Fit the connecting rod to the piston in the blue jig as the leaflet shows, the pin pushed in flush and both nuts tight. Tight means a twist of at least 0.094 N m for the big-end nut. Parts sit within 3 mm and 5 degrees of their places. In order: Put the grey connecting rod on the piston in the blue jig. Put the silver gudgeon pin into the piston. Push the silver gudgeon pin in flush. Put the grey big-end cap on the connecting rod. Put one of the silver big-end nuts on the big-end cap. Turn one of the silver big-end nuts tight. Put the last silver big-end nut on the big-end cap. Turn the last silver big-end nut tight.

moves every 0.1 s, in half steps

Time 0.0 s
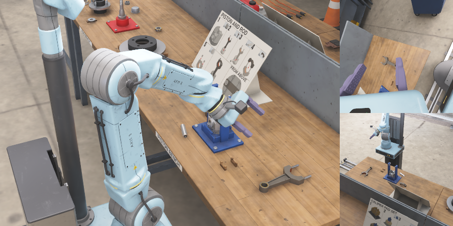C535 R555689500575563478450531419072e470618456

hold
B500496500
B500485500
B500470500
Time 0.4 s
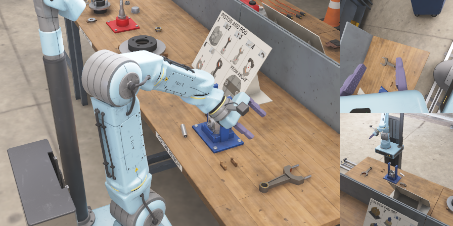C535 R557689497575563478451531419072e471618454

B500457500
B500448500
B500445499
B500445499
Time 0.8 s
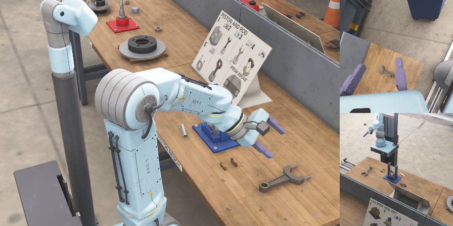C535 R565689479575563478450531419072e480618435

B500451500
B500459500
B500472500
B500487500
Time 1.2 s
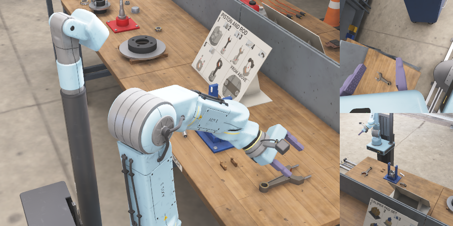C535 R573689461575563478450531419072e487618418

hold
hold
hold
hold
hold
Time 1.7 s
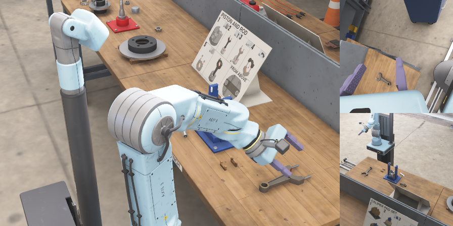C535 R573689462575563478450531419072e488618418

R506516521495494508474
R515534545491488517500
R525550568486482525500
R526558576486478531500
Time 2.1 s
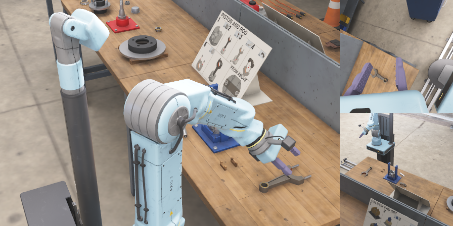C535 R576696470569569480454520413049e496618426

R528564582485474533500
R528562582486472531500
R526562584488472531500
R526562584490470529500
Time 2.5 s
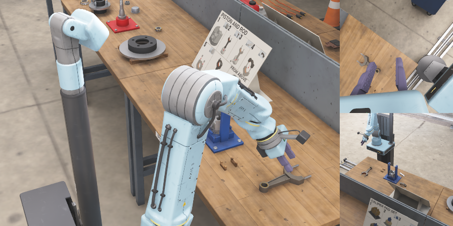C535 R582710488554583483470500404046e513621443

R528560582492470529500
R528560582494470530500
R528562584494468530500
R528562584496466530500
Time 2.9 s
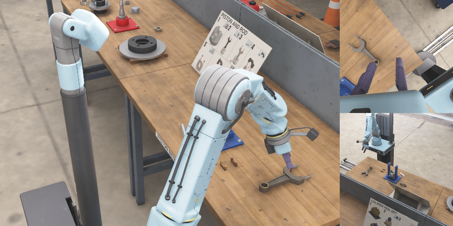C535 R586722504540591488491491401046e530629457

R528560584498466530500
R528560582498468528500
R526560582500468526500
R526562582502466526500
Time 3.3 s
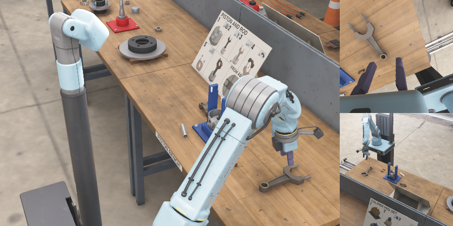C535 R593737525519598494522489403046e548643468

R526566578504466524500
R524568572504470522500
R520566558505476518500
R515560541503482512500
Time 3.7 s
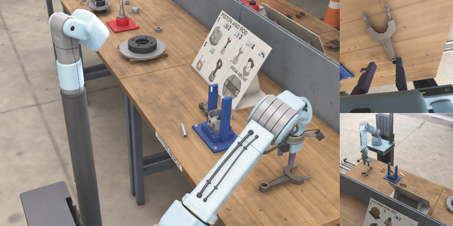C535 R597752541503600499544497410046e562662477

R506544523504490506500
R503528510
R502514502
hold
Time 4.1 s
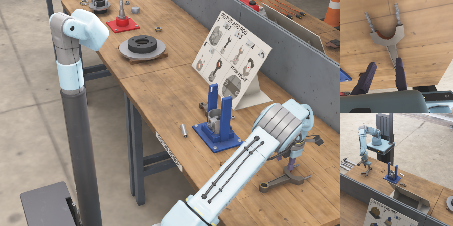C535 R599759544500600500548500412046e566668479

hold
hold
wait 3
R502522496
R503544492
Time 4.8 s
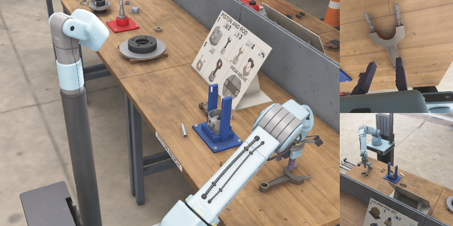C535 R598760544500600500548500412046e566669479

R503552492
R500546496500502500500
R500542500
R500534502
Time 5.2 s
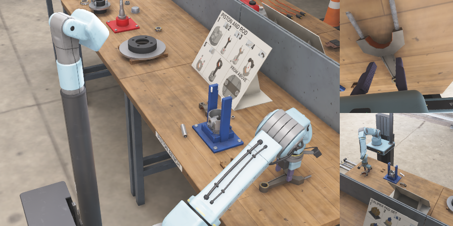C535 R599771543500600500547500412046e568674481

R498526502
R498518504
R500510502
R500504500
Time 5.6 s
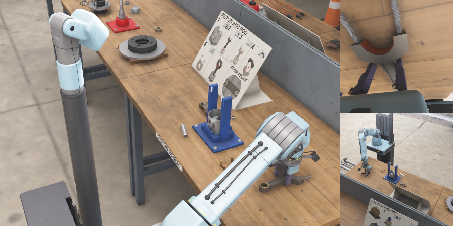C535 R599776543500600500547500412046e569677482

hold
hold
R500500500500500500460
R500500500500500500460
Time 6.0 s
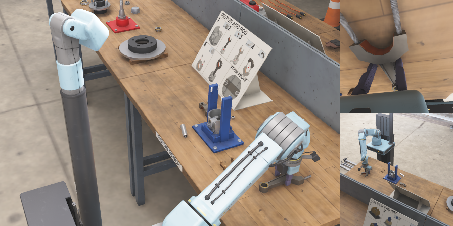C535 R599776543500600500547500412041e569677482

R500500500500500500460
R500500500500500500465
hold
hold
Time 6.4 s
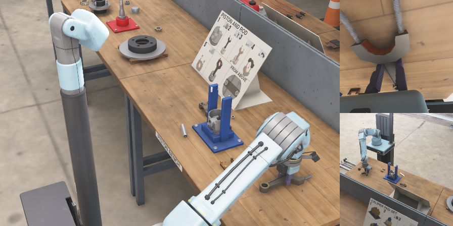C535 R598776543500600500547500412026e569677482

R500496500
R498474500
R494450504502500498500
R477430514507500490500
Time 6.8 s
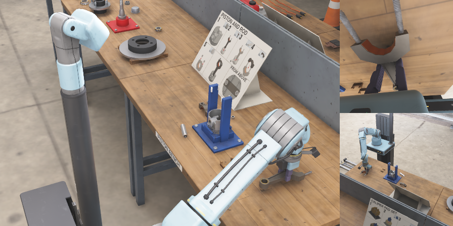C535 R598771543501600500547500412025e568674481

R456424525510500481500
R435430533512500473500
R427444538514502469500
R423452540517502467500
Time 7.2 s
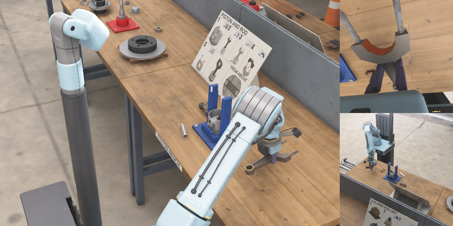C535 R584756551522597510546499411025e553658483

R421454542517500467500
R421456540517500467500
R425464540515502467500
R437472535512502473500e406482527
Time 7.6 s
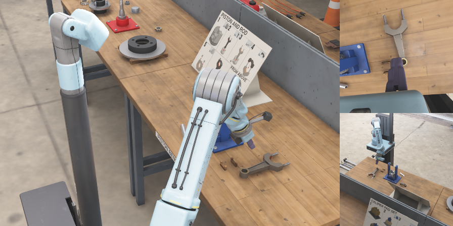C535 R567747560545587521545498411000e528648490

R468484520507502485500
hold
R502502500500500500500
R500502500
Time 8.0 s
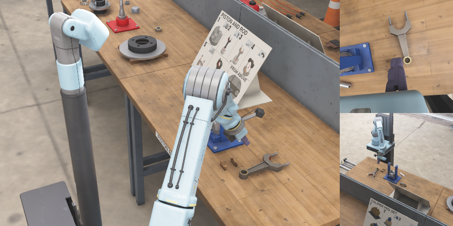C535 R565746561548585523545499411000e522647491

hold
R500500500500500500540
R508504499498500506540
R522512498491498515540
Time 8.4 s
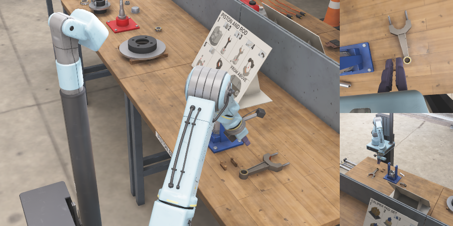C535 R566747561546586521545498411014e523647491

R541522493486498527538
R549526492481498535500
R553530490481498539500
R553536492481498541500
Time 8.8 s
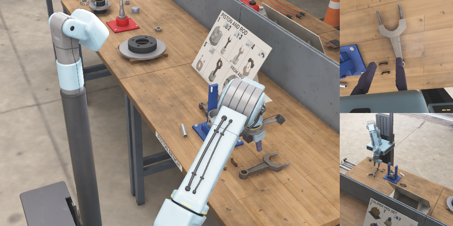C535 R576753559521597509547498412046e544656488

R547536492483496537500
R539538493488496531500
R526532496492498521500
R514528499495500512500
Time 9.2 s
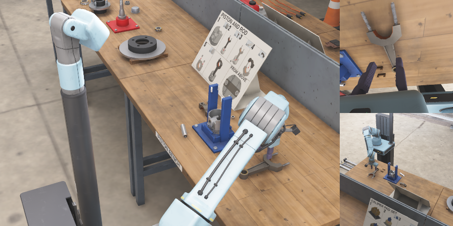C535 R584760558501600501549500413046e558669489

R506518498
hold
R500502500498500500500
R500500500
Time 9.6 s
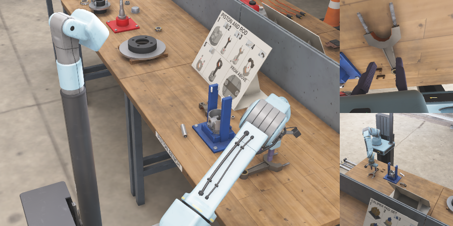C535 R584762558500600500549500413046e559672490

R500500500500500500500
hold
hold
R500504500
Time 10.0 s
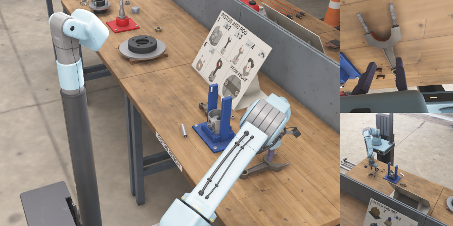C535 R584762558500600500549500413046e559672489

R500524502
R500546504
R500554506
R498546504
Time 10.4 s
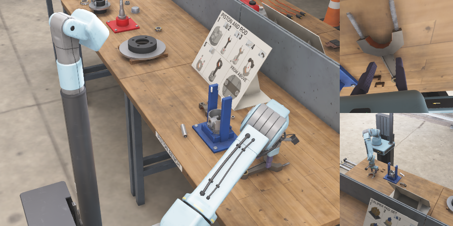C535 R584770559500600500549500413046e560677492

R498534504
R498524504
R498512504
hold
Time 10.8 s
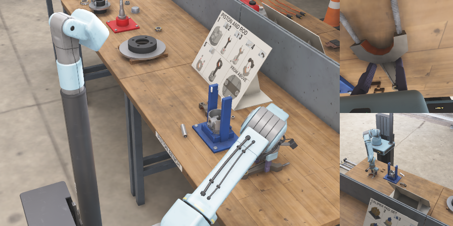C535 R583775559500600500549500413046e561680493

R500500500
hold
R500500500502500500460
R500500500500500500460
R500500500500500500460
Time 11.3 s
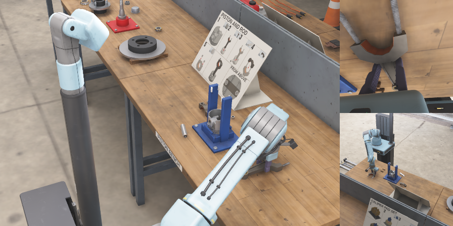C535 R584775559500600500549500413028e561680493

R500500500500500500467
hold
hold
R500496500
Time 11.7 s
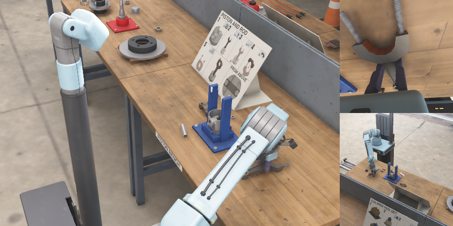C535 R583775559500600500549500413026e561680493

R498476500
R494450502502500496500
R477428506507502487500
R457418511512502477500
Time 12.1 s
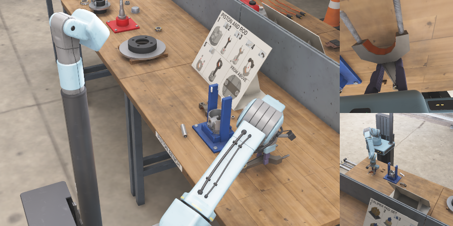C535 R580765560507600503548499412025e557673492

R441424513517502467500
R433436515517502463500
R428444518519502461500
R428446520519502459500
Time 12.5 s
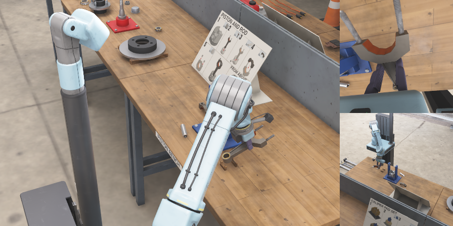C535 R568753563531594514546498411025e537654492

R432448521519502459500e379456513
R436450523519500459500e389468511
R436448525521500460500
R435446531521502460500
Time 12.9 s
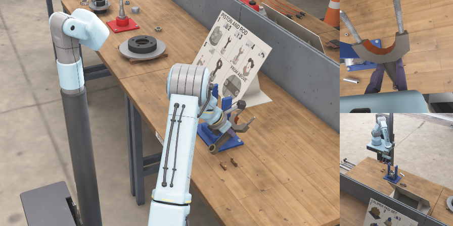C535 R552741569560575528545498411025e511647495

R441446538521502458500
R449446542521502458500
R452444550521502458500e408526523
R459442559521502458500e416538528
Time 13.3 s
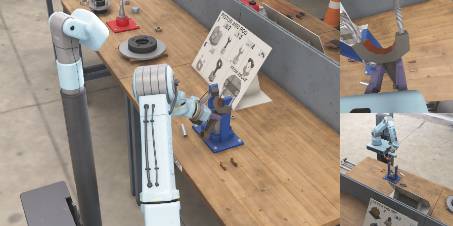C535 R542730577578551536543499410025e490649498

R474446570521502460500
R489448583521502460500
R511458591517500465500
R529468593514500471500
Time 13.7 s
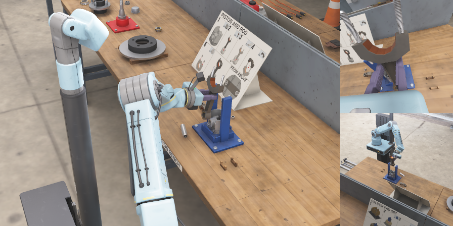C535 R540719597589520541542500409025e480662507

R546482576510500479500
R550496556507500487500
R542502533
R531506516
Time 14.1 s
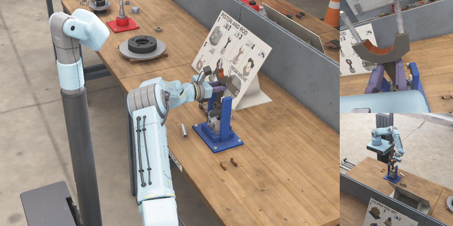C535 R549719608590511541542500409025e485675516

R516504505
hold
hold
R500498500
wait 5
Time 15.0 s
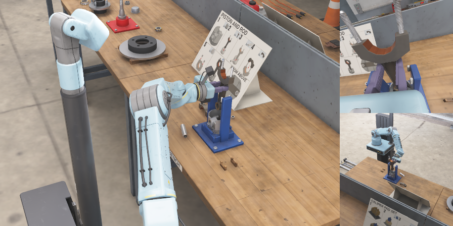C535 R550719608590511542542500409025e486676516

R498514500500498498500
R496528502
R496536502502498498500
R496530500502498498500
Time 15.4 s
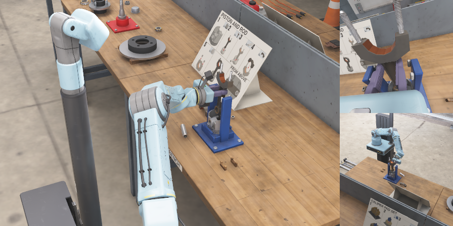C535 R549725609590510543543500410025e485679518

R498522500
R500512500
R504502500
R504498500
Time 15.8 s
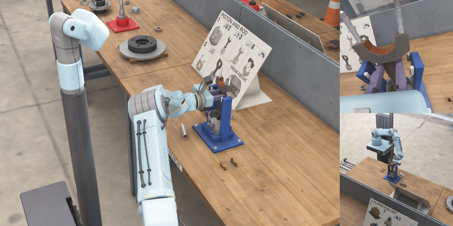C535 R550728609590509543543500410025e485682519

R504498500
R502500500502500498500
R498500500502500494500
R494502498505500492500
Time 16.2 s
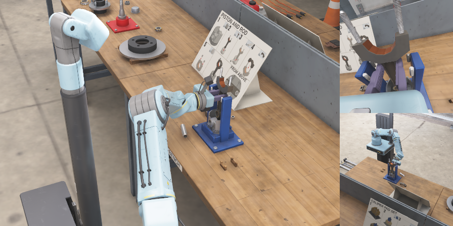C535 R550729609590508543544500410025e485682519

R492502495505500490500
R490500495505500488500
R490500497505500490500
R492498497504500494500
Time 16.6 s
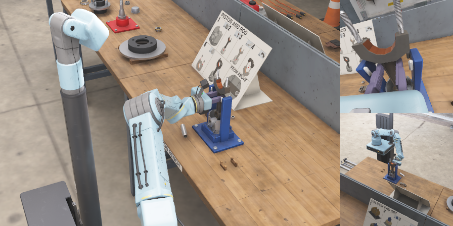C535 R548729608590500544544500410025e482685519

R496498498502500496500
hold
hold
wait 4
R500502498
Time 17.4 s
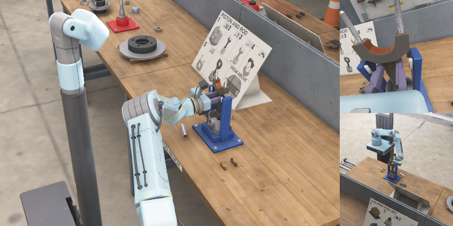C535 R547729608590499544544500410025e481686520

R500506498502502498500
R500510498
R500512500500502500500
R500516500
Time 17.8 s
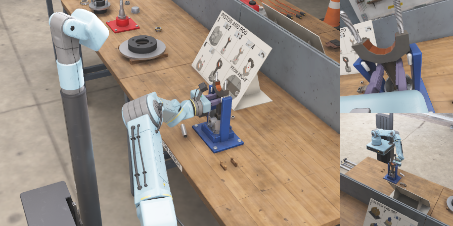C535 R547732608590498543543500410025e481688520

R500520500
R500520500
R500514500
hold
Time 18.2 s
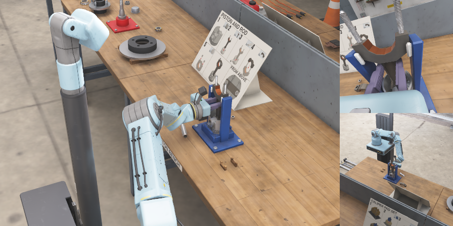C535 R548736608591498542542500409025e481691521

hold
R500500498
hold
R500500500500500500510
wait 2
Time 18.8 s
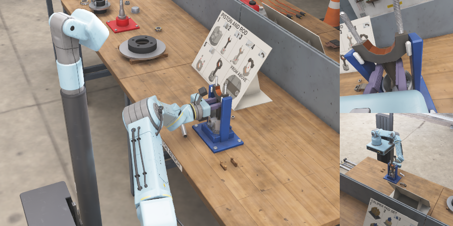C535 R548736608591498542542500409032e481691521

hold
R496502498
R481502486
R464502477
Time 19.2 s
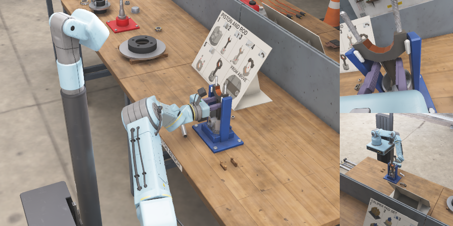C535 R547736607591498542542500409036e479690521

R454504474496498504500
R452508478487496507500
R457516483475492514500
R463526489464486523500
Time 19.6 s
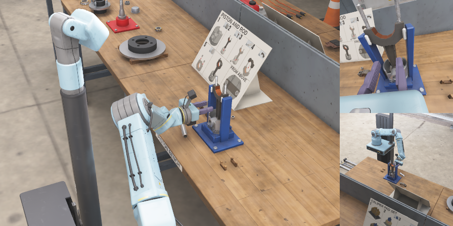C535 R536739602589508545546493411036e473683517

R472528494460482527500
R476528496460476527500
R480528498460472527500
R482528499462470527500
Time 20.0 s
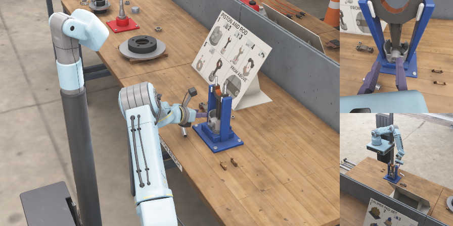C535 R530745600576539552563478425036e481671513

R482528501466466525500
R482526501470464524500
R482526501472462524500e573474488
R482528501474458524500
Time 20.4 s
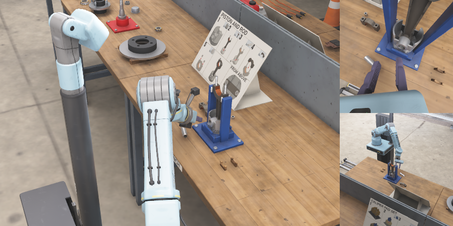C535 R526751600552564557584476451036e494664510

R484528503478456524500
R482530503482456523500
R484530505486458521500
R483530507490460519500
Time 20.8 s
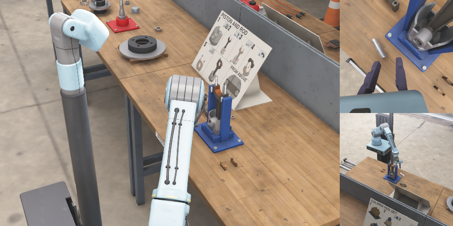C535 R521757601520578559598487484036e513664508

R485532511494462520500
R485536515497464518500
R491534515499474512500
R495528516499486508500
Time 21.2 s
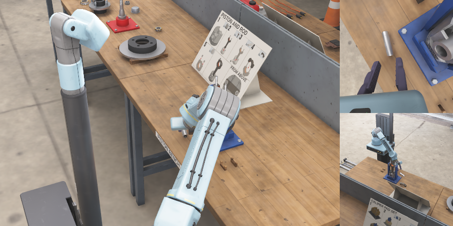C535 R518764604496581559600498509036e533674508

R497520510500494504500
R502510504
R500502502
hold
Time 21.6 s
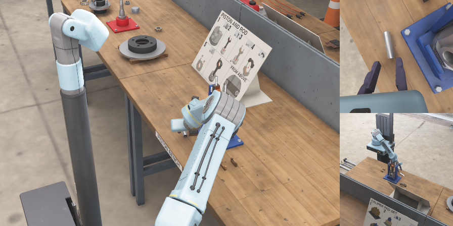C535 R518766605493581559599500511036e536678509

hold
hold
hold
R497516510500498500500
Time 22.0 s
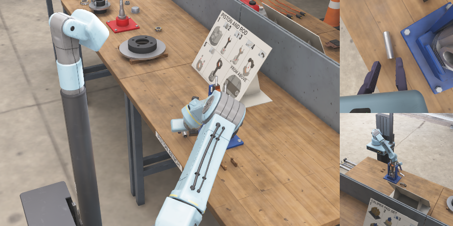C535 R518767605493581559599500512036e536678509

R493530517500496500500
R492534521
R492526519
R493522515
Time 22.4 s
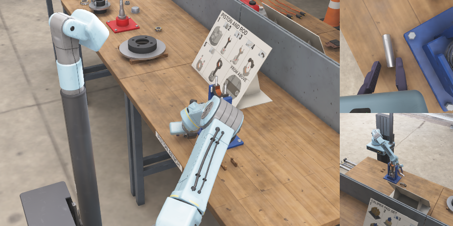C535 R516774610492581558599500513036e536686512

R495516510
R498506504
R500502502
hold
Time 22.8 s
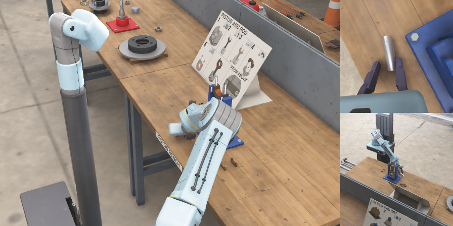C535 R516775611492581558599500513036e535688514

hold
R500500500500500500464
hold
hold
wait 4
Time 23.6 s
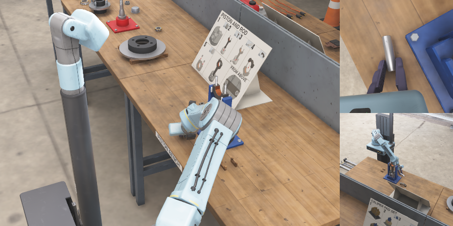C535 R516775611492581558599500513022e535688514

hold
hold
hold
R500496498
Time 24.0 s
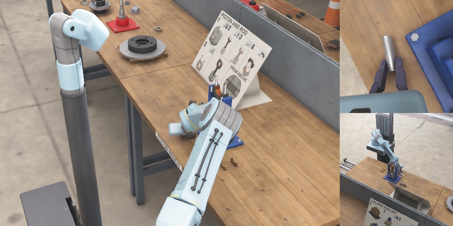C535 R516775611492581558599500513019e535688514

R500478498500502500500
R502456496498506502500
R503450484492524503500
R504456472486544503500
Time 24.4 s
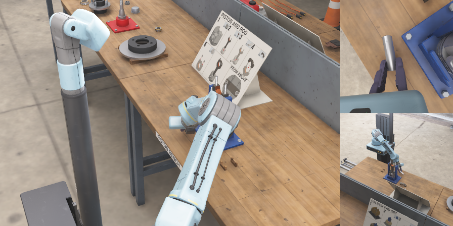C535 R516768609496582556600501505019e534682512

R503466466486560503500
R507474462488572503500
R509480465492578499500
R507482466496578496500
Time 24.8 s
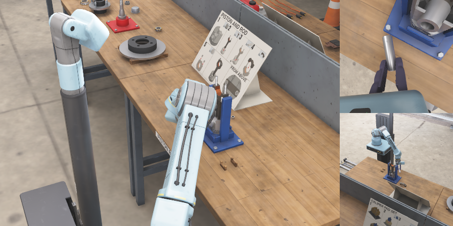C535 R518762601521587544590501456019e517671511

R506486472500578494500
R508486477507574490500
R511490485509564489500
R515492493509550489500
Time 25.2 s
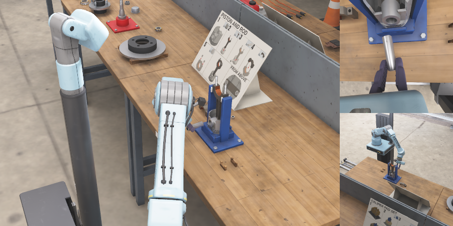C535 R520759596548583528550500414019e502670513

R520498500507530492500
R520498506504514496500
R514498505
hold
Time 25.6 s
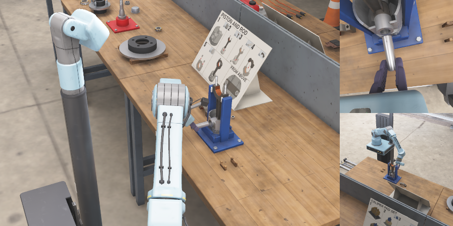C535 R524759597552582524541501409019e500673515

hold
hold
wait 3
R506500504
R511500507500500498500
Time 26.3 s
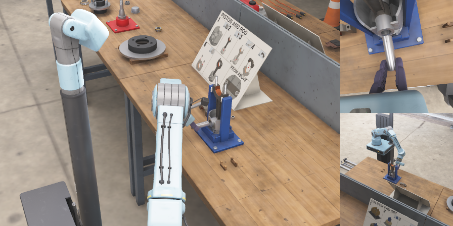C535 R524759598553581525541501409019e500673515

R515500507
R516500505
R517500507
R519500510
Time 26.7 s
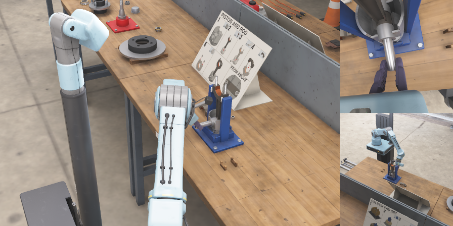C535 R527759599553581525541501409019e502675516

R521498510
R521498510
R519498510
R515498507
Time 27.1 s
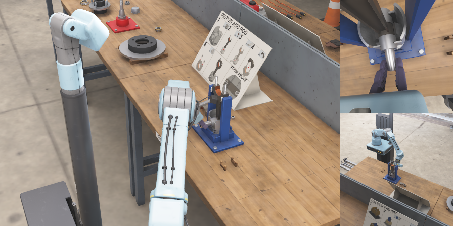C535 R532759601553581524541500409019e505677517

hold
hold
hold
R500500500500500500510
R500500500500500500507
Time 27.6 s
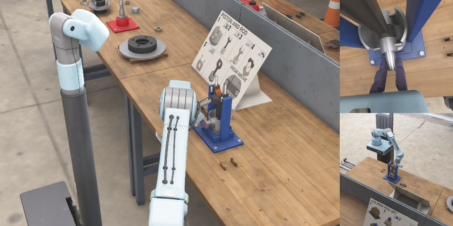C535 R533759602553582524541501409019e506677517

hold
R500500500
R498500498500500498500
R490500493502498494500
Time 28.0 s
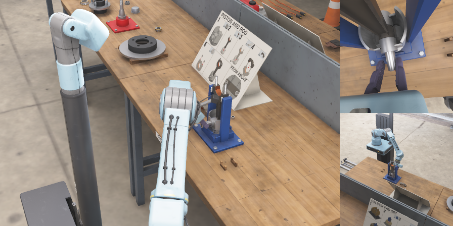C535 R533759601553581524541500409026e505677517

R481502486505496490500
R475502484505494488500
R473500486507494487500
R477502488507494487500
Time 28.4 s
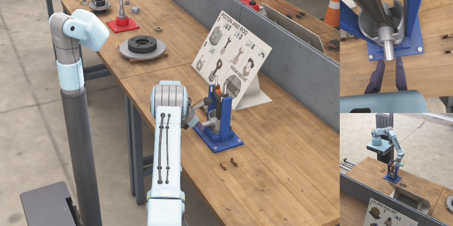C535 R529759599558576529545500410026e498673515

R485500493505496490500
R494500498
hold
R498502500
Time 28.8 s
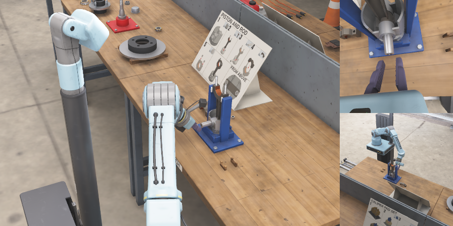C535 R526759598561572533547501412026e494673515

hold
R500500500
hold
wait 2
R499500510503500492474
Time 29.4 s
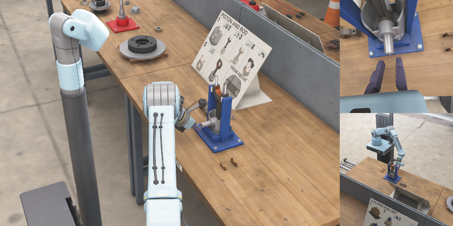C535 R526759598561572533547501411026e494673515

R500500522505500488500
R506502523505500490500
R521500516
R527498512
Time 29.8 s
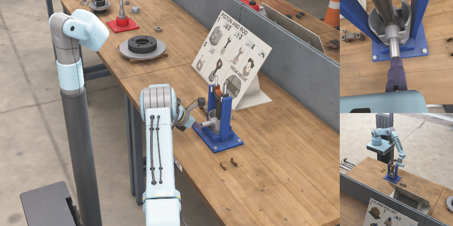C535 R528759602566567535546500411000e492677517

R531500514
R531500514
R529500512
R521500510
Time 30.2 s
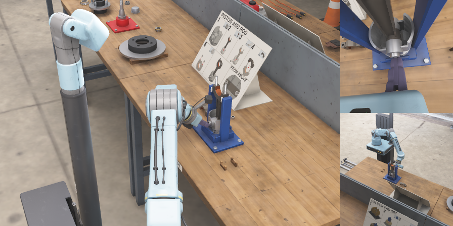C535 R534759605566567535547500411000e497680518

R515500507
hold
hold
R492500495
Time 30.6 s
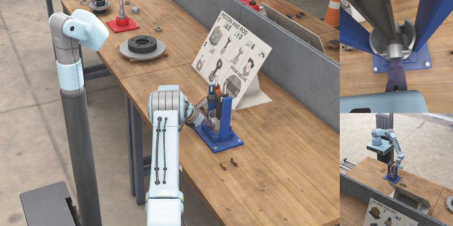C535 R536759606565567535547500412000e498680519

R483500491
R477500488
R483500491
R490500495
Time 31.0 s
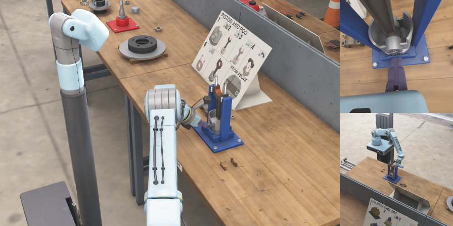C535 R532759603566567535547500411000e495678518

R494500500
hold
hold
hold
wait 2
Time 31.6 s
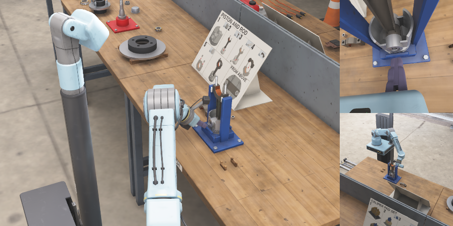C535 R531759603566567535547500412000e495678518

R487494493500500500538
R475490488
R475490488
R485494493
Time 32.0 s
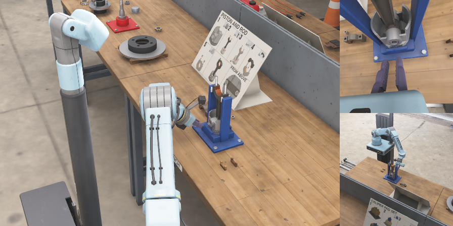C535 R527757601566567535547500412024e492676516

R492496497
R496498500
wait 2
B500501500
B500506500
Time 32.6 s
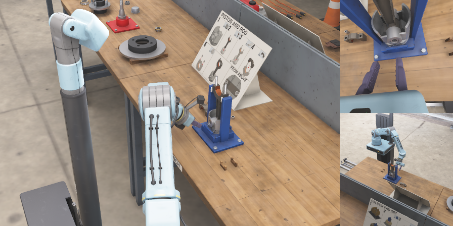C535 R526757601566567535547500411038e491675516

B500513500
B500520500
B500526500
B500532500
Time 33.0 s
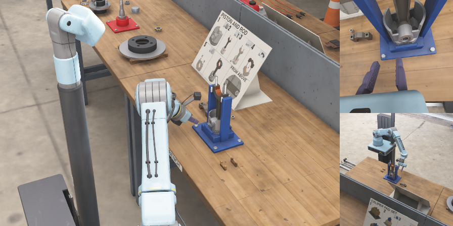C535 R523757608566567535547500412038e488675524

B500537500
B500543500
B500549500
B500553501
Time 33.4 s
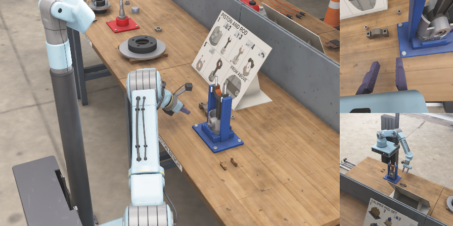C535 R515757625566567535547500412038e480675540

B500556501
B500561500
B500563500
B500566500
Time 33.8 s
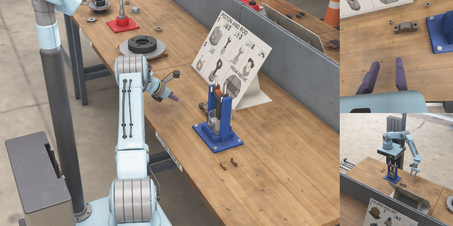C535 R504757649566567535547500412038e469675564

B500567500
B500569500
B500571501
B500570501
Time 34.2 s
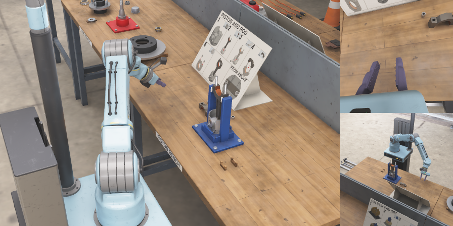C535 R493757673566567535547500412038e456675592

B500569500
B500568500
B501566500
B501563500
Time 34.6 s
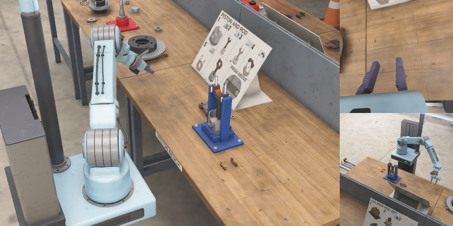C535 R478757704566567535547500412038e444675619

B500561500
B500556501
B500552500
B500548500
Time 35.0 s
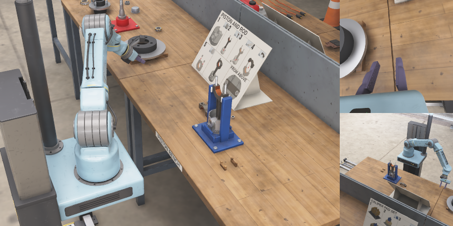C535 R468757727566567535547500412038e433675642

B500543500
B500537500
B500531500
B500525500
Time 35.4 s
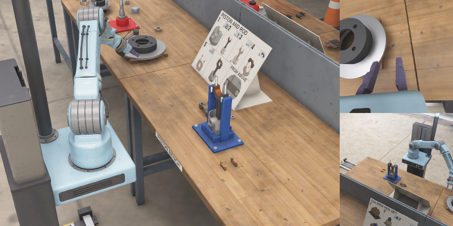C535 R460757742566567535547500412038e426675657

B500519500
B500512500
B500506500
hold
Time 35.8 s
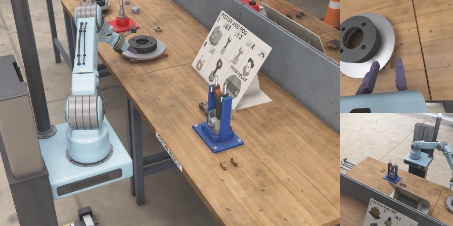C535 R458757748566567535547500412038e423675663

hold
R516500479501508508500
R533500456503520516500
R551500436504530520500
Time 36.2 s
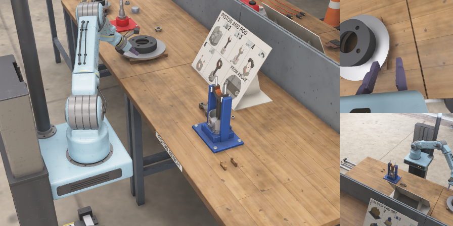C535 R462757743564570531540504409038e427672661

R558500424506534525500
R565500417506538527500
R565500415504540524500
R563500417502540522500
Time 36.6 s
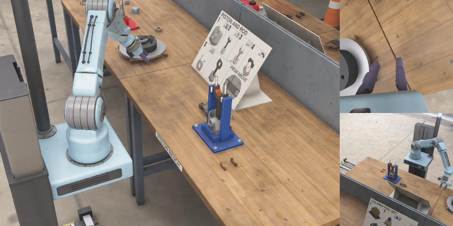C535 R475757726557580517512513402038e438662655

R563498417500542520500
R565498417501544518500
R563500417499544516500
R563500417497544514500
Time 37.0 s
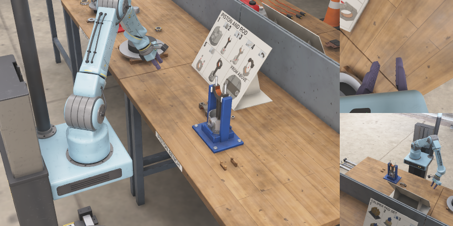C535 R489757708548588501478513403038e450656648

R563498417497546514500
R563498417497546512500
R563498417495546508500
R563496417494546506500
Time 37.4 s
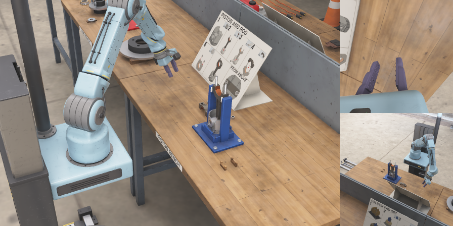C535 R503756689538591483445507417038e460654642

R563496417492546505500
R565498417492544503500
R563502419490544499500
R561506416488542497500
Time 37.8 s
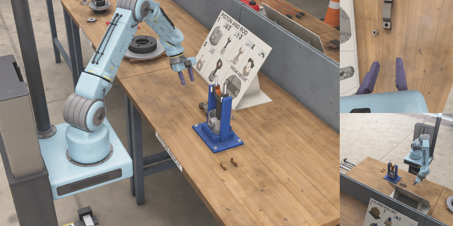C535 R517756671527590466420502440038e469654638

R558512420490540497500
R550518430492532497500
R534524446492520497500
R521524466496510500500
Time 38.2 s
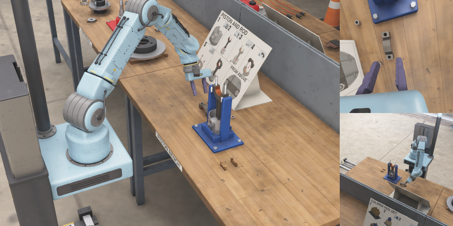C535 R528760656519587455408500460038e476658637

R512520479498504500500
R505510490
hold
R500500500
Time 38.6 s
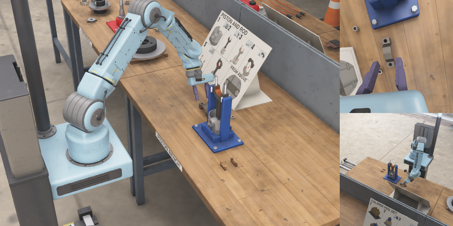C535 R529762653519587454407500462038e478659637

hold
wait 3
R509516493
R517532487
R519536485
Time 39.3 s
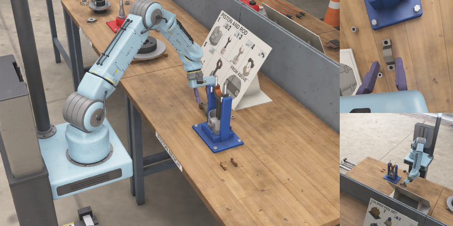C535 R531766652519587454407500462038e480661637

R515530485
R511524487
R507518490
hold
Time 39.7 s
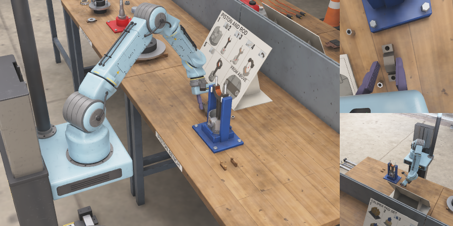C535 R534771649519587454407500462038e483665638

R500502500
hold
hold
R500500500500500500462
hold
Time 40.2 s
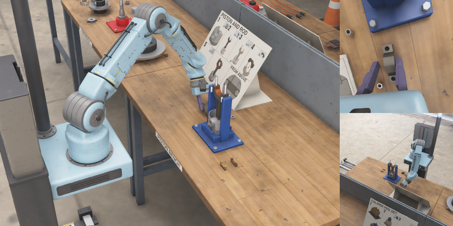C535 R534772649519587454407500462035e483665638

hold
hold
hold
hold
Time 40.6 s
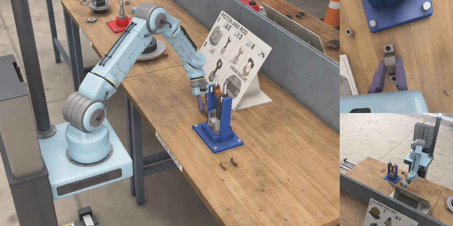C535 R534772649519587454407500462021e483665638

R500496500
R502474498
R506446496
R519424487
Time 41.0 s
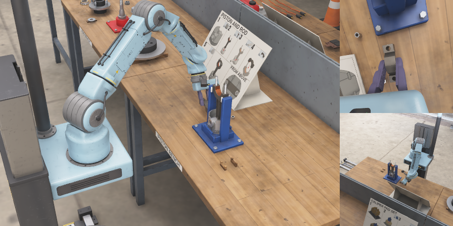C535 R535764649519587454408500462021e482662636

R536414479
R549412470
R551416466500498500500
R547416460
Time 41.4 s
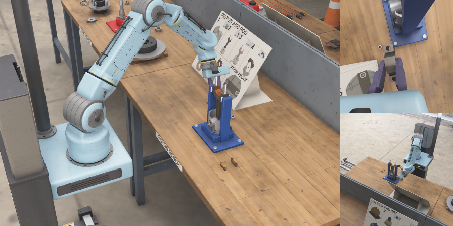C535 R545745642519587454408500461021e482653627

R540414455498498498500
R530412452
R520414449500498500500
R510412445
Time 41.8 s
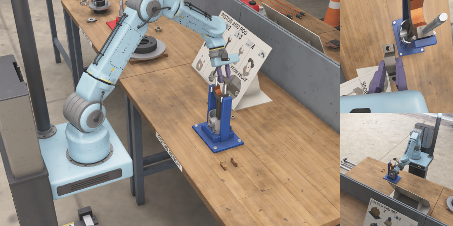C535 R551726631520587454408500460021e480644617

R499414442500498500500
R486418443
R478424442498498500500
R476436446
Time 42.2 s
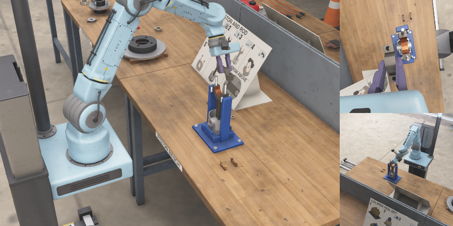C535 R548709618521586454409500458021e472634606

R480454452
R485480465500500500500
R490500479
R495504492
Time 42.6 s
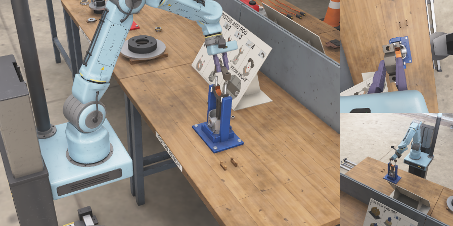C535 R545705612521586454409500458021e467630600

hold
hold
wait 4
R497504490500498502500
R493508481
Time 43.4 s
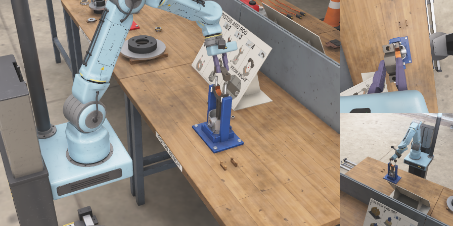C535 R545706611521586454409500458021e466629599

R495510486
R498510496
R500512500498500500500
R500510500
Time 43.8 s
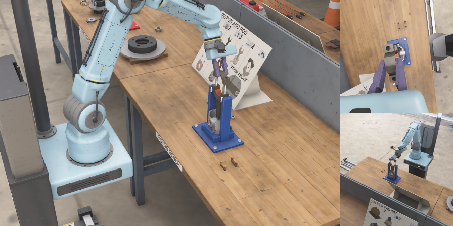C535 R544708609521586454410499457021e467629599

R500508500
R500506500
R500504500
hold
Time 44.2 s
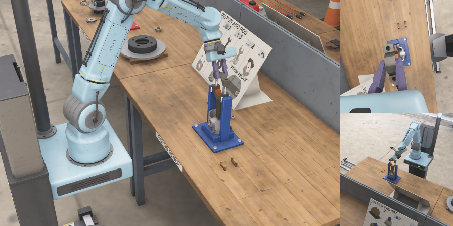C535 R544710609521586454409499458021e467630600

hold
hold
R500510500
R500522500
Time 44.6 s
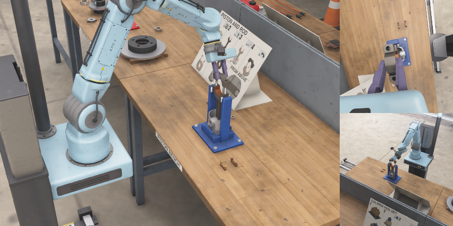C535 R544711609521586454410499457021e467630600

R500528500
R500528500
R500524500
R500518500
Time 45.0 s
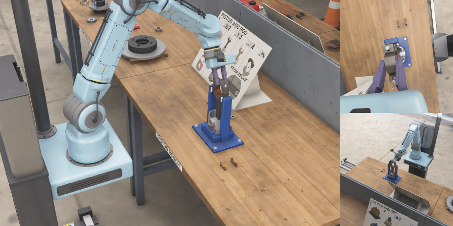C535 R544717609521586454409499458021e470631601

R500508500
R500502500
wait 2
R500502500500500500511
hold
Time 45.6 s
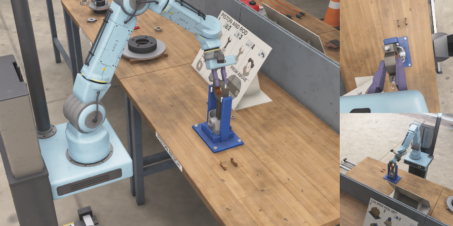C535 R544718609521586454409499458021e470632601

hold
hold
R496490504
R489474511
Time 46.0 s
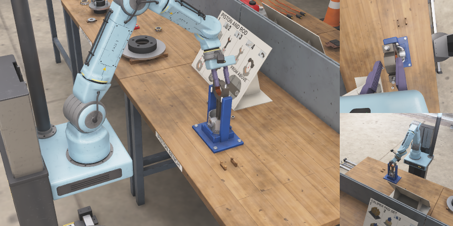C535 R544717609521586454409499458032e470631601

R484468523
R483476537502500502500
R482496553506500502500
R479524569510500503500
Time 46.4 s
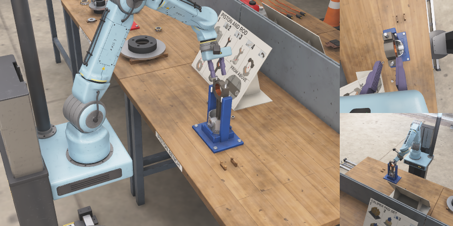C535 R540713617520587456409499458032e467630602

R480546583512500505500
R483560585513500507500
R488564581517500507500
R494566580519500508500
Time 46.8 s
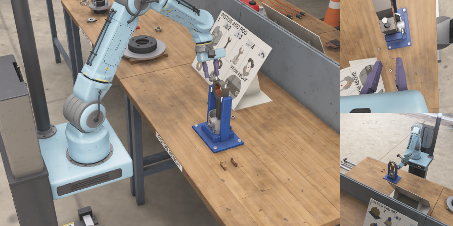C535 R536725635516592465410499457032e471636610

R500568576519500510500
R502572574521500510500
R506574573525500510500e542544529
R513574571525500510500e546548526
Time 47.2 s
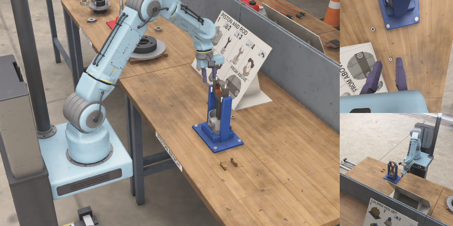C535 R536738649510597478410499457032e480644617

R515578567525500510500
R515580559523502510500
R514578547519502508500
R509568533514500505500
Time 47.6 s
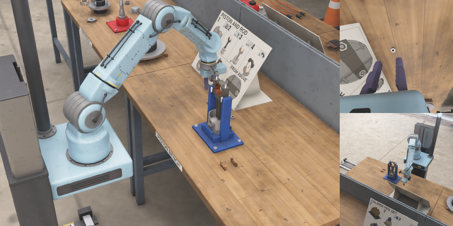C535 R539757665501600496409500458032e491656621

R505552516510500503500
R504536506
R502522502
hold
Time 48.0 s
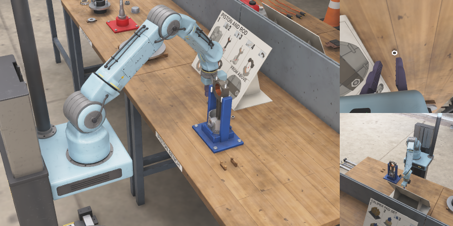C535 R540766667500600500409500458032e495662622

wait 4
R500500500
hold
hold
R496514500500510500492
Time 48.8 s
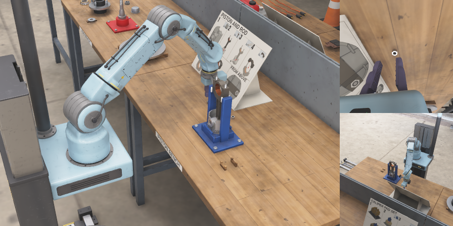C535 R540766667500600500409500458032e495662622

R494528500500520500500
R494534500500520500500
R498530500500512500500
R500522500
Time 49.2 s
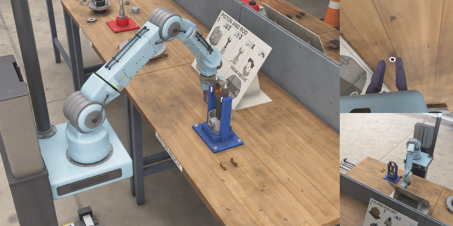C535 R539773667500600500405500470024e496665625

R502514500
hold
hold
hold
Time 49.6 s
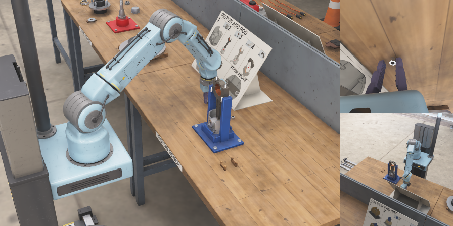C535 R539775667500600500405500470024e497666625

R500500500500500500476
hold
hold
hold
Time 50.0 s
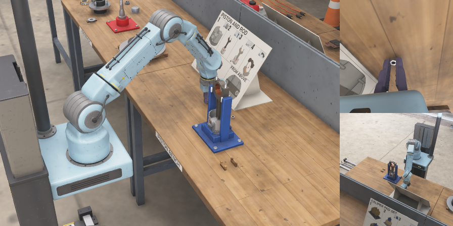C535 R539775667500600500405500470013e497666625

hold
hold
R500496500
R500472498500498500500
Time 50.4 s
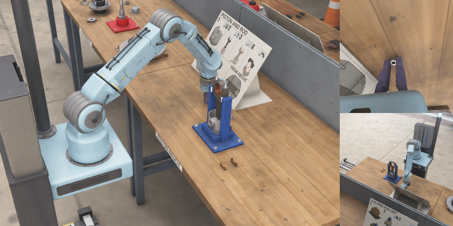C535 R539774667500600500405500470012e497666625

R500442494500494500500
R501414486500484500500
R500402476500476500500
R501396466500470500500
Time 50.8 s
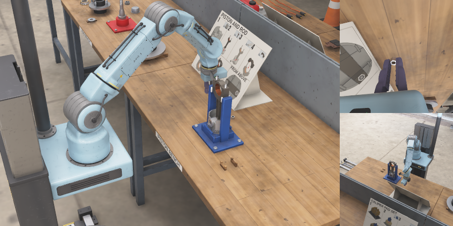C535 R539757664500600500409501460012e493656618

R503398460500466502500
R504400454498464502500
R502406448498466500500
R503408440500464500500
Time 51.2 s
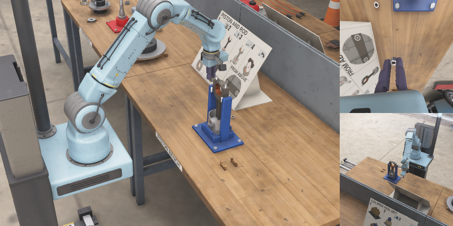C535 R540735654501600500422500437012e487643605

R503414432500464502500
R506422426500466502500
R504426420500466500500
R505432412498466500500
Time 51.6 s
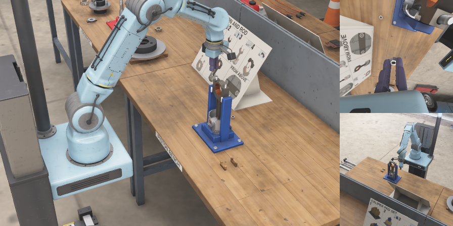C535 R541717638500600501442501419012e480634592

R505442410498466500500
R506458420500470502500
R505472430500476502500
R504492452500484500500
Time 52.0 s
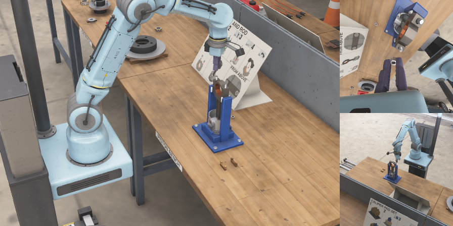C535 R542708622500600500460500408012e474629582

R502510478500490500500
R501512492
hold
hold
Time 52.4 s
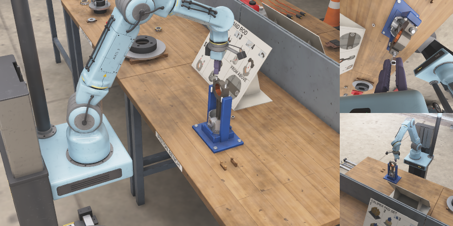C535 R542709617500600500466500406012e474629580

hold
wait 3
R502506500
R502512498
R502514498
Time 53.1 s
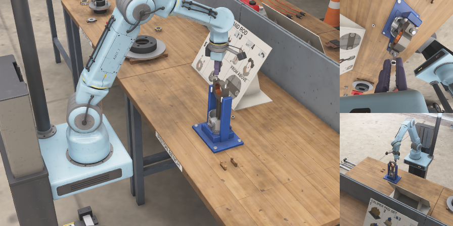C535 R543710617500600500466500406012e475629580

R500512500
R500512500
R500510498
R500510498
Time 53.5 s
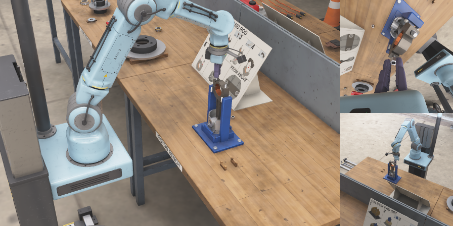C535 R543712617500600500466500406012e476630580

R500510498
hold
hold
hold
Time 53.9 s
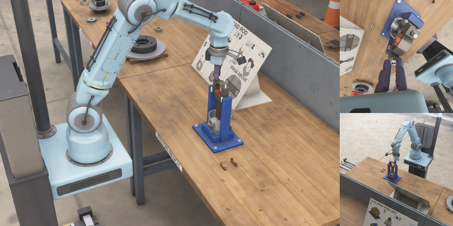C535 R543713616500600501466501406012e476630580

R500504500498528500500
R498504500498558500500
R498504502500580500500
R498504502500598500500
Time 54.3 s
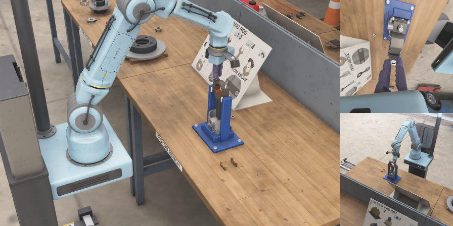C535 R542713617500600500427500432012e475630582

R498504504500606500500e488498527
R498504506500608500500
R500504506500608500500
R502504506500608500500
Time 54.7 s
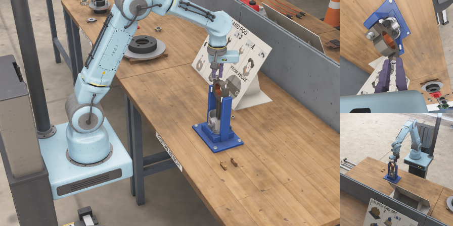C535 R541713618500600500400500506012e472629587

R502504506500608500500
R504504506500608500500
R504504504500608500500
R506504504500608500500
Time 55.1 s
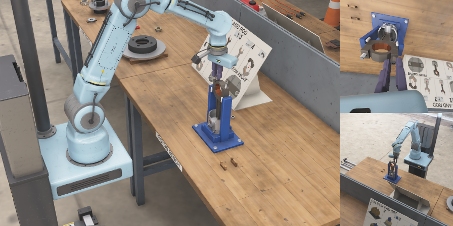C535 R542713619500600500435500576012e471629592

R506504504500608500500
R506504502500610500500
R508504503500612500500
R508504501502612500500
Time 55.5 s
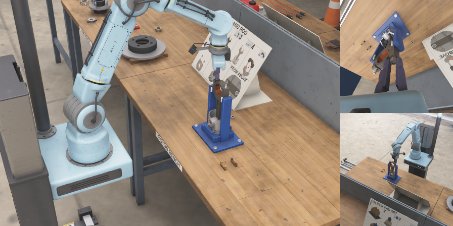C535 R543714619500600500513500599012e471630597

R506504498502612500500
R506504498500612500500
R506504498500614502500e497510536
R504504496500616502500
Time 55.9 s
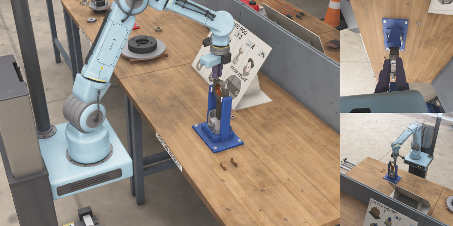C535 R544713619500600500583500556012e470632603

R504504494500616500500
R502504494500618500500
R500504494500618500500
R500504494500612500500
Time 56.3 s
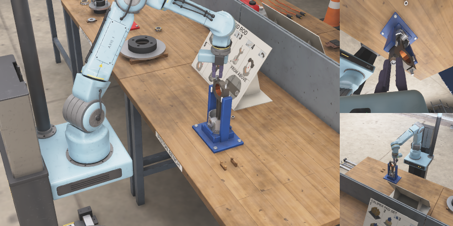C535 R545713618500600500596500472012e468634610

R498504496500602500500
R498504496500582500500
R498504498500562500500
R500504498500538500500
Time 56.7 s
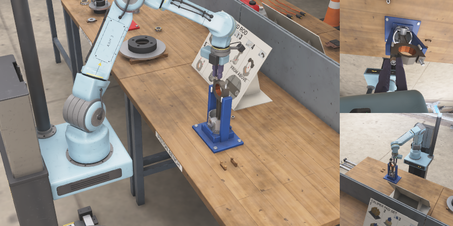C535 R544713617500600500570500428012e467636615

R500504500500516500500
hold
hold
hold
R500504500500500500510
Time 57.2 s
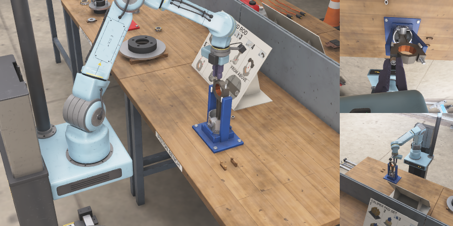C535 R544713617500600500564500424012e467636616

hold
hold
hold
R500500500500496500500
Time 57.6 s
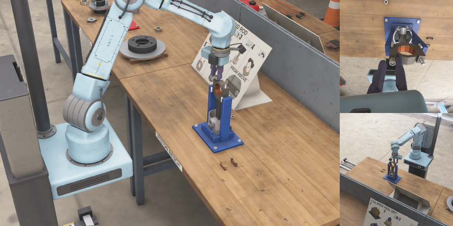C535 R544714617500600500564500423022e467637616

R504500498500484500500
R506498498500466500500
R506498500500436500500
R506500504500410500500
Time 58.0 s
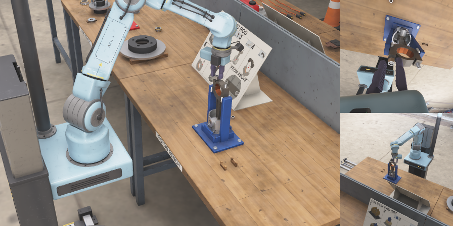C535 R545714617500600500583500444022e468636613

R506500506500396500500
R503498508500390500500
R499498510502386500500
R497498512502386500500
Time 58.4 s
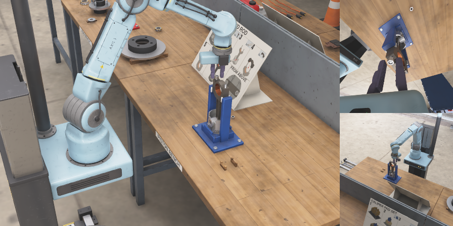C535 R546714618500600500597500523022e470633606

R495500510500386500500
R493498508500386498500
R492500505500384500500
R490500503500386500500
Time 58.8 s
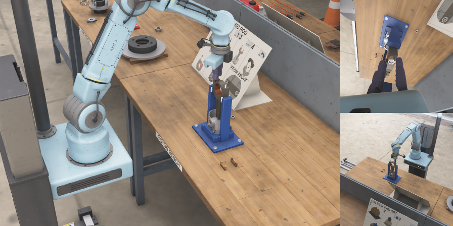C535 R545714620500600500555500584022e471631600

R490500503500390500500
R490500501500392500500
R490500499500390500500
R490500495500392500500
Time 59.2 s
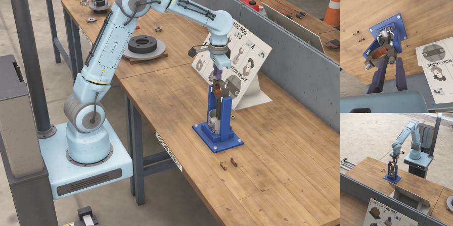C535 R542714620499600500464500593022e471630594

R492500493500394498500
R494500494500396498500
R495500492500396500500
R495500492500396500500
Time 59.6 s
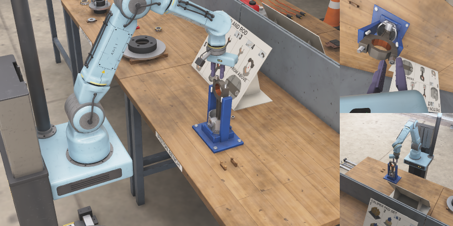C535 R541714619500600500408500539022e472629589

R499500490498396500500
R501500490498396500500
R503500492500398500500
R505500492500398500500
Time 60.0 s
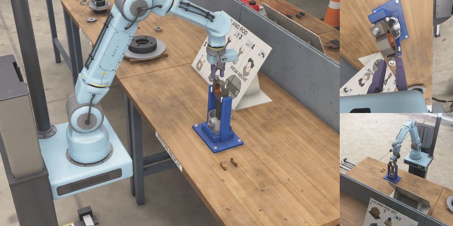C535 R541714617500600500407500462022e473629585

R505500492500398500500
R506500496500408502500
R506500498500424502500
R506502502500448500500
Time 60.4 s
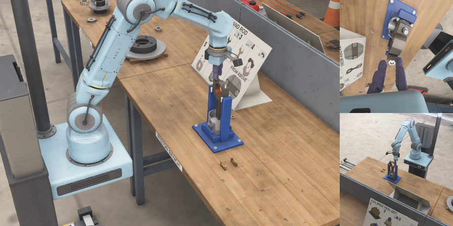C535 R542714616500600500447500415022e475629581

R504500502500468500500
R504500502500486500500
hold
hold
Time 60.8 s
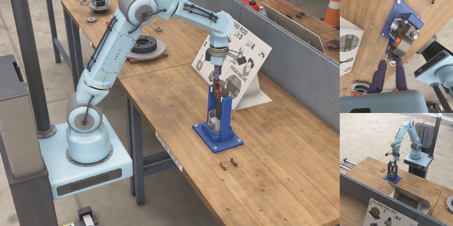C535 R543714616500600500466500406022e476630580

R500500500500500500478
hold
hold
hold
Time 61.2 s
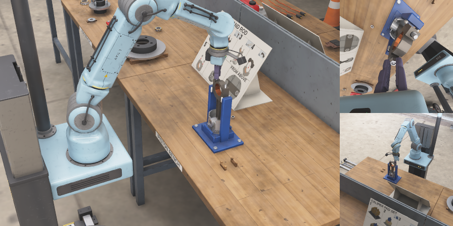C535 R543714616500600500466500406013e476630580

hold
hold
R498500500500502500500
R498500500500520500500
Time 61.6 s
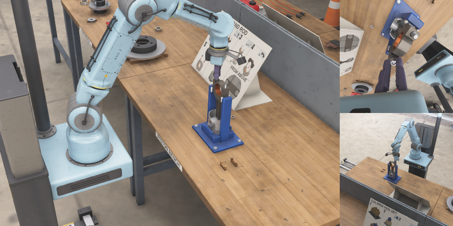C535 R543714616500600500464500407012e476630580

R498500502500546500500
R498500504500574500500
R496500504500594500500e486496523
R496500506502604500500
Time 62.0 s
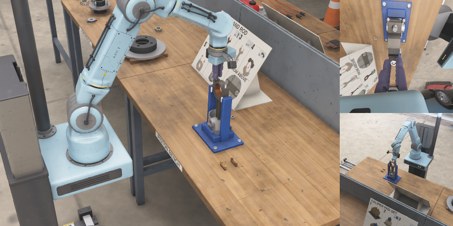C535 R542714617500600500418500443012e474629584

R498500506500606500500
R500498506500606500500
R502498506500606498500
R502498506500608498500
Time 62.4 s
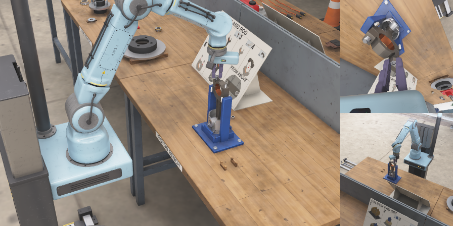C535 R541714618500600500402500520012e472629588

R504498506500606500500
R506498506500606500500
R508500505500606500500
R508500505500606498500
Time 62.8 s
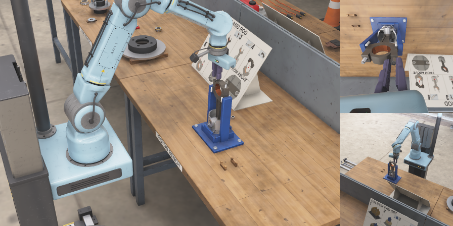C535 R542714619499600500447500585012e472630592

R510500503500608498500
R510500503500610500500
R510500501500612500500
R510500499500612500500e494508530
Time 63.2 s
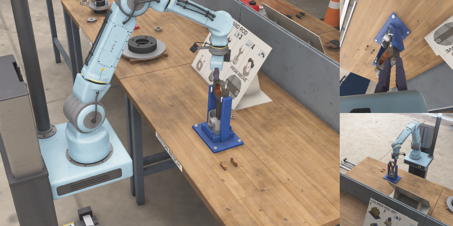C535 R543714619500600500528500596012e471631597

R508500497500612500500e494508532
R506500496500610500500
R506500496500610500500
R504500494500612500500
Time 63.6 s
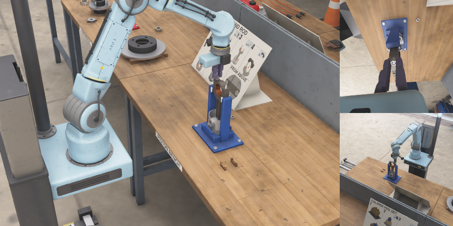C535 R544714619500600500590500543012e470632604

R502500494500612500500
R500500494500614500500
R498500494500612500500
R498500494500606500500
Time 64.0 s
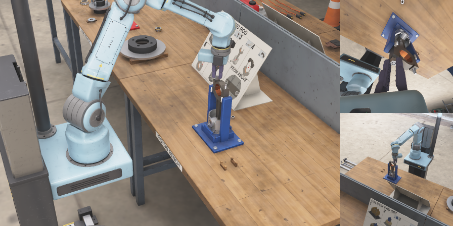C535 R545714617500600500592500460012e468634610

R498500496500592500500
R498500498500568500500
R498500498500544500500
R498500500500520500500
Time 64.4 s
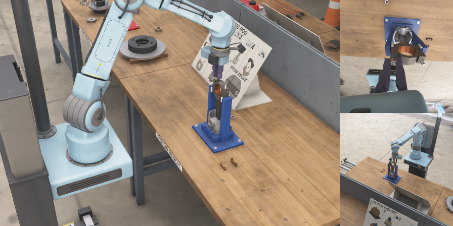C535 R544714617500600500565500424012e467636615

hold
hold
R500500500500500500510
hold
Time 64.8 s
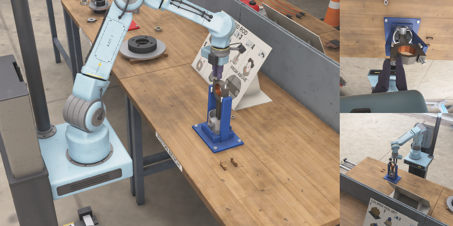C535 R544714617500600500564500423017e467636616

hold
hold
R500500500500498500500
R502500498500488500500
R504500496500474500500
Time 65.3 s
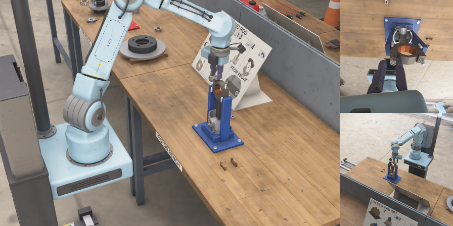C535 R544714617500600500567500426022e467636615

R506500498500448500500
R508500503500420500500
R506500506500402500500
R503500508500390500500
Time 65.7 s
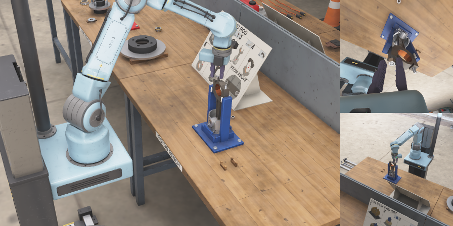C535 R546714617500600500592500462022e469635610

R499498510500386500500
R499498510500388500500
R497500510500386500500
R495500510500386500500
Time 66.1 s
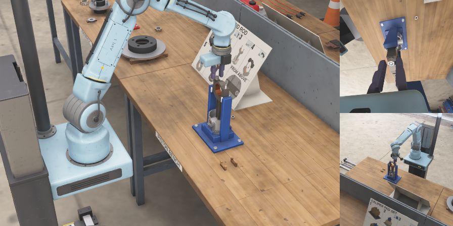C535 R545714619500600500584500555022e471633603

R491500507500386500500
R490500505500386500500
R492500503500388500500
R490500501500390500500
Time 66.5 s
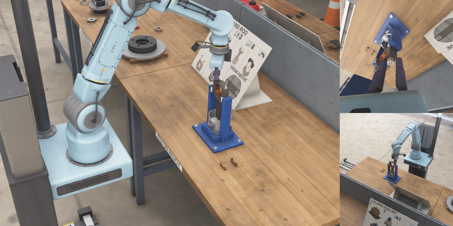C535 R544714620500600500513500599022e471631597

R490500499500390500500
R490500497500392500500
R492500495500394500500
R492500493500394500500
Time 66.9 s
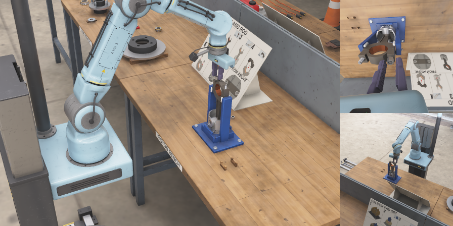C535 R541714620499600500435500576022e472630592

R495500492500398500500
R497500492500398500500
R499500490500398500500
R499500490500396500500
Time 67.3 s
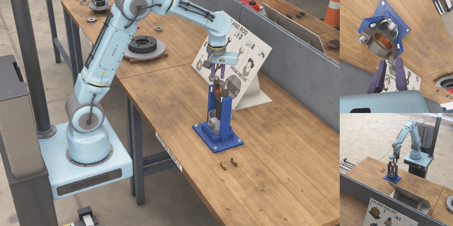C535 R541714618499600500400499508022e472629587

R501500490500396500500
R503500492500396500500
R505500492500398500500
R506500494500404500500
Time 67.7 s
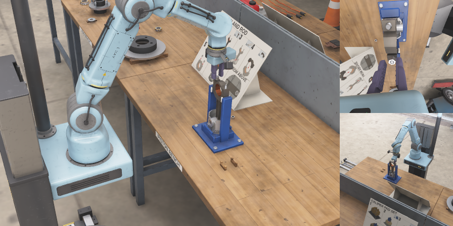C535 R541714616500600500424500435022e474629583

R508500499500416500500
R506500500500438500500
R504500502500462500500
R504500502500480500500
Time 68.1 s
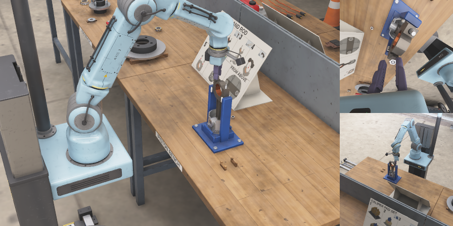C535 R542714616500600500463500407022e476630580

hold
hold
hold
hold
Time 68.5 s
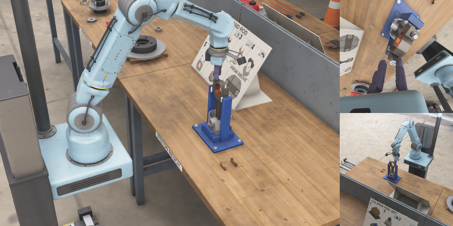C535 R543714616500600500466500406022e476630580

R500500500500500500478
hold
hold
hold
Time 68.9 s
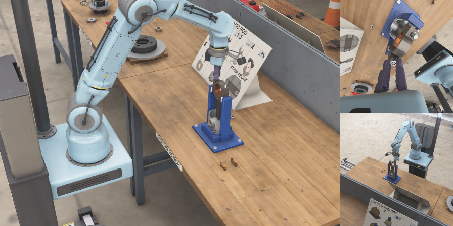C535 R543714616500600500466500406013e476630580

hold
hold
R500500500500512500500
R498500502500536500500
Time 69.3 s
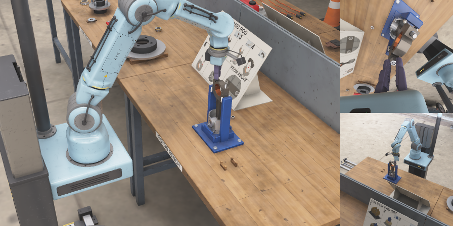C535 R543714616500600500459500409012e476630580

R498500504500562500500
R496500504500586500500
R496500504502600500500e486496525
R498500506502604498500
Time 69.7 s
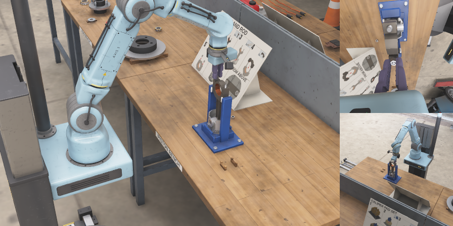C535 R542714617500600500411500454012e474629584

R497500508500606500500
R499500508500604500500
R501500508500604498500
R504500506500606500500
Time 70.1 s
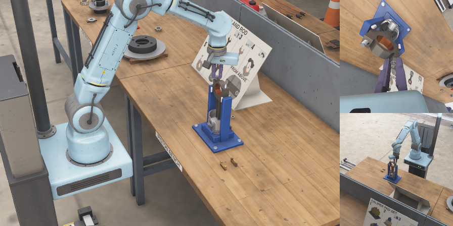C535 R541714618500600500405500532012e472629589

R506500506500606500500
R508500507500608498500
R508500505500606498500
R510500503500608500500
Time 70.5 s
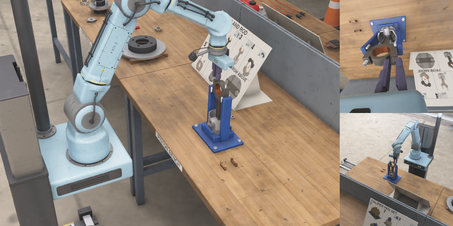C535 R542714619500600500449500586012e471630593

R510500503500610500500
R510500501500610498500
R510500499500612498500
R510500497500612500500
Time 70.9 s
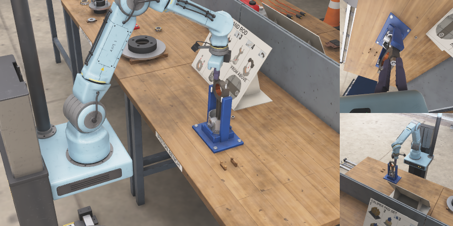C535 R543714619500600500540500592012e471631598

R508500497500612500500
R506500496500610500500
R504500494500610500500e493508534
R502500494500612500500
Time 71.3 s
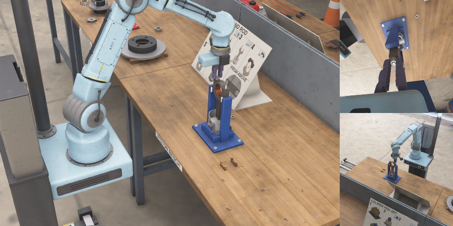C535 R544714618500600500595500530012e470632605

R500502494500612500500
R500502494500612500500
R498502494500608500500
R498502496500598500500
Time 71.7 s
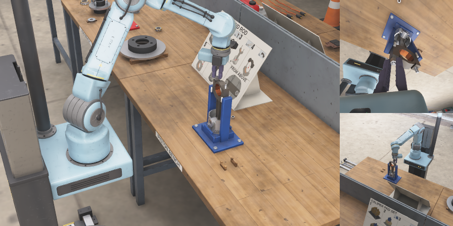C535 R544714617500600500587500450012e468635612

R498502496500578500500
R498502498500556500500
R498500500500530500500
R498500500500510500500
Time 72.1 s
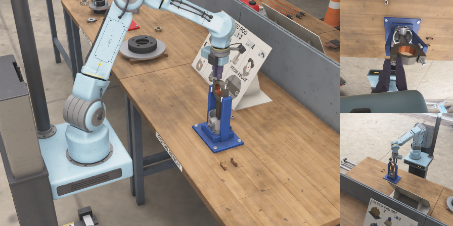C535 R544714617500600500565500424012e467636616

hold
hold
R500500500500500500510
hold
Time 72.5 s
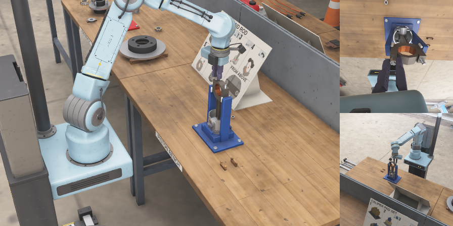C535 R544714617500600500564500423019e467636616

hold
hold
R500500500500498500500
R502500500500488500500
R504498498500472500500
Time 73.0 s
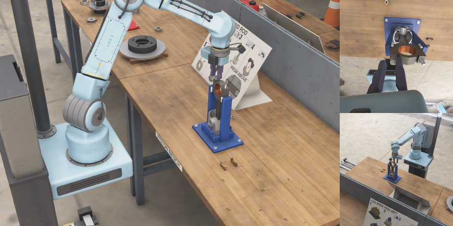C535 R544714617500600500565500424022e467636616

R508496499500444500500
R508498503500418500500
R506500506500400500500
R503500508500390500500
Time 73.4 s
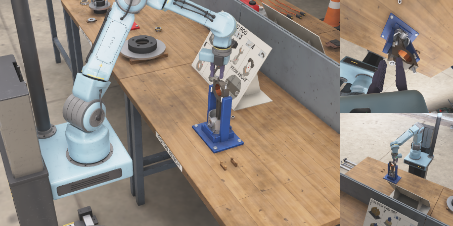C535 R546714617500600500596500474022e469634610

R501498510500386500500
R499498510500386500500
R495500510500386500500
R493500508500386498500
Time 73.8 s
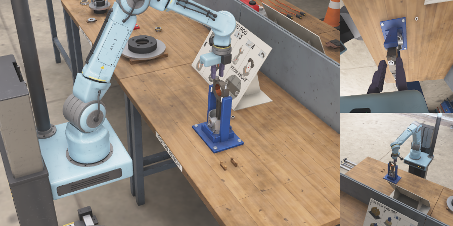C535 R545714619500600500582500557022e471632603

R492500505500388498500
R492500505500386500500
R492500503500388500500
R490500501498390500500
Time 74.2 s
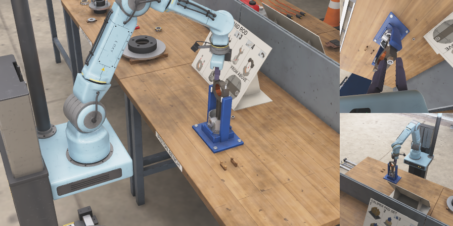C535 R544714620500600500510500599022e471631597

R488500499498392500500
R490500497500390500500
R492500493500392500500
R494500494500396500500
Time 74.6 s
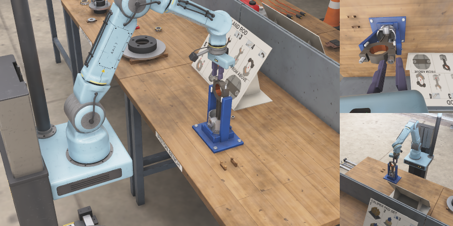C535 R542714620500600500442500581022e471629592

R494500494500396500500
R495500492500396500500
R497500490500396500500
R501500490500396500500
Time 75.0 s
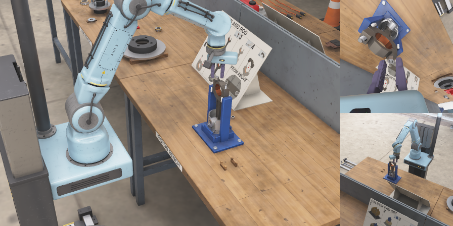C535 R540714618500600500400500506022e472629587

R503500490500398500500
R503500492500398500500
R505500492500398500500
R506502494500406500500
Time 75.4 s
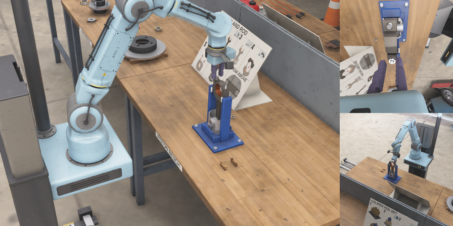C535 R541714616500600500426500433022e474629582

R508504499500420500500
R506504502500440500500
R504502504500462500500
R504500502500482500500
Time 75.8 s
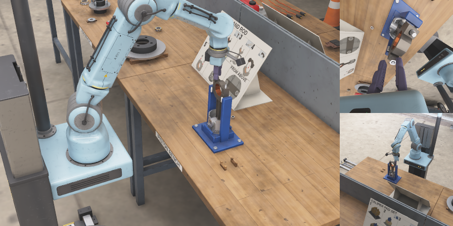C535 R542714616500600500461500408022e476630580

hold
R500500500500500500500
hold
hold
R500498500500500500478
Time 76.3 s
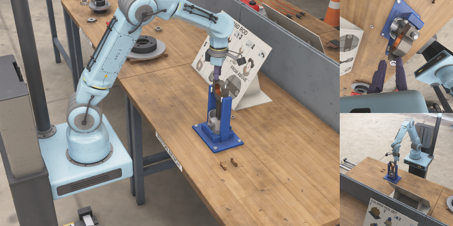C535 R543714616500600500466500406022e476630580

hold
hold
hold
hold
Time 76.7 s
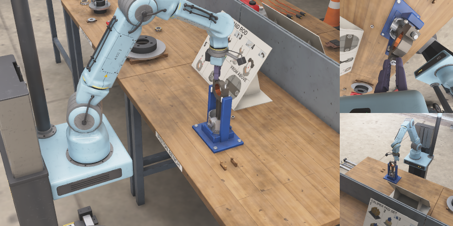C535 R543714616500600500466500406012e476630580

hold
R500500500500510500500
R500500502500536500500
R498500504500562500500
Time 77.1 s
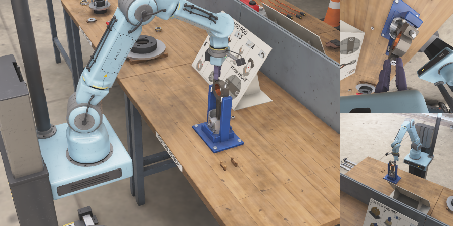C535 R542714616500600500455500411012e476630581

R496500504500586500500
R496500504500600498500
R498500506500606498500
R500500506500606500500
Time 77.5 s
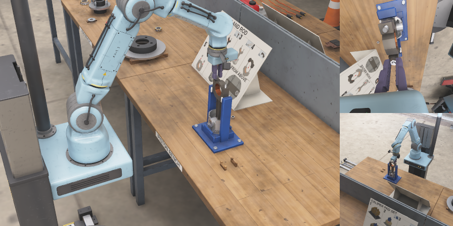C535 R542714617500600500412500453012e474629585

R500500506502608500500
R502500506500606498500e490500527
R504500506500606500500
R504500506500608500500
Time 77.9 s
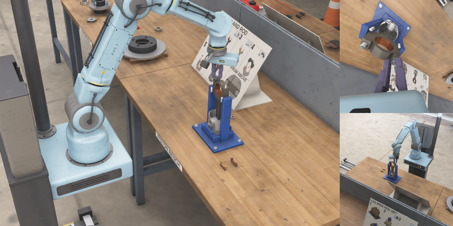C535 R541714618500600500409500541012e472629590

R506500506500606500500
R508500505500606500500
R508500503500606500500
R510500503500608500500
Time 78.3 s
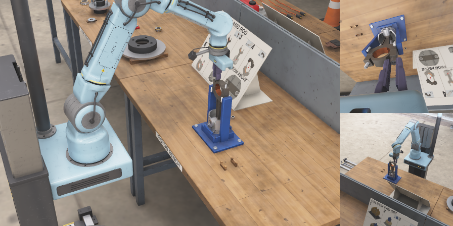C535 R542714619500600500467500595012e471630594

R510500501500610500500
R508500501500612500500
R508502499500612500500
R508502497500612500500
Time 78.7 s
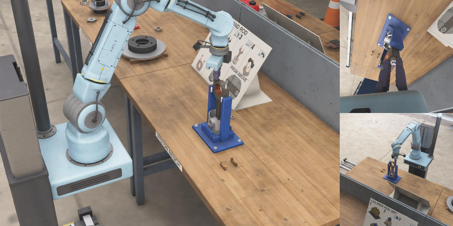C535 R544714619500600500549500587012e471631600

R506502496500612500500
R504502494500612500500e491510533
R502502494500610500500
R500502494500614500500
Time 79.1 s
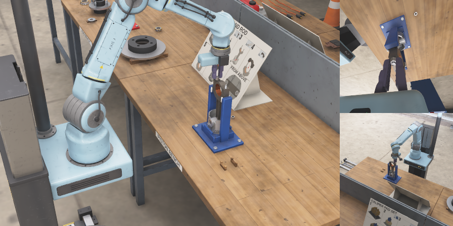C535 R544714618500600500595500531012e469633606

R500502494500616500500
R498502494500610500500
R498502496500598500500
R498502496500578500500
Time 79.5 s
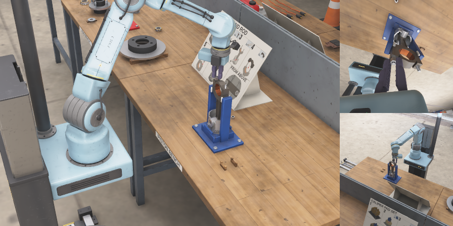C535 R544714617500600500582500443012e467635613

R498502498500554500500
R498502498500532500500
hold
R500502500
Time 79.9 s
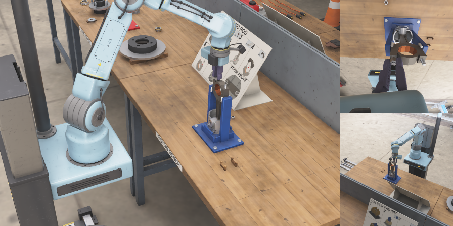C535 R544714617500600500564500423012e467636616

hold
R500502500500498500510
hold
hold
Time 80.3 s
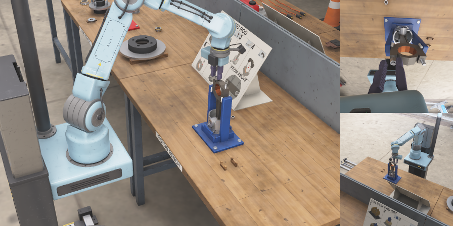C535 R544714617500600500564500423022e467636616

hold
hold
R502498500500488500500
R504496498500472500500
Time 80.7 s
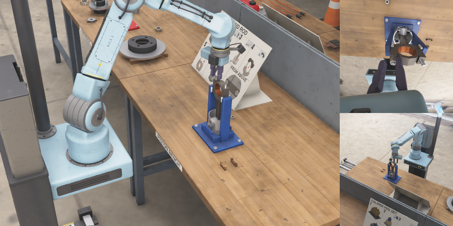C535 R544714617500600500569500428022e467636615

R508496499500444500500
R508498503500418500500
R506500506500400500500
R503500508500390500500
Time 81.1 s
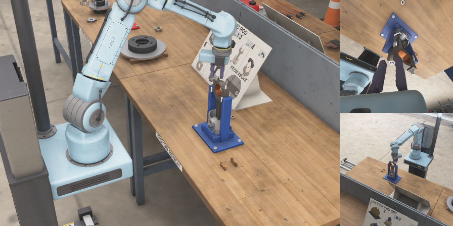C535 R546714617500600500599500484022e469635610

R501500510500386500500
R497498510500386500500
R495498510500386498500
R495500510500386498500
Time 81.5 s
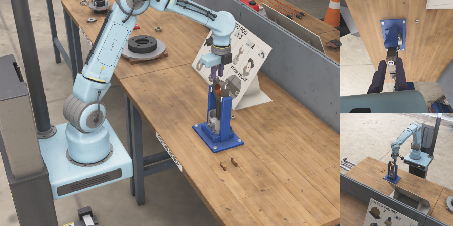C535 R545714619500600500582500557022e470632603

R493500508500386500500
R492500505500386500500
R490500501500388500500
R488500501498390500500
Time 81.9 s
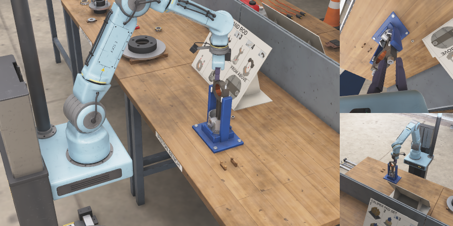C535 R543714620500600500500500600022e471631597

R490500499498392500500
R490500497500392500500
R492500493500394500500
R494500494500396500500
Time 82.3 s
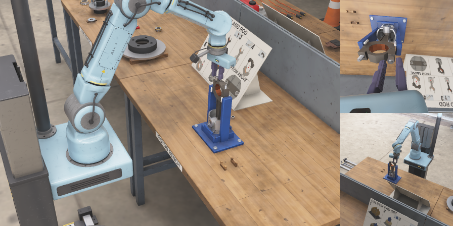C535 R541714620500600500434500575022e471630592

R494500494500396500500
R495500492500396500500
R497500490500396500500
R501500490500396500500
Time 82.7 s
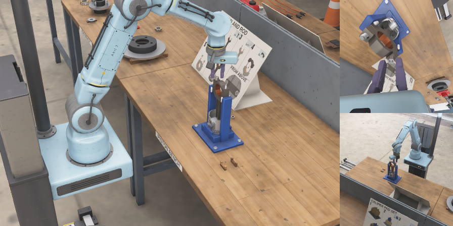C535 R541714618500600500400500496022e472629587

R503500490500398500500
R503500492500398500500
R505500492500398500500
R506502494500406500500
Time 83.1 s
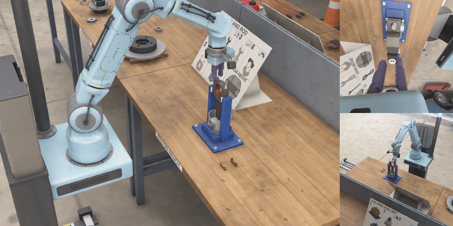C535 R541714616500600500431500427022e474629582

R508504499500420500500
R506504502500440500500
R504502504500462500500
R504500502500482500500
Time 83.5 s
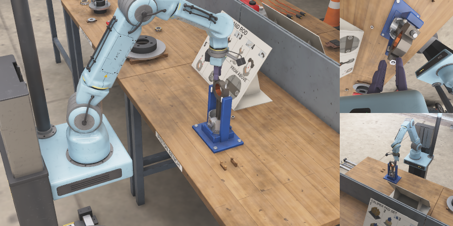C535 R542715616500600500465500406022e476630580

hold
R500500500500500500500
R500500500
hold
R500500500500500500478
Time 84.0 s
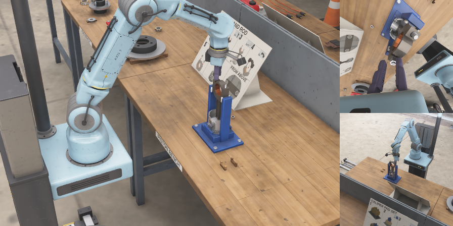C535 R543715616500600500466500406022e476630580

hold
hold
hold
hold
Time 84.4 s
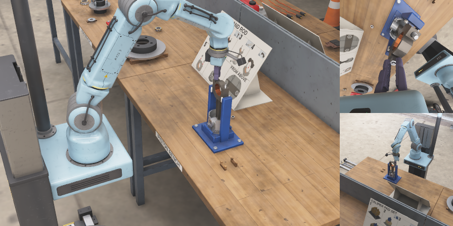C535 R543715616500600500466500406012e476630580

hold
R500500500500510500500
R500500502500536500500
R498500502500562500500
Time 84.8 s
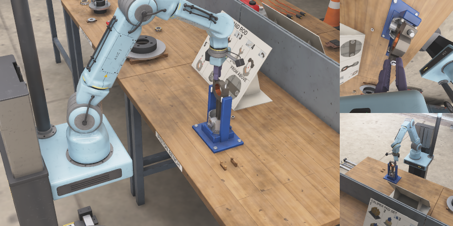C535 R542715617500600500449500414012e476630581

R496500504500586500500
R496500506500600500500
R498500506500604500500
R498500506500606498500
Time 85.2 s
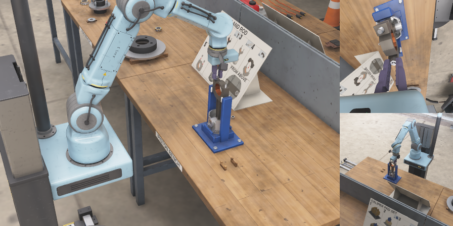C535 R542715617500600500407500463012e474630585

R500500506500606498500
R501500508500608500500e492500527
R504500506500606500500e492500527
R506500506500606500500
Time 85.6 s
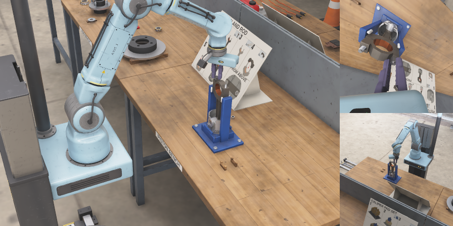C535 R541715618500600500414500551012e472629590

R506500506500606500500
R508500505500606500500
R508500503500608498500
R510500503500608498500
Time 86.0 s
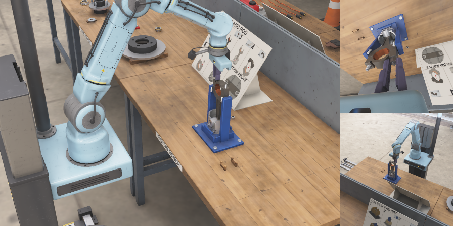C535 R542715619500600500477500597012e471630595

R510500501500610500500
R510500499500612500500
R508500499500612500500
R508500497500612498500
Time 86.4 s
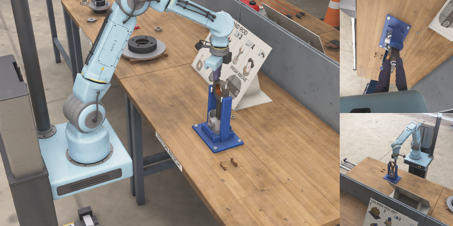C535 R544715619499600500558501581012e471631600

R506500496500610498500
R504500494500612500500e493510534
R502500494500614500500
R502500496500602500500
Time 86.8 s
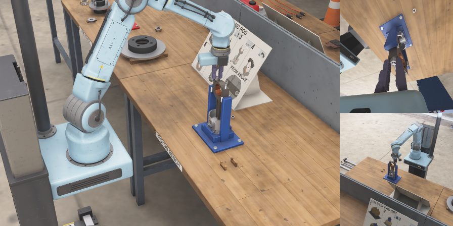C535 R545714618500600500599500510012e469633607

R500500496500586500500
R500500496500570500500
R498500498500556500500
R498500498500542500500
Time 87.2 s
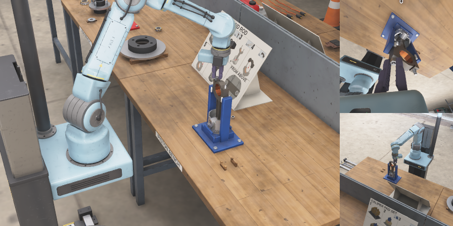C535 R545714617500600500593500463013e468635611

R498500498500528500500
R498500500500516500500
R498500500
hold
hold
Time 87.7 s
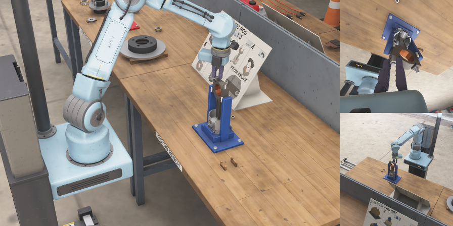C535 R545714617500600500589500454013e468635612

R498500500500500500511
hold
hold
hold
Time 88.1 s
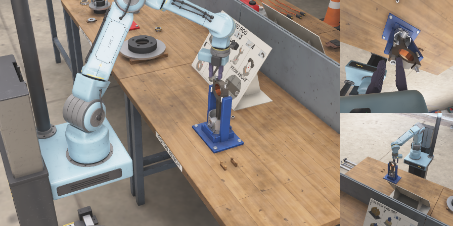C535 R544714617500600500589499454024e468635612

R502490500
R504470498
R504460506
R500462522500496500500
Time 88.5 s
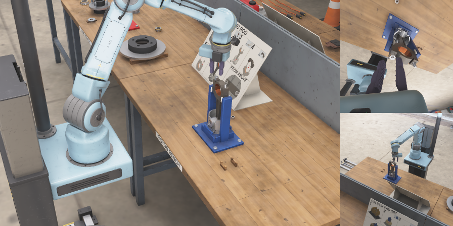C535 R545709618500600500589499454024e467634611

R502484546500490500500
R509512565500480500500
R523544570500472500500
R537564565500468500500
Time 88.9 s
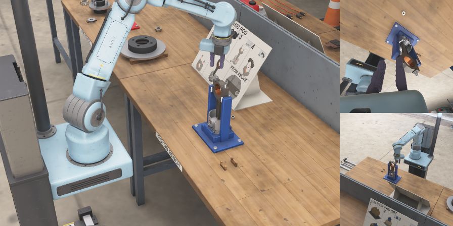C535 R547711630500600500595500467024e469638616

R546574554500466500500
R550580548500464500500
R553582542502466500500
R555584538502466500500
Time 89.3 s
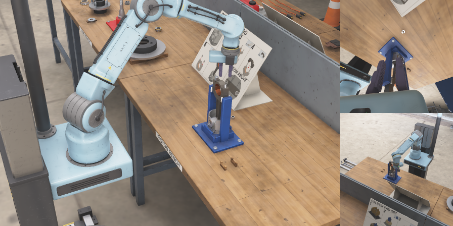C535 R557728641500600500600500493024e482650623

R556584532500464498500
R554584530500462498500
R548586524500462500500
R541586513500460500500
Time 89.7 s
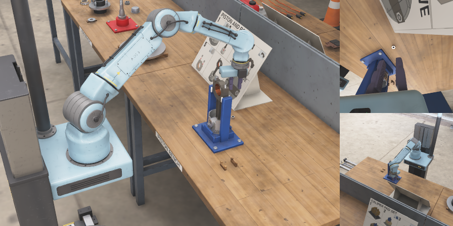C535 R569747648499600499598501520024e496666626

R522570496502464498500
R498542474502474498500
R483532465500484500500
R480538470500490500500
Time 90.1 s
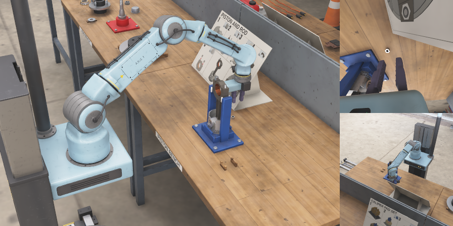C535 R570758644500600500592500540024e500670624

R487542483
R493532491
R498522496
hold
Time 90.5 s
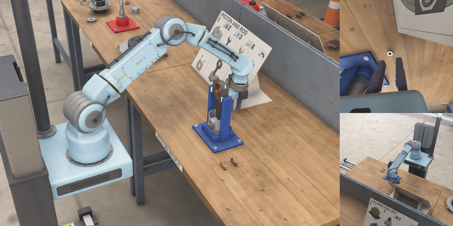C535 R568765642500600500591500542024e501671624

R500502500
hold
hold
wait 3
R494516498500494500500
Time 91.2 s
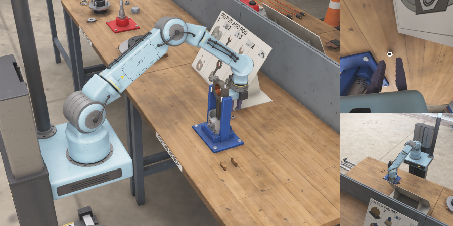C535 R568766641500600500591500542024e501671624

R490530497500490500500
R490534497500492500500
R492528497500496500500
R496522498500498500500
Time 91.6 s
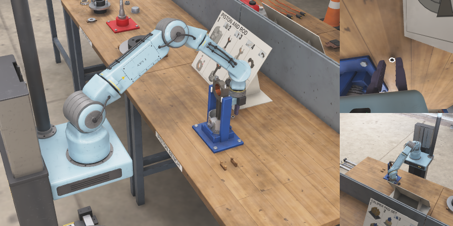C535 R566773641500600500588500547024e502673625

R500514500
R500506500
hold
hold
R500500500500500500476
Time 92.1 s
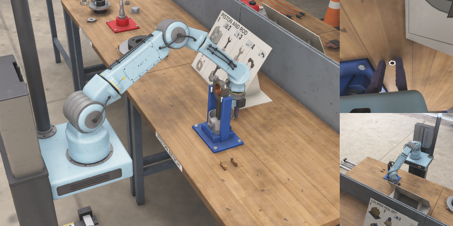C535 R566775641500600500588500547024e502674625

hold
hold
hold
hold
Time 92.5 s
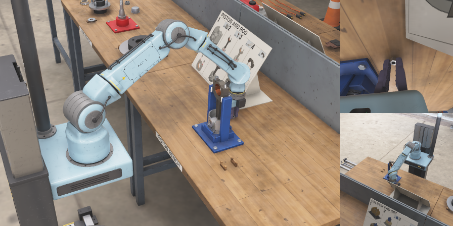C535 R566774641500600500588500547012e502674625

hold
R500488498500496500500
R502462496500490500500
R511436489500474500500
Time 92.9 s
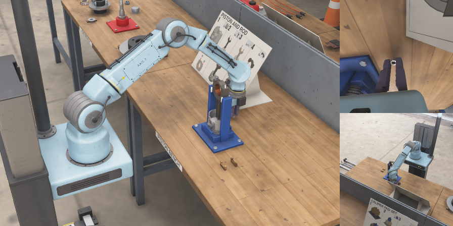C535 R566771640500600500586500550012e502672624

R524416478500450500500
R533410468500430500500
R535408465500420500500
R535412465500414500500
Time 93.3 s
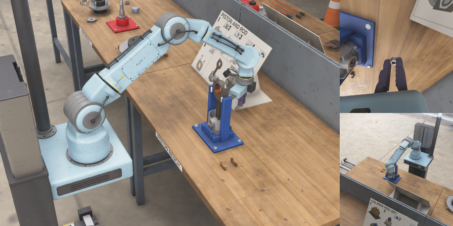C535 R572752634500600500553500585012e502663613

R531416462500412500500
R525416462500408500500
R517422463500408500500
R509426463500406500500
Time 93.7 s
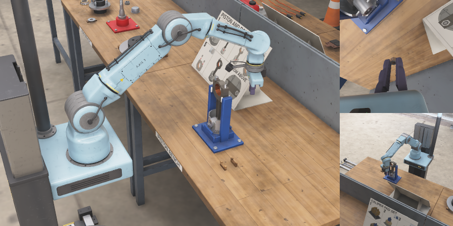C535 R578733626500600500487500599012e504658601

R501432462498406500500
R495436463500404500500
R485442465500402500500
R477446464500402500500
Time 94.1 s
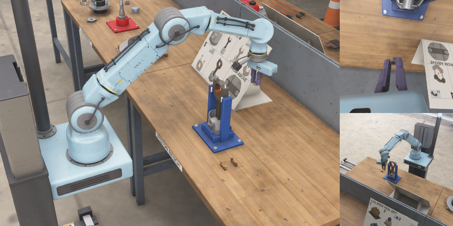C535 R577719618500600500424500565012e501651591

R465450465500402500500
R455458464500400500500
R445464466500398500500
R438470467500398500500
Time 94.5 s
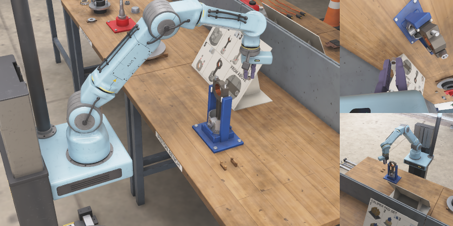C535 R568710610500600500400500495012e492641582

R430478468500400502500
R428486470498404502500
R436496475498418500500
R449506480500434500500
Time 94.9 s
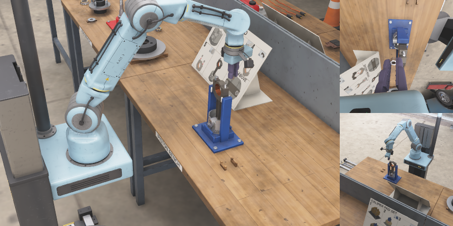C535 R553706604501600500427500431012e480632574

R469514488500460502500
R487516493500480502500
R496510498
hold
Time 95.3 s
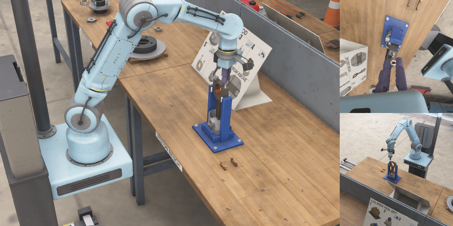C535 R548709602500600500442500418012e477630572

hold
hold
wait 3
R502506502
R502510502
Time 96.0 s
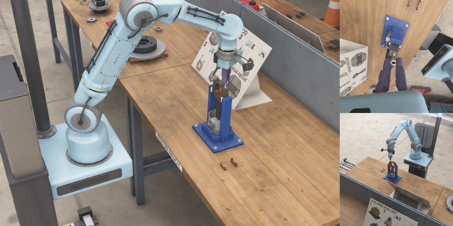C535 R549710602500600500442500418012e477630572

R502512502
R500510500
R500512500
R500512500
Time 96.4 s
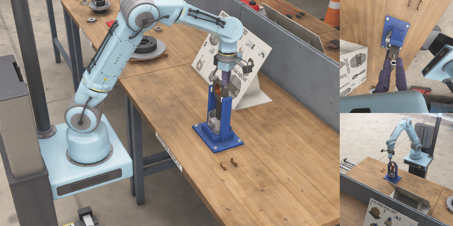C535 R549712602500600500442500418012e478631572

R502512500
R502508498
R500504500
R500504500
hold
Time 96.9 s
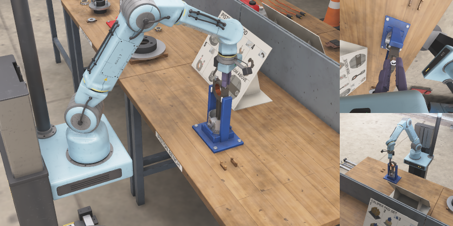C535 R549713602500600500442500418012e479631572

hold
R500504502500526500500
R498504502500556500500
R498504504500582500500
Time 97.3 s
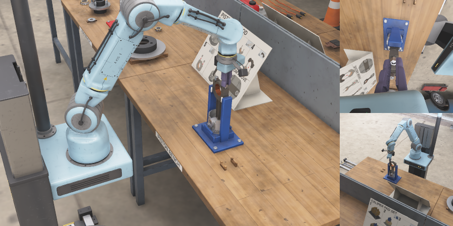C535 R549713602500600500427500432012e478631573

R498504504500598500500
R498504506500604500500
R498504506500608498500
R500504506500610498500
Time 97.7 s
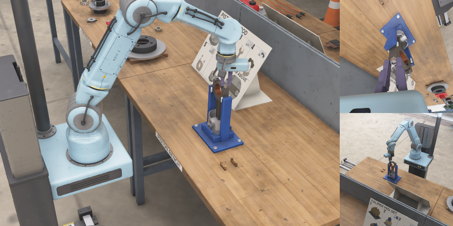C535 R548713603500600500401500512012e477630577

R502504506500608500500
R504504506500606500500
R504504506500608500500
R504504504500608500500
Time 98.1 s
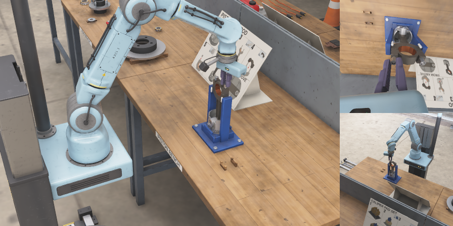C535 R549713604500600500440500580012e476630582

R506504504502606500500
R506502502502608500500
R506502502500608500500
R506502500500606500500
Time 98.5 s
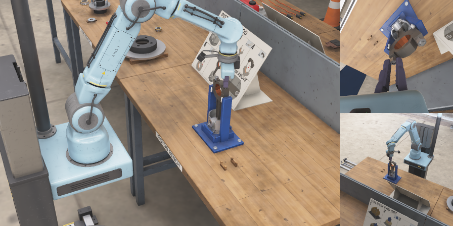C535 R550713605500600500516500599012e476631587

R506502498500608500500
R506502498500612500500
R504502498500612500500
R504502496500612500500
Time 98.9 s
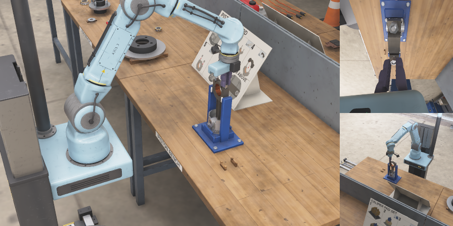C535 R551713604500600500584500554012e475632592

R502502494502612500500
R502502494502612500500
R500504496500612500500
R498504496500612500500
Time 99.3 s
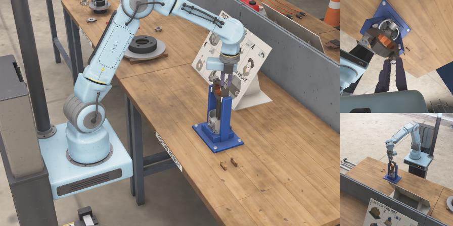C535 R551713603500600500596500471012e475633597

R498504496502608500500
R498504496502598500500
R496504498500586500500
R496504498500566500500
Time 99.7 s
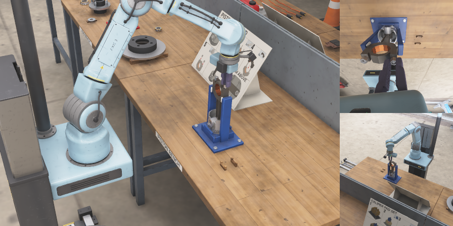C535 R551713602500600500555500417012e474634603

R498504498500546500500
R498504500500522502500
hold
R500504500500500500500
hold
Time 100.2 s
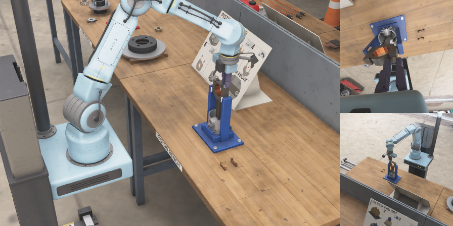C535 R550713602500600500541500409012e473635605

hold
R500504500500498500510
hold
hold
hold
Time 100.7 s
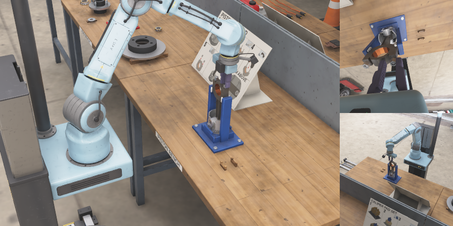C535 R550714602500600500542500409022e473635605

R500498498500494500500
R502498496500482500500
R504500496500458500500
R508500501500430500500
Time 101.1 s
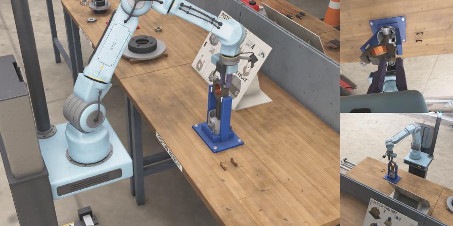C535 R551714601500600500556500417022e474634604

R508498505500408500500
R506498506500392500500
R503500508500386500500
R501500510500388500500
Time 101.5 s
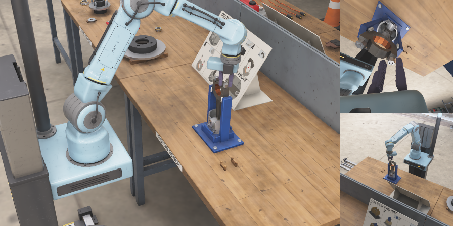C535 R552714603500600500598500480022e476633598

R499498510500386500500
R497498510500386500500
R495500510500388500500
R493502508500388500500
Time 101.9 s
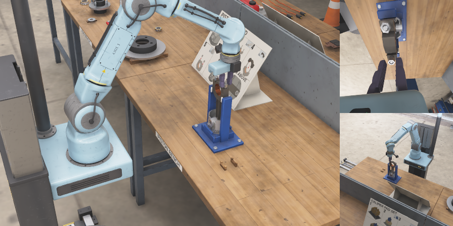C535 R552714605500600500579500562022e476632592

R494500506500392500500
R492500503500392500500
R490500503500392500500
R490500501498392500500
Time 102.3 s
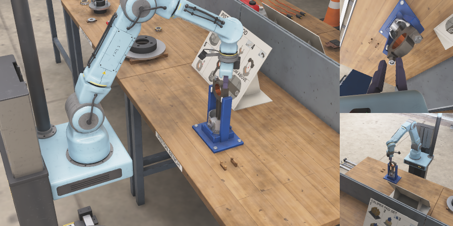C535 R550714606500600500508500600022e476631587

R490500499498390500500
R490500495500390500500
R492498493500392500500
R494500494500394500500
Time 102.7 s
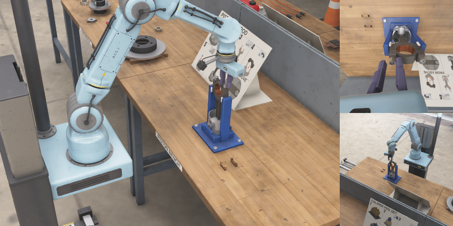C535 R548714605500600500440500580022e476630582

R494500494500394500500
R497500490500396500500
R499500490500396500500
R501502490500396500500
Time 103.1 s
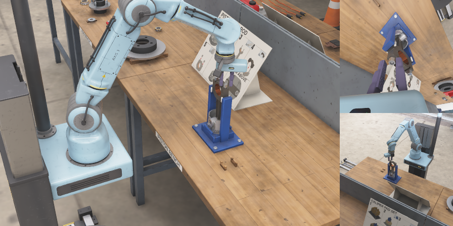C535 R547714603500600500400500502022e476630577

R501500492500398500500
R503500492500400500500
R506500494500412500500
R508500499500430500500
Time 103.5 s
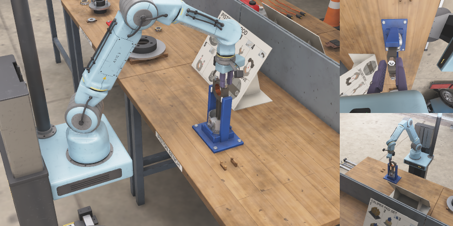C535 R548714602500600500424500435022e477630573

R506500500500452500500
R504500502500472500500
hold
hold
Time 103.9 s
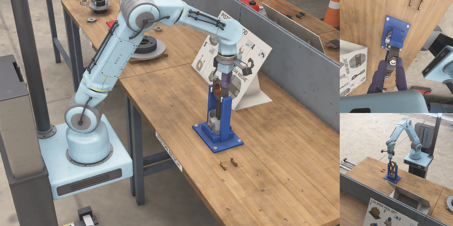C535 R549714602500600500443500418022e478631572

hold
R500500500500500500478
hold
hold
hold
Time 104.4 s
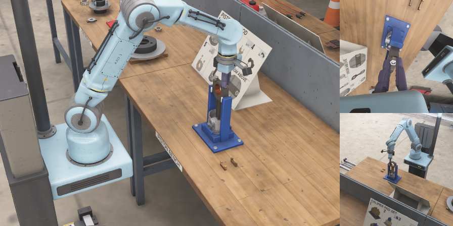C535 R549714602500600500443500418013e478631572

hold
hold
R500500500500512500500
R498500502500538500500
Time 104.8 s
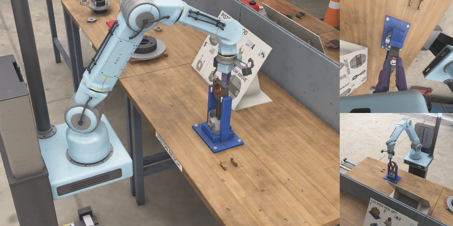C535 R549714602500600500440500420012e478631572

R498500504500566500500
R498500504500588500500
R498500504500600500500
R498500506500606500500
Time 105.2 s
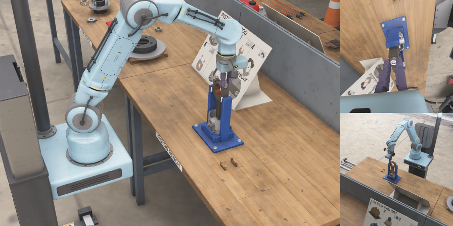C535 R548714603500600500405500470012e477630576

R500500506500606500500
R502500506500606500500
R502500506500608500500
R502500506500608500500
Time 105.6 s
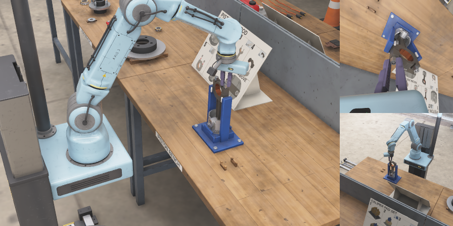C535 R548714604500600500413500549012e476630581

R504500504500606500500
R506500502500606500500
R506500502500608500500
R506500500500606500500
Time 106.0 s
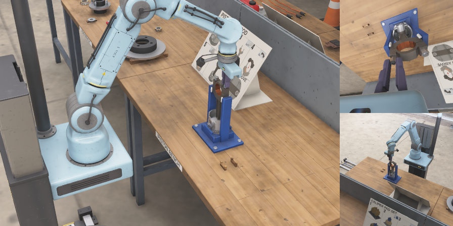C535 R549714605500600500476500597012e476630585

R504500500500604500500
R504500498502608500500
R504500498500610500500
R506500496500612500500
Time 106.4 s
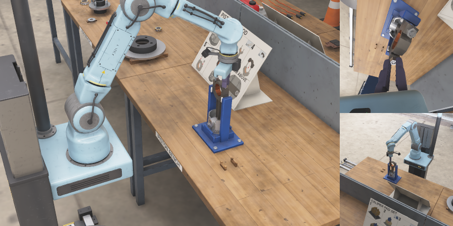C535 R550714605500600500554500584012e475631590

R504500496500612500500
R502500494502612500500
R502500494502610500500
R500500494500610502500
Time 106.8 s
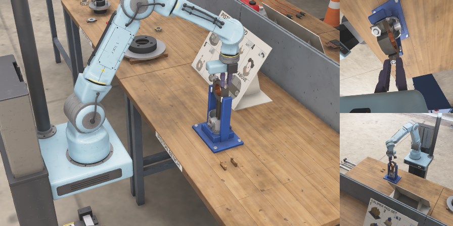C535 R551714604500600500597500526012e475632595

R498500494500610502500
R496500494500610500500
R496502496500608500500
R496502496500600500500
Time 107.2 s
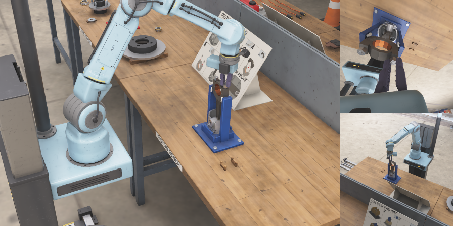C535 R551714602500600500578500438012e474634601

R496502498500580500500
R496502498500556500500
R498502500500532502500
R498502500500512502500
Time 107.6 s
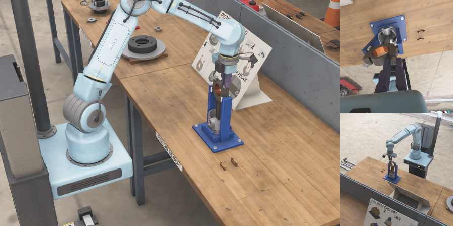C535 R550714602500600500543500410012e473635605

hold
hold
R500502500500498500510
hold
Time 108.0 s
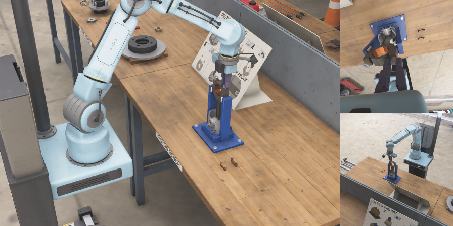C535 R550714602500600500542500409012e473635605

hold
hold
hold
R502500498500490500500
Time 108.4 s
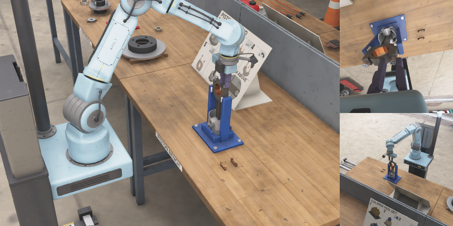C535 R550714602500600500543500410022e473635605

R504500496500474500500
R506498496500446500500
R508498501500420500500
R508500505500402500500
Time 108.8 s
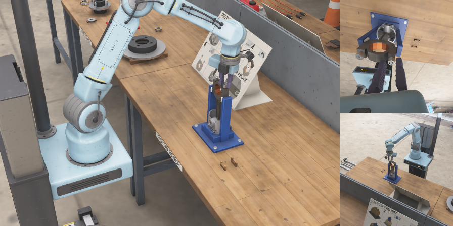C535 R552714602500600500579500439022e474634602

R505500508500390500500
R503498510500386500500
R501498510500386500500
R499500510500386500500
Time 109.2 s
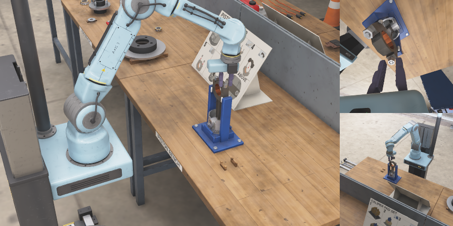C535 R552714604500600500598500521022e476633596

R497500510500386500500
R495500510500388500500
R493500508500390500500
R492500505500390500500
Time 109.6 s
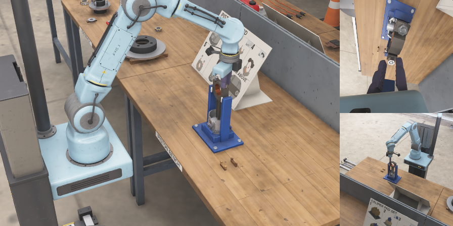C535 R551714606500600500549500587022e476632591

R490500503500392500500
R490500501500392500500
R490500499498392500500
R490500497498390500500
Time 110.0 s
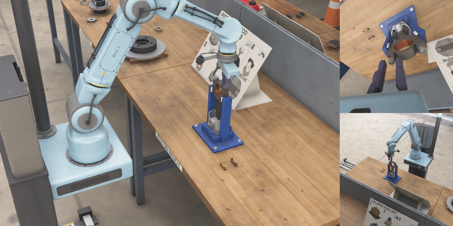C535 R549714606500600500469500595022e476631586

R492500495500392500500
R492500493500392500500
R494500494500394500500
R494500494500394500500
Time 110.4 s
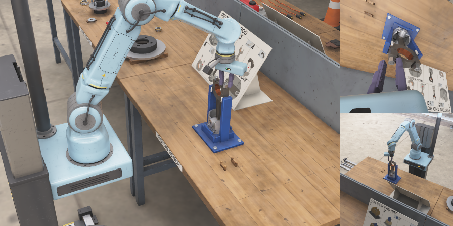C535 R547714605500600500409500543022e476630581

R497500490500396500500
R499500490500398500500
R501500490500396500500
R503500492500396500500
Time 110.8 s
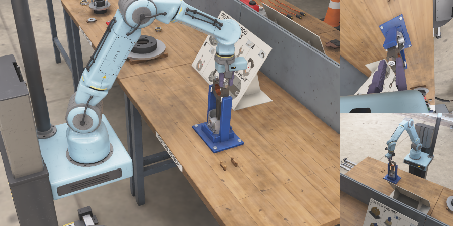C535 R547714603500600500403500475022e476630576

R504500494500406500500
R508500497500418500500
R508500499500438500500
R506500500500460500500
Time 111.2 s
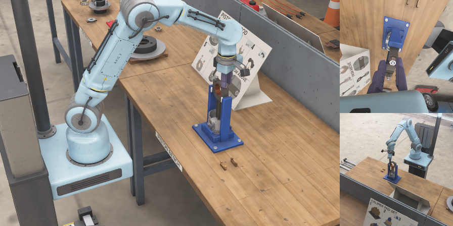C535 R549714602500600500438500421022e478631572

R502500502500480502500
hold
R500500500500500500500
hold
R500500500500500500478
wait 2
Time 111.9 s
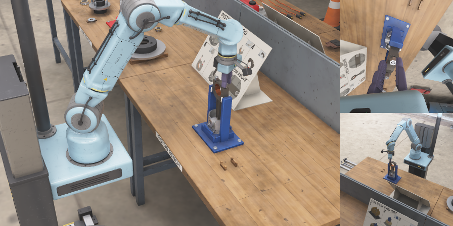C535 R549714602500600500443500418022e479631572

hold
hold
hold
hold
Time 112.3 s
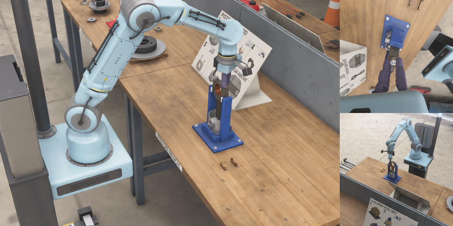C535 R549714602500600500443500418012e479631572

hold
R500500500500502500500
R500500500500522500500
R498500502500548500500
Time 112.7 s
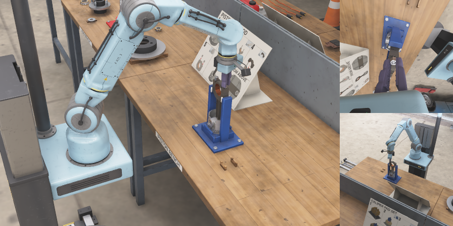C535 R549714602500600500433500426012e479631572

R498500504500576500500
R498500506500596498500
R498500506500604498500
R500500506500604500500
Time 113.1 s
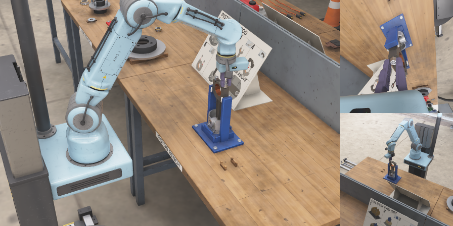C535 R548714603500600500401500488012e477630576

R500500506500606500500
R502500506500606500500
R502500506500608500500
R504500504500606500500
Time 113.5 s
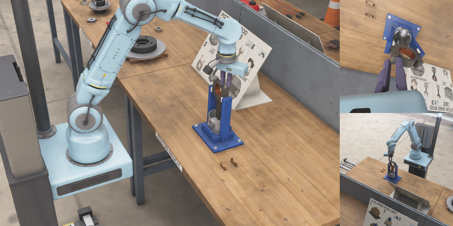C535 R548714604500600500423500564012e476630581

R504500504500606500500
R504500502500604500500
R506500502500606500500
R506500500500606500500
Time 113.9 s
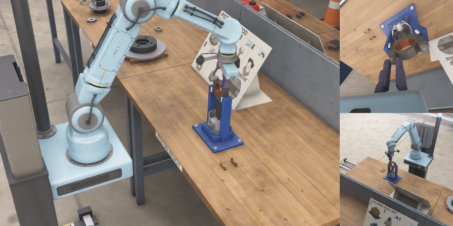C535 R549714605500600500493500600012e476631586

R506500500502606500500
R504500498502608500500
R504500498500610500500
R504500496500612502500
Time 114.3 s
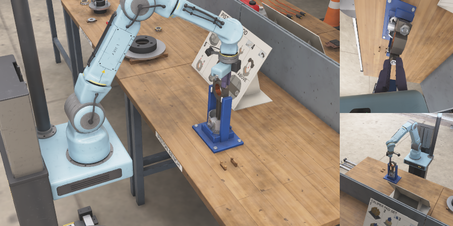C535 R551714605500600499568500573012e475631591

R504500494502612502500
R502500494502612500500
R500500494500612500500
R498500496500610500500
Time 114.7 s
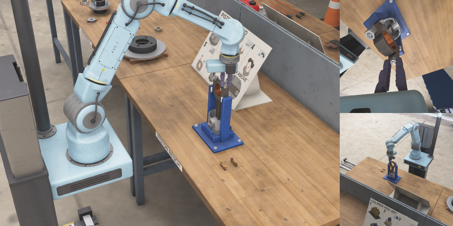C535 R551714603500600500600500496012e475632596

R498502494500612500500
R496502494500608502500
R496502496500604502500
R496502498500592500500
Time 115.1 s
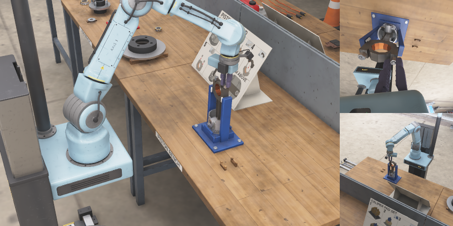C535 R551714602500600500573500432012e474634602

R496502498500570500500
R498502498500548500500
R498502500500524500500
hold
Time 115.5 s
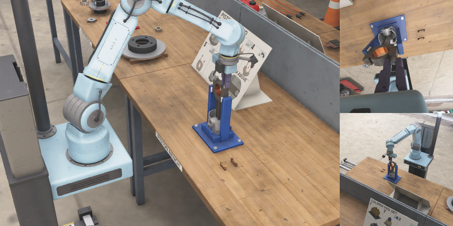C535 R550714602500600500542500409012e473635606

hold
R500502500500498502510
hold
R500502500500500500500
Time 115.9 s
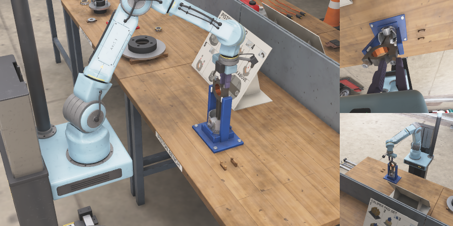C535 R550714602500600500542500409022e473635606

hold
hold
R502498498500490500500
R504496496500476500500
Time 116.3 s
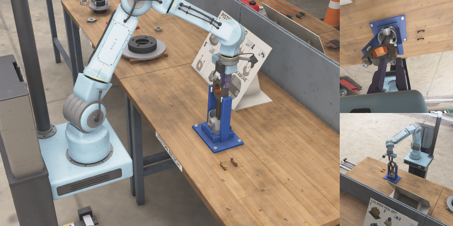C535 R550714602500600500547500412022e473635606

R506496496500450500500
R508498501500422500500
R508498505500402500500
R505498508500390500500
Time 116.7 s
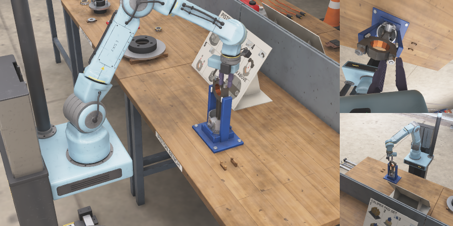C535 R552714602500600500589500455022e475634601

R503500508500386500500
R501500510500386500500
R499500510500384500500
R497500510500386500500
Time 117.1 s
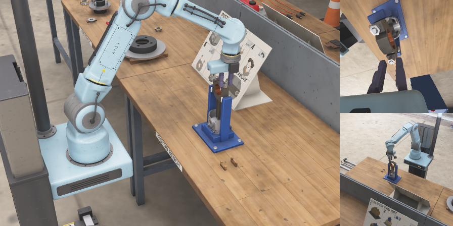C535 R552714604500600500592500540022e476633595

R495500510500388500500
R493500508500390500500
R492500505500390500500
R492500503500392500500
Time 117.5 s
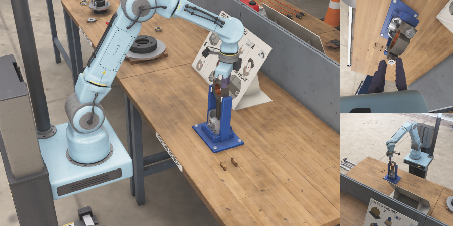C535 R551714606500600500542500591022e476631590

R490500501500392500500
R490500499498394500500
R490500497498392500500
R490500497500392500500
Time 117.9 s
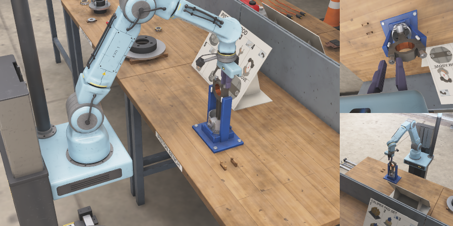C535 R548714606500600500452500588022e476630585

R492498495500392500500
R494498494500392500500
R497500492500394500500
R497502490500396500500
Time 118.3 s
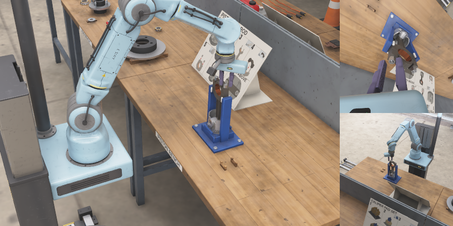C535 R547714604500600500403500526022e476630580

R499500490500396500500
R501500490500398500500
R503500490500398500500
R504502494500404500500
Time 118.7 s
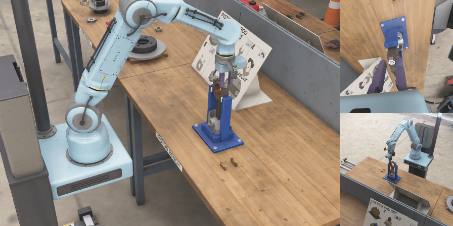C535 R547714602500600500409500459022e476630575

R506504496500414500500
R506504498500436500500
R506500500498460500500
R504500502500480500500
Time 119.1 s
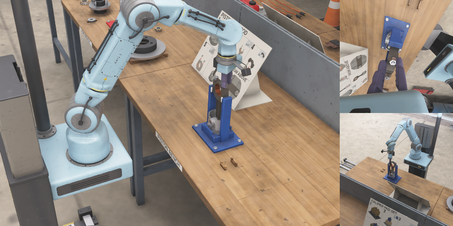C535 R549714602500600500441500419022e478631572

R502502502500492502500
R500500500
hold
hold
R500500500
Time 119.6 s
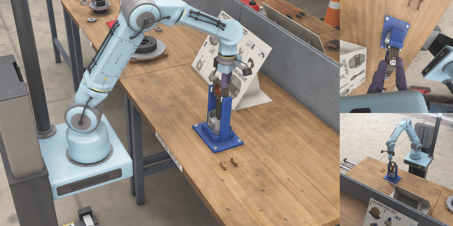C535 R549714602499600500443500418022e479631572

R500500500500500498478
hold
hold
hold
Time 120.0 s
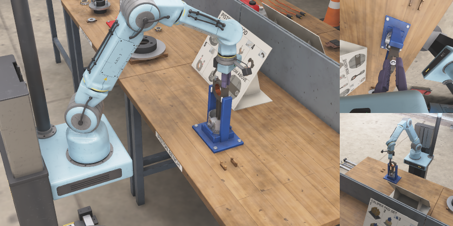C535 R549714602500600500443500418013e479631572

hold
hold
R500502500500508502500
R500502500500532500500
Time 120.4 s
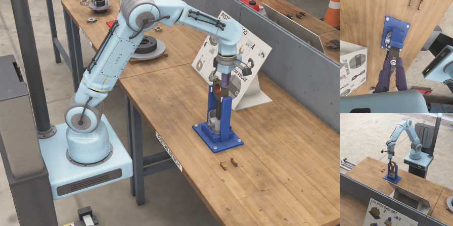C535 R549714602500600500441500419012e479631572

R498500502500560500500
R496500506500586500500
R498500506500600500500
R498500506500606500500
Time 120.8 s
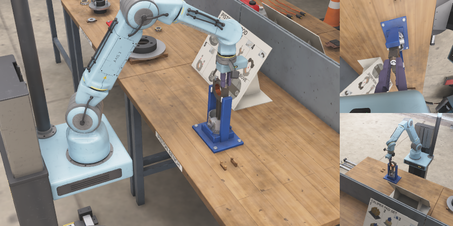C535 R548714603500600500406500467012e477630576

R500502506500606500500
R500500506500606500500
R502500506500606500500
R504500506500606500500
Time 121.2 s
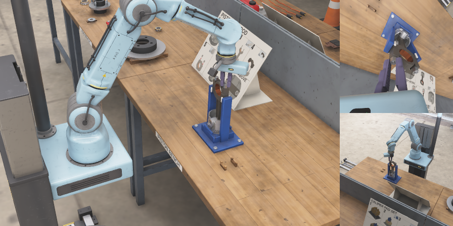C535 R548714604500600500411500545012e476630581

R504500504500608500500
R504500502500606500500
R506500502500606500500
R506500502500606500500
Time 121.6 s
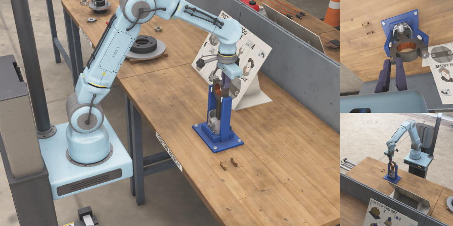C535 R549714605500600500472500596012e476631585

R506500500500604500500
R504500498500606500500
R504502498502610500500
R504502496502610500500
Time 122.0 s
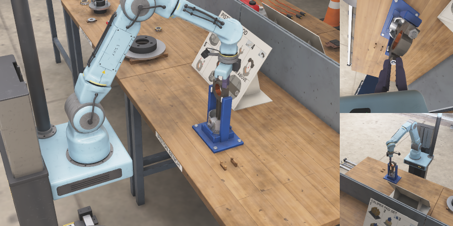C535 R550714605501600500551500586012e475631590

R504502496500610502500
R504502496500612502500
R502502496500610500500
R500502494500612500500
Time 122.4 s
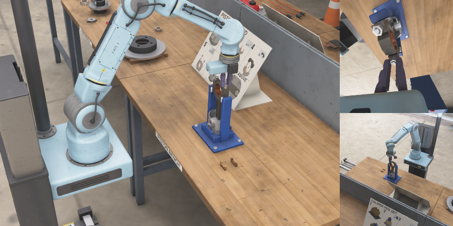C535 R551714604500600500595500530012e475632596

R498502494502612500500
R496502494502612500500
R496502496500606500500
R496502496500600502500
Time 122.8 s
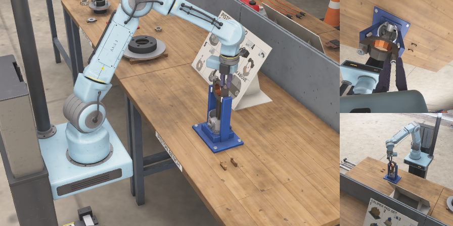C535 R551714602501600500581499441012e474634602

R496502498500584502500
R496502498500562500500
R496502500500538500500
hold
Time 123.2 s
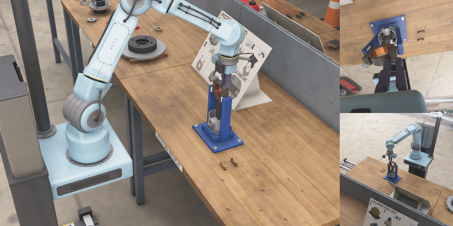C535 R550714602501600500543500410012e473635606

R500502500
hold
R500502500500500502510
hold
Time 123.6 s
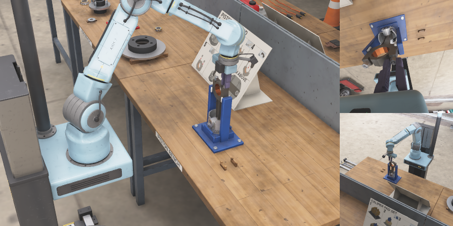C535 R550714602500600500542500409017e473635606

hold
hold
hold
R502500498500490500500
R504498496500478500500
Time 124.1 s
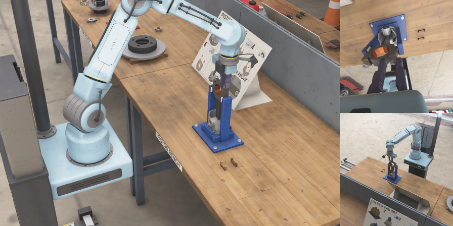C535 R550714602500600500544500410022e474635606

R506496496500454500500
R506498500500424500500
R508498505502404500500
R506498506502392500500
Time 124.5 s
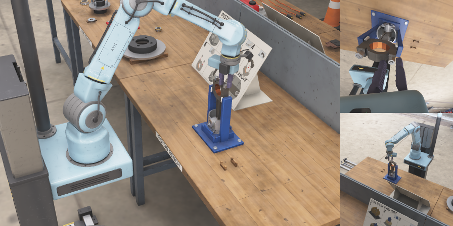C535 R552714602500600500583500444022e475634601

R503498508500386498500
R501500510500386498500
R499500512500388500500
R497500510500386500500
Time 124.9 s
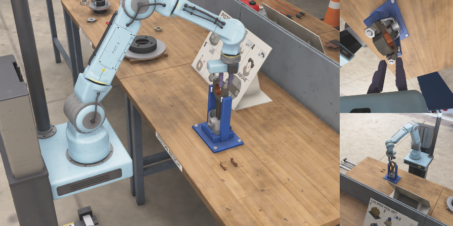C535 R552714604500600500596500527022e476633595

R495500508500388500500
R493500508498388500500
R493500508498392500500
R492500505500392500500
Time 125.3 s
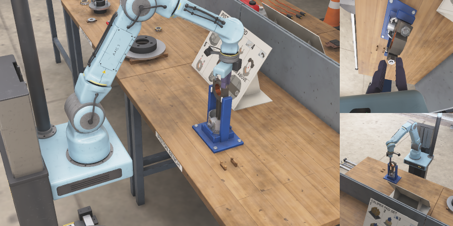C535 R551714606500600500544500590022e476632590

R490500501500390500500
R490500499500390500500
R490500499500390500500
R490500495500392500500
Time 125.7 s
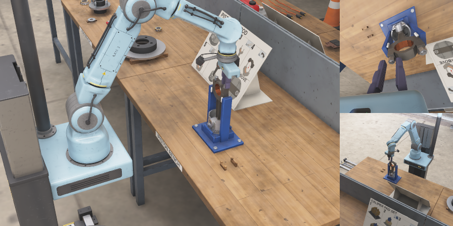C535 R549714606500600500463500593022e476630585

R492500493498392500500
R494500494500394500500
R494500494500396500500
R497500490500396500500
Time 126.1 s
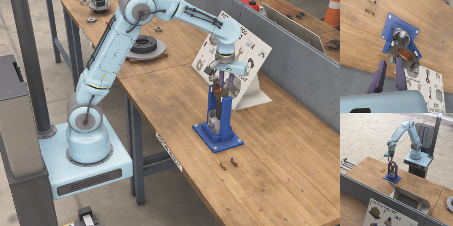C535 R547714604500600500407500537022e476630580

R499500490500396500500
R501500490500398500500
R501500492500398500500
R504502494500404500500
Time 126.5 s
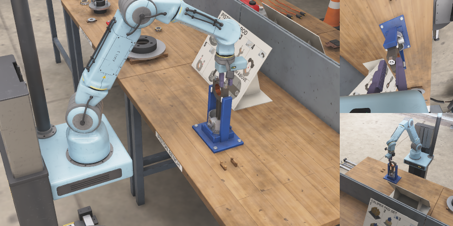C535 R547714602500600500408500460022e476630575

R508504497500414500500
R508502499500434500500e514506481
R506500500500456500500e511506485
R504500500500478500500
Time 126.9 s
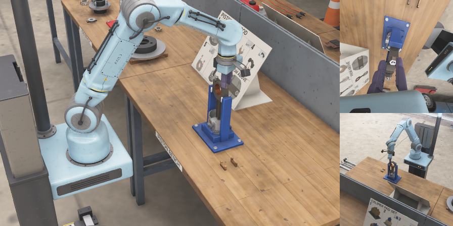C535 R549714602500600500440500420022e479631571

R500502500500492500500
hold
R500500500
R500498500500500500478
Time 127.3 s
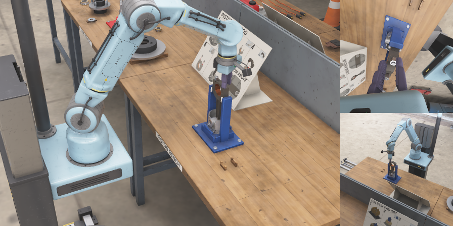C535 R549714602500600500443500418022e479631571

R500500500
hold
hold
hold
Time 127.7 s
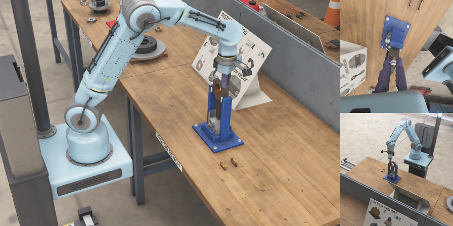C535 R549714602500600500443500418012e479631571

hold
hold
R500500502500518500500
R498500502500544500500
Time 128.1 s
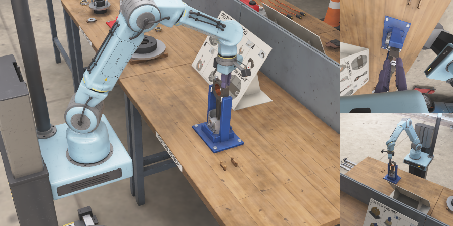C535 R549714602500600500435500424012e479631572

R498500504500570500500
R498500506500592500500
R498500506500602500500
R498500506500606500500
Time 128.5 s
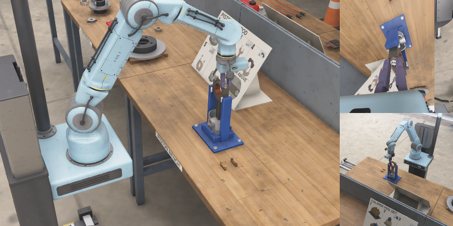C535 R548714603500600500401500484012e478630576

R500500506500608500500
R502500506500606500500
R502500506500604500500
R502500504500606500500
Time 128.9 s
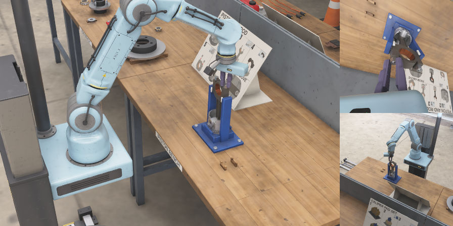C535 R548715604500600500420500560012e476630580

R504500504502608500500
R506500502502606500500
R506500502500606502500
R506500502500606502500
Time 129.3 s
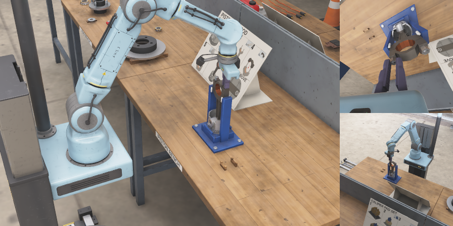C535 R549715605500600500479500598012e476631585

R506500500500606500500
R504500498500606500500
R504500496500608500500
R504500496500610500500
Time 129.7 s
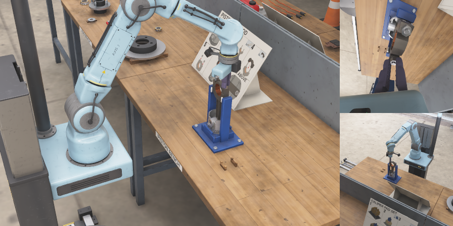C535 R551715604500600500565500576012e476631590

R504500496500612500500
R502500494500612500500
R500500494502610500500
R500500494502608502500
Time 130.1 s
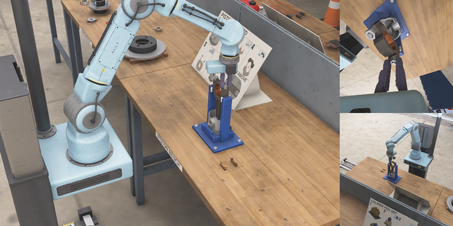C535 R551715603500600500600500502012e475632595

R498500496500598502500
R498500496500586500500
R498500496500568500500
R498500498500554500500
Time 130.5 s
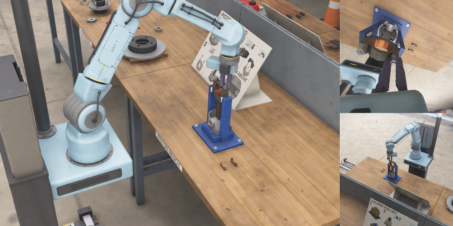C535 R551715603500600500584500446012e474633600

R500500498500540500500
R500500500500526500500
R500500500500514500500
hold
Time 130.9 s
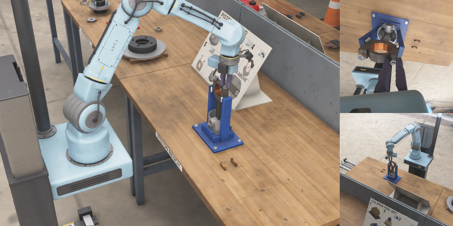C535 R551715602500600500574500433013e474634602

hold
R498500500500502500527
hold
R500500500
hold
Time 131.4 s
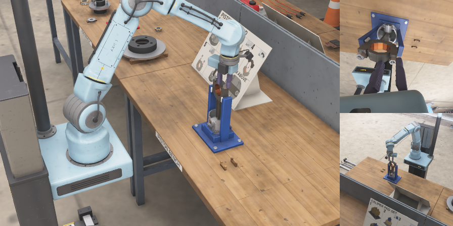C535 R551714602500600500574500433033e474634602

hold
hold
R500500500
R502484498
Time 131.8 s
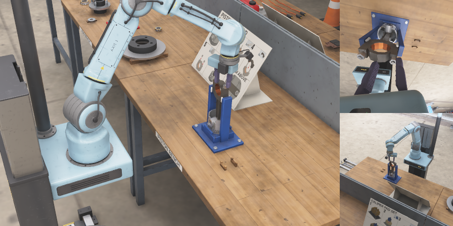C535 R551714602500600500574500432040e474634602

R504466498502500498500
R502454506509500493500
R496452520517500485500
R491452533526500476500
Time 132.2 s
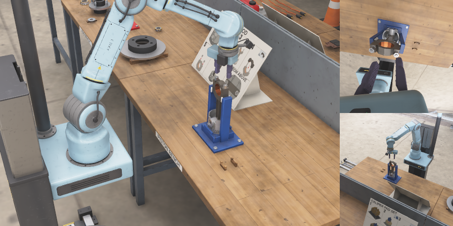C535 R551704605508599509574500432040e470630598

R491454539530500472500
R491460535528500474500
R494470530524500478500
R494478520517500483500
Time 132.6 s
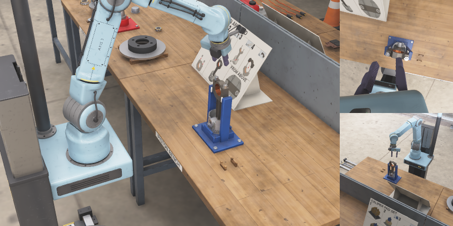C535 R549696612526592528574500432040e459624591

R497486512511500491500
R499494508
hold
hold
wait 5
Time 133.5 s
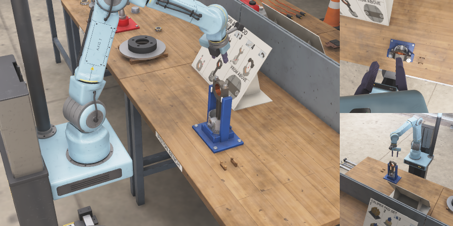C535 R549695614528591531574501432040e457623589

hold
R500500500500500498500
hold
hold
hold
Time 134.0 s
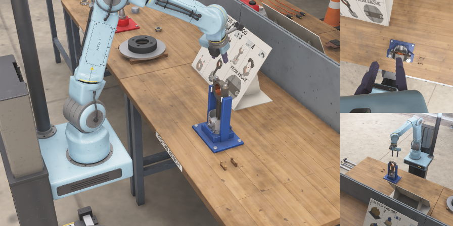C535 R549695614529591531574500432040e456623589

hold
hold
hold
hold
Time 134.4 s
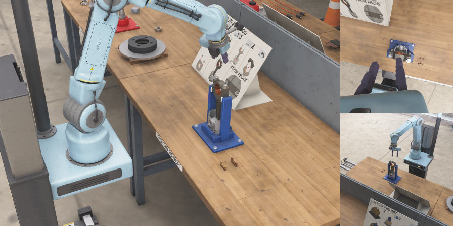C535 R549695614529591531574500432040e456623589

hold
hold
hold
hold
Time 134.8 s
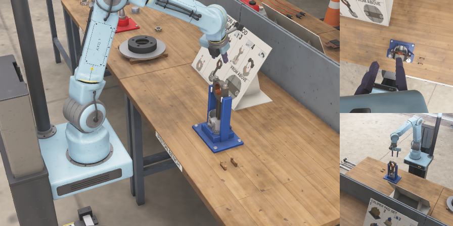C535 R549695614529591531574500432040e456623589

done
